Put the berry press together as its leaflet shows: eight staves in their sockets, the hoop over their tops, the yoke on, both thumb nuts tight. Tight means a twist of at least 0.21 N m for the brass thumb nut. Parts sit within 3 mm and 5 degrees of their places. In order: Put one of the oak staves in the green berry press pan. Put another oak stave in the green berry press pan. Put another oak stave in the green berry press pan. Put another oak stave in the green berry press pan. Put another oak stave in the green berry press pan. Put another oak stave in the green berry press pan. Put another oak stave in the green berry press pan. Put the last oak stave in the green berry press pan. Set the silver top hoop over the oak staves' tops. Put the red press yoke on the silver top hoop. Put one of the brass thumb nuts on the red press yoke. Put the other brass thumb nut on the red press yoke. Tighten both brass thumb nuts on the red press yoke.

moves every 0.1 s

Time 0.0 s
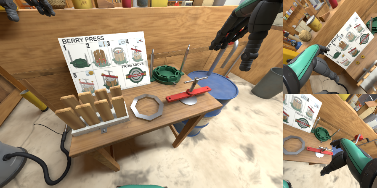C544 R552526309500600501501499600096t515488623i521606624m504606625r487607622l472604602e619517248 L428509333500600500499499400096t515512623i521394624m504394625r487393622l472396602e384512256 E501529

hold
Lm500502500
Li498500500m500519499r500511501l500502501
Li496500500m500544485r500542494l502524507
Li495500500m501556462r502564467l506554496
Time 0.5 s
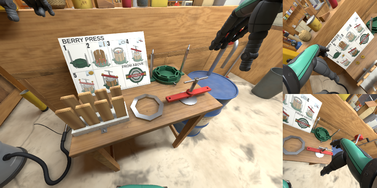C544 R552526309500600501501499600096t515488623i521606624m504606625r487607622l472604602e619517248 L428509333500600499499499400093t515512623i519394624m504414623r487408622l472401605e384512256 E501529

Lm502543456r503553448l507562468
Li498500500m502520467r502525452l504540454
Lm501505486l502513464
Lm501501493
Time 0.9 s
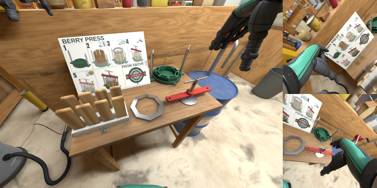C544 R552526309500600501501499600096t515488623i521606624m504606625r487607622l472604602e619517248 L428509333500600499499499400071t515512623i516395624m506457579r490460568l478461564e384512256 E501529

Lm500500495r500500498
Lr500500499l501500498
Ri501500500r500489501l500498501
Ri502500500m501500500r500458494l502476507 Ll500500498
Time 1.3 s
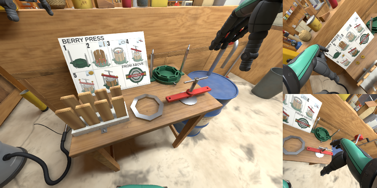C544 R552526309500600501501499600096t515488623i522605624m504606625r487601622l472603603e619517248 L428509333500600499499499400072t515512623i516395624m506457574r490460566l479461562e384512256 E501529

Rm502500500r502436467l506446496 Ll500500498
Rm502500500r503447447l507438468
Ri501500500r502475452l504460454 Ll500500498
hold
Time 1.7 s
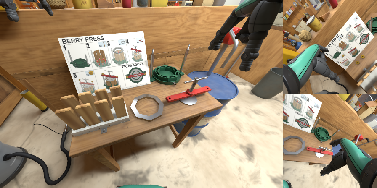C544 R552526309500600501501499600096t515488623i523606624m506606625r490539574l478538578e619517248 L428509333500600499499499400072t515512623i516395624m506457574r490460566l478461560e384512256 E501529

Rl501500485
Ri500498501r500500498l501500494
R500499500t500506501i500491501m500494500l501500496 L500499500t500494501i499505501
Rt500511501i500486501m500488500 Lt500489501i500511501
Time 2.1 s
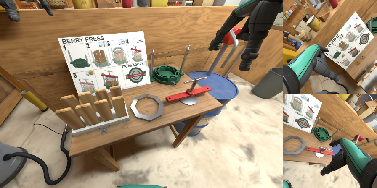C544 R552526309500600501501499600096t515491624i523599626m506603625r490540567l479539560e619517248 L428509333500600499499499400067t515509624i515398625m506457574r490460566l478461559e385512257 E501529

Rt500511501i500488500m500488500 Lt500488501i500511501
Rt500512500i500490499m500488500 L500499499t500487500i500512500
Rt500513500i500489500m500488500 Lt500487500i500513500
Rt500513500i500488500m500488500 Lt500487500i500513500
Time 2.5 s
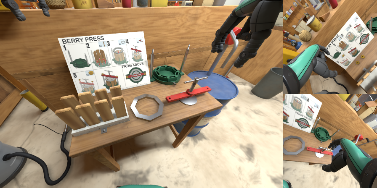C544 R552526309500600501501499600065t515506624i523584625m506587625r490540567l479539560e619517248 L428509333500600499499499400042t515493624i515414625m506457574r490460566l478461559e385512257 E501529

Rt500513500i500487500m500488500 Lt500486500i500513500
R500497499t500512500i500490500m500488500 L500497499t500488500i500512500
R500490498t500509500i500495500m500495500e499498504 L500491498t500490500i500511500e502500505
R500482497501500500500t500502500i500497500m500495500e498494505 L500482497501500500500t500493500i500504500e504496508
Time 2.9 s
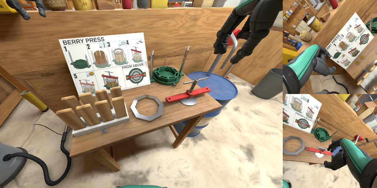C544 R552525310500600501501499600040t515520624i523573625m506576625r490540567l479539560e618520249 L428508333500600500499500400022t515479624i515428625m506457574r490460566l478461559e385514258 E501529

R500475497t500502500m500497500e497486503 L500474497t500499500i500504500e506489507
R500472497t500504499i500497499m500496499r500500499e495484504 L500471497t500498500e509486509
R500474499t501514498i499492499m500493498r500500497l500500498e495484504 L500474499t500496499i500506499r500500499e509486508
R500478501t500501500i500499500m500499500r500500499l501500500e496484501 L500479501t501486497i501514497m500500497r500500497l501499498e506486504
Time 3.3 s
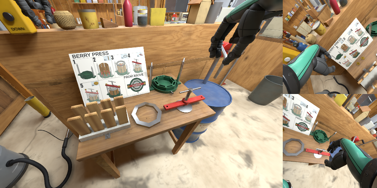C541 R552525314500600502501498600032t515524624i523570625m506571624r490540566l479539559e617523256 L428508338500600501499501400018t515477624i516431625m506457574r490460566l478461559e388519267 E501529

R500481501t500507499i500497500m500496500r500501499l500500499e498483498 L500481501t500499500i499500500m500500501r501500500l501500500e505484501
R500482500t499494501i501505501m500503501r500500501l500500501e498484498 L500482500t500495499i500504499m500499500r500500499l501500500e504484501
R500483500r500500501e498485498 L500483500t499506502i499492502m500500502r500500501l500500501e504485501
R500483500t500494501e497486498 L501483501r500500501e505486502
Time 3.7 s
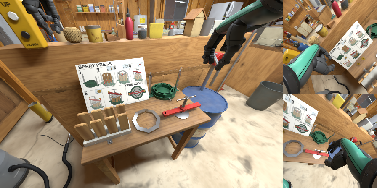C538 R552528320500600501501499600033t515523624i524572625m506572625r490540566l478539559e616528261 L428511343500600500499500400012t515472624i515434625m506456574r490460565l479461559e390524272 E501529

R500483501e497485499 L500483502r500500501e507487503
R500483502e497485499 L500483502t500502500e507488503
R500486502e497487499 L500487502e507491504
R500492501e498491499 L500493502499500500500e507495504
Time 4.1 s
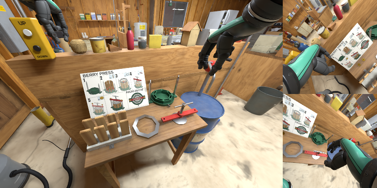C536 R552531325500600501501499600036t515521624i524572626m506572625r490540566l478539559e614532265 L428515348500600500499500400016t515475624i515431626m506457574r490460566l479461559e393529278 E501529

R500498501499500500500 Le506501505
L500501501
hold
hold
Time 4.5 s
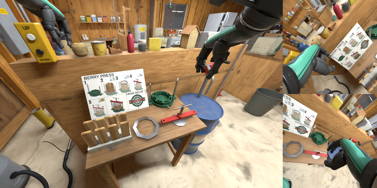C536 R553534326500600500501500600036t515521624i524572626m506572625r490540566l478539559e614533265 L428517350500600499499499400016t515475624i515431626m506457574r490460566l479461559e395531280 E501529

hold
B500498501
B501492503
B503483507
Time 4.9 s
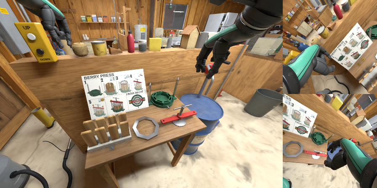C536 R553533326500600500501500600036t515521624i524572626m506572625r490540566l478539559e615533266 L428517350500600499499499400016t515475624i515431626m506457574r490460566l479461559e395531280 E501529

B506473512
B508465516
B509457519
B511449522
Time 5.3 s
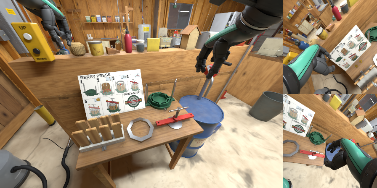C536 R553533326500600500501500600036t515521624i524572626m506572625r490540566l478539559e612533264 L428517350500600499499499400016t515475624i515431626m506457574r490460566l479461559e393531280 E501529

L501499499 B512442525
R502500500 B514437527
B515433529
B516430531
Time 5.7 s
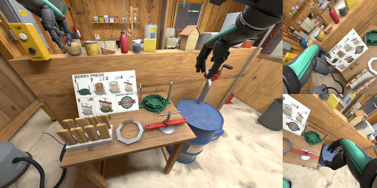C536 R552533326500600500501500600036t515521624i524572626m506572625r490540566l478539559e611533264 L428517349500600499499499400016t515475624i515431626m506457574r490460566l479461559e392531281 E501529

B516428532
B516427532
B516428532
B515430531
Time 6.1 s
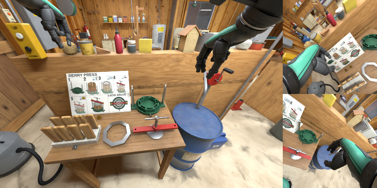C536 R552533326500600500501500600036t515521624i524572626m506572625r490540566l478539559e611533264 L428517349500600499499499400016t515475624i515431626m506457574r490460566l479461559e392531281 E501529

B515433529
B514438527
B512443525
B510450522
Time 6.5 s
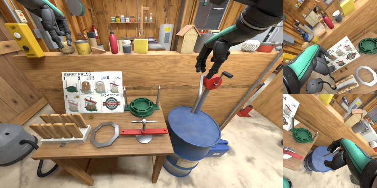C536 R552534325500600500501500600036t515521624i524572626m506572625r490540566l478539559e611533264 L428517349500600499499499400016t515475624i515431626m506457574r490460566l479461559e392531280 E501529

B509457518
B507466515
B505474511
B503484507
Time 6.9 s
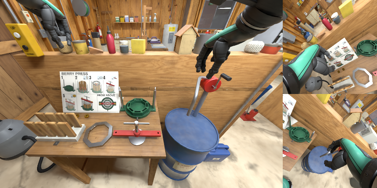C536 R552534325500600500501500600036t515521624i524572626m506572625r490540566l478539559e613533265 L428517349500600499499499400016t515475624i515431626m506457574r490460566l479461559e393531280 E501529

B502492503
hold
hold
hold
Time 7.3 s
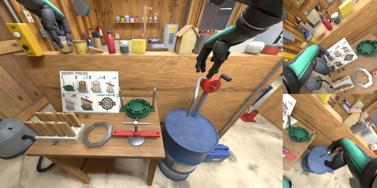C536 R553533326500600500501500600036t515521624i524572626m506572625r490540566l478539559e615533266 L428517349500600499499499400016t515475624i515431626m506457574r490460566l479461559e395531280 E501529

hold
hold
E508502
E530508
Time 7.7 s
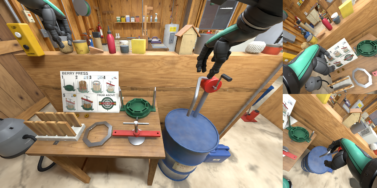C536 R554533325500600500502500600036t515521624i524572626m506572625r490540566l478539559e615533264 L429517350500600499497499400016t515475624i515431626m506457574r490460566l479461559e395531281 E501529

E556514
E570517
E561515
hold
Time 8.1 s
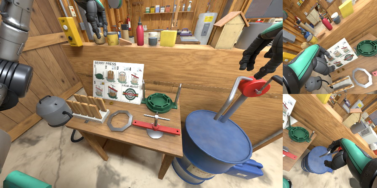C539 R574532310500600500525500597036t515521624i524572626m506572625r490540566l478539559e620532238 L459515363500600499475499403016t515475624i515431626m506457574r490460566l479461559e410530303 E514532

hold
hold
hold
hold
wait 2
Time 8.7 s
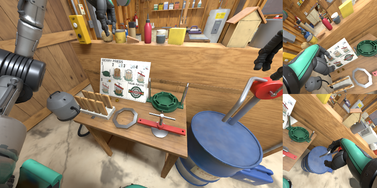C540 R579532306500600500531500595036t515521624i524572626m506572625r490540566l478539559e620531230 L467515365500600499469499405016t515475624i515431626m506457574r490460566l479461559e415529309 E518533

L495509497t500499500i500501500e487504494
L489520494500500499500e475510488
L481533491501500498500e464519481
L477540489i500501500
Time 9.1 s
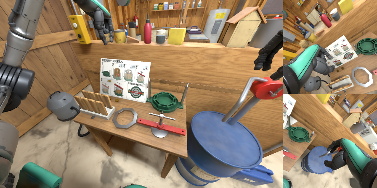C540 R579532306500600500531500595036t515521624i524572626m506572625r490540566l478539559e620531230 L462525363501600501469501405015t515475624i515432626m506457574r490460566l479461559e406533305 E518533

L475546488500500498500
L475546488500500497500
L475547487500500497500
L475547487500500498500
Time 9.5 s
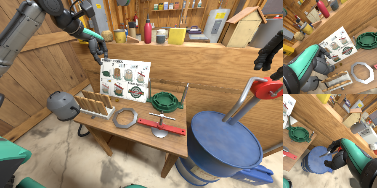C540 R579532306500600500531500595036t515521624i524572626m506572625r490540566l478539559e620531230 L452544358504600501469502405015t515475624i515432626m506457574r490460566l479461559e389541290 E518533

L474547487501500498500
L474547487501500498500
L474547487501500498500
L475547488500500497500
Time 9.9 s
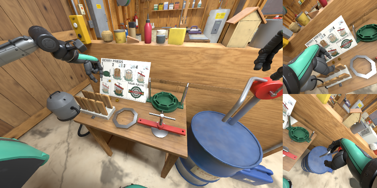C540 R579532306500600500531500595036t515521624i524572626m506572625r490540566l478539559e620531230 L442564353507600502469504405015t515474624i515432626m506457574r490460566l479461559e377534267 E518533

L477547489500500497500
L479546490
L484545493501500499500
L489542495501501499500
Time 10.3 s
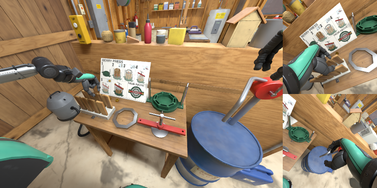C540 R579532306500600500531500595036t515521624i524572626m506572625r490540566l478539559e620531230 L434583349509600503469506405015t515474624i515432626m506457574r490460566l479461559e374525255 E518533

L495536498
L498528499
L500515500
L500505500
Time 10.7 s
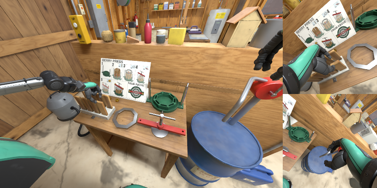C540 R579532306500600500531500595036t515521624i524572626m506572625r490540566l478539559e620531230 L433592348510599503468506405015t515475624i515432626m506457574r490460566l479461559e374525255 E518533

L500500500
hold
L500500500
L500506500
L500512499
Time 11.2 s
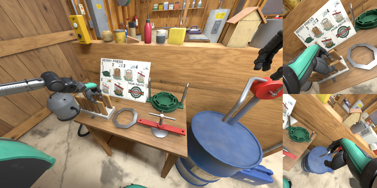C540 R579532306500600500531500595036t515521624i524572626m506572625r490540566l478539559e620531230 L433594348510599503468506405015t515475624i515432626m506457574r490460566l479461559e374525256 E518533

L500516498
L500514498
L501509499
hold
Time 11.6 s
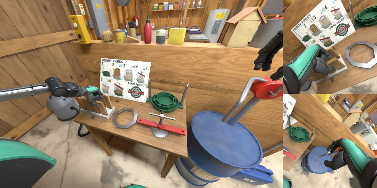C540 R579532306500600500531500595036t515521624i524572626m506572625r490540566l478539559e620531230 L434599348510599503468506405015t515474624i515432626m506457574r490460566l479461559e375526257 E518533

L500500500
hold
Lt500498500i500504500
L500501500t500495500i500506500
L500502500i500506500
Lt500496500i500506500
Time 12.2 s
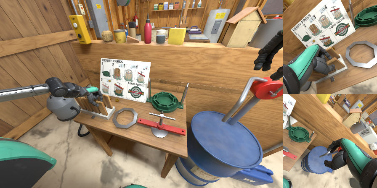C540 R579532306500600500531500595036t515521624i524572626m506572625r490540566l478539559e620531230 L433599348510599503468506405009t515471624i515437626m506457574r490460566l479461559e375526257 E518533

Lt500496500i500506500
Lt500496500i501506500
Lt500496500i501507500
Lt500496500i501507500
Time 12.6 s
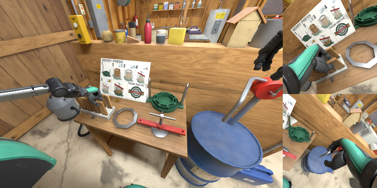C540 R579532306500600500531500595036t515521624i524572626m506572625r490540566l478539559e620531230 L433600348510599503468506405003t515467624i516442626m506457574r490460566l479461559e375526257 E518533

Lt500496499i501506498
Lt501491497i502510496m500500497r500500497l500500498
L500498500t501486495i502512494l501500497
L500490500t502484494i502509495m500500497r500500497
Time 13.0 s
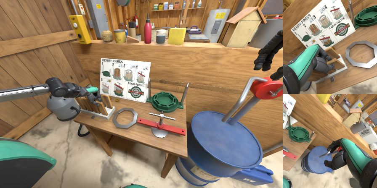C540 R579532306500600500531500595036t515521624i524572626m506572625r490540566l478539559e620531230 L433599348510599503468506405002t515469625i517447626m506457573r490460565l478461558e375526257 E518533

L501479499t502484495m500500497r500500497l501499498
L504471498t502487496i502511495m500500497r500500497l501500498e499498493
L509469496
L526475494t501489497i501514495m500500497r500500497l500500498
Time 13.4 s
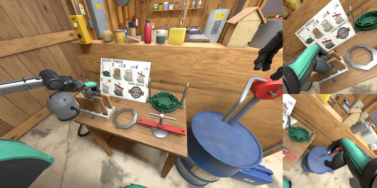C540 R579532306500600500531500595036t515521624i524572626m506572625r490540566l478539559e620531230 L434591348510599503468506405000t515465624i517444626m506457569r490460561l479460555e374525255 E518533

L542485492
L553493495t502489497i502513495m500500497r500499497l500500498
L556497501m500500497l500499498
L557498505
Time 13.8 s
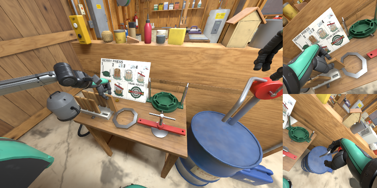C540 R579532306500600500531500595036t515521624i524572626m506572625r490540566l478539559e620531230 L454585346510599503468506405001t515467624i516445625m506456566r490459558l479460553e376534266 E518533

L556499506m500499498r499499498
L556499506
L556499505500500500500t502487496m500499498r500499499l500499499e537537548
L556499506e542530545
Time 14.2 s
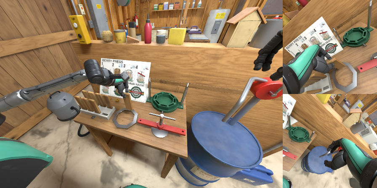C540 R579532306500600500531500595036t515521624i524572626m506572625r490540566l478539559e620531230 L477585348510599502468505405001t515467624i516445625m506455564r490459556l478459552e388551287 E518533

L556498507i502511496r500498499
L556499508
L555499510
L554500514
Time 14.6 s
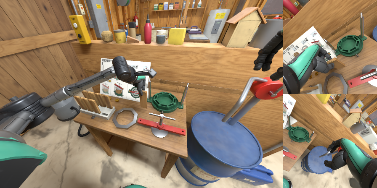C540 R579532306500600500531500595036t515521624i524572626m506572625r490540566l478539559e620531230 L500585351510600502468505405001t515466624i517445625m506455562r490457556l478458551e408560302 E518533

L552499519
L549500525
L546500530e548496516
L541500537e546492513
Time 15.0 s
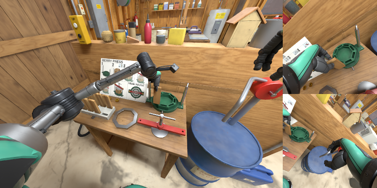C540 R579532306500600500531500595036t515521624i524572626m506572625r490540566l478539559e620531230 L518585359509600502468505405001t515466624i517444625m506455562r490457556l478458551e430561311 E518533

L536500542e545491510
L533501545e545490507
L530502545e546488504
L526502545e545486500
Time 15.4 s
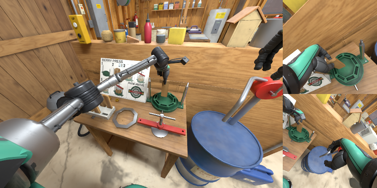C540 R579532306500600500531500595036t515521624i524572626m506572625r490540566l478539559e620531230 L535585378509600502468504405001t515466624i517444625m506455562r490457556l478458551e449556314 E518533

L521502543e544484497
L514502536
L508502527
L503501516
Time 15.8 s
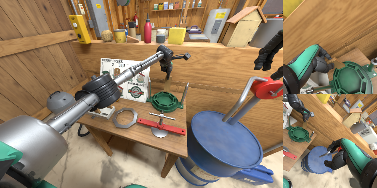C540 R579532306500600500531500595036t515521624i524572626m506572625r490540566l478539559e620531230 L542586392509600502468504405001t515466624i517444625m506455562r490457556l478458551e466550312 E518533

hold
hold
Lt503488496
hold
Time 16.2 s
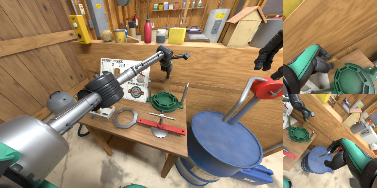C540 R579532306500600500531500595036t515521624i524572626m506572625r490540566l478539559e620531230 L542586394510600503468506405001t515466624i517444625m506455562r490457556l478458551e468549312 E518533

hold
L499504498500497499500
L497509495500496499500
L497509496500497500500
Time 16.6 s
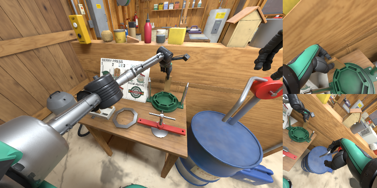C540 R579532306500600500531500595036t515521624i524572626m506572625r490540566l478539559e620531230 L542588393510599503471506404001t516466624i517444625m506455562r490457556l478458551e466551312 E518533

L498506499
L500504500
L501505499
L501506500
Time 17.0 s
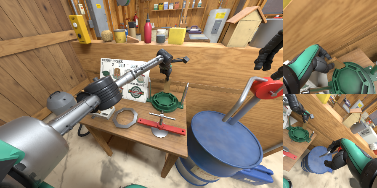C540 R579532306500600500531500595036t515521624i524572626m506572625r490540566l478539559e620531230 L542591393510599503472506404001t516466624i517444625m506455562r490457556l478458551e465552312 E518533

L500508501499500500500
L500510502498500501500
L501513503497500502500
L503515503
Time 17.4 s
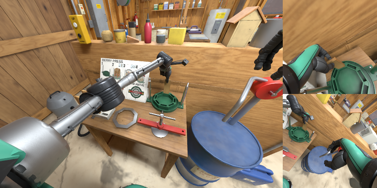C540 R579532306500600500531500595036t515521624i524572626m506572625r490540566l478539559e620531230 L542594393509600501472504404001t516466624i517444625m506455562r490457556l478458551e469552311 E518533

L502514503499499501500
L500509501499499501500
hold
L499501500
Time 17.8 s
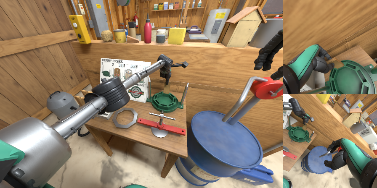C540 R579532306500600500531500595036t515521624i524572626m506572625r490540566l478539559e620531230 L542599394507600499473501404001t516466624i517444625m506455562r490457556l478458551e473552310 E518533

hold
Lt502491497i501509497
L500500500t500497499i500503499
Lt500501500i500499500
L500499500t500501500i500499500
L500497500t500502500i500498500
L500487500t501502500i500498500
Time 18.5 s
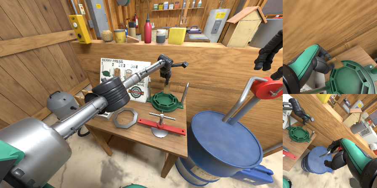C540 R579532306500600500531500595036t515521624i524572626m506572625r490540566l478539559e620531230 L542599394507600499473501404004t515468624i516443626m506455562r490457556l478458551e473551309 E518533

L498476498t500506500i499492500m500500502r500501501l500501501
L491474489t500506500i499491500r500501502l500500503
L483479479t499504501m500501507r500502506l500502505
L474485470500501500500t499500501m500501504r500501504l500501503e445514510
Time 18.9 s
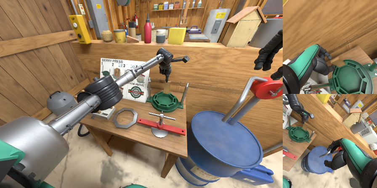C540 R579532306500600500531500595036t515521624i524572626m506572625r490540566l478539559e620531230 L539590390507600500473502404014t515474624i516434626m506456565r490458558l478459554e463552312 E518533

L468488462500501499500t500499500m500501507r500503504l501502505e439514506
L463492456m500500505r500501505
L460492454499501500500m500500505l501501503
L457493458l500500502
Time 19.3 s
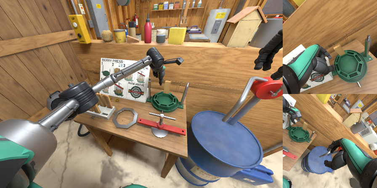C540 R579532306500600500531500595036t515521624i524572626m506572625r490540566l478539559e620531230 L525585374508600501472503404013t515473624i515433626m506457572r490460564l479461558e439558313 E518533

L453494463499501500500m500500502r500500502
L449496470499501500500r500500501
L446497477499501500500e444496480
L443498485499501500500
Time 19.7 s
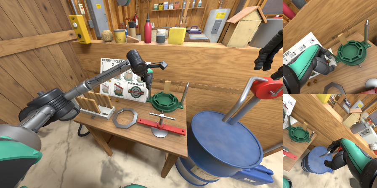C540 R579532306500600500531500595036t515521624i524572626m506572625r490540566l478539559e620531230 L505583361509600502471504404013t515473624i515433626m507457574r490460566l478461560e416560307 E518533

L441498491500501500500
L440500496
L441500500
L441501502499501500500
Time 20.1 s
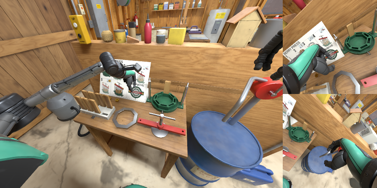C540 R579532306500600500531500595036t515521624i524572626m506572625r490540566l478539559e620531230 L484583359509600502470505405013t515473624i515433626m507457574r490460566l478461560e396555294 E518533

L441501503500501500500
L440500504
L440500504
L442503503500501499500
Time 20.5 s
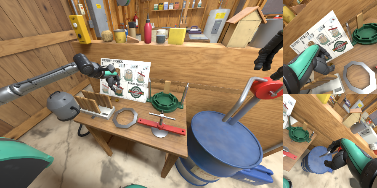C540 R579532306500600500531500595036t515521624i524572626m506572625r490540566l478539559e620531230 L457584361509600502469505405013t515473624i515433626m507457574r490460566l478461560e382545279 E518533

L446507503
L457515503
L474525502
L489531501500500500500
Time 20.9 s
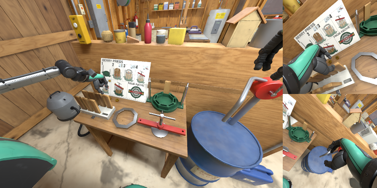C540 R579532306500600500531500595036t515521624i524572626m506572625r490540566l478539559e620531230 L439589362510599502468505405013t515473624i515433626m507457574r490460566l478461560e377536269 E518533

L497531500
L500522500
L500511500
L500502500
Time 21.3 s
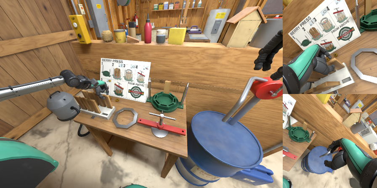C540 R579532306500600500531500595036t515521624i524572626m506572625r490540566l478539559e620531230 L439599362510599502468506405013t515473624i515433626m507457574r490460566l478461560e377537269 E518533

hold
hold
L500501500t500496500i500506500
L500502500
Lt500496500i500506500
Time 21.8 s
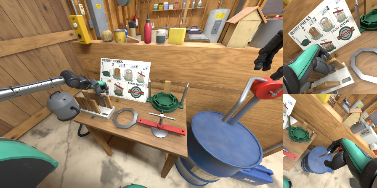C540 R579532306500600500531500595036t515521624i524572626m506572625r490540566l478539559e620531230 L438599362510599502468506405009t515471624i515437626m507457574r490460566l478461560e377537270 E518533

Lt500496500i501506499
L500500499i501506500
Lt500497500i501506500
Lt500496500
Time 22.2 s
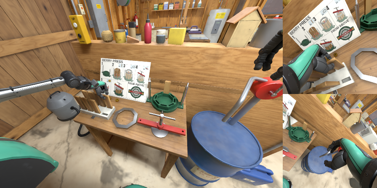C540 R579532306500600500531500595036t515521624i524572626m506572625r490540566l478539559e620531230 L438600362510599502468506405003t515468624i516442626m507457574r490460566l478461560e377537270 E518533

Lt500497499i500503498
Lt501492498i501507497m500500498r500499498l501500498
L500498500t501488496i502512495m500500497r500500497
L500489500l501499497
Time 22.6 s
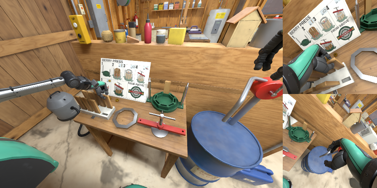C540 R579532306500600500531500595036t515521624i524572626m506572625r490540566l478539559e620531230 L438599362510599502468505405001t515466624i516444625m507456573r490460564l479461558e377537269 E518533

L501478500t501488496i502513495m500500497r500500497
L504470499501499500500m500500497r500500497l501500498
L511469496500498500500m500500497r500500497l500500498
L527476492499494500500m500500497r500500497l500500498
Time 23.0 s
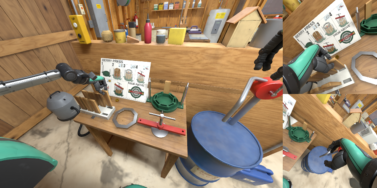C540 R579532306500600500531500595036t515521624i524572626m506572625r490540566l478539559e620531230 L440589361510599503470506405001t515466624i516444625m507456569r490460561l479460556e377535269 E518533

L543486489499490500500
L554493490500488500500m500500497r500499497l500499498
L557497494500487500500e525535541
L558499496500487500500i502512496m500500497l500499498e534535546
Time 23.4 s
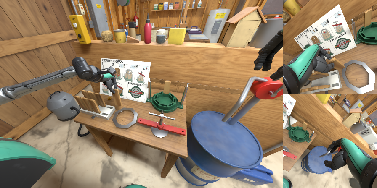C540 R579532306500600500531500595036t515521624i524572626m506572625r490540566l478539559e620531230 L460585358510599504485505401001t515466624i516444625m507456566r490459558l479459553e383546280 E518533

L557499496500487501500m500500497r499499498l500499498e542533547
L557501496499487501500e549530545
L557500497499487500500
L557500500500487500500m500499499r500498499
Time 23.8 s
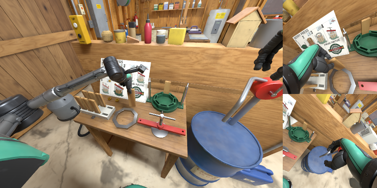C540 R579532306500600500531500595036t515521624i524572626m506572625r490540566l478539559e620531230 L483585356509600505504504400001t515466624i517444625m507456563r490459556l478458551e402558298 E518533

L557501503500487500500
L556501510500486500500
L554501516500486500500
L549501526500486500500e564495517
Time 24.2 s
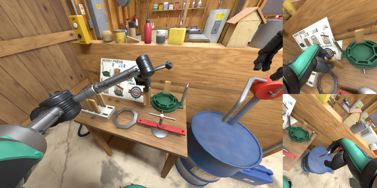C540 R579532306500600500531500595036t515521624i524572626m506572625r490540566l478539559e620531230 L506586360508600506523504403001t515466624i517444625m507455563r490457556l478458551e429563310 E518533

L543501534500486500500e561489512
L535502542500487500500e557485507
L530502546500488499500e555483502
L525502546501491499500e552481499
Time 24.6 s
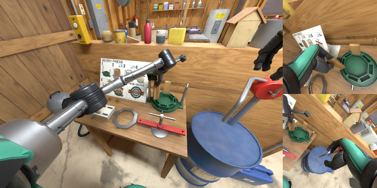C540 R579532306500600500531500595036t515521624i524572626m506572625r490540566l478539559e620531230 L521587376506600506541503409001t515466624i517444625m507455563r490457556l478458551e453557313 E518533

L521503543501494499500
L514503536501497499500
L509502528
L504501516
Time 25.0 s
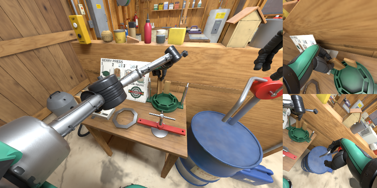C540 R579532306500600500531500595036t515521624i524572626m506572625r490540566l478539559e620531230 L528588390506600506547503412001t515466624i517444625m507455563r490457556l478458551e471549310 E518533

hold
L498500502501500500500
L498500501501500500500
L500501501
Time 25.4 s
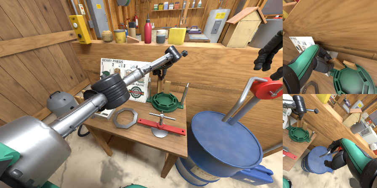C540 R579532306500600500531500595036t515521624i524572626m506572625r490540566l478539559e620531230 L529588392506600507546504412001t515466624i517444625m507455563r490457556l478458551e473549310 E518533

L501502503500499500500
L502503506500497500500
L502503505
L501503502e503495499
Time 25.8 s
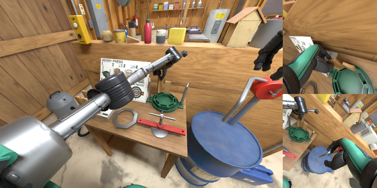C540 R579532306500600500531500595036t515521624i524572626m506572625r490540566l478539559e620531230 L529589394506600507549504413001t515466624i517444625m507455563r490457556l478458551e477547308 E518533

L499504500e497497502
L498505500e497499501
L499505500e498501501
L500507499e497503500
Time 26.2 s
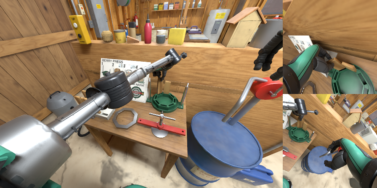C540 R579532306500600500531500595036t515521624i524572626m506572625r490540566l478539559e620531230 L529592394506600507549504413001t515466624i517444625m507455563r490457556l478458551e477546309 E518533

L501511497502500500500e494507502
L501513496503500500500t503488496e491509502
L500516496503500500500e493511502
L499515498e495510501
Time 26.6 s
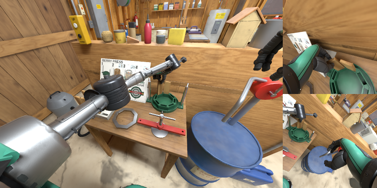C540 R579532306500600500531500595036t515521624i524572626m506572625r490540566l478539559e620531230 L529597393505599511549507413001t516465624i517444626m507455563r490457556l478458551e474550309 E518533

L500510499501500500500
hold
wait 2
L499501500t501492498i501510497
L499500500t500497499i500503499
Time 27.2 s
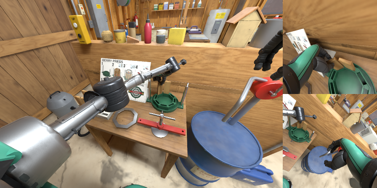C540 R579532306500600500531500595036t515521624i524572626m506572625r490540566l478539559e620531230 L530599393506599512549507413001t516466624i516444626m507455563r490457556l478458551e473551310 E518533

Lt500501500i500499500
L499498500t500501500
L499488500t500502500i500498500
L498477498t501502500i500498500
L491472488500503501500t500506500i499493500m500500502r500501501l500501501
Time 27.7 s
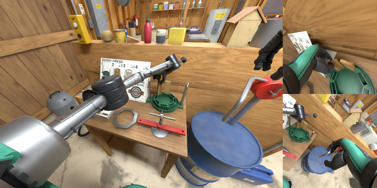C540 R579532306500600500531500595036t515521624i524572626m506572625r490540566l478539559e620531230 L529594392505599512549507413005t515468624i516441626m507455563r490457556l478458551e472549310 E518533

L482476475499506501500t500506500i499492500r500501502l500500503
L473482464498508502500t499504500m500501507r500502506l500501504e440506512
L468488457498510502500m500501504r500501504l501503504e438506507
L464492455498511503500m499501507r500503504l501502505e439506502
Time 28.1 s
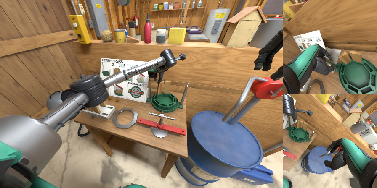C540 R579532306500600500531500595036t515521624i524572626m506572625r490540566l478539559e620531230 L520586379504599511539508408013t515473624i516433626m507456568r490459560l478460555e450551315 E518533

L462492457498511503500m499500505r500501505
L458494462497512503500m500500505
L455494468497512503500l500500502
L450497474498512503500m500500502
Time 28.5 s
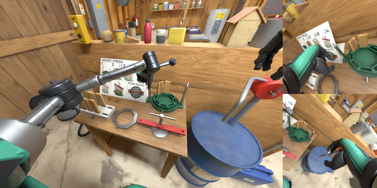C540 R579532306500600500531500595036t515521624i524572626m506572625r490540566l478539559e620531230 L503583364502600508524508403013t515473624i516433626m506457573r490460565l479461559e426553312 E518533

L447498479498512503500r500500501e440494477
L445499485498512503500e441489472
L444499489498511503500
L443500492499511503500
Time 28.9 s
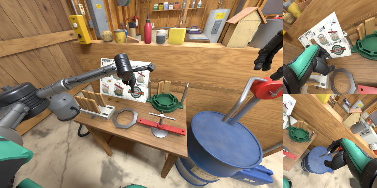C540 R579532306500600500531500595036t515521624i524572626m506572625r490540566l478539559e620531230 L481583357500600507507507400013t515473624i516433626m506457574r490460566l478461560e402550301 E518533

L443500494499511502500
L443501495499511502500
L443501495500511502500
L444500495500511503500
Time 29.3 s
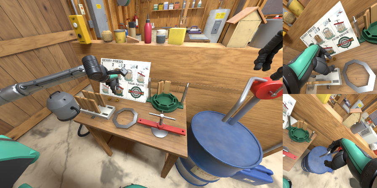C540 R579532306500600500531500595036t515521624i524572626m506572625r490540566l478539559e620531230 L458583355497600507491507401013t515473624i516433626m506457574r490460566l478461560e384543282 E518533

L444500495500510503500
L444500496500510502500
L444501496500510502500
L447506496500510502500e491482460
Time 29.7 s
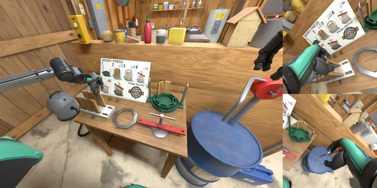C540 R579532306500600500531500595036t515521624i524572626m506572625r490540566l478539559e620531230 L435584353495600507476506403013t515473624i516433626m506457574r490460566l478461560e375533262 E518533

L453512496500509502500e494488467
L469521497501506501500e498494482
L485529499500503501500e499499495
L496531500
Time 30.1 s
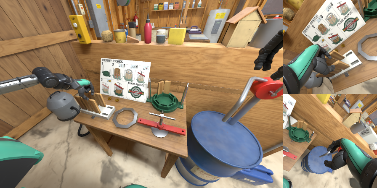C540 R579532306500600500531500595036t515521624i524572626m506572625r490540566l478539559e620531230 L421592352494599508467506406013t515473624i516433626m506457574r490460566l478461560e373530253 E518533

L499526500
L501516500
hold
L500500499
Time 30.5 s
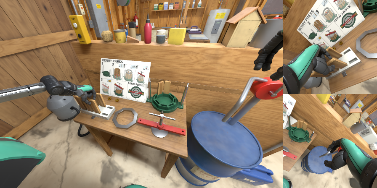C540 R579532306500600500531500595036t515521624i524572626m506572625r490540566l478539559e620531230 L421599352494599508467505406013t515473624i516433626m506457574r490460566l478461560e374531255 E518533

hold
Lt500498501i500504500
L500500500t500496501i500506500
L499501500t500496500i500506499
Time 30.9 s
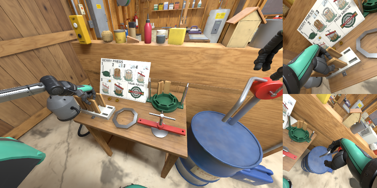C540 R579532306500600500531500595036t515521624i524572626m506572625r490540566l478539559e620531230 L421599352493599508467505406012t515473624i516435626m506457574r490460566l478461560e373531255 E518533

Lt500494500i500507500
Lt500494500i500506500
Lt500495500
Lt500495500i501507500
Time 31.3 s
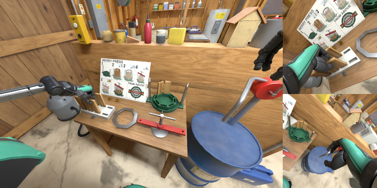C540 R579532306500600500531500595036t515521624i524572626m506572625r490540566l478539559e620531230 L420599352493599508467505406002t515467625i516442626m506457574r490460566l478461560e373531255 E518533

Lt500495498i501506498m500500499
Lt501491497i502511496m500500497r500499498l501500498
Lt501486495i502514494r500500497
L500498500m500500497l501499497
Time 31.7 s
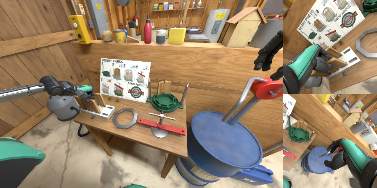C540 R579532306500600500531500595036t515521624i524572626m506572625r490540566l478539559e620531230 L420599352493599508467505406001t515466625i516444626m506457572r490460564l479461558e373531255 E518533

L500489500t501485495i502514495m500500497r500500497
L501478499m500500497r500500497l501500497
L504470498m500500497r500500497l500500498
L511469496500502500500
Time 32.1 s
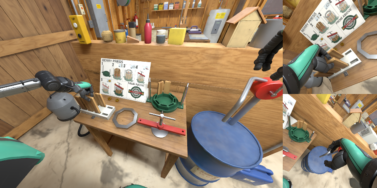C540 R579532306500600500531500595036t515521624i524572626m506572625r490540566l478539559e620531230 L421592352493599508467506406000t515465624i516444626m506456569r490460561l479460555e373530253 E518533

L527476493500505500500t502486496m500500497r500500497l500500498
L543485491500507500500
L554493493500509500500
L557497497500509500500m500500497r500499498l500499498
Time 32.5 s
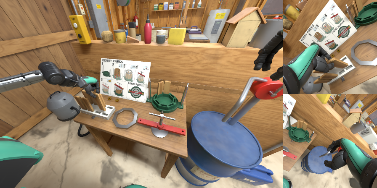C540 R579532306500600500531500595036t515521624i524572626m506572625r490540566l478539559e620531230 L433585349494599509461506408000t515465625i516444626m506456566r491460559l479460553e374531258 E518533

L557500501499509500500
L557500502500509500500
L557500502500509500500m500499498r499499499l500499499
L557500501500509500500
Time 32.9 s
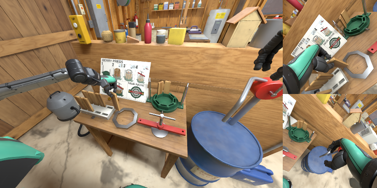C540 R579532306500600500531500595036t515521624i524572626m506572625r490540566l478539559e620531230 L457585349495599509449505414000t515465625i516444626m506456564r491459557l479459552e379540275 E518533

L557500501500509500500e527520543
L557500502500509499500r500498499e529517540
L557500502501509499500e534515539
L557500502501509500500
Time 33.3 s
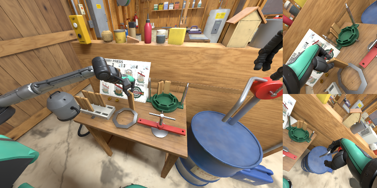C540 R579532306500600500531500595036t515521624i524572626m506572625r490540566l478539559e620531230 L483585350497599509437505422001t515465625i516444626m506455563r490457556l478459551e392548292 E518533

L557500503500509500500
L556500505500510500500
L556500508500510500500
L555500511501509499500
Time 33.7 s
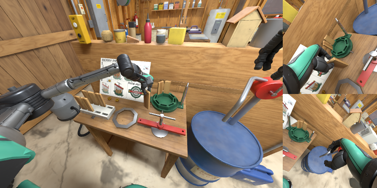C540 R579532306500600500531500595036t515521624i524572626m506572625r490540566l478539559e620531230 L506585352497600509427504432001t515465625i516444626m506455563r490457556l478459551e410553305 E518533

L554500515501509499500e548502521
L553500519501509499500e549499518
L551500524501509500500
L549502527501509500500
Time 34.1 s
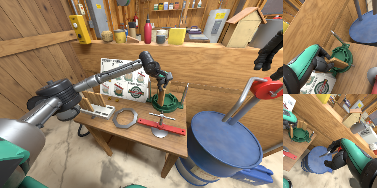C540 R579532306500600500531500595036t515521624i524572626m506572625r490540566l478539559e620531230 L528586359498600510419504441001t515465625i516444626m506455562r490457556l478459551e430553313 E518533

L547501531501509499500
L544501533501508499500
L538501536501507499500
L530501537501505499500
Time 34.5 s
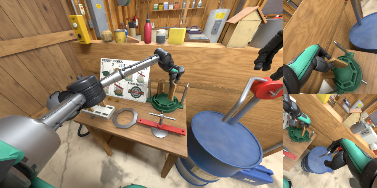C540 R579532306500600500531500595036t515521624i524572626m506572625r490540566l478539559e620531230 L545587370499600510413504451001t515465625i516444626m506455562r490457556l478459551e454551314 E518533

L520502533t503486496
L511502526
L504501516
hold
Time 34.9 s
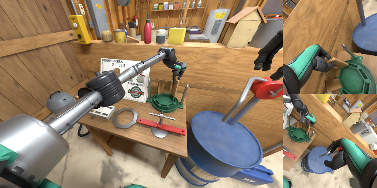C540 R579532306500600500531500595036t515521624i524572626m506572625r490540566l478539559e620531230 L553588382500600509411504454001t515465625i516444626m506455562r490457556l478459551e469547311 E518533

hold
hold
L499500501
hold
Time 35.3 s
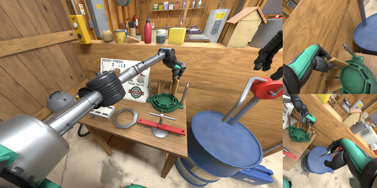C540 R579532306500600500531500595036t515521624i524572626m506572625r490540566l478539559e620531230 L553588383500599510412505453001t515465625i516444626m506455562r490457556l478459551e469547311 E518533

L500500503
L501501506500502500500
L501503507
L500504504
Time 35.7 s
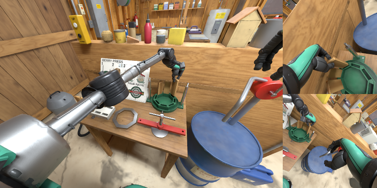C540 R579532306500600500531500595036t515521624i524572626m506572625r490540566l478539559e620531230 L553589385500599510411505455001t515465625i516444626m506455562r490457556l478459551e473546310 E518533

L500504501
L499504500
L499505500
L500506500
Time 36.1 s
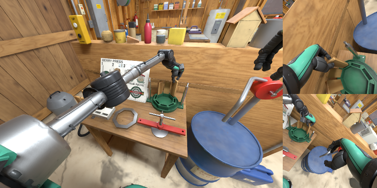C540 R579532306500600500531500595036t515521624i524572626m506572625r490540566l478539559e620531230 L553591385500599510411505455001t515465625i516444626m506455562r490457556l478459551e474547310 E518533

L501509500
L500513500499500500500
L500515501
L500515501
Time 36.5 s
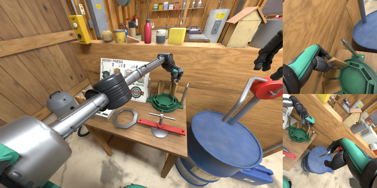C540 R579532306500600500531500595036t515521624i524572626m506572625r490540566l478539559e620531230 L553596386500600509411504455001t515465625i516444626m506455562r490457556l478459551e476548309 E518533

L500512501
hold
Le502496500
hold
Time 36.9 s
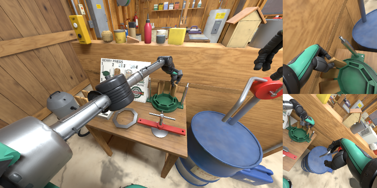C540 R579532306500600500531500595036t515521624i524572626m506572625r490540566l478539559e620531230 L553599386500600509411505455001t515465625i516444626m506455562r490457556l478459551e477548308 E518533

hold
hold
Lt501493498i501507498
L499500500t500501500i500501500
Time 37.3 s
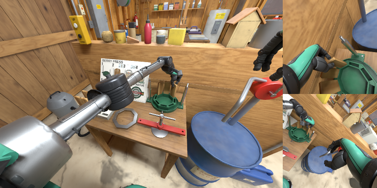C540 R579532306500600500531500595036t515521624i524572626m506572625r490540566l478539559e620531230 L553599386500600509411504455001t515465625i516443626m506455562r490457556l478459551e477548308 E518533

Li500499500
L500498500t500502500i500499500
L500488500t500502500i500498500
L499477499t500502500i499497500
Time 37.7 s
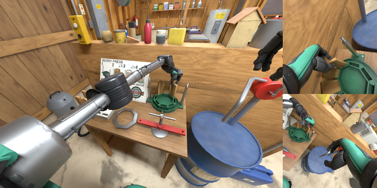C540 R579532306500600500531500595036t515521624i524572626m506572625r490540566l478539559e620531230 L553596386500600509411504455005t515468625i516442626m506455562r490457556l478459551e476547309 E518533

L492475494500498500500t500507499i499491499m500501504r500501504l500500502e471494513
L484481488500497501500t500506499l500501503
L477486484500496501500t500504499m500501508r500502507l501502506
L470488479501494500500t500501500m500500505
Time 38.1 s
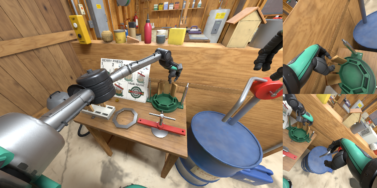C540 R579532306500600500531500595036t515521624i524572626m506572625r490540566l478539559e620531230 L546588381499599510413504451014t515474624i515433625m506457568r490459561l478460555e461546314 E518533

L462491472501493500500r500500504l500500503
L456493468501492501500m500500502r500500502l500500502
L454493467501491501500i500501500m500500502r500500502l500500502
L452494470501490502500m500500502e444495492
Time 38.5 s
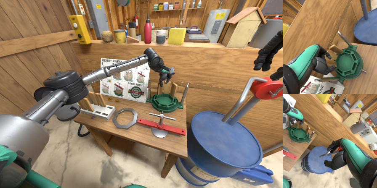C540 R579532306500600500531500595036t515521624i524572626m506572625r490540566l478539559e620531230 L529585369497599514420506441014t515474624i515433625m507457571r490459565l478461558e436547315 E518533

L450495474501490502500m500500502r500500502
L447495479500490502500m500500502r500501501
L445496483500491502500m500500502
L444497488501491502500
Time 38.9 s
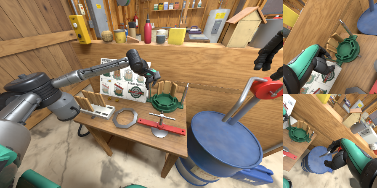C540 R579532306500600500531500595036t515521624i524572626m506572625r490540566l478539559e620531230 L507583361493599515428505431014t515474624i515433625m507457573r490460566l478461559e415545309 E518533

L444498493501490502500
L443499498501490502500
L443499502501491502500e465493474
L443501504501491502500e468492473
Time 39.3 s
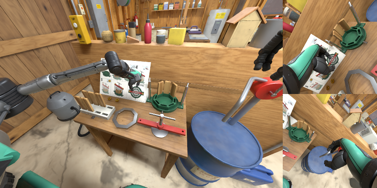C540 R579532306500600500531500595036t515521624i524572626m506572625r490540566l478539559e620531230 L487583360489598516437506423014t515474624i515433625m507457574r490460566l478461559e398544299 E518533

L444500505501491502500
L444500505501491502500
L444500506501491502500
L444501506501490502500
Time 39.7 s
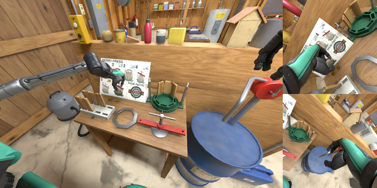C540 R579532306500600500531500595036t515521624i524572626m506572625r490540566l478539559e620531230 L461583363485598516449506414014t515474624i515433625m507457574r490460566l478461559e387542287 E518533

L444501506500490502500
L444500505501491502500
L444501505501491502500
L447505505501491502500
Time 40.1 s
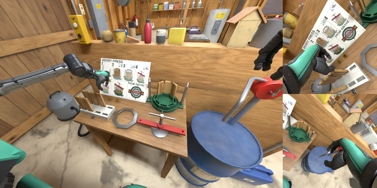C540 R579532306500600500531500595036t515521624i524572626m506572625r490540566l478539559e620531230 L440584365481597515459506409014t515474624i515433625m507457574r490460566l478461559e379539275 E518533

L452510505501492502500
L466520504500495502500
L482528502500497501500
L495531501
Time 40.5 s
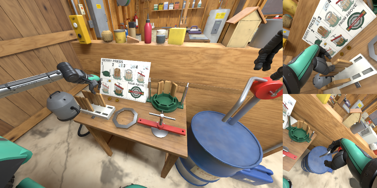C540 R579532306500600500531500595036t515521624i524572626m506572625r490540566l478539559e620531230 L426593366478597514466505406014t515474624i515433625m507457574r490460566l478461559e377538269 E518533

L499527500
L500517500
hold
hold
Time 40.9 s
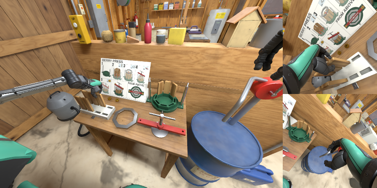C540 R579532306500600500531500595036t515521624i524572626m506572625r490540566l478539559e620531230 L425599366478596514467506406014t515474624i515433625m507457574r490460566l478461559e377539270 E518533

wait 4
L501499500
hold
hold
hold
L499501500t500496500i500505500
L498503500t500495500
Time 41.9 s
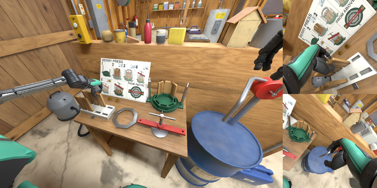C540 R579532306500600500531500595036t515521624i524572626m506572625r490540566l478539559e620531230 L426599366478596514466506406013t515473624i515434625m507457574r490460566l478461559e377539270 E518533

Li501505500
Lt500496500i501506500
Lt500496500i501505500
Lt500496500i500505500
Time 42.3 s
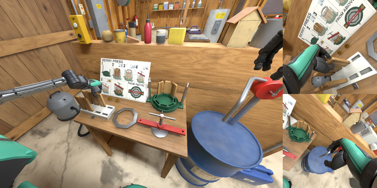C540 R579532306500600500531500595036t515521624i524572626m506572625r490540566l478539559e620531230 L425599366478596514466506406004t515468624i516441626m507457574r490460566l478461559e377539270 E518533

Lt500496500i501506500
Lt500499499i500503499
Lt500494498i501507497m500500499r500500499
L500498500t501489496i502511495m500500497r500500497l500500497
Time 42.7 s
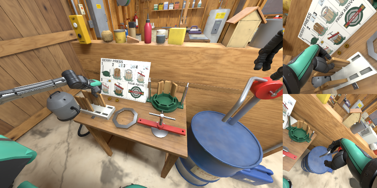C540 R579532306500600500531500595036t515521624i524572626m506572625r490540566l478539559e620531230 L425599366478596514466506406002t515467624i516443626m507457574r490460566l478461559e377539270 E518533

L500489500t501486496i502511496l501500497
L501477499i502511496m500500497r500500497
L505469498500502500500m500500497r500500497l501499498
L512469495500505501500t501488496m500500497l500499498
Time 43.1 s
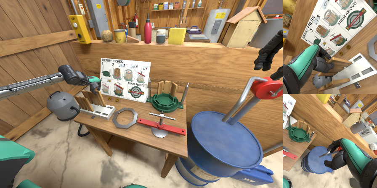C540 R579532306500600500531500595036t515521624i524572626m506572625r490540566l478539559e620531230 L426593366478596514466506406000t515465624i516444625m507456571r490460562l479460556e377538269 E518533

L528476491500510501500m500500497r500500497l500500498
L544485488500516500500m500500497r500500497l500500498
L554494488500520500500
L557498490499521500500m500500497r500499498l500499498
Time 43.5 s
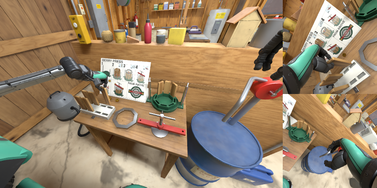C540 R579532306500600500531500595036t515521624i524572626m506572625r490540566l478539559e620531230 L442585362480596519448506415000t515465624i516444625m507456567r490460559l479460553e378539272 E518533

L558500491499520500500
L557500492500520500500e514503527
L557500492500520500500m500499498r499499499l500499499e516503527
L557498492500520500500
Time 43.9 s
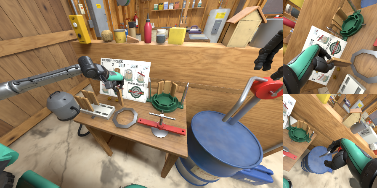C540 R579532306500600500531500595036t515521624i524572626m506572625r490540566l478539559e620531230 L465584359486596523426505433001t515465624i516444625m507456564r490459558l478459552e384541283 E518533

L557500491499520500500
L557500492500520499500t502488497r500499499
L557500493500520499500
L557500493500520499500
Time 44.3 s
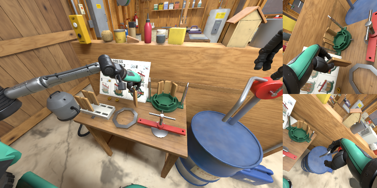C540 R579532306500600500531500595036t515521624i524572626m506572625r490540566l478539559e620531230 L489585356493596525410504457001t515465624i516444625m507455563r490458556l478458551e395544296 E518533

L557499494500521500500e535503528
L556499495500521500500e537501526
L556499498501520500500
L556501501501520499500
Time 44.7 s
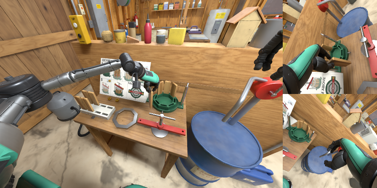C540 R579532306500600500531500595036t515521624i524572626m506572625r490540566l478539559e620531230 L512585354500596526401504485001t515465624i516444625m507455563r490458556l478458551e411545307 E518533

L556501505500520499500
L555501508500520500500
L555501512500520500500
L554501517501519499500
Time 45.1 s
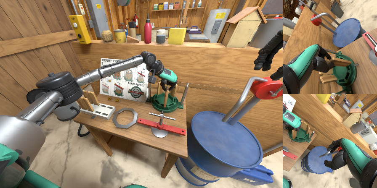C540 R579532306500600500531500595036t515521624i524572626m506572625r490540566l478539559e620531230 L536586357507597525401504514001t515465624i516444625m507455563r490458556l478458551e434548315 E518533

L547502523501516499500
L538502529501511500500
L525502529500506500500
L514502525
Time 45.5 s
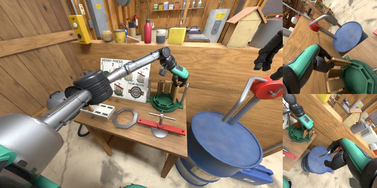C540 R579532306500600500531500595036t515521624i524572626m506572625r490540566l478539559e620531230 L552587367512597523405504531001t515465624i516444625m507455563r490458556l478458551e461547314 E518533

L505502515
hold
L498499502501500500500
L498499501501500500500
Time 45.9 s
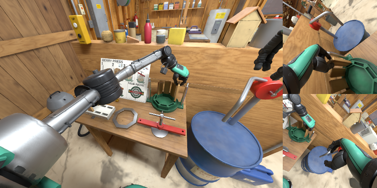C540 R579532306500600500531500595036t515521624i524572626m506572625r490540566l478539559e620531230 L554588371512597523405504531001t515465624i516444625m507455563r490458556l478458551e467546312 E518533

hold
hold
hold
hold
L499500500
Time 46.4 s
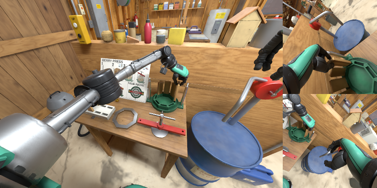C540 R579532306500600500531500595036t515521624i524572626m506572625r490540566l478539559e620531230 L554587371512597523405504531001t515465624i516444625m507455563r490458556l478458551e467546313 E518533

hold
hold
Lt503488496r500499499
hold
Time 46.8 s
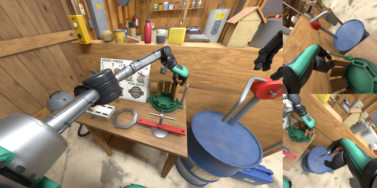C540 R579532306500600500531500595036t515521624i524572626m506572625r490540566l478539559e620531230 L554588371512597523405504531001t516465624i516444625m507455563r490458556l478458551e466546313 E518533

hold
L501501500500498500500
L502503501500497500500
L501506501
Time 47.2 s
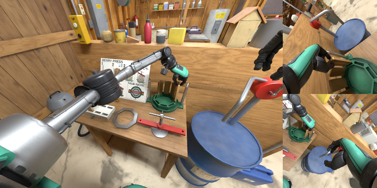C540 R579532306500600500531500595036t515521624i524572626m506572625r490540566l478539559e620531230 L554588371511597524404504529001t517465624i516444625m507455563r490457556l478458551e467546313 E518533

L500507501
L500508500
L500508500
L500511500
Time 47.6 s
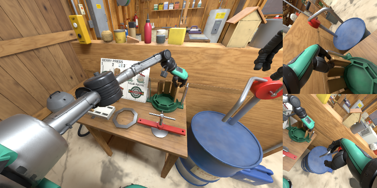C540 R579532306500600500531500595036t515521624i524572626m506572625r490540566l478539559e620531230 L554592371511597524404504529001t516465624i516444625m507455563r490457556l478458551e467548312 E518533

L501514501499500500500
L501516501
L501515501
L499510501
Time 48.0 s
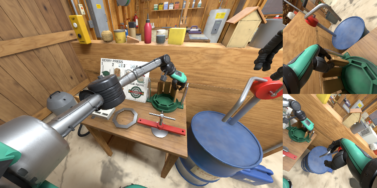C540 R579532306500600500531500595036t515521624i524572626m506572625r490540566l478539559e620531230 L554598372511597523404504529001t516465624i517444625m507455563r490457556l478458551e469550311 E518533

hold
hold
L500500499
hold
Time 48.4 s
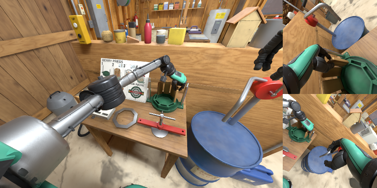C540 R579532306500600500531500595036t515521624i524572626m506572625r490540566l478539559e620531230 L554599372511597523404504529001t516465624i517443625m507455563r490457556l478458551e469550311 E518533

L500500500
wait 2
Lt501491497i501508497
L500499500t500497499i500503499
Lt500501500i500499500
L500496500t500501500i500499500
L500486500t500502500i500498500e498490502
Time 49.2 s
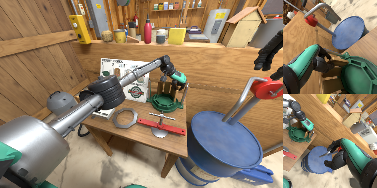C540 R579532306500600500531500595036t515521624i524572626m506572625r490540566l478539559e620531230 L554598372511597523404504529003t515467624i516442626m507455563r490457556l478458551e469550311 E518533

L498476499500499500500t501502500i500498500
L487474495500495500500t500506500i499494500m500500502r500501501l500501501
L476480490500492500500i499493500m500501505r500501502l500500503
L465484487501489500500i499494500m500501504r500502506l501502505
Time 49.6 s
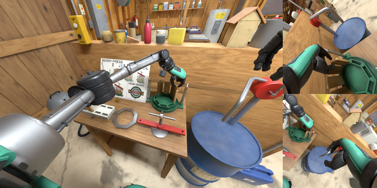C540 R579532306500600500531500595036t515521624i524572626m506572625r490540566l478539559e620531230 L551590371510597523403504525009t516470624i516438625m507455564r490458556l478459552e458547315 E518533

L456488483502486500500m499501507r500501504l500501503
L448491481502484499500l501502505
L445493480501483499500m500500505r500502503e430493491
L444493482501482500500r500502503l501501503
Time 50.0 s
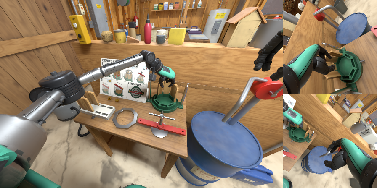C540 R579532306500600500531500595036t515521624i524572626m506572625r490540566l478539559e620531230 L530585363505596529400505502013t515473624i515433626m506457572r490460561l479461558e429546314 E518533

L443494487501481500500m500500502r500501503l500500502
L442496491502481500500m500500502r500500502
L441497496502482501500
L441498499501482501500r500499501
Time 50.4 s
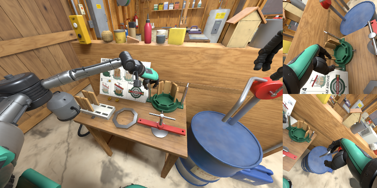C540 R579532306500600500531500595036t515521624i524572626m506572625r490540566l478539559e620531230 L506583359497595532403505476013t515473624i515433626m507457574r490461565l478461560e407544305 E518533

L441499503501481501500r500499501
L441500506502481501500r500499501
L441500507502482502500
L441500508501482502500
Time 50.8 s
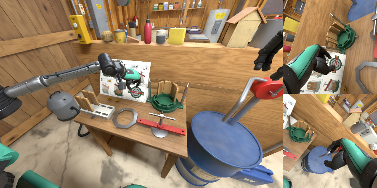C540 R579532306500600500531500595036t515521624i524572626m506572625r490540566l478539559e620531230 L482583361488594533413506452013t515473624i515433626m507457574r490460566l478461560e392543293 E518533

L442500508501482502500
L442501508501482502500
L442500508502482502500
L442500509502482502500
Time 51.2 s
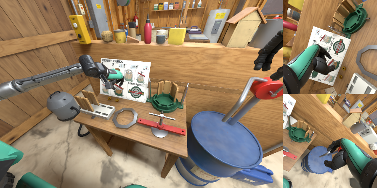C540 R579532306500600500531500595036t515521624i524572626m506572625r490540566l478539559e620531230 L457583364478593530428505431013t515473624i515433626m507457574r490460566l478461560e383541282 E518533

L442501508501482502500
L442501508501482502500
L442500509502482502500
L443502509501482502500
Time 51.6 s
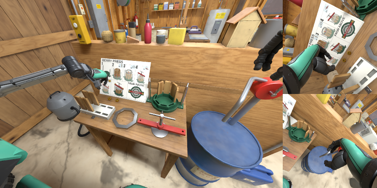C540 R579532306500600500531500595036t515521624i524572626m506572625r490540566l478539559e620531230 L433583368469592525447505415013t515473624i515433626m507457574r490460566l478461560e378539272 E518533

L445506508501483502500
L454513507501486502500
L471523504501491502500
L487530502
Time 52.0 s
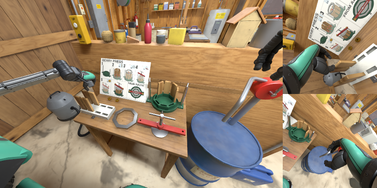C540 R579532306500600500531500595036t515521624i524572626m506572625r490540566l478539559e620531230 L416587370463591520464505407013t515473624i515433626m507457574r490460566l478461560e377538268 E518533

L496531500
L500524500500500500500
L501513500
hold
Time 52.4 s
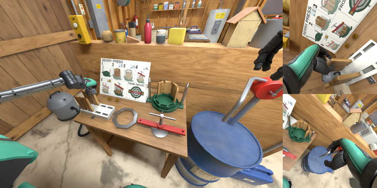C540 R579532306500600500531500595036t515521624i524572626m506572625r490540566l478539559e620531230 L414599370462591519465505406013t515473624i515433626m507457574r490460566l478461560e377539269 E518533

hold
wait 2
L499501500t500495500i500505500
L499502500
Li500505500
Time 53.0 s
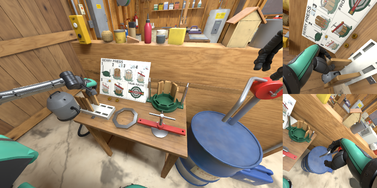C540 R579532306500600500531500595036t515521624i524572626m506572625r490540566l478539559e620531230 L414599371462590519465505406010t515471624i515435626m507457574r490460566l478461560e377539269 E518533

Lt500496500i501506500
Lt500496500i501506500
Lt500496500i501506500
Lt499495500i500506500
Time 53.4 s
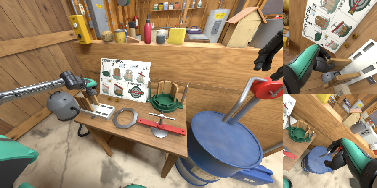C540 R579532306500600500531500595036t515521624i524572626m506572625r490540566l478539559e620531230 L413599371462590519465505406002t515467625i516442626m507457574r490460566l478461560e377539269 E518533

Lt500496498i501505498m500500499
Lt501491497i502509496m500500497r500500498l501500498
L500498500t502487495i503513494r500500497
L500489500i502512495m500500497l501500497
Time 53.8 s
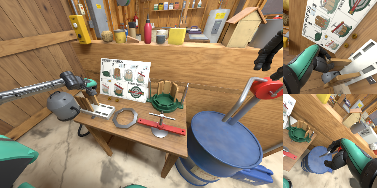C540 R579532306500600500531500595036t515521624i524572626m506572625r490540566l478539559e620531230 L414599371462591519465505406001t515466624i517444625m507457572r490460564l479461558e377539269 E518533

L501478499t501487496m500500497r500500497
L504470497500502500500m500500497r500500497l501500497
L511468495500505500500m500500497
L525475492500510500500m500500497r500500497l500500498
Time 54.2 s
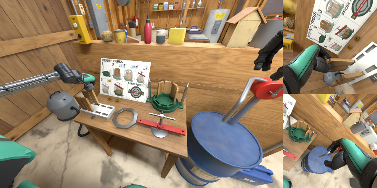C540 R579532306500600500531500595036t515521624i524572626m506572625r490540566l478539559e620531230 L415589370463590520463505407000t515465624i517444625m507456569r491460561l479461555e376538268 E518533

L539486489500516500500m500500497l500500498
L547495488499519501500
L550497489500520500500t502487496m500500497r499499498l500499498
L551499491500520500500
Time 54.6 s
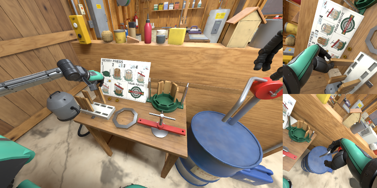C540 R579532306500600500531500595036t515521624i524572626m506572625r490540566l478539559e620531230 L431585366467590528444505417000t515465624i517444625m507456566r491460559l479461553e377538270 E518533

L550499492500521500500
L550500492499521500500m500499498r500499499l500499499
L550500492500520500500
L550500493500520500500
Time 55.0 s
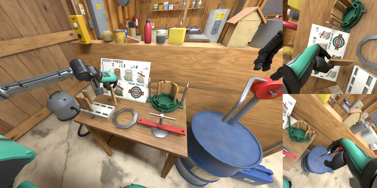C540 R579532306500600500531500595036t515521624i524572626m506572625r490540566l478539559e620531230 L454585363477590536420504440001t515465624i517444625m507456563r490459557l478459552e381541277 E518533

L550499493500520500500r500499499l500499499
L550499493500520500500e515504524
L549500492500520499500e519505525
L549499493500520499500e520506525
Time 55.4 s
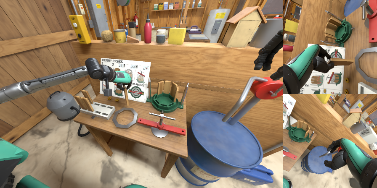C540 R579532306500600500531500595036t515521624i524572626m506572625r490540566l478539559e620531230 L475585360488590541407504464001t515465624i517444625m507455563r490458556l478458551e387543287 E518533

L549500493499520500500
L548500496500520500500
L548500499500520500500
L546500503500520500500
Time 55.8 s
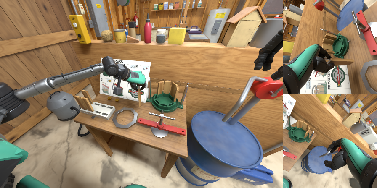C540 R579532306500600500531500595036t515521624i524572626m506572625r490540566l478539559e620531230 L495585358500591542400504492001t515465624i517444625m507455563r490458556l478458551e398547298 E518533

L544500508500520500500
L540501518500520499500
L536502527500519499500
L531503535501516500500
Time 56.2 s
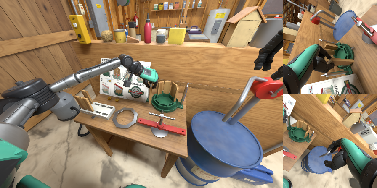C540 R579532306500600500531500595036t515521624i524572626m506572625r490540566l478539559e620531230 L513586365512591540402504520001t515465624i517444625m507455563r490458556l478458551e414550308 E518533

L525503539501511500500e547501517
L518503535501506500500e539498512
L510502527t503487496i501512496r500499500
L504501515
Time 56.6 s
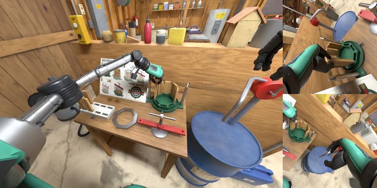C540 R579532306500600500531500595036t515521624i524572626m506572625r490540566l478539559e620531230 L521587377516591538405504531001t515465624i517444625m507455563r490458556l478458551e431551314 E518533

hold
hold
hold
L499503505500506500500
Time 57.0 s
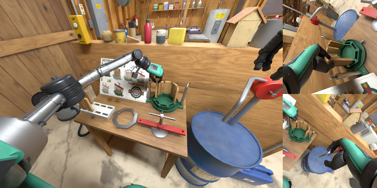C540 R579532306500600500531500595036t515521624i524572626m506572625r490540566l478539559e620531230 L522587380516591539405504531001t517465624i516443626m507455562r490457556l478458551e432550314 E518533

L499505509500511500500
L500506507500509499500
L500504503
L499504500
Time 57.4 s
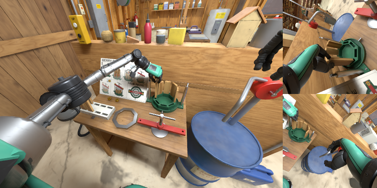C540 R579532306500600500531500595036t515521624i524572626m506572625r490540566l478539559e620531230 L521590382521591537409504541001t517465624i516443626m507455562r490457556l478458551e437551314 E518533

L499503500
L500506500t500488496
L500508500
L500511499501500501500
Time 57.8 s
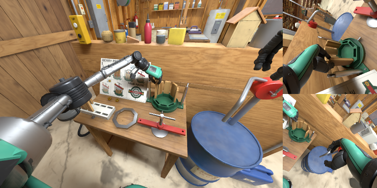C540 R579532306500600500531500595036t515521624i524572626m506572625r490540566l478539559e620531230 L521592382521590537409504541001t516465624i516443626m507455562r490457556l478458551e437553314 E518533

L500514498
L500515498501500500500
L500514499501500500500
L500509499
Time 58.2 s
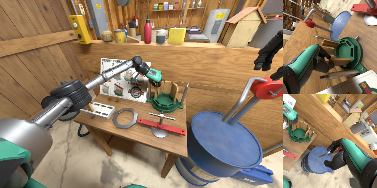C540 R579532306500600500531500595036t515521624i524572626m506572625r490540566l478539559e620531230 L521597382520590538409503541001t516465624i516443626m507455562r490457556l478458551e436555314 E518533

L500504499
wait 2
L500500500t501491497i502510496
Lt500497499i500503499
L500499500t500501500i500499500
L500497500t500501500i500499500
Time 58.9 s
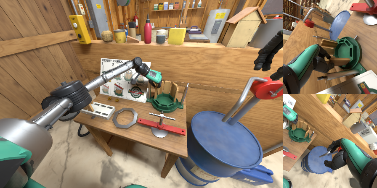C540 R579532306500600500531500595036t515521624i524572626m506572625r490540566l478539559e620531230 L521599382520590539409503541002t516466624i516442626m507455562r490457556l478458551e436556313 E518533

L500487500t500502500i500498500
L498477498500499500500t500502500i500498500
L491471490498495501500t500506500i499493500m500500502r500501501l500501501e480486499
L482474480496490501500i499492500r500502504l500500503e466486496
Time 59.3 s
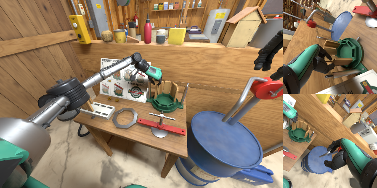C540 R579532306500600500531500595036t515521624i524572626m506572625r490540566l478539559e620531230 L520591380519590539408503538006t516469624i516439626m507455563r490457556l478458551e433553314 E518533

L474480473494485501500t499504500i499494500m500500505r500501504l500501504
L470487470492483501500m500503506r500501507l501502506
L468491471491482501500m499501507
L466492475492482501500r500501505l500501502
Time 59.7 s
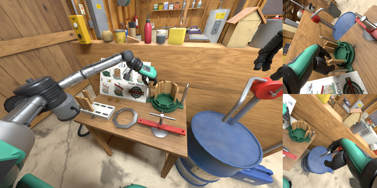C540 R579532306500600500531500595036t515521624i524572626m506572625r490540566l478539559e620531230 L508585369509594533401504516012t515473624i515433626m507458569r490459563l478460557e415549309 E518533

L463493480492482501500m500499504l500500502
L460494484491482500500
L458496488491482499500m500500502
L456498492491482499500m500500502
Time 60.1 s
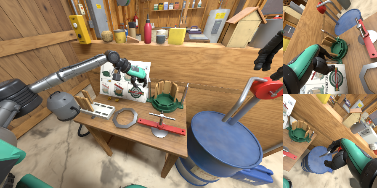C540 R579532306500600500531500595036t515521624i524572626m506572625r490540566l478539559e620531230 L494583362502597525400504493013t515473624i515433626m507457573r490460566l478460559e400546300 E518533

L455499495492482499500l501501501
L454500497492482498500
L453500498492482497500
L452500499492482497500
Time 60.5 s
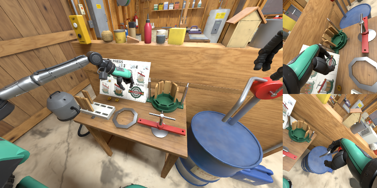C540 R579532306500600500531500595036t515521624i524572626m506572625r490540566l478539559e620531230 L476583360500599514406505467013t515473624i515433626m507457574r490460566l479461560e389544289 E518533

L452500499493482497500
L452500499493482496500
L452500499493482495500
L452500499494483495500
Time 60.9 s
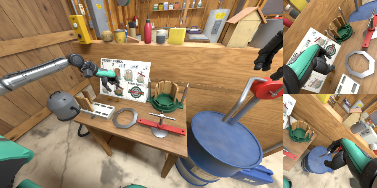C540 R579532306500600500531500595036t515521624i524572626m506572625r490540566l478539559e620531230 L454583359504600503420505441013t515473624i515433626m507457574r490460566l479461560e381540278 E518533

L451500499494482495500
L451501498494482494500
L451501498495482494500
L452501498495482494500e491494474
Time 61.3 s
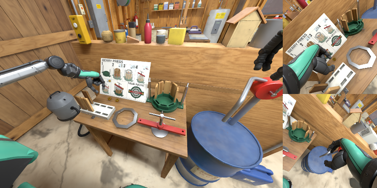C540 R579532306500600500531500595036t515521624i524572626m506572625r490540566l478539559e620531230 L434583358512599498438506422013t515473624i515433626m507457574r490460566l479461560e376536266 E518533

L452500498496482494500
L452500498496482493500
L453506498497483493500
L457511498497485494500
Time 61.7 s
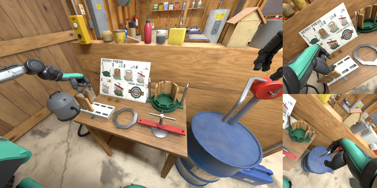C540 R579532306500600500531500595036t515521624i524572626m506572625r490540566l478539559e620531230 L415584357522597496460506409013t515473624i515433626m507457574r490460566l479461560e373534256 E518533

L471522499498490496500
L486529500499495498500
L496531500
L500526500
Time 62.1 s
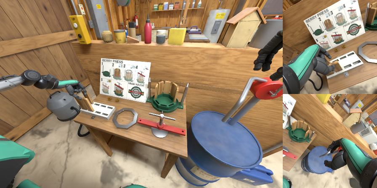C540 R579532306500600500531500595036t515521624i524572626m506572625r490540566l478539559e620531230 L407594357527596497469505405013t515473624i515433626m507457574r490460566l479461560e373534255 E518533

L500516500
hold
hold
hold
hold
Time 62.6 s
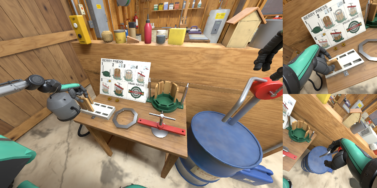C540 R579532306500600500531500595036t515521624i524572626m506572625r490540566l478539559e620531230 L407598357526596497469505405013t515473624i515433626m507457574r490460566l479461560e373534255 E518533

hold
L501500500
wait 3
L501502499t500496500i501506500
L501504498
L500504499t500496500i501507500
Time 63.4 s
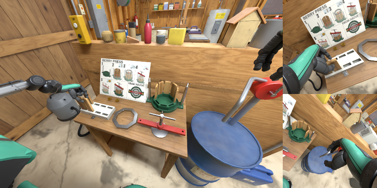C540 R579532306500600500531500595036t515521624i524572626m506572625r490540566l478539559e620531230 L407599357526596497469505405008t515470624i516437626m507457574r490460566l479461560e373534255 E518533

Lt500496500i500507500
Li500506500
Lt500496500i501507499
Lt500501500
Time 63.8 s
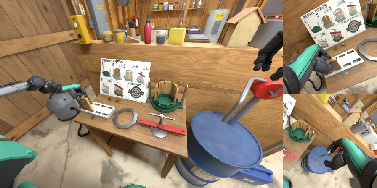C540 R579532306500600500531500595036t515521624i524572626m506572625r490540566l478539559e620531230 L407600357526596497469505405002t515468624i516443626m507457575r490460566l479461560e373534256 E518533

Lt500495499i501506498m500500499l500500499
Lt501490497i502510497m500500497r500500497l500500498
L500498499t502485495i502512495l501500497
L500489499m500500497r500500497
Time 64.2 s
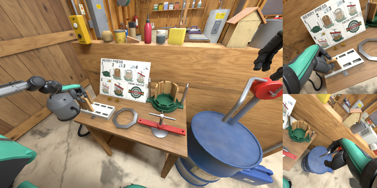C540 R579532306500600500531500595036t515521624i524572626m506572625r490540566l478539559e620531230 L407600357526596497469505405001t515467624i517445626m507457572r490460564l479461558e373534255 E518533

L501478499t501486496i501513495m500500497r500500497l501499497
L504470499500499500500t501487496m500500497r500500497
L510469497500498500500i502514495m500500497l500500498
L526476492500495500500m500500497r500500497l500500498
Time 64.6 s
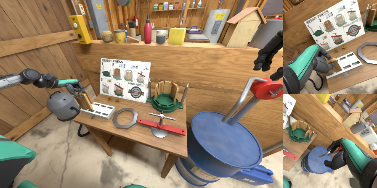C540 R579532306500600500531500595036t515521624i524572626m506572625r490540566l478539559e620531230 L409589356526596498470506405001t515466624i516444626m507457569r491460561l479460555e373533253 E518533

L543485489500493500500e500497495
L553492491500492500500m500500497r500499497l500499498
L557496495500491500500
L557499497499491500500m500500497r499499498l500499498
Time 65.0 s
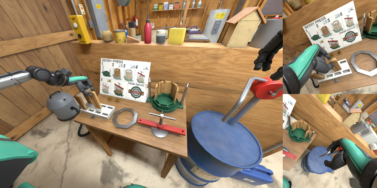C540 R579532306500600500531500595036t515521624i524572626m506572625r490540566l478539559e620531230 L428585353526597500481506402001t515466624i516445626m507457566r491459558l479460553e373531253 E518533

L557500499499491499500
L557499499500490499500
L557499499500490499500t502487496m500499499r500498499l500499499
L557499499500490500500
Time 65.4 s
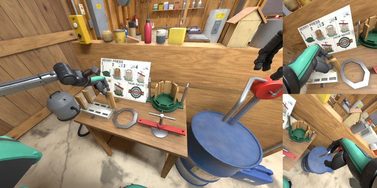C540 R579532306500600500531500595036t515521624i524572626m506572625r490540566l478539559e620531230 L452585352526596503494505400001t515466624i516445626m507456564r490459556l478459551e376536266 E518533

L557499499500491500500
L557499499500491500500
L557499498500491500500e535522551
L557499498500490500500e543519551
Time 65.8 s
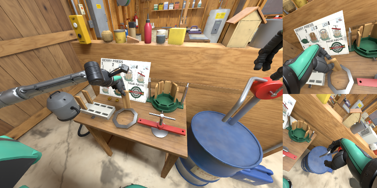C540 R579532306500600500531500595036t515521624i524572626m506572625r490540566l478539559e620531230 L472585352526596506505505400001t515466624i516445626m507456563r490457556l478458551e387546286 E518533

L557499498500490500500
L557500498500491500500
L557500498500491500500
L557500499500491500500e561509533
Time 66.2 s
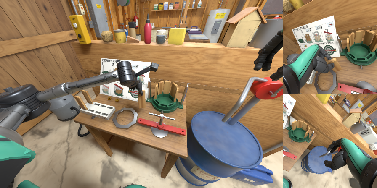C540 R579532306500600500531500595036t515521624i524572626m506572625r490540566l478539559e620531230 L498585351525596510521505402001t515466624i516445626m507456563r490457556l478458551e408553304 E518533

L557500499500491500500e563505527
L557500498500491500500e564503521
L557501497500491500500e565502515
L557501498500491500500e566501509
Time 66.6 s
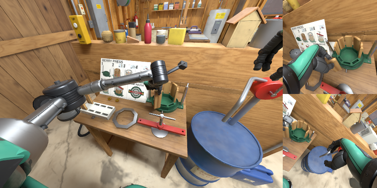C540 R579532306500600500531500595036t515521624i524572626m506572625r490540566l478539559e620531230 L519585351523597512532504405001t515466624i516445626m507456563r490457556l478458551e435554314 E518533

L555502501500491500500e564499503
L549503509500493500500e557497498
L541503518501495499500e547494496
L527503523501497499500
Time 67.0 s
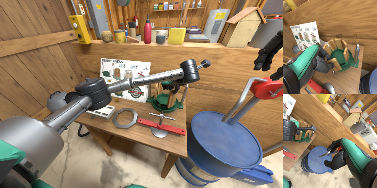C540 R579532306500600500531500595036t515521624i524572626m506572625r490540566l478539559e620531230 L542587354521597514543504410001t515466624i516445626m507456563r490457556l478458551e458553313 E518533

L514502522
L504501515
hold
hold
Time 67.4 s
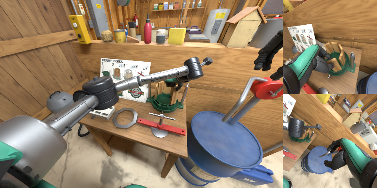C540 R579532306500600500531500595036t515521624i524572626m506572625r490540566l478539559e620531230 L546587360521597515544504410001t515466624i516445626m507456563r490457556l478458551e463552312 E518533

hold
L499503504500497500500
L497506508500495500500
L498506507500496500500
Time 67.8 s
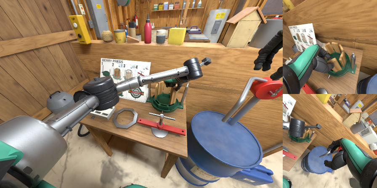C540 R579532306500600500531500595036t515521624i524572626m506572625r490540566l478539559e620531230 L545588362521597515546504411001t515466624i516445626m507456563r490457556l478458551e464552312 E518533

L499505503
L500504500
L499505499
L499506500t503487496i502513496m500499499
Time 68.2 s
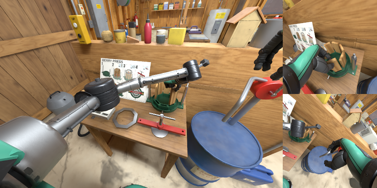C540 R579532306500600500531500595036t515521624i524572626m506572625r490540566l478539559e620531230 L545591363521597516548504413001t515466624i516445626m507456563r490457556l478458551e464553312 E518533

L500508500
L500510499501500500500
L500513497502500500500
L499516497
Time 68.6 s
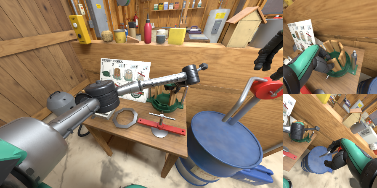C540 R579532306500600500531500595036t515521624i524572626m506572625r490540566l478539559e620531230 L545595362521596517548505413002t516466624i516445626m507455562r490457556l478458551e464556312 E518533

L499515498501500500500
L499509500
hold
L500501499
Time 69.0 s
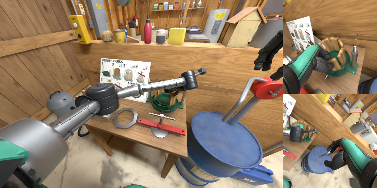C540 R579532306500600500531500595036t515521624i524572626m506572625r490540566l478539559e620531230 L545599362521596518548506413001t516466624i516445626m507455562r490457556l478458551e464558311 E518533

hold
Lt502490497i502510496
Lt501497499i501503499
L500500500t500501500i500499500
Lt500501500i500499500
L500497500t500502500i499498500
L500487500t500502500i499498500
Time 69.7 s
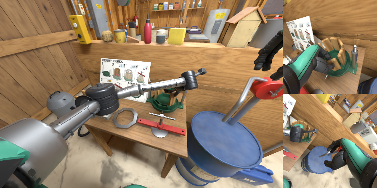C540 R579532306500600500531500595036t515521624i524572626m506572625r490540566l478539559e620531230 L545599362521596518548506413005t515468624i516443626m507455562r490457556l478458551e464558311 E518533

L497477500t500506500i499493500m500500502r500501501l500501501e497488504
L485472497500502500500t500507500i499490499m500503504r500503503
L470474495500505501500t500505500m500503506r500502506l500502505
L455480493499507502500t500501500i500496499m500501504
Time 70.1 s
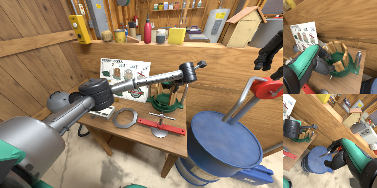C540 R579532306500600500531500595036t515521624i524572626m506572625r490540566l478539559e620531230 L539589361521596518546506411014t515475624i515434625m507457566r490460559l478460552e456554314 E518533

L447486493498508503500t500498500i500499500m500500504r500500503
L444490494498509503500r500500502l501501503e439495499
L443492496498510503500r500500502l501501503
L443493498499510504500m499500502
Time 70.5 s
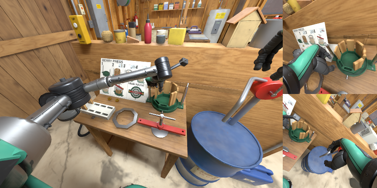C540 R579532306500600500531500595036t515521624i524572626m506572625r490540566l478539559e620531230 L520585359520597514536506407013t515473624i515433625m507457570r490460562l478461557e433552314 E518533

L442496501499509504500m499500502r500500502
L443497504498509503500r500500502l500499501
L443498506498509503500m500500502r500500502e446490476
L443499508499509503500m500500502e449488472
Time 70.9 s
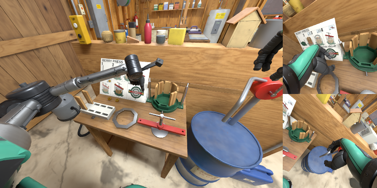C540 R579532306500600500531500595036t515521624i524572626m506572625r490540566l478539559e620531230 L494583360516598509521506402013t515473624i515433625m506457572r490460565l479461559e410551306 E518533

L443499509500509503500
L444500509499509503500m500499502
L444500509499509503500
L444500509500509503500
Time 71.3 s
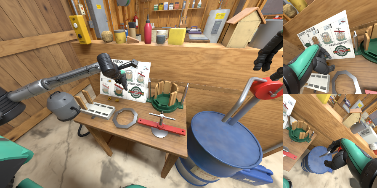C540 R579532306500600500531500595036t515521624i524572626m506572625r490540566l478539559e620531230 L471583364513599507508506400013t515473624i515433625m506457574r490460566l479461559e392546293 E518533

L444500509500509503500
L444500509500509503500
L444500510500509503500
L444500510500509503500
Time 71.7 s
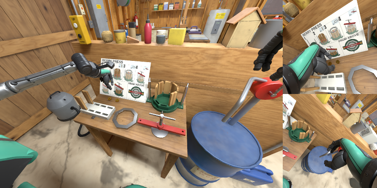C540 R579532306500600500531500595036t515521624i524572626m506572625r490540566l478539559e620531230 L448584367510599505495506400013t515473624i515433625m506457574r490460566l479461559e382541279 E518533

L444500509501509503500
L443500509501509503500
L443500509501509504500
L444500509501509503500
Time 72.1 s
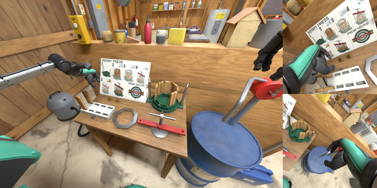C540 R579532306500600500531500595036t515521624i524572626m506572625r490540566l478539559e620531230 L424584371506600505482506402013t515473624i515433625m506457574r490460566l479461559e377537270 E518533

L445501509501509503500
L448506508501508503500
L454512507501507503500
L469521505500505502500
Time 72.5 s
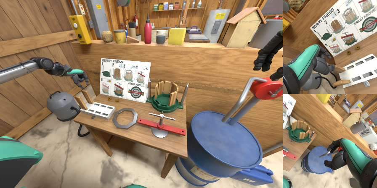C540 R579532306500600500531500595036t515521624i524572626m506572625r490540566l478539559e620531230 L403586375503600506470506405013t515473624i515433625m506457574r490460566l479461559e376536267 E518533

L485529503
L496530501500501501500
L499526500
L500515500
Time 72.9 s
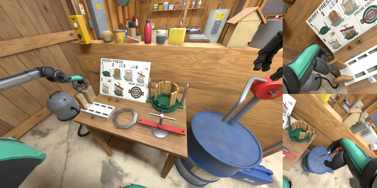C540 R579532306500600500531500595036t515521624i524572626m506572625r490540566l478539559e620531230 L399597375502600505468505405013t515473624i515433625m506457574r490460566l479461559e377538268 E518533

hold
hold
L501500499
Lt500498500i500503500
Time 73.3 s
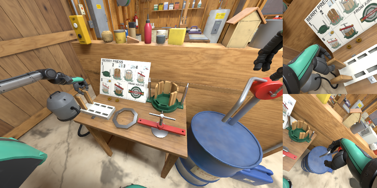C540 R579532306500600500531500595036t515521624i524572626m506572625r490540566l478539559e620531230 L399599375502600505468506405013t515473624i515433625m506457574r490460566l479461559e377538269 E518533

L500501500t499495500i500505500
L499502500
Lt499496500i500505500
Lt500496500i500505500
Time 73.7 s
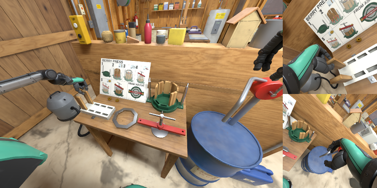C540 R579532306500600500531500595036t515521624i524572626m506572625r490540566l478539559e620531230 L399600375502600505468506405005t515468624i515438626m506457574r490460566l479461559e377538269 E518533

Lt500496500i500505500
Lt501496500i501505500
Lt500498500
Lt501496498i501505498
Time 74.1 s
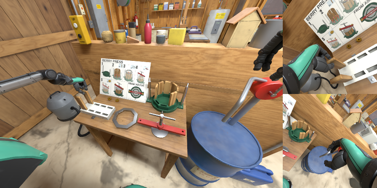C540 R579532306500600500531500595036t515521624i524572626m506572625r490540566l478539559e620531230 L399600375502600505468506405002t515466625i516442626m506457574r490460566l479461559e377538269 E518533

Lt501491497i501509496m500500497r500500497l500500498
L500498500t502487495i502512495l501500497
L500489500t501487496m500500497r500500497
L501478499m500500497r500500497l501499498
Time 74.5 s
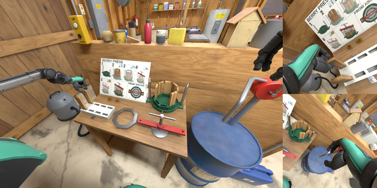C540 R579532306500600500531500595036t515521624i524572626m506572625r490540566l478539559e620531230 L399597376502600505468506405000t515465624i516443625m506456571r490460563l479461556e377538268 E518533

L504471498500501500500m500500497r500500497l501500498
L510469496500502500500m500500497l500500498
L526475492500505500500m500500497r500500497l500500498
L542485488500508500500
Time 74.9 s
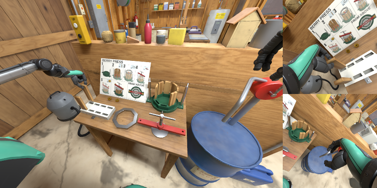C540 R579532306500600500531500595036t515521624i524572626m506572625r490540566l478539559e620531230 L406587373502600506463506407000t515465624i516443625m506456568r490460559l479460554e376536267 E518533

L553493487500510500500t502488496m500500497r500499497l500499498
L555497488500510500500
L556499489499510500500m500500497l500499498
L556500490499511500500r499499499
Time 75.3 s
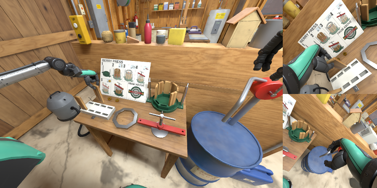C540 R579532306500600500531500595036t515521624i524572626m506572625r490540566l478539559e620531230 L429585368502600505451505413000t515465624i516443625m506456565r491459557l479459552e377537269 E518533

L556500490500511499500
L556500490500510499500m500499498r499499499l500499499
L556499490500510500500e510508522
L556499490500510500500
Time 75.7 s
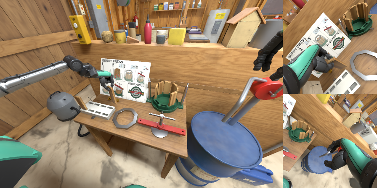C540 R579532306500600500531500595036t515521624i524572626m506572625r490540566l478539559e620531230 L449586365503600504440505420001t515465624i516443625m507455563r490458556l478458551e381541277 E518533

L556498490500511500500r500499499
L556500489500510500500
L556500490500510500500
L555500490500510500500e523507528
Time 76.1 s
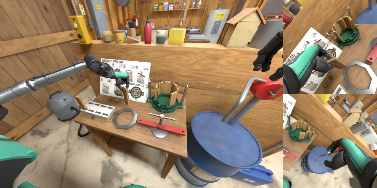C540 R579532306500600500531500595036t515521624i524572626m506572625r490540566l478539559e620531230 L474586360503600504428505431001t515465624i516443625m507455562r490458556l478458551e388545288 E518533

L555499490500510499500e527507529
L556499490500510499500e528506528
L556500491500511500500
L556500493501511500500
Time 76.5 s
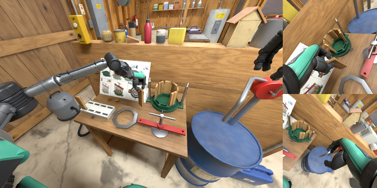C540 R579532306500600500531500595036t515521624i524572626m506572625r490540566l478539559e620531230 L497585356504600503418505443001t515465624i516443625m507455562r490458556l478458551e400547299 E518533

L556501497500510500500
L554502503500510500500
L545503516500508499500
L534504527501505499500
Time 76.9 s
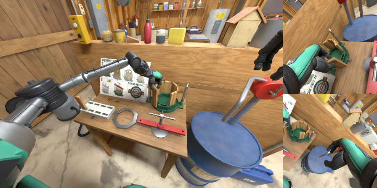C540 R579532306500600500531500595036t515521624i524572626m506572625r490540566l478539559e620531230 L517587359504600502412505454001t515465624i516443625m507455562r490458556l478458551e417551309 E518533

L521504530e531499511
L512502525501501499500
L504500516
hold
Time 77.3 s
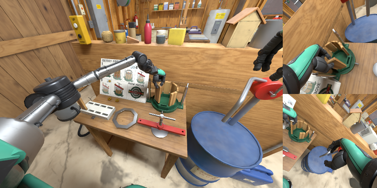C540 R579532306500600500531500595036t515521624i524572626m506572625r490540566l478539559e620531230 L523588368505600502411505455001t515465624i516443625m507455562r490458556l478458551e427551313 E518533

hold
hold
hold
hold
L501502503500498501500
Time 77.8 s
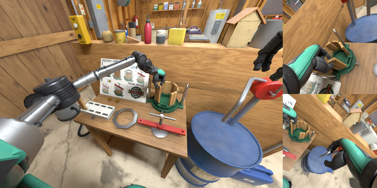C540 R579532306500600500531500595036t515521624i524572626m506572625r490540566l478539559e620531230 L522588368505600503411506455001t515465624i516443625m507455562r490458556l478458551e427551313 E518533

L501504506500496501500
L501505506500496500500
L500505503
L500504500
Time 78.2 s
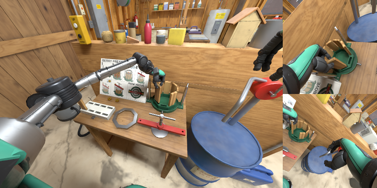C540 R579532306500600500531500595036t515521624i524572626m506572625r490540566l478539559e620531230 L523590370505600503413505451001t515465624i516443625m507455562r490458556l478458551e428551313 E518533

L500504499t503488496r500499500
L499506499
L499508500
L499511500
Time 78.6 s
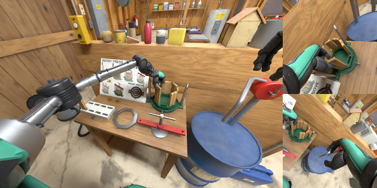C540 R579532306500600500531500595036t515521624i524572626m506572625r490540566l478539559e620531230 L522593370505600503413505451001t516465624i516443625m507455562r490457556l478458551e428552313 E518533

L500514500
L500516500
L500515500
L500509500
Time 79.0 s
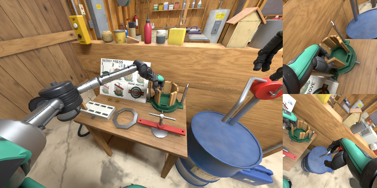C540 R579532306500600500531500595036t515521624i524572626m506572625r490540566l478539559e620531230 L522599370505600503413505451001t516465624i516443625m507455562r490457556l478458551e428555312 E518533

L500503500
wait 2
L500500500t501494498i501505498
Lt500501500i500501500
L500499500i500499500
L500497500t500502500i500498500
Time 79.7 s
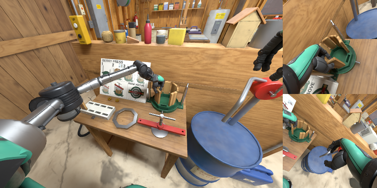C540 R579532306500600500531500595036t515521624i524572626m506572625r490540566l478539559e620531230 L522599370505600503413505451003t515466624i516441625m507455562r490457556l478458551e428555312 E518533

L500487500t500502500
L497475498t500503500i499497500
L486469491500497500500t500505500i499494500m500501504r500502504l500501503
L472471483500494500500i499494500e467486493
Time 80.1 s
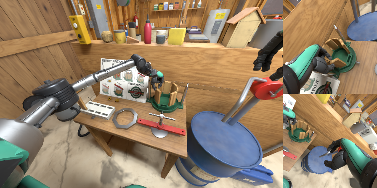C540 R579532306500600500531500595036t515521624i524572626m506572625r490540566l478539559e620531230 L519590368504600503414505449009t515470624i516437625m507456564r490458557l478459552e425553312 E518533

L458477479500492500500t500504500i499495500m500501508r500502507l501502506e455487486
L449483480499491500500m500500504r500500504l500501503
L443490485499491500500r500500504l500500503
L441495490499490500500m500500502r500500502l500500502
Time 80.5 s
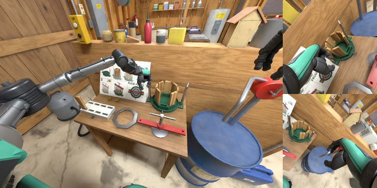C540 R579532306500600500531500595036t515521624i524572626m506572625r490540566l478539559e620531230 L501583361505600504420506440013t515473624i515433625m507456569r490459563l478460556e406548304 E518533

L440498495499490500500r500500502
L440499498499491500500r500500502
L440500499499491500500m500500502l501500501
L440500500500491500500m500500502r500501501
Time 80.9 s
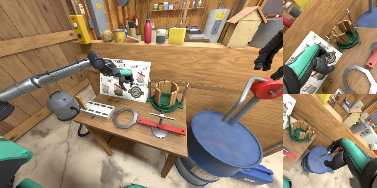C540 R579532306500600500531500595036t515521624i524572626m506572625r490540566l478539559e620531230 L477583360505600504429506429013t515473624i515433625m507457571r490459565l478460558e390545290 E518533

L440500500500490501500r500501501
L440500500499490501500m499500502l500501501
L440501501499491500500
L440501501500491500500
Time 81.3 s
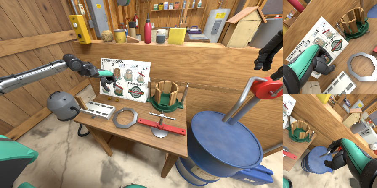C540 R579532306500600500531500595036t515521624i524572626m506572625r490540566l478539559e620531230 L449583360504600505441506420013t515473624i515433625m506457574r490460566l479461559e380540276 E518533

L440501501500490500500
L441500500500490500500
L441500500500491500500
L441500501500491501500e493494475
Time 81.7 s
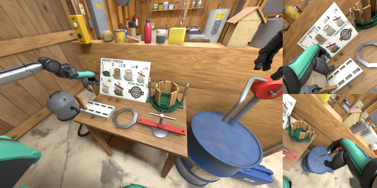C540 R579532306500600500531500595036t515521624i524572626m506572625r490540566l478539559e620531230 L428583361503600506451506413013t515473624i515433625m506457574r490460566l478461559e375534263 E518533

L440501501499491501500
L441501501500490500500
L443505500500491500500
L449510500500492500500
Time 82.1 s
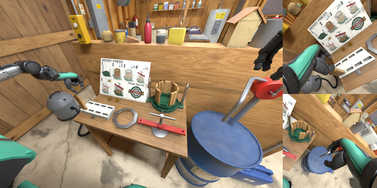C540 R579532306500600500531500595036t515521624i524572626m506572625r490540566l478539559e620531230 L404584361502600506463506407013t515473624i515433625m506457574r490460566l478461559e373532255 E518533

L465520500500494500500
L482529500
L495532500500499501500
L499528500
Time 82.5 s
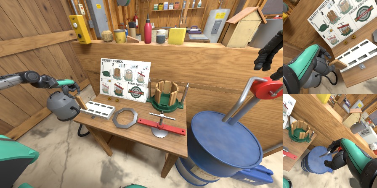C540 R579532306500600500531500595036t515521624i524572626m506572625r490540566l478539559e620531230 L394596361502600506468506406013t515473624i515433625m506457574r490460566l478461559e373532254 E518533

L500516500
hold
hold
hold
L500501500t500496500i500504500
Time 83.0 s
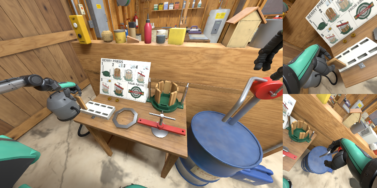C540 R579532306500600500531500595036t515521624i524572626m506572625r490540566l478539559e620531230 L394599361502600506468506405013t515473624i515433625m506457574r490460566l478461559e373533255 E518533

L500503500
Li500505500
Lt499497500i500505500
Lt500497500i501505500
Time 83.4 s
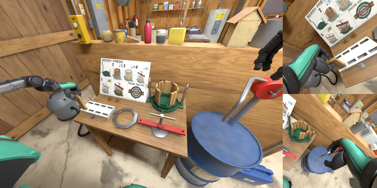C540 R579532306500600500531500595036t515521624i524572626m506572625r490540566l478539559e620531230 L394600361502600506468506405007t515469624i515438625m506457574r490460566l478461559e373533255 E518533

Li501505500
Lt500497500i500505500
Lt500497500i500505500
Lt500501500i500501499
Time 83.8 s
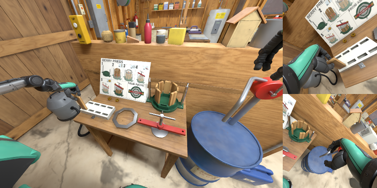C540 R579532306500600500531500595036t515521624i524572626m506572625r490540566l478539559e620531230 L394599361502600506468506406002t515467624i516443626m506457574r490460566l478461559e373533255 E518533

L500498500t501495499i501505498m500500499r500500499l500500499
L500489500t501490497i502510496m501500497r500500497l501500497
L501478500t501487496i502511496
L504471498m500500497r500500497
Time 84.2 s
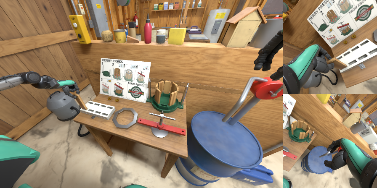C540 R579532306500600500531500595036t515521624i524572626m506572625r490540566l478539559e620531230 L394594361502600506468506405001t515466624i516444625m507457571r490460563l479461557e373532254 E518533

L510469496t501487496i502511496m500500497r500500497l501499498
L526476492t501488496m500500497l501499498
L543485489m500500497r500500497l500500498e500498497
L553493490m500500497r500500497l500500498e500502502
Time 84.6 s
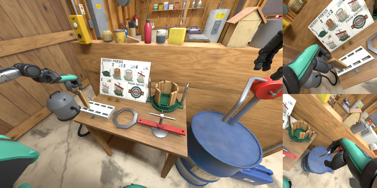C540 R579532306500600500531500595036t515521624i524572626m506572625r490540566l478539559e620531230 L404586358501600506468506405000t515466624i517444625m506456568r490460561l479460555e373531252 E518533

L557496493
L557499495m500500497r500499497l500499498
L557500495499499499500
L557500496
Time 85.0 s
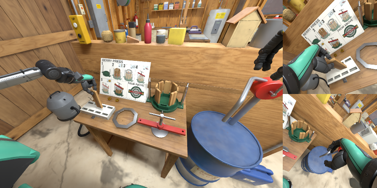C540 R579532306500600500531500595036t515521624i524572626m506572625r490540566l478539559e620531230 L430585356502600505469506405000t515466624i517444625m506456565r490459557l479460552e374533258 E518533

L557500496t502488497m500499498r499499499l500499499
L557500496
L557500495
L557499496t503488496r500498499l500499499
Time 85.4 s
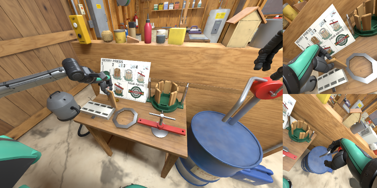C540 R579532306500600500531500595036t515521624i524572626m506572625r490540566l478539559e620531230 L453585354502600505469506405001t515466624i517444625m506455563r490459557l478459551e378538271 E518533

L557500496
L557499496e526516542
L557499495
L556499496501499500500
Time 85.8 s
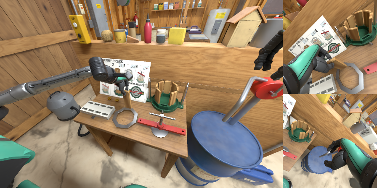C540 R579532306500600500531500595036t515521624i524572626m506572625r490540566l478539559e620531230 L476585352502600505469506405001t516466624i517444625m506455563r490457556l478458551e388545288 E518533

L556500495
L557500495
L557500496
L557500496e550507530
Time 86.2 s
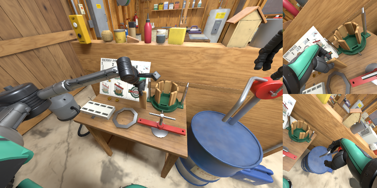C540 R579532306500600500531500595036t515521624i524572626m506572625r490540566l478539559e620531230 L500585350502600506470506405001t516466624i517444625m506455563r490457556l478458551e406551303 E518533

L557500496e552504526
L557501497500500500500e552503521
L555502499500499500500e554503517
L548503509e549501512
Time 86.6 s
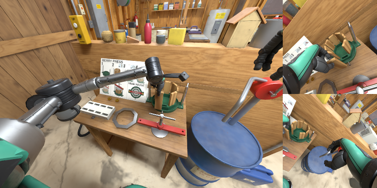C540 R579532306500600500531500595036t515521624i524572626m506572625r490540566l478539559e620531230 L523586350501600505471505405001t516466624i517444625m506455563r490457556l478458551e427553312 E518533

L539504520
L526504525
L514504523
L504501515
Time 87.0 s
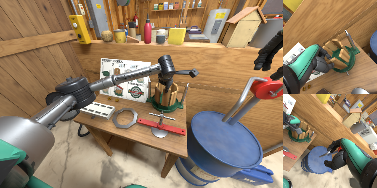C540 R579532306500600500531500595036t515521624i524572626m506572625r490540566l478539559e620531230 L533588359501600505471505404001t516466624i517444625m506455563r490457556l478458551e441553314 E518533

hold
L499499501
hold
L499500501
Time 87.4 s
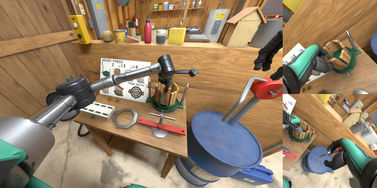C540 R579532306500600500531500595036t515521624i524572626m506572625r490540566l478539559e620531230 L533588359502600506471506405001t516466624i517444625m506455563r490457556l478458551e441553315 E518533

L498502505500498500500
L497504508500497500500
L498505506
L499504503
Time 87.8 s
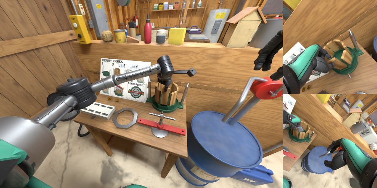C540 R579532306500600500531500595036t515521624i524572626m506572625r490540566l478539559e620531230 L532589362502600505473506404001t516466624i517444625m506455563r490457556l478458551e441553314 E518533

L500504501
L500504500
L500506499
L500508499
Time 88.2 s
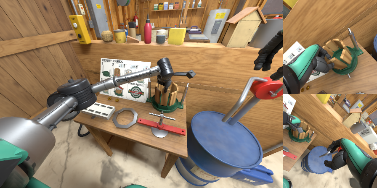C540 R579532306500600500531500595036t515521624i524572626m506572625r490540566l478539559e620531230 L532591362502600506473506404001t516466624i517444625m506455563r490457556l478458551e441554314 E518533

L500511499501500500500
L499513499
L499515499
L499515499
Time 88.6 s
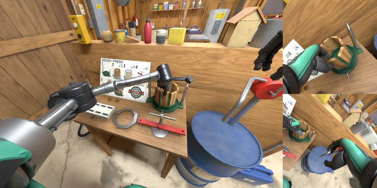C540 R579532306500600500531500595036t515521624i524572626m506572625r490540566l478539559e620531230 L532597362501600506473507404001t516466624i517444625m506455563r490457556l478458551e441557314 E518533

L500509500
L500503500
hold
hold
R488502498500497500500 Lt501494498i500506498
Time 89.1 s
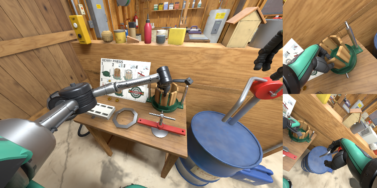C540 R579532306500600500531500595036t515521624i524572626m506572625r490540566l478539559e620531230 L532599362502600507473507404001t516465624i517444625m506455563r490457556l478458551e441558313 E518533

R475505497500494500500 Lt500501500i500501500
R460509497500490500500 L499500500i500499500
R452513498500488501500 L499497500t500501500i500498500e500495501
R447518500500486501500 L500487500t500502500i500498500e500491502
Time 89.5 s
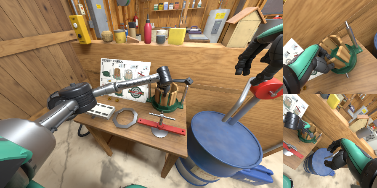C540 R565535305500600501519499598036t515521624i524572626m506572625r490540566l478539559e618532236 L532599361501600506473506404003t515467624i517442625m506455563r490457556l478458551e441557314 E518533

R447521503500486501500 L498476499501499500500t500503500i500497500
R448525507500486501500 L486470495500495499500t500508500i499490500m500500502r500502503l500502503
R451527511500486501500 L470471491499490498500t500510500i499487500m500501507r500503504l500501503
R452530514500486501500 L455479488498485497500m500500506r500502506l501502506
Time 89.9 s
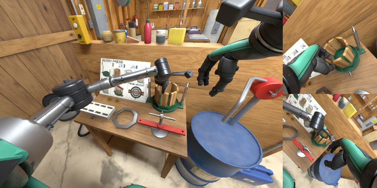C540 R546544307499600500501500600036t515521624i524572626m506572625r490540566l478539559e613535247 L528590360502600507478507403011t515472624i516436625m506455564r490458557l478459552e436554314 E518533

R453531516500486501500 L447489487498482497500i499494500m500500506l501501503
R454532517500487501500 L443500491498480497500m500500505e458500489
R456532517500487501500 L442509495498480496500r500500502l500500502e457501486
R456532517501486502500 L442515499498481496500m500500503r500500502e458503483
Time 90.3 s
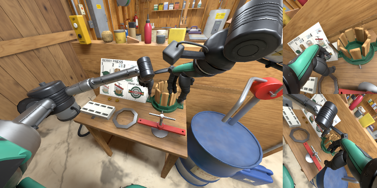C540 R525558314499600499480501598036t515521624i524572626m506572625r490540566l478539559e605540258 L504587356507600506507506400022t515479624i515428625m506456573r490460562l479460556e420554310 E518533

R456533518501486502500 L443519501498481496500r500500502e460504480
R455532518501487501500 L444521502498481497500r500500502l500500502e463502478
R456532518500487501500 L444522502499481497500r500500502e465500477
R457533517500487501500 L445523503500481497500e466499476
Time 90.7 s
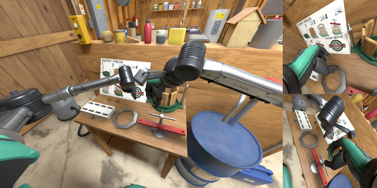C540 R506572321498600498461501592036t515521624i524572626m506572625r490540566l478539559e594546268 L481595357510599506533503406022t515479624i515428625m507456574r490460565l478460559e404555301 E518533

R460535517501488501500 L447524503500482496500l501501501
R463536515501490501500 L453528503500484497500
R467539514501492501500 L460533502500486498500
R472541512500493501500 L472538501500490498500
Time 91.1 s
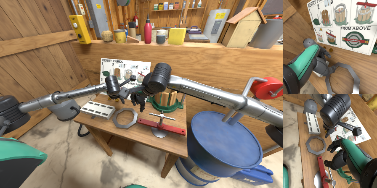C540 R491587327498600498448500585036t515521624i524572626m506572625r490540566l478539559e582553273 L462607358513599509554501416022t515479624i515428625m507456574r490460566l479461560e393555292 E518533

R476542510500494501500 L482539501500494499500
R479542509501496501500 L491536501500497500500
R482542508501497501500 L497529500
R486542506501498500500 L500517499
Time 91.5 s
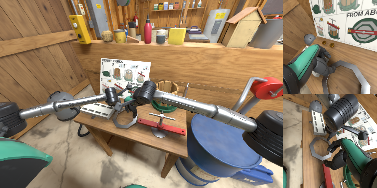C540 R481604331497600497441500581036t515521624i524572626m506572625r490540566l478539559e574560275 L457621359514599510559500419022t515479624i515428625m507456574r490460566l479461560e393558290 E518533

R489542505
R492537504
R495529503 L500499500
R498517502
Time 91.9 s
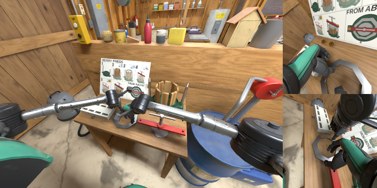C540 R477619333498600498441500581036t515521624i524572626m506572625r490540566l478539559e569565275 L457623358514599510559500419022t515479624i515428625m507456574r490460566l479461560e393559290 E518533

hold
hold
hold
hold
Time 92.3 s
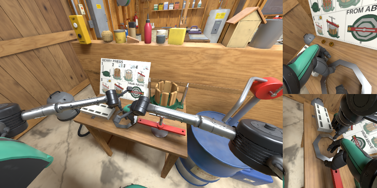C540 R477620333497600498441500581036t515521624i524572626m506572625r490540566l478539559e568566274 L457623359514599510559500419022t515479624i515428625m507456574r490460566l479461560e393558290 E518533

R501509498t500502500i500498500m500498500 L499508498t500498500i500502500
R502518497500499500500t500505500i500497500 L499516496t500497500i500504500l500500499
R501522497t500502500i500498500 L499520496t500499500i500502500l500499500
R500518499 L499516498t500497500i500504500e502502501
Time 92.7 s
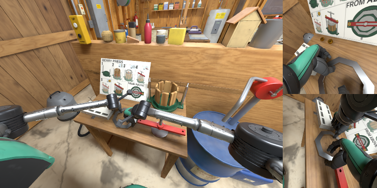C540 R477627332497600498440500580031t515524624i524570626m506570625r490540566l478539559e568568273 L456629357514599510559500419019t515477624i515430625m507456574r490460566l479461559e393560289 E518533

R499511499 L500510500t499500500i500499500l500500501
Re500505498
R501500500 Lt500501500l500501500
hold
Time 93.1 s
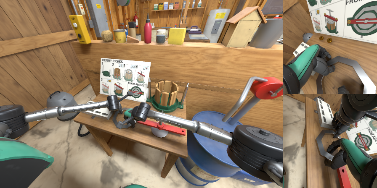C540 R477629332497600498440500580031t515524624i524570626m506570625r490540566l478539559e568570273 L456630358514599510559500419018t515476624i515430625m507456574r490460566l479461560e393560290 E518533

Rt500502500i500496500m500498500 Lt500499501i500503500
Rt500505500i500494500m500496500 Lt500496501i500505500
Rm500496500 Lt500496500
Rt500505500i500494500m500496500 Lt500494500i500505500
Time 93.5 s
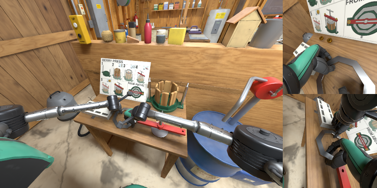C540 R477629332497600498440500580024t515527624i524565626m506567625r490540566l478539559e568570273 L456630357514599510559500419014t515474625i516433626m507456574r490460566l478461560e393560290 E518533

Rt500504500i500494500m500496500 Lt500494500i500505500
Rt500499500i500494500m500496500 Li500505500
Ri500499499m500496500 Lt500499500i500506500
Rm500496500 Lt500500499i500506500
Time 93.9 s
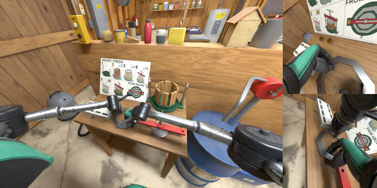C540 R477629332497600498440500580020t515527625i524562626m506562625r490540566l478539559e568570273 L456630357514599510559500419010t515472625i515439626m507456574r490460566l478461560e393560290 E518533

Rm500495500 Lt501481494i502515495m500501499r500500499l500499499
Rt500508498i499496499m500498499 Lt504465486i506528486m500500497r500500497l501500497
Rt502524492i498488496m500491495r500501498l501500498 Lt506454477i508537477
Rt504538484i497481493m499484491r500500497 Lm500500497r500500497l501499497
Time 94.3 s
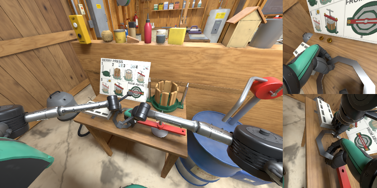C540 R477629332497600498440500580016t515530624i524560625m506561625r490540565l479539559e568570273 L456630357514599510559500419006t515470624i516441625m507456571r490460563l479461557e393560290 E518533

Rt505541480i496479491m499481489l501500497 Li508537477m500500497r500500497l501499497
R500498500i496479491m499481490r500500497 L499499500m500500497
R500495500i496478491r500500497l501500497 L500495500m500500497r500500497l500500498
R501484501 L501485501t504463483i506532483m500500497r500500497l500500498
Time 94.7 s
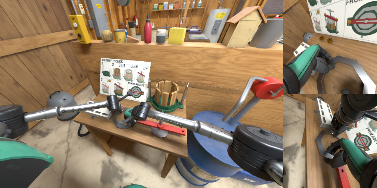C540 R477628332497600498440500580015t514531624i525560625m504560625r490540562l479539556e568570273 L456630357514599510559500419006t515469624i516441625m507456568r490460561l479460555e393560290 E518533

R503473501r500500497l500501498 L503473502t503470488i505525488m500500497l500500498
R505462501500501500500l500500498 L506461502t503467486i505528486m500500497r500499497l500499498
R508456501 L509454502500502500500t504463484i506531483m500500497l500499498
R511453501500503500500r500501497l500501498 L514452503500503500500t505460481i508535480m500500497
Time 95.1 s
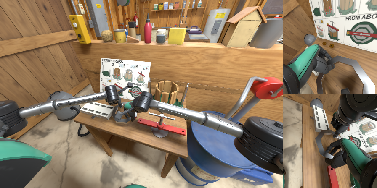C540 R480612333497600498442500581014t516530624i528559625m504560624r490540559l479539553e571564274 L459614358514599510558500418006t515469624i516440625m507456564r490459557l479459552e393557290 E518533

R515454500500504500500 L520454504500505500500t506457478i508539477m500499498r499499499l500499499e506490510
R521458500500507500500e516485499 L529458505500508500500i508538477
R525462500500509500500i492478490r500501499l500501499 L536461506500510500500r500498499
R529469499499512500500 L542468506500512500500
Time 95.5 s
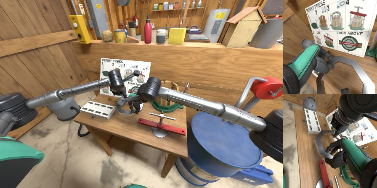C540 R489596333497600499451500587014t516530624i528559625m504560624r490541557l478541552e578557274 L471598360515599508548500412006t515469624i516440625m507455563r490458556l478458551e398554296 E518533

R532474499500513500500 L547472507500514500500
R533480499500514500500m501482491r499501499 L549479506500515500500
R533484499500514500500 L550483506501515499500e530499519
R532487500499515500500i492478489r499502499 L549487505501515499500e529498517
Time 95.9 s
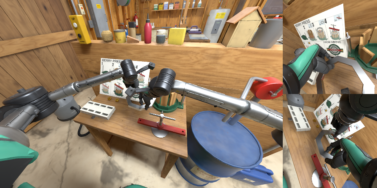C540 R500589332496600499468499595014t516530624i528559625m503559625r490542556l478541551e586553271 L489591363516599505532500405006t515469624i516440625m507455563r490457556l478458551e409555304 E518533

R532488501500515499500 L549488506501515500500e531499516
R531490504500515499500 L548490508500515500500e533499515
R529491509500515500500 L546490511500515500500
R527494514499515500500 L544492515500515499500
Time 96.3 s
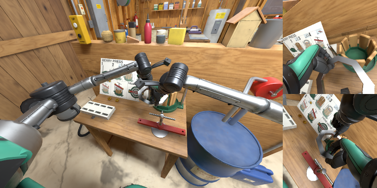C540 R514585335496600500491500600014t514530624i523559625m503559625r489543556l478542551e592551268 L510587367516599501508500400006t515468624i515439625m507455563r490457556l478458551e423554311 E518533

R525496518500515499500 L542495518500515499500i508540476
R523498523500515499500 L540497523501515499500t505459479i509540476
R522500527500515499500 L539499526501515499500
R520501531500515500500 L537500528501515499500
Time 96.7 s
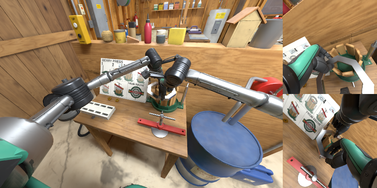C540 R524585344496600500512500599014t514530624i523559625m503559625r489543556l478542551e592550268 L527586376517599497487500401005t515467624i515438626m507455563r490457556l478458551e438553314 E518533

R519502533500515500500 L536501530501515499500
R518503534500513500500 L533502531501513500500
R517504534501511499500 L529503531500511500500
R514504530501508499500e485502508 L522503528501507499500
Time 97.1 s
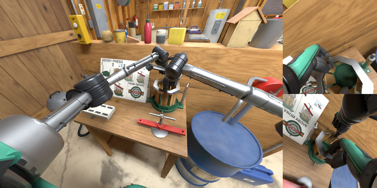C540 R531586358497600501529500596014t514530624i523559625m503559625r489543556l478542551e586549272 L540588389516599494469499405005t515467624i515438626m507455563r490457556l478458551e457550314 E518533

R510504524 L514504523501503499500
R505503513 L505502513
R502500505 Lt505461480i509542475
hold
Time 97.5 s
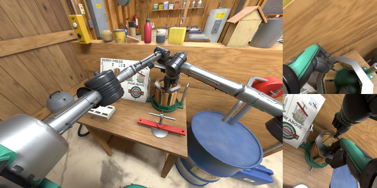C540 R533587363497600501531500595015t514529624i523559625m503559625r489543556l478542551e582549274 L543589394516599495468500405005t514466624i515438626m507455563r490457556l478458551e468547312 E518533

Rt504541480 L498499499500500500500
R500499499
hold
hold
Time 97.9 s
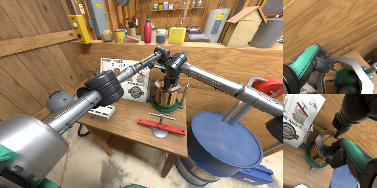C540 R533587363497600501531500595014t514529624i523559625m503559625r489543556l478542551e582549274 L543589394516599495467500405005t514467624i515438626m507455563r490457556l478458551e468547312 E518533

R499502498 L497502498
R499504496499500500500 L496506497499499500500
R499506497 L497508497
R500506498 L498507498
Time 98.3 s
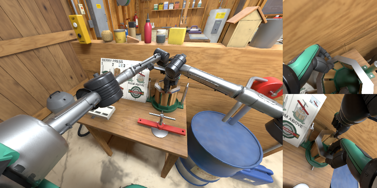C540 R533589363497600500531501595014t514530624i523559625m503559625r489543556l478542551e583550274 L543591393516599494468500405005t515467624i515438626m507455563r490457556l478458551e467548312 E518533

R500506499 L499506499
R500506499 L499506499
R499505499 L499505499
R499505499 L498505499
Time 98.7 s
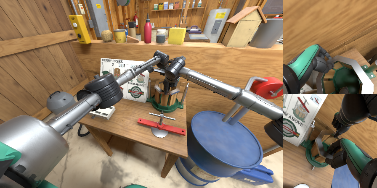C540 R532592362497600500531501595014t514530624i523559625m503559625r489543556l478542551e583551273 L543594393516598494468500405005t514467624i515438626m507455563r490457556l478458551e467550312 E518533

R500504499 L499504499
R500504500 L499503500
R500502500 L499501500
L499500499
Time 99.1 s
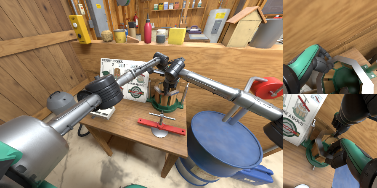C540 R532593363497600500531501595014t514530624i523559625m503559625r489543556l478542551e582552273 L542596393516598494468500405005t515467624i515438626m507455563r490457556l478458551e467550312 E518533

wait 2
Rt502532487i497482492m502485492 Lt504470487i506534483
Rt500511497i499494498m501495498 L500499499t501489497i502512496
R500499500t500499500i500501500m500501500 Lt500501500i500499500
R500497500 L500497499i499498500
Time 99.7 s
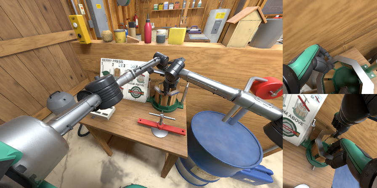C540 R533593363497600500531501595018t514527625i523560625m503560625r489543556l478542551e583552273 L542595393516598494468500405008t515468625i516436626m507455563r490457556l478458551e467551312 E518533

R500488499t500499500i500502500m499502500 L500489500t500501500
R500478497t500499500i500502500m499502500 L499479500t500502500i500499500e499487502
R502471486t500496500i500506500m500506500r500499501l500499501 L499470498t500506499i500495499m500500502r500501501l500501501e498484503
R504471472t501493499i501510500m502510500l500499504 L497468496t500511500i500491500m500499504r500501502l500500503e494486504
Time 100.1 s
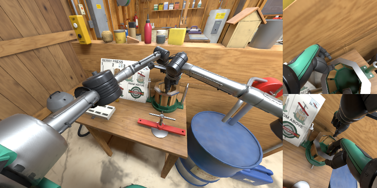C540 R533585359497600501531500595024t514525624i523564625m502564625r490543556l478541552e584549273 L542587393516598494468500405013t515472624i515433625m507455564r490458556l478459551e466547312 E518533

R507477460t501494500i501509500r500498506l500499503 L491468490t500509500i500493500m500500505r500502506l500501503
R508484454t501497500m503506500r500499504l501499506 L485470484t500505500i500497500m499500506r500501504l501502506
R507490459r500498507l501499504 L481477482m499501505r500503504
R505493468m502501500l500500503 L483485483m500501505r500502503l500500503
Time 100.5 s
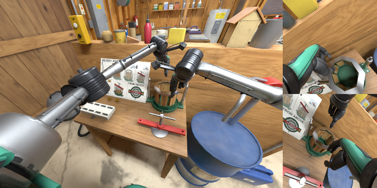C540 R536579344497600502531500595036t514520624i524572625m505572625r490541562l478540557e595547266 L537577388516599495468500405022t515479624i515428625m506455570r490460561l479461557e455545315 E518533

R503496482r500499504l500500502 L490493490m500501504r500501503l500500502
L497498496m500501503l500500502
hold
Rt500501500r500500501 Lr500499502
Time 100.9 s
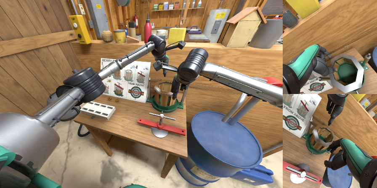C540 R536578340497600501531500595036t515521624i524572625m506572625r490540565l478540559e598547264 L535575385516599494468500405022t515479624i515428625m506457574r491461564l478461559e451546315 E518533

Rl501499501
Lt500503501i500495501m500500504
Lt500513502i502486502m499496521
Lt500525501i505475501m498475543
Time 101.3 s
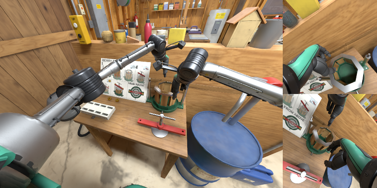C540 R536578340497600500531501595036t515521624i524572625m506572625r490540566l479539560e598547264 L535575385516598494468499405034t514486626i516418627m506456586r491460566l479461560e452546316 E518533

Lt501529498i507473498m498451546
Lt501522497i506481497m501442530
Li504491497m502463509
Lt500504499m502479500
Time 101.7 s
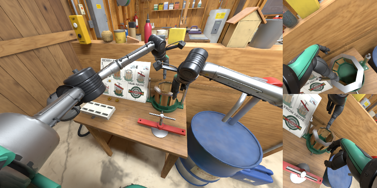C540 R536578340497600500531501595036t515521624i524572625m506572625r490540566l479539560e598547264 L535575385516598494468499405096t515512623i523396625m506400626r491460566l479461560e452546315 E518533

hold
R501500498500500501500t500497500i500503500m500503500 L499500498t500498501i501501500m500503500
R504502490500500502500t500491500i500509500m500509500 L493500490t500492501i500506500m500512500
R508505480501500503500t500488500i500512500m500512500 L485500479t500488501i500509499
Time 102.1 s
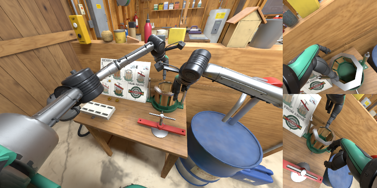C540 R537579337495600500531501595046t515517624i524577625m506577625r490540566l479539560e599547263 L533575383516598494468500405091t515509624i523403627m506403625r491460566l479461560e450546315 E518533

R512511469502501504500e523513475 L475501467t500486501i500507499m500512500
R513518462502501505500 L469501458i500508499m500511500e450508495
R511526461502501506500 L466503453t500495499i500505500m500505500
R507529465502500506500 L466505452t500498498i500505500m500504500
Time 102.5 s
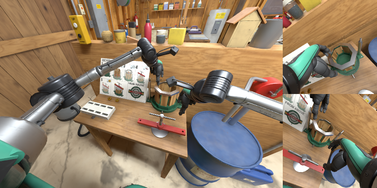C540 R542585325489599504532500595060t515510624i524584625m506584625r490540566l479539560e609553251 L523576368517598495469501405068t515496625i523412625m506414625r491460566l479461560e431550314 E518533

R503528473501500505500 L466512452t500501500i500501500
R501522482501500504500 L467516453t500491500i500507500m500508499r500500499l500500499
R500512491 L469522454t500498500i500502500m500501500r499500500l501500500e458505480
L472526455t500498499i500502500
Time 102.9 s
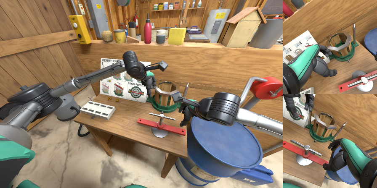C540 R542595317483598506532499595060t515509624i524584625m506584625r490540566l479539560e613557242 L508583347517598495469501405059t515491625i523417625m506418625r490460565l479461559e412553307 E518533

L475531457t500500499r500500501
R500500500 L478533461t500499500
L482529468
L487521477
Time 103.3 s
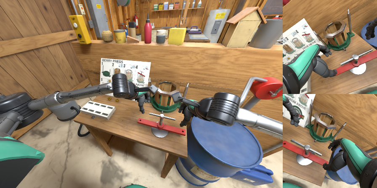C540 R542595317483598506532500595060t515509624i524584625m506584625r490540566l479539560e614557242 L500594333517598495468500405060t515491624i523416625m506416625r490460566l479461560e400556298 E518533

L493512487
L498504495500501500500
hold
hold
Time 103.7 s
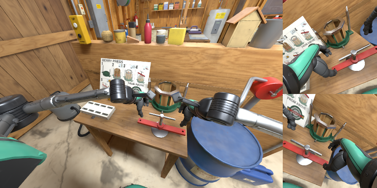C540 R542595317483598506532500595060t515509624i524584625m506584625r490540566l479539560e613557242 L498597330517598495468500405060t515491625i523416625m506416625r490460566l479461560e397556295 E518533

R500510500t500504500i500497500m500497500 L500511500t500498500i500503500m500503500
R500523500t500506500i500495500m500495500 L500523500t500495500i500505500m500505500
R501538500i500495500 L500537500
R501544500t500505500i500495500m500495500 L500544501t500496500i500505500m500505500e501512496
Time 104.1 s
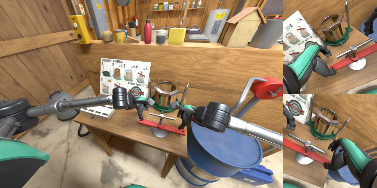C540 R543606317483598506532500595050t515514624i524579625m506580625r490540566l479539560e613560241 L499607330517598494468500405051t516487625i523421625m506420625r490460566l479461560e398559295 E518533

R501545500i500498500m500499500 L500545500t499496500m500504500e502512497
R500539500t501514498i500493500m500493499r500501498l500501498 L499538500t499500500i501500500m500501500
R500530500t500501500i500499500m500499500r500501500l500501500 L499529500t500492499i500504499m500504499r500500499l500500499
R500521499t501511498i500493499m500493499r500501498l500500498 L500520500t500499500i500501500m500501500r499500500l499500500
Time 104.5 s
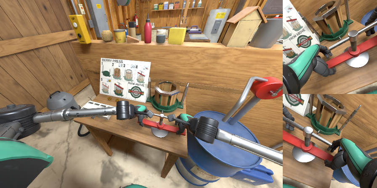C540 R542620317483598506532500595038t515522624i524575625m506575625r490541565l478540559e612566239 L498622330517598494468500405043t515483624i524424625m506424625r490460566l479461559e398563293 E518533

R500512499t500494501i500502500m500501501r500500501l501500501 L500511500t500495500i500503500m500503500l500500499
Lt500501500i500499500m500499500l500500501
Rt499493501 L500500500i500499500
Rt500497500 Li500499500
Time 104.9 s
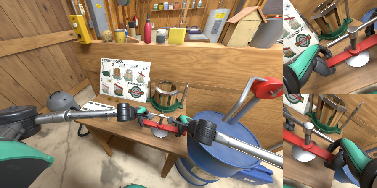C540 R543622317483598506532500595043t515518624i524576625m506576625r490540566l479539560e611567238 L498624330517598494468500405042t515482624i524424625m506424625r490460566l479461560e398564293 E518533

Rt500504500i500498500m500497500 Lt500497500i500502500m500503500
Rt500506500i500496500m500495500 Lt500495500i500505500m500504500r501500500
Ri500496500m500495500 Lm500504500
Rt500505500i500496500m500495500 Lt500496500i500504500m500504500
Rt500504500i500496500m500495500 Lt500500501i500504500m500504500
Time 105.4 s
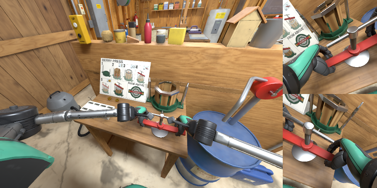C540 R543622317483598506532500595034t515522625i524572625m506570625r490540566l479539560e611567238 L499624330517598494468500405034t515478624i524429625m506428625r490460566l479461560e399564293 E518533

Rt500499500i500496500m500495500 Lt500501500i500504500m500504500
Ri500496500m500495500 Li500504500m500504500
Ri500496500m500495500 Li500504500m500504500
Ri500496500m500495500 Li500504500m500504500
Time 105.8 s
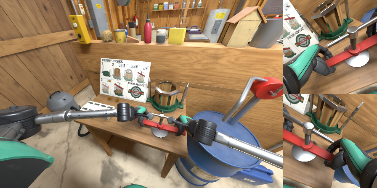C540 R543622317483598506532500595030t515521625i524567625m506565626r490540566l479539560e611567238 L498624330517598494468500405030t515479624i524433625m506433625r490460566l479461560e398564293 E518533

Ri500496501m500500499 Li500504500m500504500
Ri500496500m500501499 Li500504500m500504500
Ri500495500 Lt500498500i500501500m501500500
Rt501510498i499495498m500495498 Lt501482496i499507497m500506497r500500498l500500498
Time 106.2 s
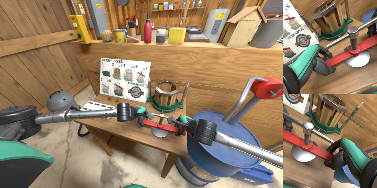C540 R543622317483598506532500595029t515521625i524564626m506565625r490540566l479539560e611567238 L498624330517598494468500405028t515479624i524436626m506436625r490460566l479461560e398564293 E518533

Rt502526493i498488496m500487496r500500497l500500498 Lt503467489i498515494m499514493r500500497
Rt504540485i497481492m499481492 Lt505458482i497520491m499519490l501500497
Rt505542482i497478491m499480491r500500497l501500497 Li497520492r500500497l501499497
Rt505542482i497477491m498479490r500500497l501500497 Lt505460483i497521492m499520491r500500497
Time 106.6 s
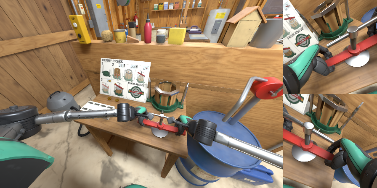C540 R543622317483598506532500595024t515524624i524563625m507563625r490540563l479539557e611567238 L498624330517598494468500405023t515475624i524437625m507437624r491460563l479460556e399564293 E518533

R500498500r500500497 L500498500l500500498
R500495500l500500498 L500495500r499500497l500500498
R501484501t505542481i495478491r500500497l500500498 L501484501
R501471503 L501471503t505459482m499520490r500500497l500499498
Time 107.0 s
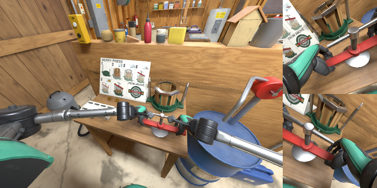C540 R543619317483598505531500595024t515523625i523562625m499562625r490540560l479540554e611566238 L499621330517598494468500405023t515476624i525437625m506437625r490460559l479460554e398564292 E518533

R502457506t505544480i496479491r500501497l500501498 L502457505501500500500
R502449506 L501449505r500499498l500499498
R504446507t505543480m506479489r500501498l500501498 L502446506e502482508
R503447508 L502448507e503482509
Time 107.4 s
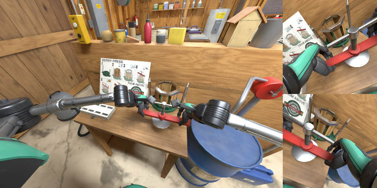C540 R544601320483598506532500595023t514523625i525562625m499562625r490541557l478541552e613560241 L499602333516599495468500405023t515476624i525437625m505437625r490459557l478459552e399559295 E518533

R504450511 L503450510r500499499l500499499e506484510
R506452516t504543481r500501499l500501499 L504452515e509487512
R508456524 L507456524e514489514
R510463531 L509463530r500499499e519491516
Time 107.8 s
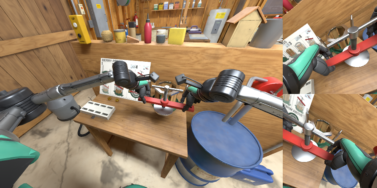C540 R545585326483598506532500595023t514523624i525561625m500562625r490542556l478542551e612553246 L501586339516599495468500405023t515476624i525437625m505437625r490458557l478458551e402553300 E518533

R512471538r499501499 L511471537e521493516
R513479541 L512479541e524495516
R514486544t503543481m505478488 L513486544e525497515
R514490545 L513489545e527498514
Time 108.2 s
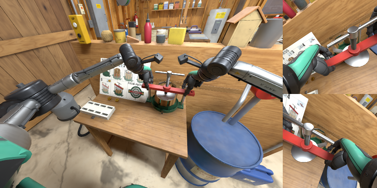C540 R551576345483598505532501595024t515523624i525562625m504562625r490543556l478542551e607549254 L507578358516599494468499405023t515476624i525437625m505437625r490458556l478458551e412551306 E518533

R514494545i495478490r500501500 L513493545e528498513
R513494544m498482491 L513493545e530497512
R513497542 L513497542e530497511
R513499538i499479491 L512499538e528496509
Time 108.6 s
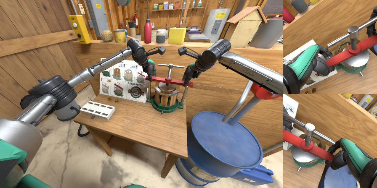C540 R557576363483598505532501595024t512524624i520562625m505562625r490543556l478542551e599547262 L513577376516599493467499405023t516476624i525437625m505437625r490458556l478458551e424550311 E518533

R511502531t505543481m500480490 L509502532
R509502523 L506501524
R504500511 L503501512
R501497502m497482491 L501498503
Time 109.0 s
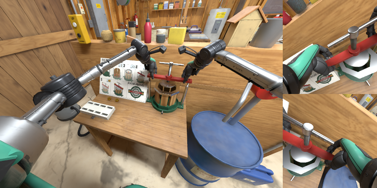C540 R560578371483598505532501595023t515523625i525561625m509562625r490543556l478542551e593546267 L515579385516599494468499405023t516476624i525437625m505438625r490458556l478458551e433549313 E518533

R499496498
hold
hold
Lt504459481i495521491r499499500
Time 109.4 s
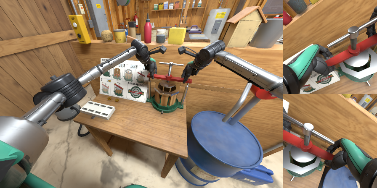C540 R560578372483598506532500595023t515523624i525561625m508562625r490543556l478542551e593546267 L515579385516599495468500405023t516476624i525437625m505438625r490458556l478458551e433549314 E518533

R499495497 L499496498
hold
L498495497
R500495497t504543480m497481490
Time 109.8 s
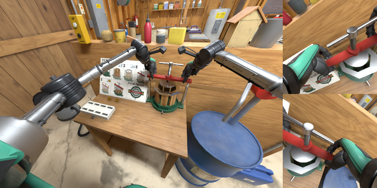C540 R560577372483598506532500595024t515523624i525562625m508562625r490543556l478542551e593546267 L515579385516599495468500405023t514476624i521437625m505437625r490457556l478458551e432550314 E518533

R500495497500499500500
hold
R501496498500500500500 L499498499499500500500
R501497498498501499500m500480490 L499500500498501499500
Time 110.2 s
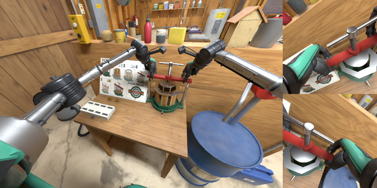C540 R560577371483598505532500595023t514524624i525562625m505562625r490543556l478542551e593546267 L516579385516598494467499406023t514476624i521437625m505437625r490457556l478458551e433550314 E518533

R501498497 L500501501498501499500
R500498498 L499500500
R500499498500501500500 L499499499t504459482
R500499498
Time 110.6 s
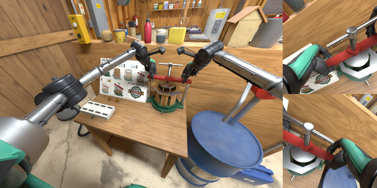C540 R559579371484599504533502594023t515524624i525562625m507562625r490543556l478542551e592546268 L516581385517598492466498406023t514476624i521437625m505437625r490457556l478458551e433550313 E518533

R500499497500500500500 L499499498
R500499497 L499500498
R500501498 L499502498
R500503498 L499502499
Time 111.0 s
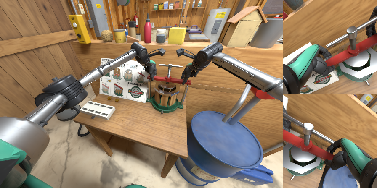C540 R559580371484599503533502594023t515524624i525562625m507562625r490543556l478542551e592547268 L516583385517598492466498406023t514476624i521437625m505437625r490457556l478458551e433551313 E518533

R500505498 L499505499
R500506497 L499506498
R500506498 L499507499
R500505498t505543481i495478491 L499506499
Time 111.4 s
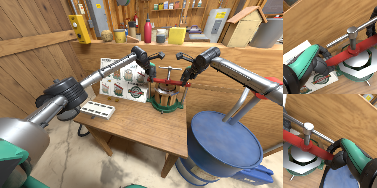C540 R559584371484599503533502594023t515524624i525562625m507562625r490543556l478542551e592548267 L516587385517598492466498406023t514476624i521437625m505437625r490457556l478458551e433553313 E518533

R500502498 L499503499
R500499498
hold
hold
R501499498t502523493i499489496m499489495 L499500499t501478494i500511497m501510496
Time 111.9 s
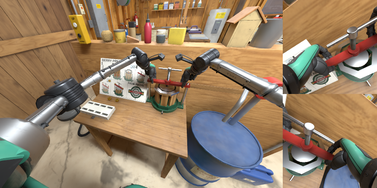C540 R559585371484599504533502594024t515524624i522562626m507562625r490543556l478542551e592549268 L516588385517598492466498406023t514476624i521437625m505437625r490457556l478458551e433553313 E518533

R501498498t501500500i501500500m500499500 L499499499t500499500i500500501m500501500
Rt500499500i500501500m500501500 Lt500501500i500499500m500499500
R501496499t500499500i500502500m500501500 L499496499t500501500i499498500m499499500
R500488499t500499500i499502500m500502500 L499488498t500501499i499498499m500498499
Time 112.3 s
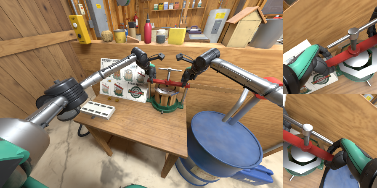C540 R560585372484599504533502594029t515521625i522564626m507564626r490543556l478542551e592549268 L515587385517598492467498406028t514478624i521435626m504435626r490457556l478458551e433553313 E518533

R500478498t500498500i499503500m500502500 L499478497t500502499i499498499m500498499
R502469494t500495500i500508500m500509500r500498503l500499503 L494471492500503500500t500506500i501491500m500491500r500502503l501502502
R505467488t500493500i501512500m500512500r500499503 L487471484500507501500t501507500i502489500m501488500r501503504l500501503e482488498
R511470475500500499500t500496500r500498507l501498506 L476480473501513502500t501504500r500502506l501502505
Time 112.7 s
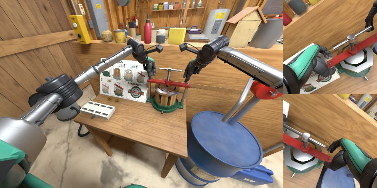C540 R561573368484599504533502594043t515516625i522574626m507574626r490542559l478541553e594545267 L512576381516598492461499408043t514484624i522425625m505425625r490459559l478459554e430550313 E518533

R517477462499500498500i502506500r500500504l501499503 L468490465501517503500t501501500i502496500m501495500l500501503
R522482454499500497500t500501500l500500503 L463499465501518503500m501499500r500500503l500500502
R523483453499499497500r500500502l500500502 L462503471502519503500r500500502l500500502
R523484453499499498500 L460509481502519503500r500500502
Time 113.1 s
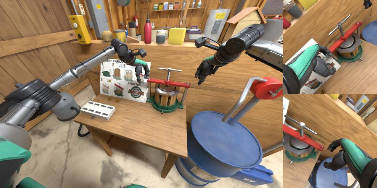C540 R570565351488599504533500594047t515516625i524578626m507577626r490541563l478540557e607543256 L497576369510599492439500421046t515484624i523423625m506422625r490460563l478460557e412550307 E518533

R523484453498499498500r500500502 L459514491502519503500r500500502
R522484453498499498500r500500502l501500501 L457520500501519503500r500500502l500500501
R522484453499499498500 L456524507502519502500r500500502l500500501
R523485453499499498500r500499501 L456526512502519502500
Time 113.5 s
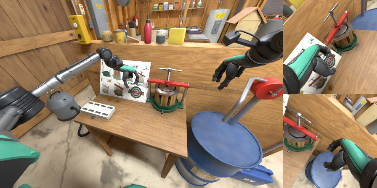C540 R579559331491600504532499595047t515516625i524578626m507577626r490541565l479540559e617541240 L479585369504600493420499440046t515484624i523423625m506422625r490460566l478460558e402552300 E518533

R523485453498500498500r500499501l500499501 L456527515503519502500e490502491
R522485455498500498500 L456527516503519502500
R519486459499499498500 L455527516503518501500l501501501
R515489468 L459529515503517501500
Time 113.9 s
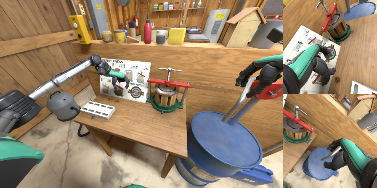C540 R587554316494600503532499595046t515516625i524578626m507577626r490540566l478539560e623539223 L463594375501600496408500460046t515484624i523423625m506422625r490460566l478460559e399554298 E518533

R510493478499500499500 L463532514503515501500
R505497489 L469534514503512501500
R502499497 L475535514502509501500
L481536513501506501500
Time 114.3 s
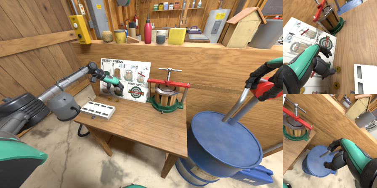C540 R590552310495600502532499595046t515516625i524578626m507577626r490540566l478539560e624538217 L449610382500600499402500478046t515484624i523423625m506422625r490460566l479461560e403558299 E518533

L485535511501504501500
L490530509
L493524507
L497514504
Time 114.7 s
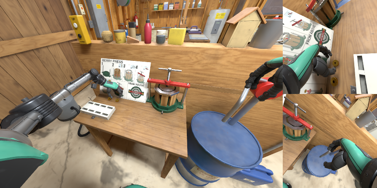C540 R590552310495600502532500595046t515516625i524578626m507577626r490540566l478539560e623538217 L445622385500600499402500480046t515484624i523423625m506422625r490460566l479461560e410562303 E518533

hold
hold
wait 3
R501500501 L500500501
L500500502
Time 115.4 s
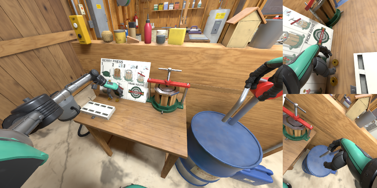C540 R590552310495600502532500595046t515516625i524578626m507577626r490540566l478539560e623538217 L445622385500600500402500480046t515484624i523423625m506422625r490460566l479461560e411562303 E518533

hold
hold
hold
L503508499t500498500i500501500
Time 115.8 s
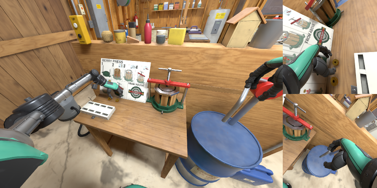C540 R590552310495600502532500595046t515516625i524578626m507577626r490540566l478539560e623538217 L445622386500600500402500480046t515484624i523423625m506422625r490460566l479461560e411562303 E518533

L505517499t501491499i500504499m500504499r500500499l500500499
L504522499t500498500i500501500m500501500r500500499l501500500
L501518500t501491499i500505499m500505499r500500498l500500499
L500511500t500503501i500499501m500500501r500500501l500500501
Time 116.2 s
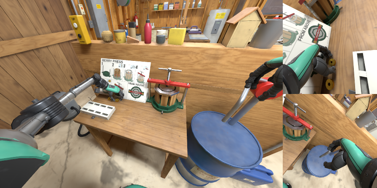C540 R590552310495600502532500595046t515516625i524578626m507577626r490540566l478539560e623538217 L447630386500600500402500480036t516477624i523427625m506426624r490460565l479461559e414565304 E518533

Lr500500501
Ll500500501
hold
Lt500497500i500503500m500503500
R500500500 Lt500494500i500506500m500505500
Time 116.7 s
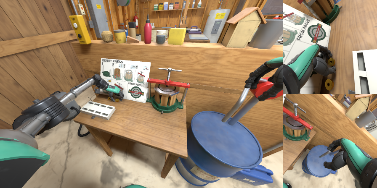C540 R590552310495600502532500595046t515516625i524578626m507577626r490540566l478539560e623538217 L447631386500600500402500480039t515480624i523426626m506426625r490460566l479461560e415565304 E518533

Lm500505500
Lt500495500i500506500m500505500
Lt500496500i500506500m500505500
Lt500496500i500506500m500505500
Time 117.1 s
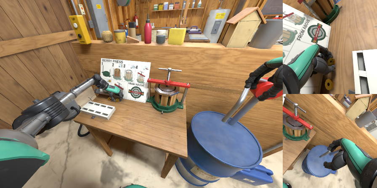C540 R590552310495600502532500595046t515516625i524578626m507577626r490540566l478539560e623538217 L447631386500600500402500480027t515475625i523433626m506433625r490460566l479461560e415565304 E518533

Lt500495500i500506500m500505500
Lt499500500i500501500m500505500
Lm500506499
Lt500494499i500505499m500502499
Lt501489497i500507498m500502498r500500498l500500498
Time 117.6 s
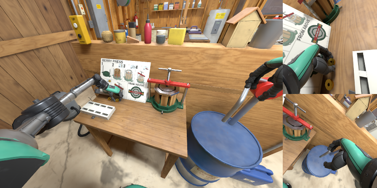C540 R590552310495600502532500595046t515516625i524578626m507577626r490540566l478539560e623538217 L447631386500600500402500480025t515476625i524435626m506437626r490460566l479461560e415565304 E518533

Lt501487497r500500497l501500497
hold
L500498500t501489498m500504499r500500497l501499497
L500495499r500500497
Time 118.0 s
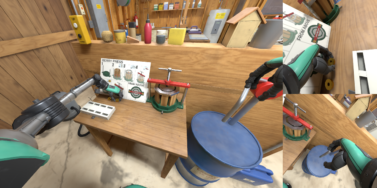C540 R590552310495600502532500595046t515516625i524578626m507577626r490540566l478539560e623538217 L447631386500600500402500480023t515474624i525435626m506436625r490460563l479461557e414565304 E518533

L501486495e486494495
L503477489i498507498r500500497l500500498e476491490
L509469481t502489497l500500498
L516467474500499499500r500499497l500500498
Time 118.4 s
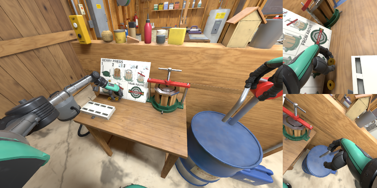C540 R590552310495600502532500595046t515516625i524578626m507577626r490540566l478539560e623538217 L448623381499600500402499480023t515474625i524435626m506436625r490460560l479460554e406562300 E518533

L527472470500498499500t502487497i499508498m500505498r500499497l500499498
L536480467500497500500t502486497l500499498
L543489466499497500500r500499498
L545493466499496499500l500499499
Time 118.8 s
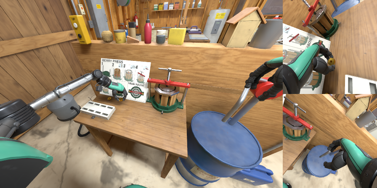C540 R590552310495600502532500595046t515516625i524578626m507577626r490540566l478539560e624538217 L459614370499600501403499477022t515473625i524435626m507436625r490459557l478459552e397560293 E518533

L546494466499496499500t502487497i498509498r499499499e495496497
L546493466500496500500
L546493466500496500500
L547493466500496499500r500498499
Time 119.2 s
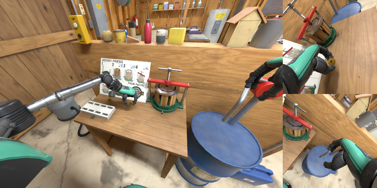C540 R590552310495600502532500595046t515516625i524578626m507577626r490540566l478539560e623538217 L478612356499600500404499472022t516473625i524435626m507436625r490458556l478458551e396559293 E518533

L547492468499497499500
L548490471499497499500
L549486474500496500500
L550484477500496500500
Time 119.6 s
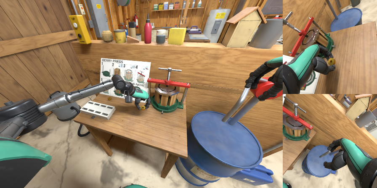C540 R590552310495600502532500595046t515516625i524578626m507577626r490540566l478539560e624538217 L500607342500600500406500466022t516473625i524435626m507436625r490457556l478458551e402562297 E518533

L551481481500496500500e533504521
L551478485500495500500
L550475489500495500500
L550473493500496499500
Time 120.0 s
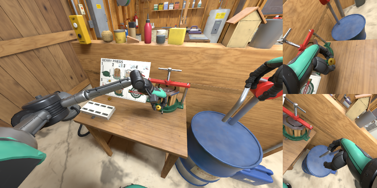C540 R590552310495600502532500595046t515516625i524578626m507577626r490540566l478539560e623538217 L518600336500600500408500461022t516473625i524435626m507436625r490457556l478458551e417563306 E518533

L549470498500496499500
L548468502500496500500
L547467505501496500500
L547467507501496500500
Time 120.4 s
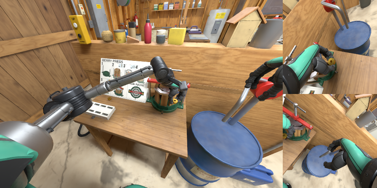C540 R590552310495600502532500595046t515516625i524578626m507577626r490540566l478539560e623538217 L538588336500600499410499455022t516473625i524435626m507436625r490457556l478458551e438560313 E518533

L545470514500496499500
L542475523500496499500e547477503
L535483536501496499500
L528491546501495500500
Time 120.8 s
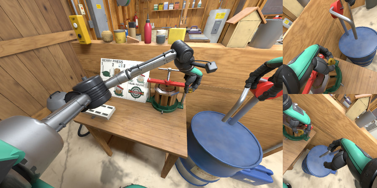C540 R590552310495600502532500595046t515516625i524578626m507577626r490540566l478539560e623538217 L558576345500600499413499450022t516473625i524435626m507436625r490457556l478458551e458551314 E518533

L521498551501495499500
L515502550501496499500
L509507541
L504509528
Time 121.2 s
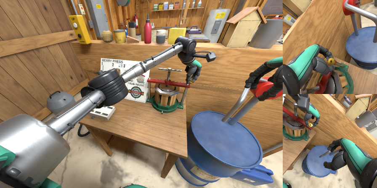C540 R590552310495600502532500595046t515516625i524578626m507577626r490540566l478539560e623538217 L565577364499600499416499446022t516473625i524435626m507436625r490457556l478458551e473545310 E518533

L501507515
hold
hold
L499500501
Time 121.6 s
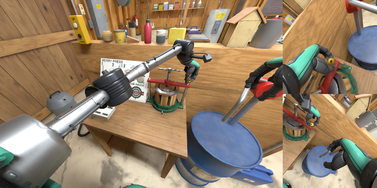C540 R590552310495600502532500595046t515516625i524578626m507577626r490540566l478539560e623538217 L566579368500600500416500445022t516473625i524435626m507436625r490457556l478458551e476544309 E518533

hold
hold
L500500501498499498500
L501501502497499497500e501496500
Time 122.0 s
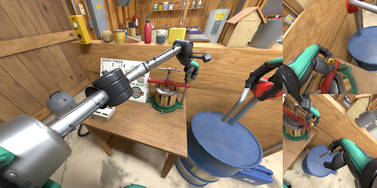C540 R590552310495600502532500595046t515516625i524578626m507577626r490540566l478539560e623538217 L566579368502600498417500445022t516473625i524435626m507436625r490457556l478458551e476545309 E518533

L501501502497500498500
hold
hold
hold
L499500500
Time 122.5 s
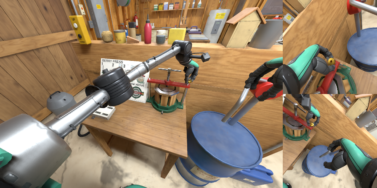C540 R590552310495600502532500595046t515516625i524578626m507577626r490540566l478539560e623538217 L566580369503600496416500445022t516473625i524435626m507436625r490457556l478458551e477543309 E518533

L498501500
L499502500
L500502499
L500503499
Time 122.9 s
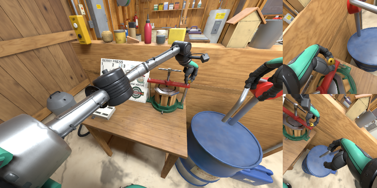C540 R590552310495600502532500595046t515516625i524578626m507577626r490540566l478539560e623538217 L566581369503600496416500445022t516473625i524435626m507436625r490457556l478458551e476544309 E518533

L500503500
L500504500
L500504500
hold
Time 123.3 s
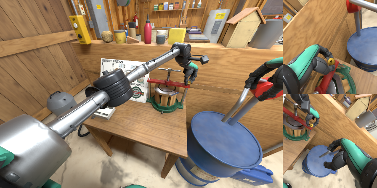C540 R590552310495600502532500595046t515516625i524578626m507577626r490540566l478539560e623538217 L566582369503600496416500445022t516474625i524435626m507437625r490457556l478458551e476545309 E518533

hold
L500500500500507500500
L500500500500513500500t500487496i499509497m499504499e506493498
L500500501500517500500
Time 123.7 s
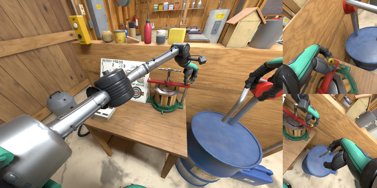C540 R590552310495600502532500595046t515516625i524578626m507577626r490540566l478539560e623538217 L566582368502600496412500453022t517474625i524435626m506437625r490457556l478458551e478544308 E518533

L499500501500516500500
L499500501500511499500
hold
hold
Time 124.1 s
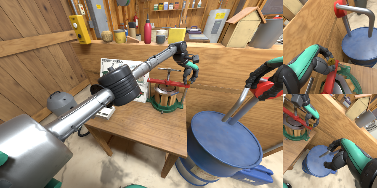C540 R590552310495600502532500595046t515516625i524578626m507577626r490540566l478539560e623538217 L566582369502600496406501467022t517474624i524435626m506437625r490457556l478458551e482541306 E518533

hold
L500499501t499493499i499505499m500501500e500495500
Lt499500500i500501500m500501500e500494500
L499498501t500501500i500499500m500499500
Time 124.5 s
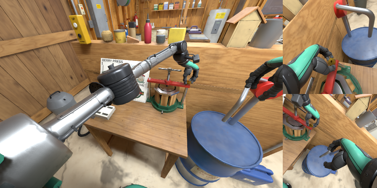C540 R590552310495600502532500595046t515516625i524578626m507577626r490540566l478539560e623538217 L566582369502600496406501467023t517475625i525435626m506437625r490457556l478458551e482539306 E518533

L499496500t500501500i500498500m500498500
L499488496t500502500i500498500m500497500
L499479490t500503500i500498500m500497500
L497480478t499508500i500491500m500490500r500502504l501502502
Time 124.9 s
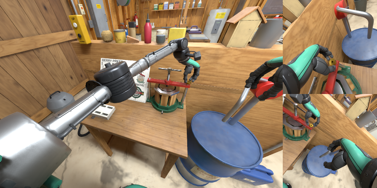C540 R590552310495600502532500595046t515516625i524578626m507577626r490540566l478539560e623538217 L566578367502600496406501467028t517477625i525432626m506434625r490457556l478458551e479539308 E518533

L496489466t499508500i499490499m500489500l501502503
L492496459499499501500t499505500r500502507l501502505
L485496455499495501500t499502500r500500504
L475497456499491500500m500498500r500500504
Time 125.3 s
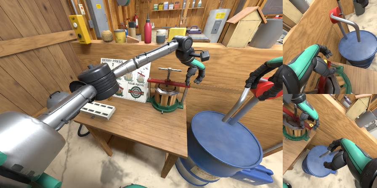C540 R590552310495600502532500595046t515516625i524578626m507577626r490540566l478539560e623538217 L562574352502600496407501464045t516484625i524423625m506424625r490459562l479461556e462542314 E518533

L463498469500486500500r500500502l500500502e448501507
L455500486499482500500r500500502e451498504
L453500498499480501500r500500502l500500502
L454501504499479501500l500500502
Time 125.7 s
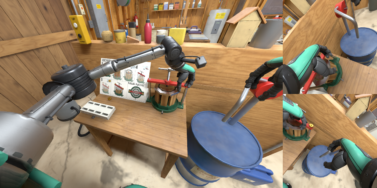C540 R590552310495600502532500595046t515516625i524578626m507577626r490540566l478539560e624538217 L546574344503600497417501444046t515484625i524422625m506423625r490459564l479461558e442542316 E518533

L455500506500479501500r500501501
L454500506500480501500r500501501
L453500506499480501500
L454501507499479501500e467496491
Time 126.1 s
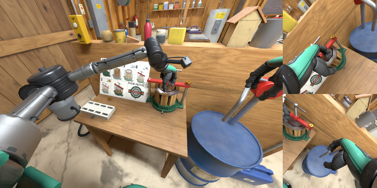C540 R590552310495600502532500595046t515516625i524578626m507577626r490540566l478539560e623538217 L527574346503600499437501423046t515484625i524422625m506422625r490460566l478461559e427542314 E518533

L455503509500479501500
L456503510500480501500
L456506511499480501500
L457507512500479501500
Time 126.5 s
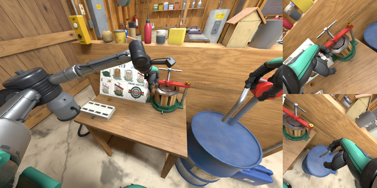C540 R590552310495600502532500595046t515516625i524578626m507577626r490540566l478539560e623538217 L509575350503600499461501408046t515484625i524422625m506422625r490460566l478461559e415542310 E518533

L458509513500479501500
L459510515500480501500
L460511517500480501500e482500490
L460513518500480501500e485499491
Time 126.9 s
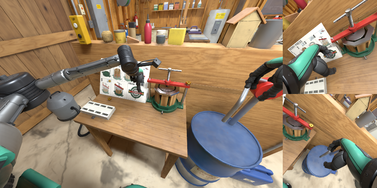C540 R590552310495600502532500595046t515516625i524578626m507577626r490540566l478539560e623538217 L492580356503600500490501401046t515484625i524422625m506422625r490460566l478461559e407543305 E518533

L461514519500480501500
L461515519499480501500
L461515519500479501500
L462515519500479500500
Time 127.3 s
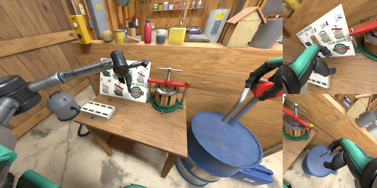C540 R590552310495600502532500595046t515516625i524578626m507577626r490540566l478539560e623538217 L476585364502600501519500402046t515484625i524422625m506422625r490460566l478461559e402544302 E518533

L462515519500480500500
L462514520500480501500
L461515520500480501500e498501498
L461515519500480501500e499500499
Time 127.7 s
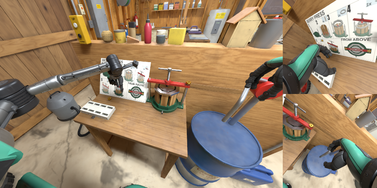C540 R590552310495600502532500595046t515516625i524578626m507577626r490540566l478539560e623538217 L460592372501600500546500411046t515484625i524422625m506422625r490460566l478461559e401546300 E518533

L461514519500480501500
L462516519500480501500
L462517520500480500500
L463520520500481500500
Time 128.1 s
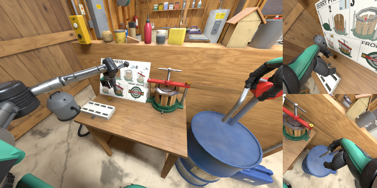C540 R590552310495600502532500595046t515516625i524578626m507577626r490540566l478539560e623538217 L444599381501600500569500428046t515484625i524422625m506422625r490460566l478461559e401547301 E518533

L466526520500483500500
L471532519500487501500
L478536517500491501500
L484536514500495501500e511509505
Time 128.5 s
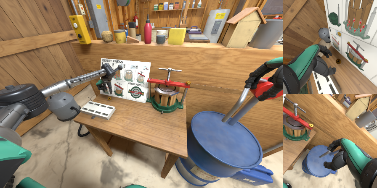C540 R590552310495600502532500595046t515516625i524578626m507577626r490540566l478539560e623538217 L433609388500600500581500442046t515484625i524422625m506422625r490460566l478461559e406552303 E518533

L490533511501498500500
L494525508
L498514503
hold
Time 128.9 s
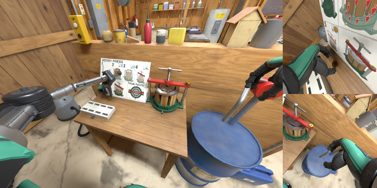C540 R590552310495600502532500595046t515516625i524578626m507577626r490540566l478539560e623538217 L429621392500600500583500444046t515484625i524422625m506422625r490460566l478461559e409554304 E518533

hold
L498509497t500499500i500501500m500501500
L496518495t500497500
L497522495t500492499i500503500m500504499r500500499l501500499
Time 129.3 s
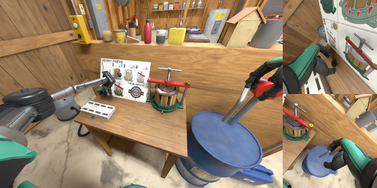C540 R590552310495600502532500595046t515516625i524578626m507577626r490540566l478539560e623538217 L428625391500600500583500444045t515483625i524423625m506423625r490460566l478461559e408556304 E518533

L499518498t500499500i500501500m500501500r500500501l501500500
L500511499i500501500
L500504500r500500501l500500501
hold
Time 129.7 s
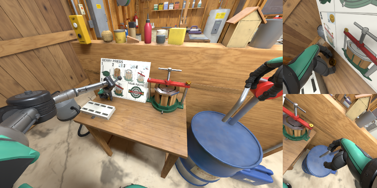C540 R590552310495600502532500595046t515516625i524578626m507577626r490540566l478539560e623538217 L428630390500600500583500444041t515481624i524424625m506424625r490460566l479461559e409558303 E518533

hold
Lt500497500i500502500m500503500
Lt500494500i500505500m500505500
hold
Lt500495500i500505500m500505500
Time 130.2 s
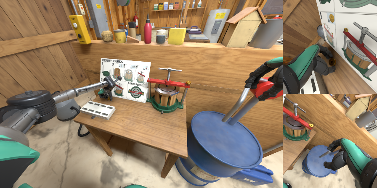C540 R590552310495600502532500595046t515516625i524578626m507577626r490540566l478539560e623538217 L428630390500600500583500444033t515477625i524429625m506429625r490460566l479461560e409558303 E518533

Lt500495500i500505500m500505500
Lt500495500i500505500m500505500
Lt500495500i500505500m500505500
Lt500500499i500501500m500505500
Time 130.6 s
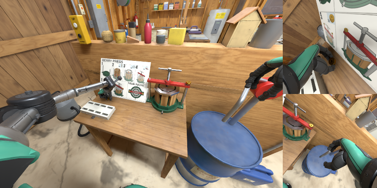C540 R590552310495600502532500595046t515516625i524578626m507577626r490540566l478539560e623538217 L428630390500600500583500444024t515473625i524433626m506435625r490460566l479461560e409558303 E518533

Lm500505500
Lm500505500
Lt500497500i500502500m500501500
Lt500492499i499504499m500501499r500500498l500500499
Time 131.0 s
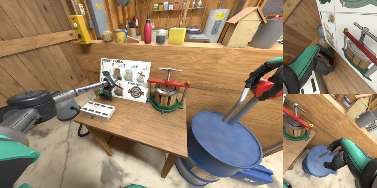C540 R590552310495600502532500595046t515516625i524578626m507577626r490540566l478539560e623538217 L428630390500600500583500444024t515475624i524434626m506438626r490460566l479461560e409558303 E518533

Lr500500497l500500497
L500498500
L500495499t501493498m500503498r500500497
L501486496t501492498i500504499m500504498r500500497l501499498
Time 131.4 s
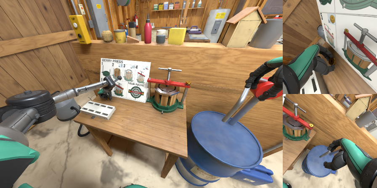C540 R590552310495600502532500595046t515516625i524578626m507577626r490540566l478539560e623538217 L428629390500600500583500444022t515473624i523434625m506437625r490460563l479461557e409557303 E518533

L502476492l501499498
L504465489m500503499r500500497l501499498
L508458486500502500500i499505499r500500497l500500498e485482494
L515456485499506500500t501491498m500503499l500500498
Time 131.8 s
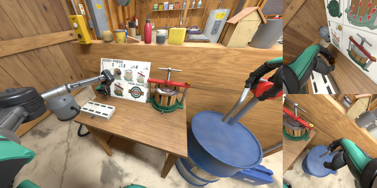C540 R590552310495600502532500595046t515516625i524578626m507577626r490540566l478539560e623538217 L431615385500600501582501443022t515473624i524434625m506438625r490460560l479460554e403553301 E518533

L521457485499509500500t501490498i499506499m500504499r500499497l500500498
L530462485499513500500t501489497l500499498
L537467486500517500500i499507498m500505498
L541472488500519500500r499499499l500499499
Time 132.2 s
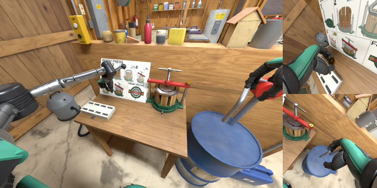C540 R590552310495600502532500595046t515516625i524578626m507577626r490540566l478539560e623538217 L443600380500600501569501427021t515472624i524434626m506438625r490459557l478459552e400548300 E518533

L542475489499520500500
L542477489499520500500e506492506
R499500502500499500500 L542477490500519500500t502489498m500504499r500499499l500500499
R495503511500498500500 L541477490500519500500
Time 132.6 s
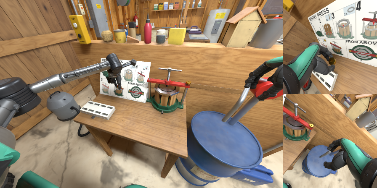C540 R590552310495600502532500595046t515516625i524578626m507577626r490540566l478539560e623538217 L458592376500600500549501413021t515472624i524434625m506438625r490458557l478459552e402545302 E518533

R490506522500497500500 L542477490500520500500
R485511536500496500500 L541478490500520500500
R480514546500494500500 L541478491500520499500
R478516552500493500500 L541480493499519500500e514492509
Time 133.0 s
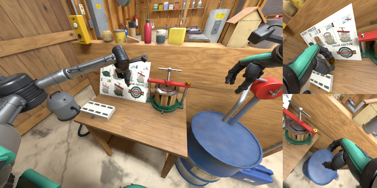C540 R583557326495600501524501597046t515516625i524578626m507577626r490540566l478539560e621540230 L477582371500600500520500402021t515472624i524434625m506438625r490458556l478459551e407544305 E518533

R477516553501493500500 L541480496500519500500
R478516552501494500500 L540483501500519500500
R477516552501494500500 L539487505500520499500
R477516553501493500500 L537492514500520499500
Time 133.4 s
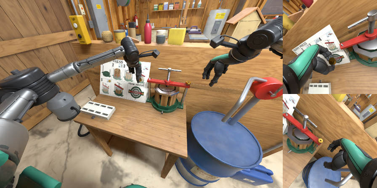C540 R575563345494600500517501599046t515516625i524578626m507577626r490540566l478539560e612542249 L492576372499600500496500400021t515472624i524434625m506438625r490458556l478459551e415541309 E518533

R478517552501493500500 L536496522500519499500
R482520547502494499500 L534500528500519500500
R485522540502495499500 L531503530501517500500
R490521529501496500500 L524506526501512499500
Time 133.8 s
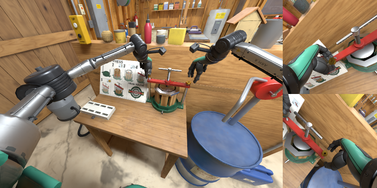C540 R567571364495600499507501600046t515516625i524578626m507577626r490540566l478539560e599544263 L506576382499600499469499405021t515472624i524434625m506438625r490458556l478459551e427542314 E518533

R494517519501497500500 L515509520501506499500e518500504
R498510510 L507507511
hold
Lt501490498i499506499m500503499r500499500
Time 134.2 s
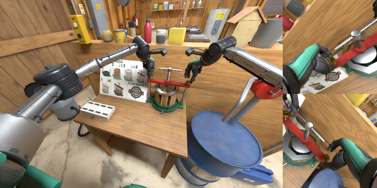C540 R566575370495600500505501600046t515516625i524578626m507577626r490540566l478539560e595545266 L510578387500600500464500407021t515472624i524434625m506438625r490458556l478459551e433541315 E518533

Lt501492498i499505499m500502499
L499499500
hold
L498500500500500499500
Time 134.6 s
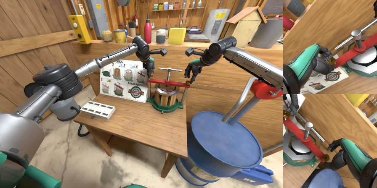C540 R566575370495600500505500600046t515516625i524578626m507577626r490540566l478539560e595545266 L510578387500600500464500407022t515473624i524434626m506438625r490457556l478459551e433542315 E518533

L496502500499500497500
L495503500498500497500
hold
hold
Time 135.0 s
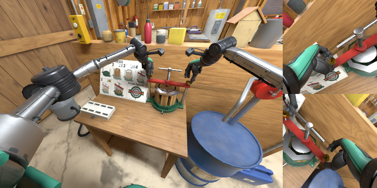C540 R566575370495600500505500600046t515516625i524578626m507577626r490540566l478539560e595545266 L509579387503600498464500407022t515473624i524434626m506438625r490457556l478459551e431543314 E518533

hold
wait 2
L499501499500500499500
L499502499499500499500
L500503499
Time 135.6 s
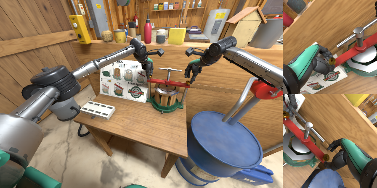C540 R566575370495600500505500600046t515516625i524578626m507577626r490540566l478539560e595545266 L509580387504600498464499407022t515473624i524434626m506438625r490457556l478459551e430543314 E518533

L500502499
L500503499
L500503500
L500503500
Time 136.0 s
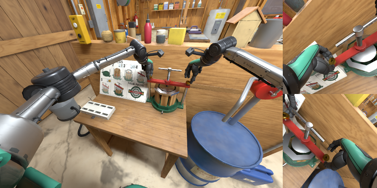C540 R566575370495600500505500600046t515516625i524578626m507577626r490540566l478539560e595545266 L509581387504600497464499407022t515473624i524434626m506438625r490457556l478459551e430544314 E518533

L500503500
hold
hold
L500500500500506500500
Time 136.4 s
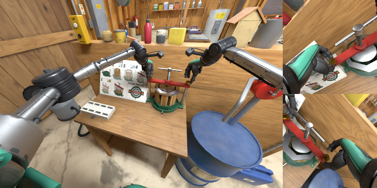C540 R566575370495600500505500600046t515516625i524578626m507577626r490540566l478539560e595545266 L509582387504600498464499407022t515473624i524434625m506438625r490457556l478459551e430544314 E518533

L500500500500513500500
L500500501500517500500
L500500501500517500500
L500500500500511500500
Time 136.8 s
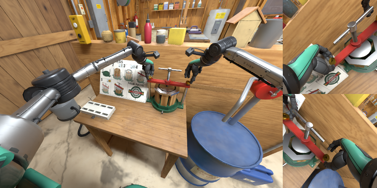C540 R566575370495600500505500600046t515516625i524578626m507577626r490540566l478539560e595545266 L509582387503600497446499416022t516473624i524434626m506438625r490457556l478459551e430545314 E518533

hold
hold
R493507498 Lt500494499i500504499m500501500
R487513496 Lt500498500i500501500
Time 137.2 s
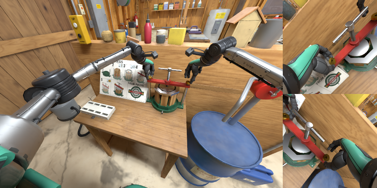C540 R565576369495600500505500600046t515516625i524578626m507577626r490540566l478539560e595545266 L509582387503600497443499418022t516473624i524434626m506438625r490457556l478459551e430545314 E518533

R483514491 L499499500t500501500i500499500m500499500
R484507488 Lt500501500i500499500m500499500
R490503490 L493499502500500499500t500502500i500498500m500498500
L486499504t500503500i500498500m500497500
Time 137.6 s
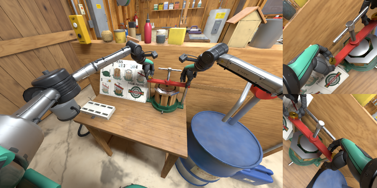C540 R559580366495600500505500600046t515516625i524578626m507577626r490540566l478539560e597548265 L509582387503600497443499418025t516474625i524432626m506437625r490457556l478459551e429545314 E518533

L481500503t500506500i499495500m500492500r500501501l500501501
L482502499t500509500i499490499m500487500r500500503l501502503
L489502497t499507500i500492500r500502506l501502505
Li500496500r500501503
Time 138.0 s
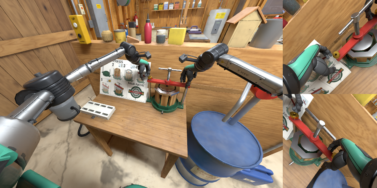C540 R559580366495600500505500600046t515516625i524578626m507577626r490540566l478539560e597548265 L501582388504600497443500418043t516482625i523423625m506425625r490458559l478461554e424546312 E518533

Lr500503504
Li500501500m500499500r500502504l500500502
R501500499 L501499499
R506500497 L505498495l500500502
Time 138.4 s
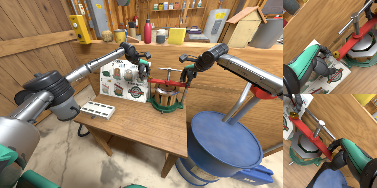C540 R559580366495600500505500600046t515516625i524578626m507577626r490540566l478539560e597548265 L502582388504600497443499418046t515484625i523423626m506423625r490461564l478461557e424546312 E518533

R512500496 L511498490r500499501
R517499496 L514498487501500500500r500499501l501500502
R520500496 L515499487r500499501
R521500496m498496499 L516500486e502496501
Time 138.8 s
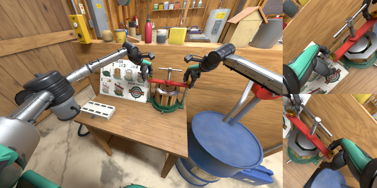C540 R564580364495600500504500600049t515516625i524578626m508582626r490540566l478539560e600548262 L506582384504600498444500417049t515484625i523417626m506423625r490460566l479461559e425546312 E518533

R520500495m498494499 L516500485i501507499l500500501e503497501
R520500493i499497499m498494498 L514499484i501508499
R518500490i498493499 L511499482
R511500483i498491499m500501500 L501500479i500501500m501509499
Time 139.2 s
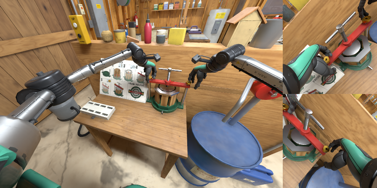C540 R572581363495600500505500600048t515516625i524582625m505576625r490540566l478539560e603548259 L511582379504600498443500418048t515484625i524425625m506416626r490460566l479461560e425545312 E518533

R502499478i499492499 L491500480i500498501m501510499
R492499484 L485500490m500508499
R486499494i500501500 L483500503m500505499
R483501502 L483501511
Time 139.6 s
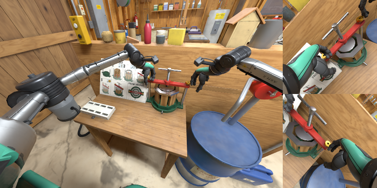C539 R571580357495600501505500600045t515516625i523574625m506577625r490540566l478539560e606549256 L508582374504600498443501418045t515484625i524423626m508425625r490460566l479461560e420546312 E518533

R482501505i501503501 L483502515
R480501505i502505501 L483503516m499494502
R479502506i502509501 L484504517m499491503
R477503508i502509501 L485504519i499497500m499490503
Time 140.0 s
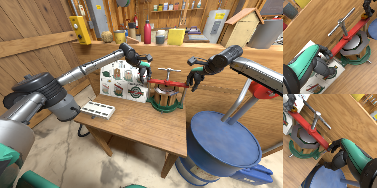C539 R564580358495600501506499600042t515516625i524575625m504570623r490540566l478539560e603549259 L502581379504600498442501418039t515484625i525429625m507429624r490460566l479461560e418546312 E518533

R479504513i501507501m502508503 L488504521i499492500m499491502
R488505521i500500501m502512503 L498504524i499489500m499497500
R498505525i499497500m502513504 L510503523i499490501m500500499
R509503515m501508501 L515500510i500499501
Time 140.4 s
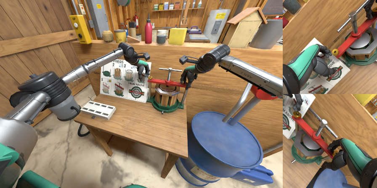C540 R559581364495600500505500600048t515516625i524579626m507579626r490540566l478539560e598548264 L501583386504600497443500418048t515484625i523420625m506422625r490460566l479461560e423546312 E518533

R514499501m500499500 L514498494i500502500
R517497494m499496499 L512497486i501503500e500497500
R516498495 L512499486e501497501
R518500497m499493499 L514500488i501505500
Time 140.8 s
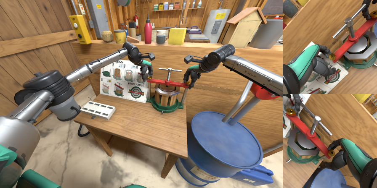C540 R564581364495600500504500600050t515516625i524578626m507584627r490540566l478539560e600548262 L506582384504600498444500417049t515484625i523416626m506422625r490460566l479461560e425545312 E518533

R520500497m499491498 L515500487i501508500
R521499494m499492498 L515499484i500508499
R518500490i499494500 L512499481i500506499m501505500
R511500482i499492499m500501500 L502500478i500501500m501508500
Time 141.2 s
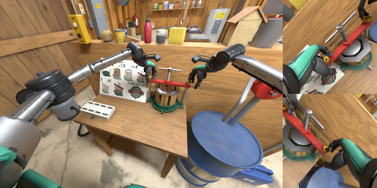C540 R572581363495600500505500600047t515516625i524581626m506575625r490540566l478539560e603548259 L511582379504600498443500418048t515484625i524425625m506417626r490460566l479461560e425545312 E518533

R502499478i499493499 L490500479i500498501m501509500
R492499484i499495499 L484500490i500498500m500506499
R485500495i500501500m500501501 L484500503m500504499
R483501502 L485501512
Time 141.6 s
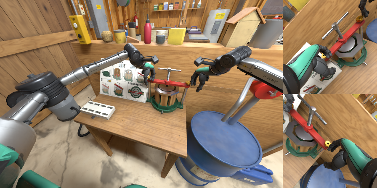C539 R570580357495600501505500600044t515516625i523573625m506577625r490540566l478539560e606549256 L508582374504600498442501418044t515484625i524424625m508427625r490460566l479461560e420546312 E518533

R482501504i501504501 L483502516i500499500
R480501505i502506501 L482503517m498494502
R479502506i502509501 L483504516m499490503
R477503509i502509501m502504500 L485505519m498489503
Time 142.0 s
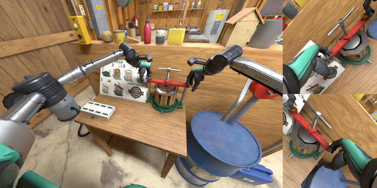C539 R565580358495600501506499600041t515516625i523573625m504572625r490540566l478539560e603548259 L503581379504600498442501418039t515484625i525428625m507430624r490460566l479461560e418546311 E518533

R479504513i501507501m502509502 L488504521i499492501m498491502
R488505521i500499500m502513503 L499504524i499490501m500498500
R498505524m502514503 L511502523i500491501m501501499e521496508
R509502516m501509501 L516500510i500499500e516495506
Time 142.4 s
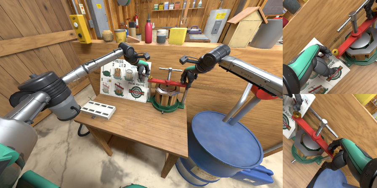C540 R559581364495600500505500600048t515516625i524579626m507579626r490540566l478539560e599548263 L501583386504600497443500418048t515484625i523421625m506421626r490460566l479461560e423546312 E518533

R514499502m500500499 L514498494i500502500
R517498495m499497500 L511498486
R516498495m499496500 L511499486
R518500497m499493500 L514500488i501505500
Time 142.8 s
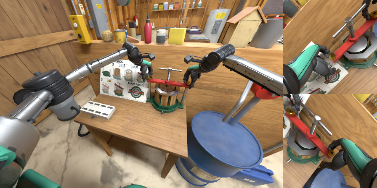C540 R565581364495600500504500600050t515516625i524578626m507584626r490540566l478539560e600548262 L506582384504600498444500417049t515484625i523416626m506422625r490460566l479461560e424545312 E518533

R519500496m499492499 L516500487i501508500
R520500493i499497500m499492499 L515500484i501509499
R518499490i498494500m499497499 L512500481m501505500
R511500483i498491500m500501500 L501500478i500501500m501508500
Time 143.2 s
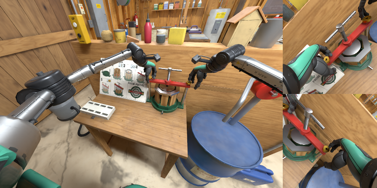C540 R571581363495600500505500600049t515516625i525584626m506575625r490540566l478539560e603548259 L511582380504600498443501418048t515484625i524425625m506416626r490460566l479461560e425546312 E518533

R502499478i498491499 L491500479i500498500m500509499
R492499484i500496499 L484500490
R486499495i500501500 L484500503i500498500m499504499
R482501502i501503500 L484501512
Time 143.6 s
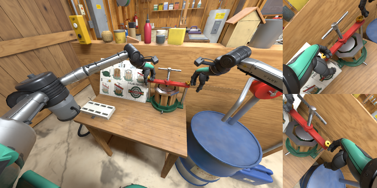C540 R571581357495600501505499600045t515516625i523574625m506577625r490540566l478539560e606548256 L508582374504600498443501418044t515484625i524424625m508425625r490460566l479461560e420546312 E518533

R482501504 L483502516m498499500
R479502505i502506501 L482503517m499493502
R479502507i502508501 L483504516m498490503
R478503509i502509501m501505501 L485505519m499489503
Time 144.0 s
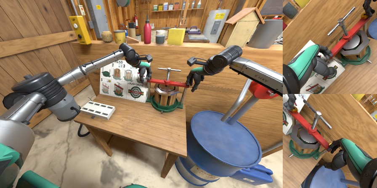C539 R564580358495600501506499600041t515516625i524575625m505569623r490540566l478539560e603548260 L502582379504600498442501418040t515484625i525429625m506428624r490460566l479461560e417546312 E518533

R480504513i501505500m502510502 L488504522i499493501m499491502
R488505520i500499500m502514503 L499504524i499490501m501498500e513496505
R497505525m502515503e482502516 L510503523i499491501
R502502518m501508502 L511500515i500499500m501502499
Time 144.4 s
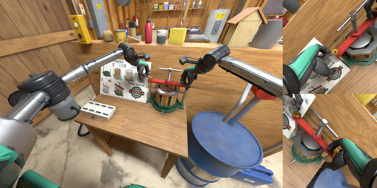C540 R559581364495600500505500600048t515516625i524579626m507580626r490540566l478539560e598548263 L501583387504600497443500418048t515484625i523421625m506421626r490460566l479461560e423545312 E518533

Ri499499500m500499500 L505499504i500502500
Rm499497500 Lm500501500
Rm499496499
hold
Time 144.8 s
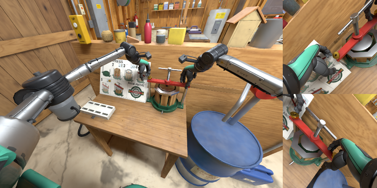C540 R559581365495600500505500600047t515516625i523578626m506579626r490540566l478539560e597548265 L502582388504600497443500418046t515484625i523423625m506422625r490460566l479461560e424545313 E518533

hold
R501500501 L501501501
R501500501
hold
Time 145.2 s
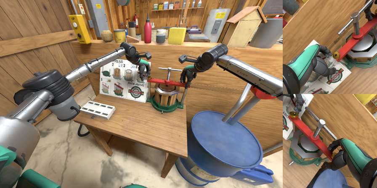C540 R559581366495600500505500600047t515516625i523578626m506578625r490540566l478539560e596548265 L502583388504600497443500418046t515484625i523423625m506422625r490460566l479461560e424545312 E518533

hold
hold
R506499497t500501500 L504500494t500499500m500501500
R513498495t501505499i500497499m500498499r500500499l501500499 L508499489t500494499i500503499m500503499r500500499l500500499
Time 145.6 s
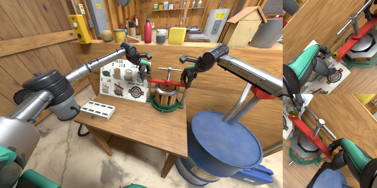C540 R560581365495600500505500600047t515516625i523578626m506578625r490540566l478539560e597548264 L503583387504600497443500418046t515484625i523423625m506423625r490460566l479461560e424545312 E518533

R517499495t500501500i500499500m500498500r500500501l501500500 L511499486t500499500i501500500m500501500r500501500l501500500
R518500496t500504500i500498500r500500499 L513499487i501502500
R519500496500500500500t500498500i500501500r500500501 L516500486r500500501
R520500495t500499500m499494499 L516500485i501508500
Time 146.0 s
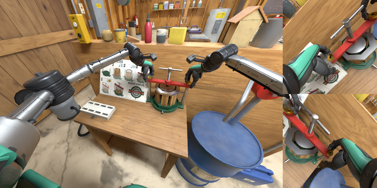C540 R567581364495600501504500600046t515519624i524580626m507580626r490540566l479539559e600548261 L508583382504600498444501417048t515482625i524419626m506421626r490460566l479461560e425546312 E518533

R521500493i500498500m499493499 L514500483i500509500
R518500490i499494500m499497500 L511500481i500508499m501506499
R511500482i499491500m500500501 L502500478i500502500m501510499
R502499478i499491499m500502500 L491500479i500498500m500511498
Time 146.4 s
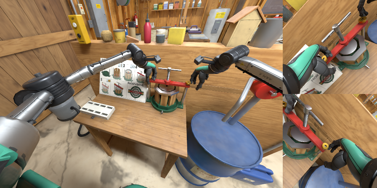C540 R572581360495600501504500600043t515518624i524577626m506575626r490540566l479539560e604549258 L510583376504600498443500418044t515483625i524427625m507421626r490460566l479461560e423546312 E518533

R492498484 L484500490m499510498e483497494
R485499494i500498500 L483500503
R482501502i500502500 L483501512
R483502504i500503501 L483502515m499499500
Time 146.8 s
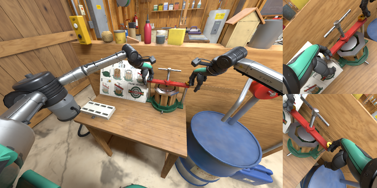C539 R567581358495600501505499600041t515517624i523570624m506576625r490540566l479539560e605549257 L505582377504600498442501418039t515483625i524424625m507433623r490460566l479461560e419546312 E518533

R481501505i501507501 L483503516m499493502
R480501506i501509501 L485504515m499491503
R478502508i502509501 L485504518m499490503
R479504512m502509503 L488504520i499492501
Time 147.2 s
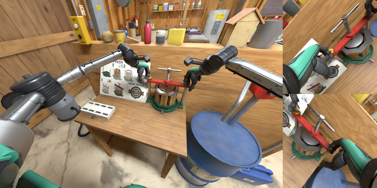C539 R561580359495600501505499600041t515517624i524579626m505568623r490540566l479539560e603549260 L500582382504600498443501418040t515483625i524430625m506424626r490460566l479461560e418546311 E518533

R488505520i500499500m502512504 L498504524i499490501m500498500
R498505524m502513504 L510502522i499492501
R509501516m501505501 L515499508i500499500
R514499502m500500499 L513498492i501502500
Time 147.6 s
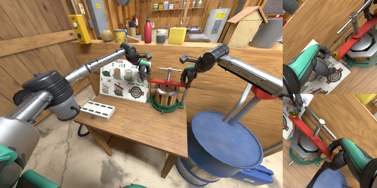C540 R560581365495600500504500600046t515517624i524577626m507580626r490540566l479539560e597548264 L503583386504600497443500418046t515483625i523421626m506423625r490460566l479461560e423546312 E518533

R517499495i500499500 L511499486
R516499495m499497499 L512499488
R518500497m498494499 L516500487i501507499
R520500496m498492499 L516500487i501510499
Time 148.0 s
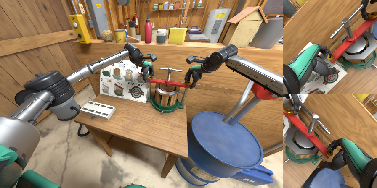C540 R567581364495600501504500600047t515517624i525580626m506579626r490540566l479539560e600548261 L508583382504600498444501417049t515483625i524418626m505420626r490460566l479461560e425546312 E518533

R521500493m499492499 L515499488i500511499m501502500
R518500489i498494499m500497500 L514499492i499509499
R511500482i498491499m500501500 L509499503i500502500m502508499e510496503
R502499478i499490499 L502499515i500498501m501508499
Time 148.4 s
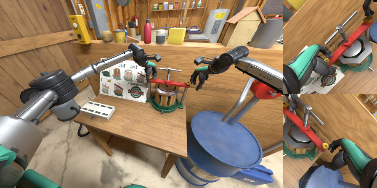C540 R572581360495600501504500600043t515517624i523576625m506575625r490540566l479539560e604549258 L512583383504600497443500418042t515483625i524427625m507424625r490460566l479461560e427546314 E518533

R492499485 L490499520i500496501m500503500
R486499495i500499500 L479500519m499499500
R482500501i500503500 L475501509
R481500503i501505501 L478500497
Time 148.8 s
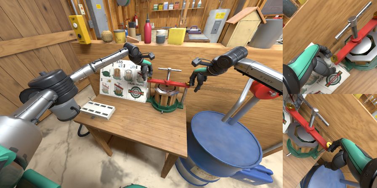C540 R568581357495600501505500600040t515517624i522568624m506576625r490540566l479539560e605549256 L505583388504600497443500418044t515483625i524424626m506424625r490460566l479461560e427545314 E518533

R480500503i502509501 L489499490
R479501504i503511502m501501501 L500500490
R477502507i502511501m502504501 L509502491
R479503511i501508501m503510503 L513502490i501506499
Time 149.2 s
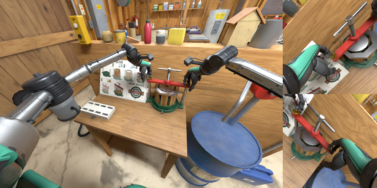C540 R561580359495600501505499600040t515517624i525579626m505566622r490540566l479539560e603549259 L505583385504600498444501417048t515483625i523416626m506424625r490460566l479461560e423546313 E518533

R488504518i499500500m502514504 L516501488i501509499
R498504522i499497500m502515504 L516501488i501512499
R508501513i499496500m501507501 L516501489i501514499
R513499499m500502500 L514500492i500512499m501505499
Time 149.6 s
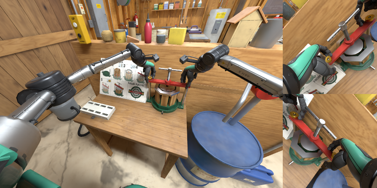C540 R560581365495600500504500600046t515517624i524577626m508580626r490540566l479539560e597548264 L510583381504600498443501418045t515483625i524427625m505418626r490460566l479461560e425546312 E518533

R517499494 L510500502i500504500m502508499
R518499496m499498500 L504500514i499497501m501508499
R519500499m498493499 L491500520i500494501m501506499e506496502
R520500499m498490499 L480499519m500501500
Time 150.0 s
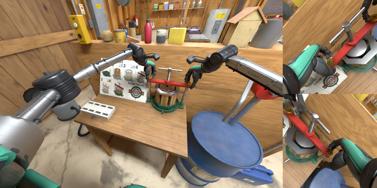C540 R567581364494600501504500600049t515517624i525582626m507581626r490540566l479539560e600548261 L509583387504600497443500418042t515483625i524425626m507426625r490460566l479461560e430546314 E518533

R518500499i499495499m499491498 L476498507m500498500
R514500501i498492499 L480499495i500499500
R504500508i498491499m500499500 L489499489m499498500
R493499514i499493499m500501500 L500499489
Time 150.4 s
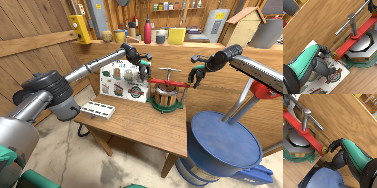C540 R570581367494600500504500600043t515517624i523575625m506575625r490540566l479539560e600548262 L503583386504600498443501418045t515483625i523421626m506424625r490460566l479461560e423546313 E518533

R480500513i500498500 L509500490
R473500505i501502500m500501500 L514501488i501505500
R476499492 L518500486i501507499
R485498484 L517500486i501510499
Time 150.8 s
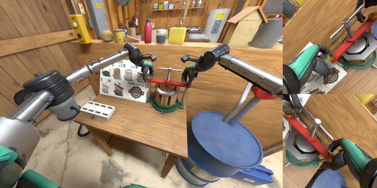C540 R562581368495600500504500600043t515517624i524575625m506576625r490540566l479539560e596547265 L507583383504600498444501417048t515483625i524417626m506422625r490460566l479461560e424546312 E518533

R497498484 L516500488i500511499m501502500
R506499490 L514500492i500509499m501506500
R513499495 L510500503i500503500m502509499
R517500497m499495499 L503499515i500498501m501508499
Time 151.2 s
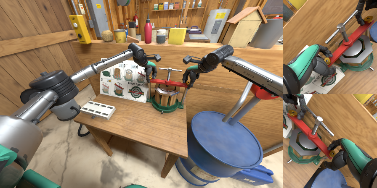C540 R563581364495600501504499600047t515517624i524576625m508583626r490540566l479539560e600548262 L512583383504600497443500418042t515483625i524428625m507423626r490460566l479461560e428546313 E518533

R521500498m498492499 L492499520i500496501m500506499
R522500498m498489499 L481499518m499500500e496497499
R520500499m499488498 L476499507i500498500m499498500
R516500501i497494500m500491498 L480498495m500497500
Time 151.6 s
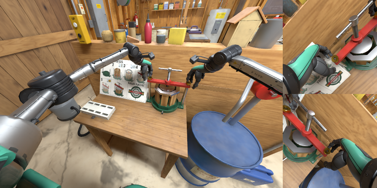C540 R570581364495600500504500600045t515517624i525582625m506573625r490540566l479539560e601548261 L505583388504600497443500418043t515483625i524424626m506425625r490460566l479461560e427545313 E518533

R506500508i497491500m500499500 L490499489
R494499514i498492500m500504501 L500500489
R481499513i499497500 L508500489
R473500505i500501500 L514500488
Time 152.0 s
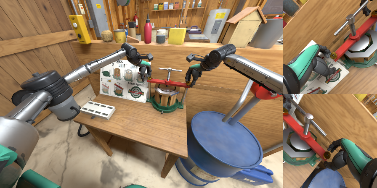C540 R568581369494600500504500600042t515517624i523574625m506575625r490540566l479539560e597547264 L504583385504600498444501417046t515483625i523419626m506424625r490460566l479461560e423546312 E518533

R476499493i501503500e496505502 L518500486i501506499
R485498484 L519500485i501509499
R498498484 L517499488i501511499
R506499489 L518500490i500512499
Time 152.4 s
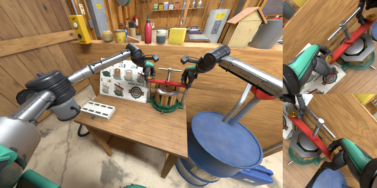C540 R561581365495600501504500600045t515517624i524576625m506579626r490540566l479539560e598549264 L510583381504600498444501417047t515483625i524424625m505417626r490460566l479461560e425546312 E518533

R514500494 L513500501m502507499
R518500497 L505500513i500499500m501508499
R514501498m499492499 L502499512i500496501
Rm498489498 L501499505i500495501m500501500
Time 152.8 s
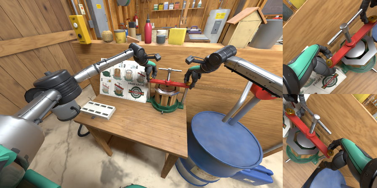C540 R565581364494600501504499600048t515517624i525578625m507584626r490540566l479539560e600549262 L512584385504600497443500418042t515483625i524425625m507426625r490460566l479461560e430546314 E518533

Rm499488498 Lm500498501
Ri499498500m499487497 Lm499498500
R504500498m499486497
Ri498497500m499484497 L501499499
Rm499484496 L502498498
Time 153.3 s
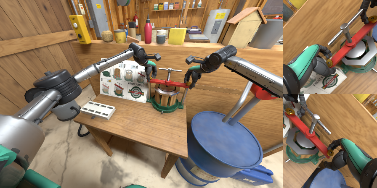C540 R565581364494600501503499600048t515517624i525577626m507582626r490540566l479539560e600549262 L512584385504600497443500418044t515483625i524424626m506424625r490460566l479461560e430546314 E518533

Rm499483496 L502497497
Ri498497500m499483496
Rm499482496
R504500496m499481495
Ri499497499m499481495
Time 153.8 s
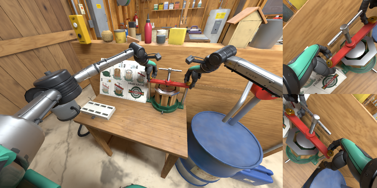C540 R565581364494600501503499600046t515517624i524576626m506581626r490540566l479539560e600549262 L513583385504600497443500418044t515483625i524424626m506424625r490460566l479461560e430546313 E518533

R507500495m499480494 L497498501
R513500495m499480494 L486498508
R518500496m499479494 L478498510
R519500497m500480494 L476498502
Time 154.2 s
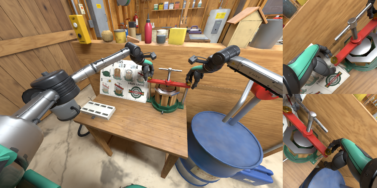C540 R569581364495600501504500600041t515517624i524581625m505566622r490540566l479539560e601549261 L507583388504600497443500418044t515483625i524424626m506424625r490460566l479461560e429546313 E518533

R513499501 L484499491e481498495
R503499509i498491499m501507503 L494499488
R495499514i499493499m501515505 L503499489
R494500510i500499500m501515505 L510500489i500505499
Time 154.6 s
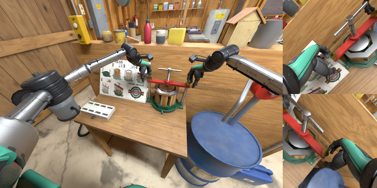C540 R570582368495600500504500600039t515517624i522572624m506570624r490540566l479539560e598548263 L504583385504600498444501417047t515483625i523418626m506424625r490460566l479461560e423545312 E518533

Ri501503501 L515500487i501507499
Rm500504501 L519499485i502509499
L519499485i502512499
L518499487i501514499
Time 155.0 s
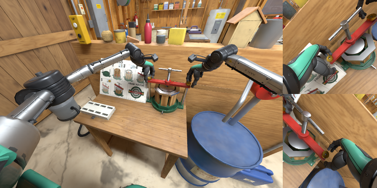C540 R569582368495600500504500600044t515517624i523576625m506576625r490540566l479539560e598548264 L509583381504600498444501417048t515483625i524423625m504417626r490460566l479461560e425546312 E518533

L515500493i500511499
L509500506i500501500m502509499
R499499500500499500500 L503500514500499500500i500496501m501507499
R497500501501495499500 L500500511501496499500i499495501
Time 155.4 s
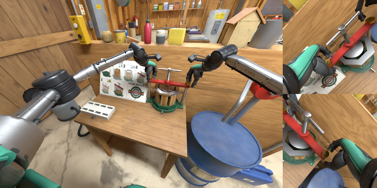C540 R569581369495600500503500600044t515517624i523576625m506576625r490540566l479539560e597548264 L512583384504600497444500417042t515483625i524426625m506425625r490460566l479461560e429546314 E518533

R496500501503491499500 L498500506502492498500m500499500
R495500499504489498500 L497500503503489497500i500498500
R494499499505487499500 L497499502504487497500
R494500500505486499500 L497500502504487497500
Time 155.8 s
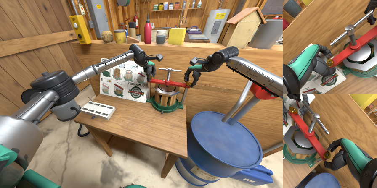C540 R567581369497600506486494599044t515517624i523576625m506576625r490540566l479539560e599549263 L512583386508600503458506409044t515483625i524424625m506424625r490460566l479461560e428546314 E518533

R495501501504488499500 L497500502503488498500
R496501500503492499500 L498500502502491499500
R495500500502494500500e503494499 L499500501502494499500
R489499500502493500500e505472500 L499500500502496499500e498497500
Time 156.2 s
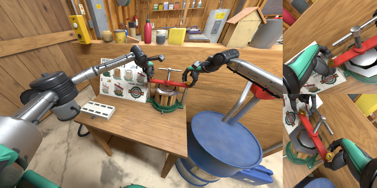C540 R565582369497600509476491597044t515517624i523576625m506576625r490540566l479539560e599550262 L511583387509599507469509406044t515483625i524424625m506424625r490460566l479461560e427547313 E518533

R494499500e506451499 L499500500501497499500
R504499499501499500500e505454497 L499498500501498500500
R509500499e503477497 L499500500
hold
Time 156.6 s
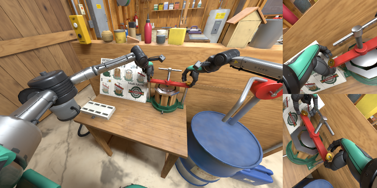C540 R565582369497599510472489595044t515517624i523576625m506577625r490540566l479539560e601534262 L511583387510599509472511405044t515483625i524424625m506424625r490460566l479461560e427546313 E518533

hold
hold
hold
R499499499
R499499498 L498500500
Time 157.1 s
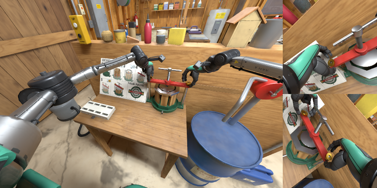C540 R565582369497599510472489595044t515517624i523576625m506577625r490540566l479539560e601534261 L510583387510599508472511405044t515483625i524424625m506424625r490460566l479461560e427546313 E518533

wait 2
R499499500
hold
Rt500504500i500497500m500497500 Lt500496500i500503500m500502500
Rt500506500i500495500m500495500 Lt500494500i500505500m500505500
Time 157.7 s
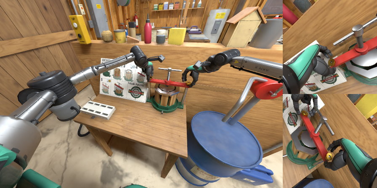C540 R565581369497599510472489595044t515517624i523576625m506576625r490540566l479539560e601534261 L510583387510599508472511405044t515483625i524424625m506424625r490460566l479461560e426546313 E518533

Rm500495500
Rt500505500i500495500m500495500 Lt500495500i500505500m500504500
Rt500504500i500495500m500495500 Lt500495500i500505500m500504500
Rt500499500i500495500m500495500 Lt500500499i500505500m500504500
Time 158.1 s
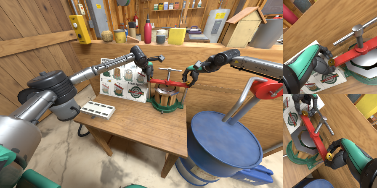C540 R565581369497599510472489595031t515523625i523569625m506570626r490540566l479539560e601534261 L510583387510599508472511405032t515477625i524430625m506430625r490460566l479461560e426546313 E518533

Rt500499500i500495500m500495500 Li500505500m500504500
Ri500495500m500495500 Li500505500m500504500
Ri500495500m500494500 L500500500t500501500i500505500m500504500
Ri500495500m500494500 Li500505500m500504500
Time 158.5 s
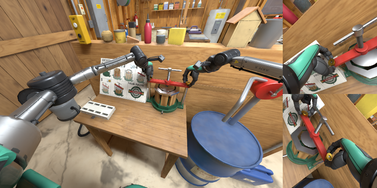C540 R565581369497599510472489595027t515522625i523564626m506564626r490540566l479539560e601534261 L510583387510599508472511405028t515478624i524436625m506434625r490460566l479461560e426546313 E518533

Ri500494500m500499500 Li500501500m500504500
Ri500494500m500500499 Lm500504500
Rt501511498i500496498m500494497r500500499 Lm500505500
Rt502525493i498491496m499487495r500500497l500500498 Lt501492499i499505499m500503499r500500499
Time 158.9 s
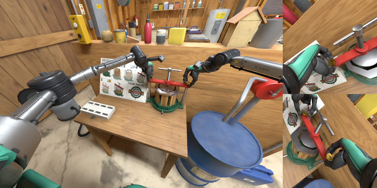C540 R565581369497599510472489595025t515522625i524559626m506563626r490540566l479539560e601534261 L510583387510599508472511405026t515478624i524437626m506438625r490460566l479461560e426546313 E518533

Rt503532490i498487494m499484493 Lt502477494i498513496m499509495r500500497l500500498
Rt502529490m499484493r500500497l501500497 Lt504464487i497519493m499516491l500500497
Rt502529490i498487495r500500497l501501497 Lt504464486i497519492r500500497
Rm499483493r500500497 Lt503473491i497515494m500513494r500500497l501500497
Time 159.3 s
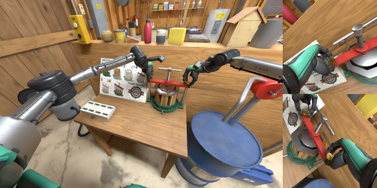C540 R565581369497599510472489595020t516526624i525558625m506562626r490540563l479539556e601534261 L510583387510599508472511405020t515475624i525439625m506439625r490460563l479461557e426546313 E518533

Rr500500497l500500498 Lt503474492r500500497
Rr500500497l500500498 Li496514495r500500497l501500498
R501499500 Lm499512494r500500497l500500498
Rt502534487i496485494m500481491r500501497l500501498 Lt502480494i498511496m499509496
Rt503537484i496483492m500479489l500501498 Lt501493499i500504499m500503499r500500501l500500501
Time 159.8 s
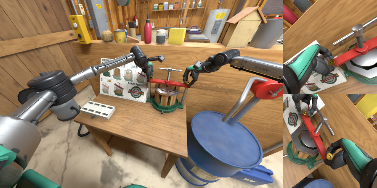C540 R565581369497599510472489595019t516526624i524558625m504562626r490540559l479540553e602534261 L510583387510599508472511405021t514475624i524438625m507439625r491460559l479461554e426546313 E518533

Rt503539483i496482492m501478489 L500498499500499500500t500501500i501500500m500499500
Rr500501499l500501499 L501499498i500499500
Rm506479489r500501499l500501499 L503500497t500502500i499499500m500499500
Lt500502499i499498499m500499499
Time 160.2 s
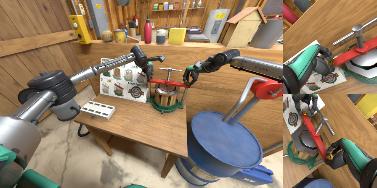C540 R565581369497599510472490595018t515526624i523558625m500560625r490541557l478541552e602534261 L510583387509599508473511404025t514477624i525436626m507436625r491460561l479461555e427546313 E518533

L502500497t500505499i500493499m500493499r500500501
Rt502539483r499501499 Lt500503500i499491499m500491499r500500502l500500502
Lt500501501i499493500m500492500
Lt501499501i499498500m500496500r500500502
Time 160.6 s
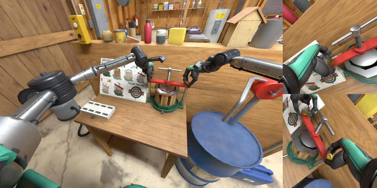C540 R565581369497599510472490595019t516526624i523558625m505561626r490542556l478541551e601534261 L511583386510599508472511404037t514480624i524428625m507427625r491460563l479461557e427546313 E518533

Lt501498501m500500501r499500502l500500502
Lt501494500i500504500m499504500r499500503l500500502
Ll500500502
Lt500495500i500504500m500505500
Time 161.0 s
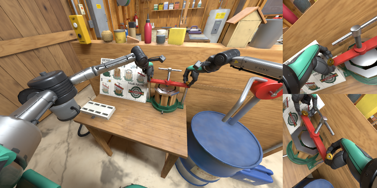C540 R565581369497599510472490595019t516526624i523558625m505561626r490542556l478541551e601534261 L511583386510599508472511404030t515476624i524430625m506429625r490460566l479461559e427546313 E518533

Rt500539483r500501500 Lt500496500i500504500m500504500
Lt499496500m500504500
Lt500501500i500504500m500505500
Li500504500m500499500
Li500504500m500499500
Lt501484496i499505498m500507497r500499499l500500499
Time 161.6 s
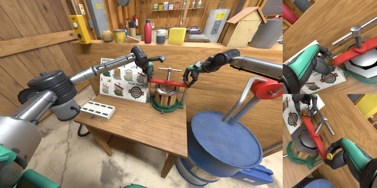C540 R565581369497599510472490595019t516526624i523558625m505561626r490543556l478541551e601534261 L511583386510599508472511404026t515475625i524435625m506433626r490460566l479461559e427546313 E518533

Lt502472491i498510496m499513495r500500497l501500497
Lt501479494i499507497m500510497
Lt501478493i499509497m500511496r500500497
Lt501475491i498511496m500513495r500500497l501500497
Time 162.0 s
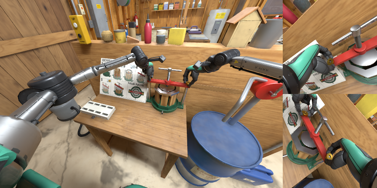C540 R565581369497599510472490595019t516526624i523558625m505562626r490543556l478541551e602534261 L511583386510599508472511404021t516471624i524436625m506434625r490460562l479461556e427546313 E518533

Lt502473490i498512496m499514494
Lr500500497
R501499500500501500500 L500499501500502500500r500499497l500500498
R501499500500504500500t499538483m500478488 L500499501500505500500t501470488i498514496m500515494l500500498
R501499500500508500500 L499499501500508500500t502466486i498515495m500517493r500499497l500499498
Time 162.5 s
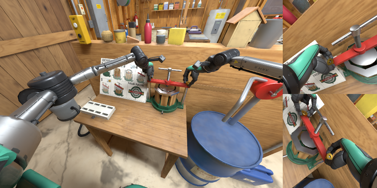C540 R565581369497599510474490596019t515526624i523558625m506562626r490543556l478541551e601534261 L511583386510599508469510405020t517471624i524437624m505434625r490460559l479461553e426546313 E518533

R501499500500511500500 L499499500500511500500t502463483i497517494m500518492r500499498
R501499500500514500500m496479489 L499499500501514500500l500499499
R502499500500516499500 L500499500501516500500t500463482r500499499l500499499
R503499501500518499500t505539483i497484493m497478488 L500499500500518500500t498464483i498518493r500499499
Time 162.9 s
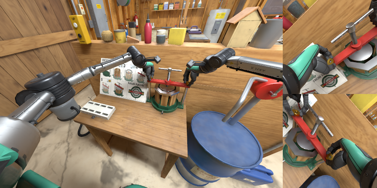C540 R564581369499599510492490599018t509526624i523556624m500562626r490543556l478541551e601531262 L511583386511599506453511412019t521470624i523436625m505435624r490459557l478459552e425547313 E518533

R504499501500519500500m504474485 L500499500500519500500
R504499502501519500500 L501499500500519500500t495464483r499499499l500499499
R504499501501519499500t510538484m495478489 L501499500500519500500
R505499501500520499500t513539484i497487494m495478489 L501499500500519499500
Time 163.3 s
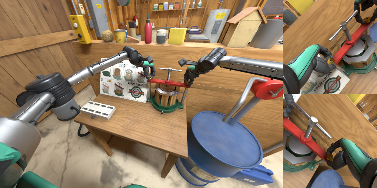C540 R564581369501599511517489598017t505526623i523554624m510563626r490543556l478541551e598529264 L510583386512599503432510427019t521470624i523435625m505436624r490458556l478458551e425548312 E518533

R505499501500520499500 L501499499501520500500
R506499500500520499500t517539484m495476488 L501499499501520500500t493464483r500499500e508500502
R507499500500520500500t518539483m498475486 L501499499500519500500
R507499499499516500500 L499499501500514500500
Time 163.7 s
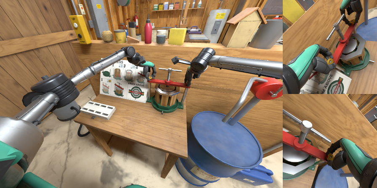C540 R564582370504599510542489590017t504526623i523553624m506564627r490543556l478541551e594527267 L511584386513599499415510448017t521469624i524438624m505436624r490457556l478458551e428549313 E518533

R507499499499509499500t519539483m498474485 L499499501501508500500t491465483i498516494
Rt520539483m496474486
Rt521539483
Rt522540482 L500499501500500501500t489465483i497514494
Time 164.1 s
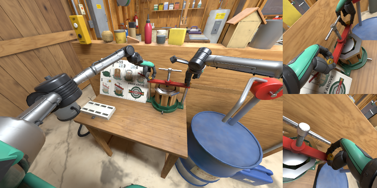C540 R564582370505599509547490587017t505527623i523553624m509564626r490543556l478541551e592527268 L511584386513599499412511454017t522469624i524439624m505435624r490457556l478458551e429549313 E518533

hold
Rt522540482m496474485
Rt508521494i498494497m497486494 L499498501t495482494i499507498m501509497
R505499496t482482505i501501500m501502501 Lt500499500i501500500m500501500
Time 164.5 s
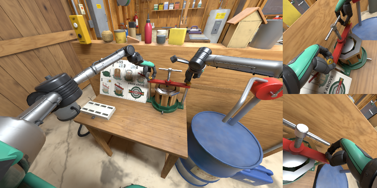C540 R565582371505599510548489587000t527548617i522554624m507560625r490543556l478541551e592527268 L511584385513599498412510454017t522469624i524439624m505436624r490457556l478458551e430549313 E518533

R502498494t480476507i501501501m502506502 L499497501t500501500i501499500m500499500
R502498494t482475506i501502500m502506501 L499497500i500498500m500498500
R503496493t481475505i500502500m501505500 L499495499t497501499i500498500m500497500
R503493493t483474505i500503500m501504500 L499491498t497501499i500497500m500496500
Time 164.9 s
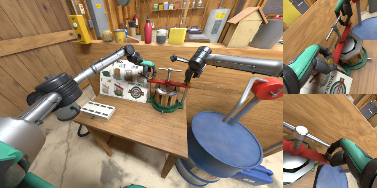C540 R565581371505599510549489587002t525544619i523556624m509565626r490543556l478541551e591527268 L511583386513599498412510454023t524473624i525436625m505434625r490457556l478458551e430549313 E518533

R504491493t485468505i501512501m500508500r500498503l500500502 L500488498t494508500i500491501m500491501r500502503l500501503
R506492495t483469502i501517501m498510499r500499503l500499503 L501487498t493511500i499488500r500503504
R503493498t494481500i500515501r500498507l501498506 L502491500t494508501i499492501m501494501r500502506l501502506
Rt502500500i500509500m498504499 Lm501498500l501501503
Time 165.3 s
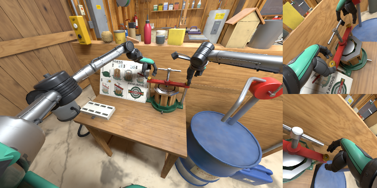C539 R566577370505599509549489587050t508508623i524571625m507575625r490542560l478540554e591525268 L510579386512599499412510454042t517482624i524425625m505425625r490460560l478459554e429547314 E518533

Rt506509501r500500504l500500503 Lr500500502l501502504
Rt506510501i500502500r500500502l500500502 Lr500500502l501501503
Rm500499500r500500502l500500502 Lr500500502
R500500499500498500500t502504500i500500501m500498500r500499502l501499502 L500500499500498500500t500498500i500501500m500501500r500500502
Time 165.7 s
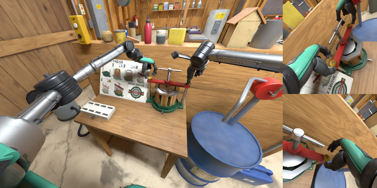C540 R566577370505599509549490587043t514517624i524575625m507576625r490541564l478540558e592525268 L510579386512599499412510454042t515482625i524425626m506425625r490460563l479461558e430547314 E518533

R500501500500495500500t501505500i500498500 L500501499500495500500r500500502l500500501
R500502499500491500500t501502500i500499500 L500502500500490500500r500500502l500500501
R500502499501486500500 L500502500500486499500
R500502498501483501500t500499500 L500502499500484500500
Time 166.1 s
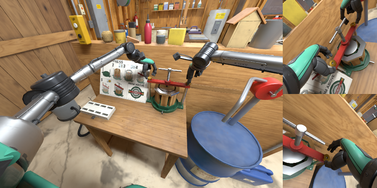C540 R566578370504599510538489592039t515520624i524574625m507574625r490540566l479539559e595526266 L510580386513599500418511443040t516481625i524426626m506426625r490460566l479461559e427547313 E518533

R501502498500482501500 L500503499500482500500e490495498
R500502499500482500500 L501503500500482500500
R500503499500482500500 L500503500500482500500
R500503499500482500500 L501503500500482500500
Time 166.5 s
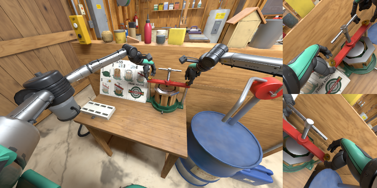C540 R566579369502599510513490599040t515520624i524574625m507574625r490540566l479539559e599528263 L510581386512599503435510425040t516481625i524426626m506426625r490460566l479461559e424546313 E518533

R500503499500482501500 L501504500500481500500
R500503498501482501500 L501503499500482500500
R501503498501482501500 L501503499500482500500
R501502499500483500500 L501503500500483500500
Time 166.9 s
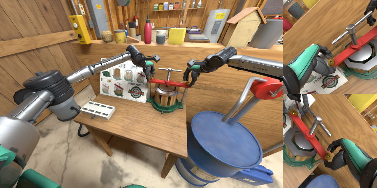C540 R565580369498599511488489599040t515520624i524574625m507574625r490540566l479539559e602532261 L510582386511599506457510410040t516481625i524426626m506426625r490460566l479461560e425545313 E518533

R500503499500485500500 L501503500500484500500
R499502499500488500500 L500502500500489500500
hold
hold
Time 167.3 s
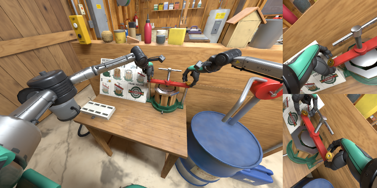C540 R565581368497599510472489595040t515520624i524574625m507574625r490540566l479539559e602534261 L511583387510599508472511405040t516481625i524426626m506426625r490460566l479461560e426546313 E518533

hold
Rt500505500i500495500m500495500 L500500499500499500500t499495500i500506500m500505500
hold
Rm500495500 Lt500495500i500506500m500505500
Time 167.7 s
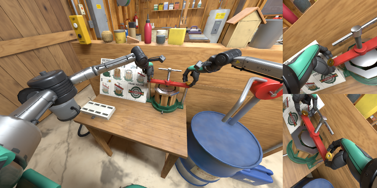C540 R566581368497599510472489595031t515523624i524570625m507570625r490540566l479539559e602534261 L511584386510599508473511404031t515477625i524431626m506430625r490460566l479461560e427546313 E518533

Rt500504500i500495500m500495500 Lt500495500i500506500m500505500
Rt500504500i500495500m500495500 Lt500495500i500506500m500505500
Rt500504500i500495500m500495500 Lt500498500i500506500m500505500
Rt500504500i500495500m500501500 Lt500501500i500506500m500502500
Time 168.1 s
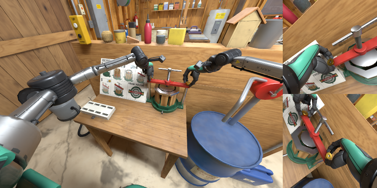C540 R566581368497599510472489595025t515526625i524565626m507567626r490540566l479539559e602534261 L511583386510599508472511404024t515475625i524437626m506434626r490460566l479461560e427546313 E518533

Rt500501500i499500500m500499500 Lt501491498i499505499m500504499
Rt501515496i499493498m499492497r500500499l500500499 Lt502475492i498511496m500510495r500500498l500499498
Rt502527491i498488496m499485494r500500497l500500497 Lt504462485i497516493m499516492r500500497l501500497
Rt503529489i498486495m499484493l501500497 L499499500t503470489i498513495m499513494
Ri498486495r500500497 Li498513495m499514494r500500497l501499497
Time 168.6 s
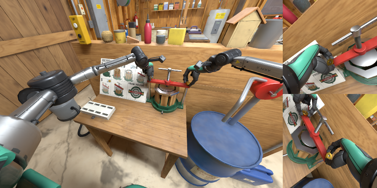C540 R565581368497599510472489595021t515529624i524564625m506566625r490540563l479539557e602534261 L511584386510599508472510404020t515472624i524439625m506435625r490460563l479461557e427546313 E518533

Rr500500497l501501497 Lt503468487i497515494m500516493r500500497l501500497
Lt504464484i497517493m500518492
Rr500500497 Lt504461482i497519492m500520491r500500497l500500498
R500499500500502500500i497486495r500501497l500500498 L499499501501502500500l500500498
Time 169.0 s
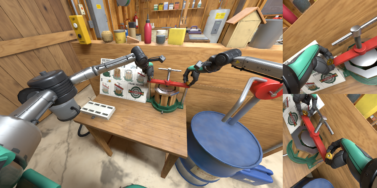C540 R565581368497599510472490595021t515529624i524564625m506566625r490540560l479540554e602534261 L511584386510599508472510404019t516472624i525439625m507435625r490460560l479461554e426546313 E518533

R500500500500504500500 L499499501501505500500r500499497
R500500500500508500500 L500499500500508500500i495517493l500499498
R500500500500511500500r500501498l500501498e499490500 L500499500500511500500
R500500501500514500500t504531487i498484494m499483493 L500499500500514500500e494497499
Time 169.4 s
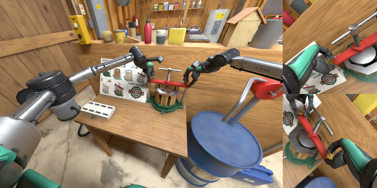C540 R565581368498599510482490598021t513529624i524563625m506566625r490541558l479540552e602532261 L511584386510599507463510408019t518471624i525440625m508435625r490459557l479460552e425546313 E518533

R500500501500516500500t506535485i497483494m499481492 L500498500501516500500r500499499l500499499
R500500500500518500500t508538482i497482493m499479491r500501499l500501499 L500498500501518500500
R501500500500519500500 L500499500500519500500
R501499501500520499500t512538482r499501499 L500499499500519499500t496462482i496519492m497518491r499499499l500499500
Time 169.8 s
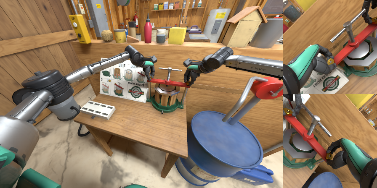C540 R565581368500599510505490599019t508529623i524561624m505566625r490542556l478541551e601528261 L510583386511599505442510419018t523471624i525439625m508437625r490458557l478459551e424545312 E518533

R502499501500520499500t514538482m500478490 L501498499500519499500
R502499501500519499500 L501498499500520500500t492462482m499517492
R502499500500519500500t518538482i496485494r500501500 L500498499500520500500
R503500500500520500500 L500498500500519500500t490464483m502517492r500499500
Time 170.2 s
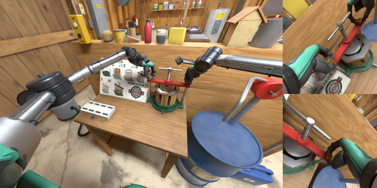C540 R564581368503599510530489595018t509530623i524559624m508567626r490543556l478542551e597526264 L511583386513599501423510437014t524468623i525442625m505436625r489458556l478458551e426547313 E518533

R504500500500520499500t515538482m497476488 L498498501501518500500t490466483i496515493m500519491
R505500500500517499500 L497498502501515500500
L497498502t489466483i496513494
R507500498t500532484i498485494m497475489 Lt489470485i497508497m498520490
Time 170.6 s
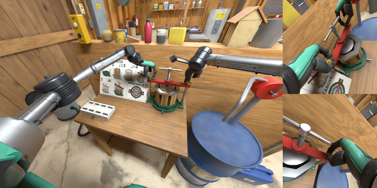C540 R564580369505599511548489587000t525550617i522557623m508565625r490543556l478542551e592526267 L512584385513599498412511454008t524464622i524446623m507437625r490457556l478458551e429548313 E518533

Rt495517491i498485494 Lt497469484i497511495m498517491
hold
Rt493513494i497487495m494481492r500500501l500500501 Lt497484494i499506498m499509497
R504500495t493495502i499499499m494492496r500500503l501498502 L494497504500499501500t497509503i500499500m501499501
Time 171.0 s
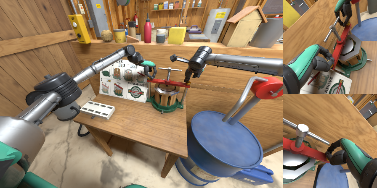C540 R564580369504599511548489587000t527550618i523557624m511563625r490543556l478542551e592526267 L512583385513599498412511455000t527451617i523446623m507439624r490457556l478458551e429548313 E518533

R504499495t490476506i501513501m496506499r500496506l501498505 L494496503i500498500m501497501
Rt488469506i501518501m499511499r500496506l501498507 Lt496515505i500498500m501496500
R503497494t487465506m499513499r500498507l500499506 L494496501t494514504i500499499m500496500
R503497495t485465505i500508501m499509501 L495496500t494513503i500499499m500496500
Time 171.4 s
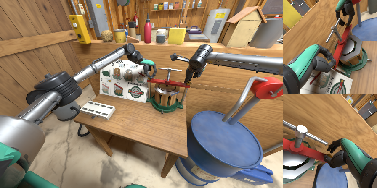C540 R565579369505599510549489586030t521528623i524573625m507573625r490539563l479539558e592525268 L511581386513599499412511454005t528459620i524442624m508435625r490457556l478458551e430548314 E518533

R502494499499500500500t489478500m499503500l500500502 L497495501t490520504i500489501m500492501r500502503l501502502
R500490501t498498500 L500492501t489523502i500484502m499490500r500501503l500501503
R500491501t502507500m500499500 L500491500t490517502i500486502m499493500r500502507l501502505
Rt504509501 Lt495506501i500492501l500501503
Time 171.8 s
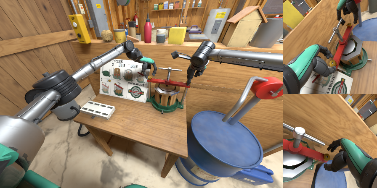C540 R565576368505599509549489586048t512513624i524575626m506576625r490540566l478539559e592524267 L510579386512599498412510454041t516483624i524429625m507425625r490458560l478459554e429546314 E518533

Lr500500504
R499499499t501503500 Lt501497500i500498500r500500502l500500502
Lr500500502
Li500499500
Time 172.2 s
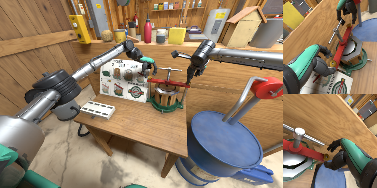C540 R565576369505599509549489587042t515518624i524575626m506576625r490540566l478539559e592524267 L510578386512599499412510454042t515482624i524425625m507425625r490459564l478460557e429546314 E518533

Ri500499500 L499498500l500500502
R500500500500497500500t500501500m500499500 L497488497500499500500r500501501e495492499
R500501500500492500500 L493478493500497501500l501500501
R501502499500488500500 L481473483499492502500
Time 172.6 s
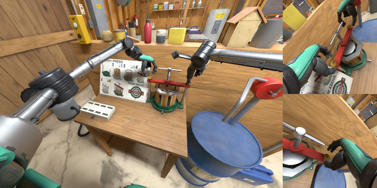C540 R565576369505599509546489588041t515519624i524574626m506575625r490540566l478539559e593524266 L510576385512599499412510453042t515482624i524425625m507425625r490460566l478460559e427544313 E518533

R500503498500485500500 L470474473499487503500l501501501
R500503499500483500500 L462474467498484503500
R499503499500482501500 L461475465498483504500
R501503500501482501500 L462477466497483504500
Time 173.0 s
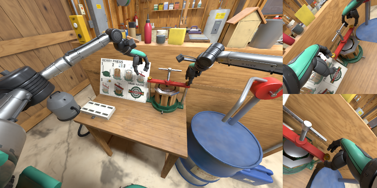C540 R565578369503599510526490596040t515519624i524574626m506575625r490540566l478539559e597526264 L497565375509600499422506438042t515482624i524425625m507425625r490460566l479461560e410540307 E518533

R501503500501482501500 L466479469497485504500
R501503500500482500500 L473483476497488503500e476490483
R501504500500482500500 L481488483498492502500
R500504500500481500500 L490494491498496501500
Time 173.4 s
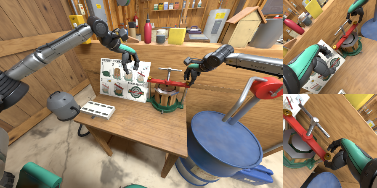C540 R565579369500599510498490599040t515519624i524574626m506575625r490540566l478539559e601529262 L484557363504600498437501423042t515482624i524425625m507425625r490460566l479461560e399536300 E518533

R500503500501482501500
R501503500500484501500
R501502500500486500500
R500501500500491500500
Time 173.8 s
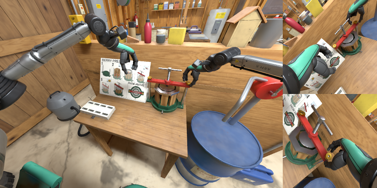C540 R565580369497599510477490597040t515519624i524574626m506575625r490540566l478539559e602533261 L483556362504600497437500422042t515482624i524425625m507425625r490460566l479461560e399536299 E518533

hold
hold
hold
Rt500505500i500494500m500496500
hold
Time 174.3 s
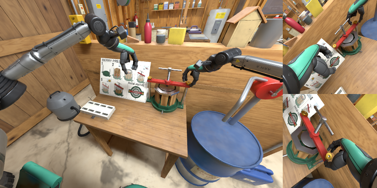C540 R565581369497599510472489595039t515520624i524573626m506574625r490540566l478539559e602534261 L483556362504600497437500422042t515482624i524425625m507425625r490460566l479461560e399536299 E518533

Ri500494500m500495500
Rt500504500i500494500m500496500
Rt500504500i500494500m500496500
Rt500504500i500493500m500496500
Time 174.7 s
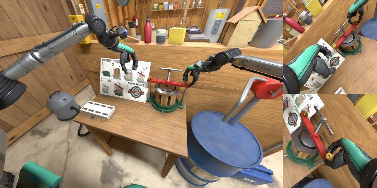C540 R565581369497599510472490595027t515525625i524565626m506568625r490540566l478539559e602534261 L483556362504600497437500422042t515482624i524425625m507425625r490460566l479461560e399536299 E518533

Rt500499500i500493500m500496501
Ri500498499m500496500
Rt500503500i499496499m500499500
Rt501519495i498491497m500494497r500500499l501500499
Rt503533489i497484495m500488495r500500497l501500497
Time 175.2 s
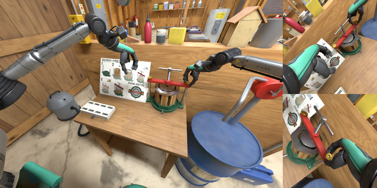C540 R565581369497599510472490595023t515525625i524562626m506565625r490540566l479539559e602534261 L483556362504600497437500422042t515482624i524425625m507425625r490460566l479461560e399536299 E518533

Ri497484494m500488494
Ri497483494m499487495r500500497
Rr500500497l501500497
hold
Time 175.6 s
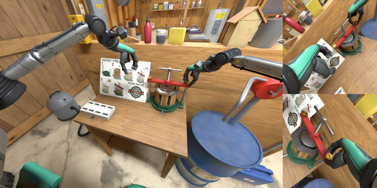C540 R565581369497599510472490595021t515527624i524561626m505564625r490540561l479539555e602534261 L483556362504600497437500422042t515482624i524425625m507425625r490460566l479461560e399536299 E518533

Rr500500497
Rr500501497l500500498
R500500500500502500500
R500500500500504500500
R500500500500508500500r500501498l500501499
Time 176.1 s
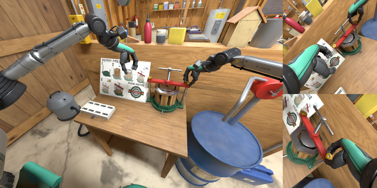C540 R565581369497599510474490596021t514527624i524561626m505564625r490541558l479539553e602533261 L483556362504600497437500422042t515482624i524425625m507425625r490460566l479461560e399536300 E518533

R500500500500511500500e499490499
R500500500500514500500
R500500501500516500500t506532488i497483493m500486494r499501499l500501499
R501500501500518499500t508535485i497481492m500484492
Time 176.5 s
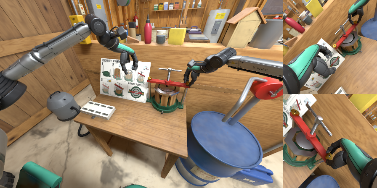C540 R565581369498599510492490599020t510527624i524560626m506565625r490542557l479540552e601530261 L483557362504600497437500422042t515482624i524425625m507425625r490460566l479461560e399536300 E518533

R501500501500519499500t511539483i496480492m500482491l500501499
R501500501500519500500t512540481i495480491m499481490r500501499l500501499
R501499501500519500500t514540482i494481492
R502500501500519499500t516540481
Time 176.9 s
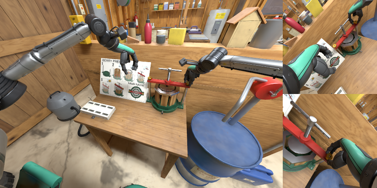C540 R565581369501599510518489598018t506528623i525558625m505565625r490543556l478542551e598527263 L483557362504600497437500422042t515482624i524425625m507425625r490460566l479461560e399536300 E518533

R502500501500519499500
R504500501500520500500
R505500501500520500500t514539481i496484492m500478489
R505500500500516499500
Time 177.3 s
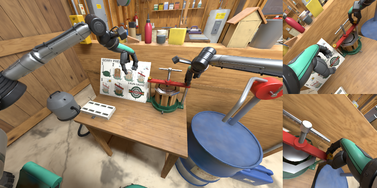C540 R564581369503599510542489590014t515531623i523554624m505567625r490543556l478542551e594526267 L483557362504600497437500422042t515482624i524425625m507425625r490460566l479461560e399536300 E518533

R507500499499510499500t509535483i497487494m501476488
Rt496517491i498485494m502481492
Rt496517491
Rt495518490i498482492m496484493
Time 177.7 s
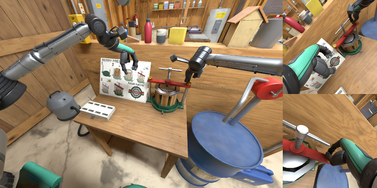C540 R565581370504599510549489587000t525549618i520554624m509560624r490543556l478542551e591525267 L483557362504600497437500422042t515482624i524425625m507425625r490460566l479461560e399536299 E518533

Rt496513494i499484493m497486494r500500501l500500501 L500498497
R503499493t493496502i501500499m498497498r500499504l500500503
R503498493t489476506i501514500m499509500r500498509l501498506
Rt490468507i502517501m499515501r500499506l501498507
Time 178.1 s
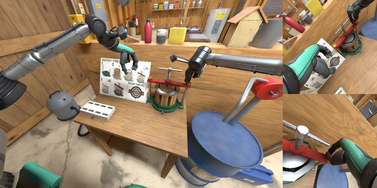C540 R565581370505599510549489586000t525550618i521556624m507563624r490541560l478541554e591525267 L483557362504600497437500422042t515482624i524425625m507425625r490460566l479461560e399536299 E518533

R504496493t488463507i503520501m499515501l501498505
R503496493t485461505m499509501r500500502
R503496496t485470500m500502500r500499503l500500501
R500490501t496494499l500500501
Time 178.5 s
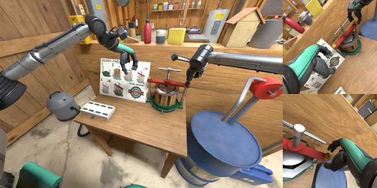C540 R565579369505599510550489586048t514513625i524575625m506576625r490541564l479539558e592525268 L483557362504600497437500422042t515482624i524425625m507425625r490460566l479461560e399536300 E518533

R499491501t502507500m500499500
Rt505512501
R500498499
hold
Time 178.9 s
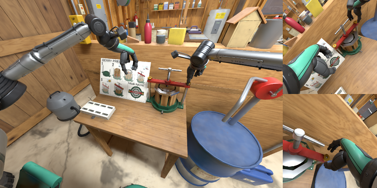C540 R565576369505599509549489586044t515517624i524576625m506575625r490540566l478539559e592524267 L483557362504600497437500422042t515482624i524425625m507425625r490460566l479461560e399536299 E518533

hold
hold
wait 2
R500500500
hold
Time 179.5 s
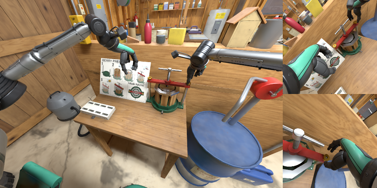C540 R565576369505599509549490586043t515518625i524576625m506575625r490540566l478539559e592524268 L483557362504600497437500422042t515482624i524425625m507425625r490460566l479461560e399536300 E518533

hold
hold
R500490497500498500500
R501480492500496500500
R504474481499492501500
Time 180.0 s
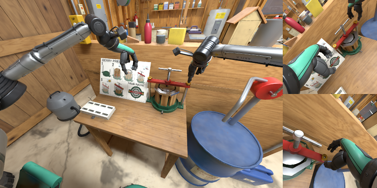C540 R566573368505599509547490588043t515518625i524576625m506575625r490540566l478539559e593522266 L483557362504600497437500422042t515482624i524425625m507425625r490460566l479461560e399536299 E518533

R507475470498487503500
R509477462498484503500
R510479459497482503500
R509481459496482503500
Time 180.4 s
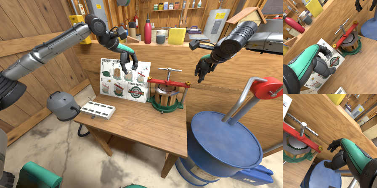C540 R569563352499600506525494597043t515518625i524576625m506575625r490540566l478539559e606519253 L483557362504600497437500422042t515482624i524425625m507425625r490460566l479461560e399536300 E518533

R508481460496482503500
R508482462497483503500
R508483465497484502500e516500470
R506487472497487502500
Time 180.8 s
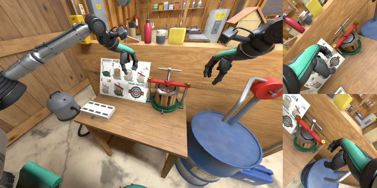C540 R572556339496600503505497600043t515518625i524576625m506575625r490540566l478539559e615520239 L483557362504600497437500422042t515482624i524425625m507425625r490460566l479461560e399536299 E518533

R503492481497491501500
R501496491
R501498497
hold
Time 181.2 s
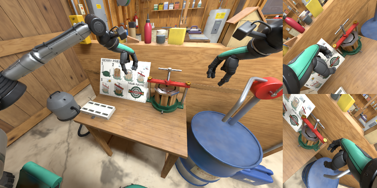C540 R573554333495600500498500600043t515518625i524576625m506575625r490540566l478539559e617520235 L483557362504600497437500422042t515482624i524425625m507425625r490460566l479461560e399536299 E518533

hold
R500500500
hold
hold
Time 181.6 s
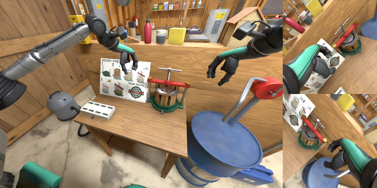C540 R573554333495600500498500600043t515518625i524576625m506575625r490540566l478539559e616520235 L483557362504600497437500422042t515482624i524425625m507425625r490460566l479461560e399536299 E518533

hold
hold
hold
hold
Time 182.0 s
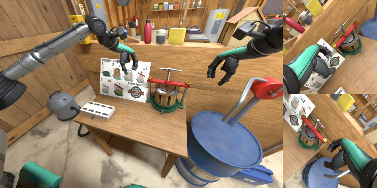C540 R573554333495600500498500600043t515518625i524576625m506575625r490540566l478539559e616520235 L483557362504600497437500422042t515482624i524425625m507425625r490460566l479461560e399536299 E518533

done
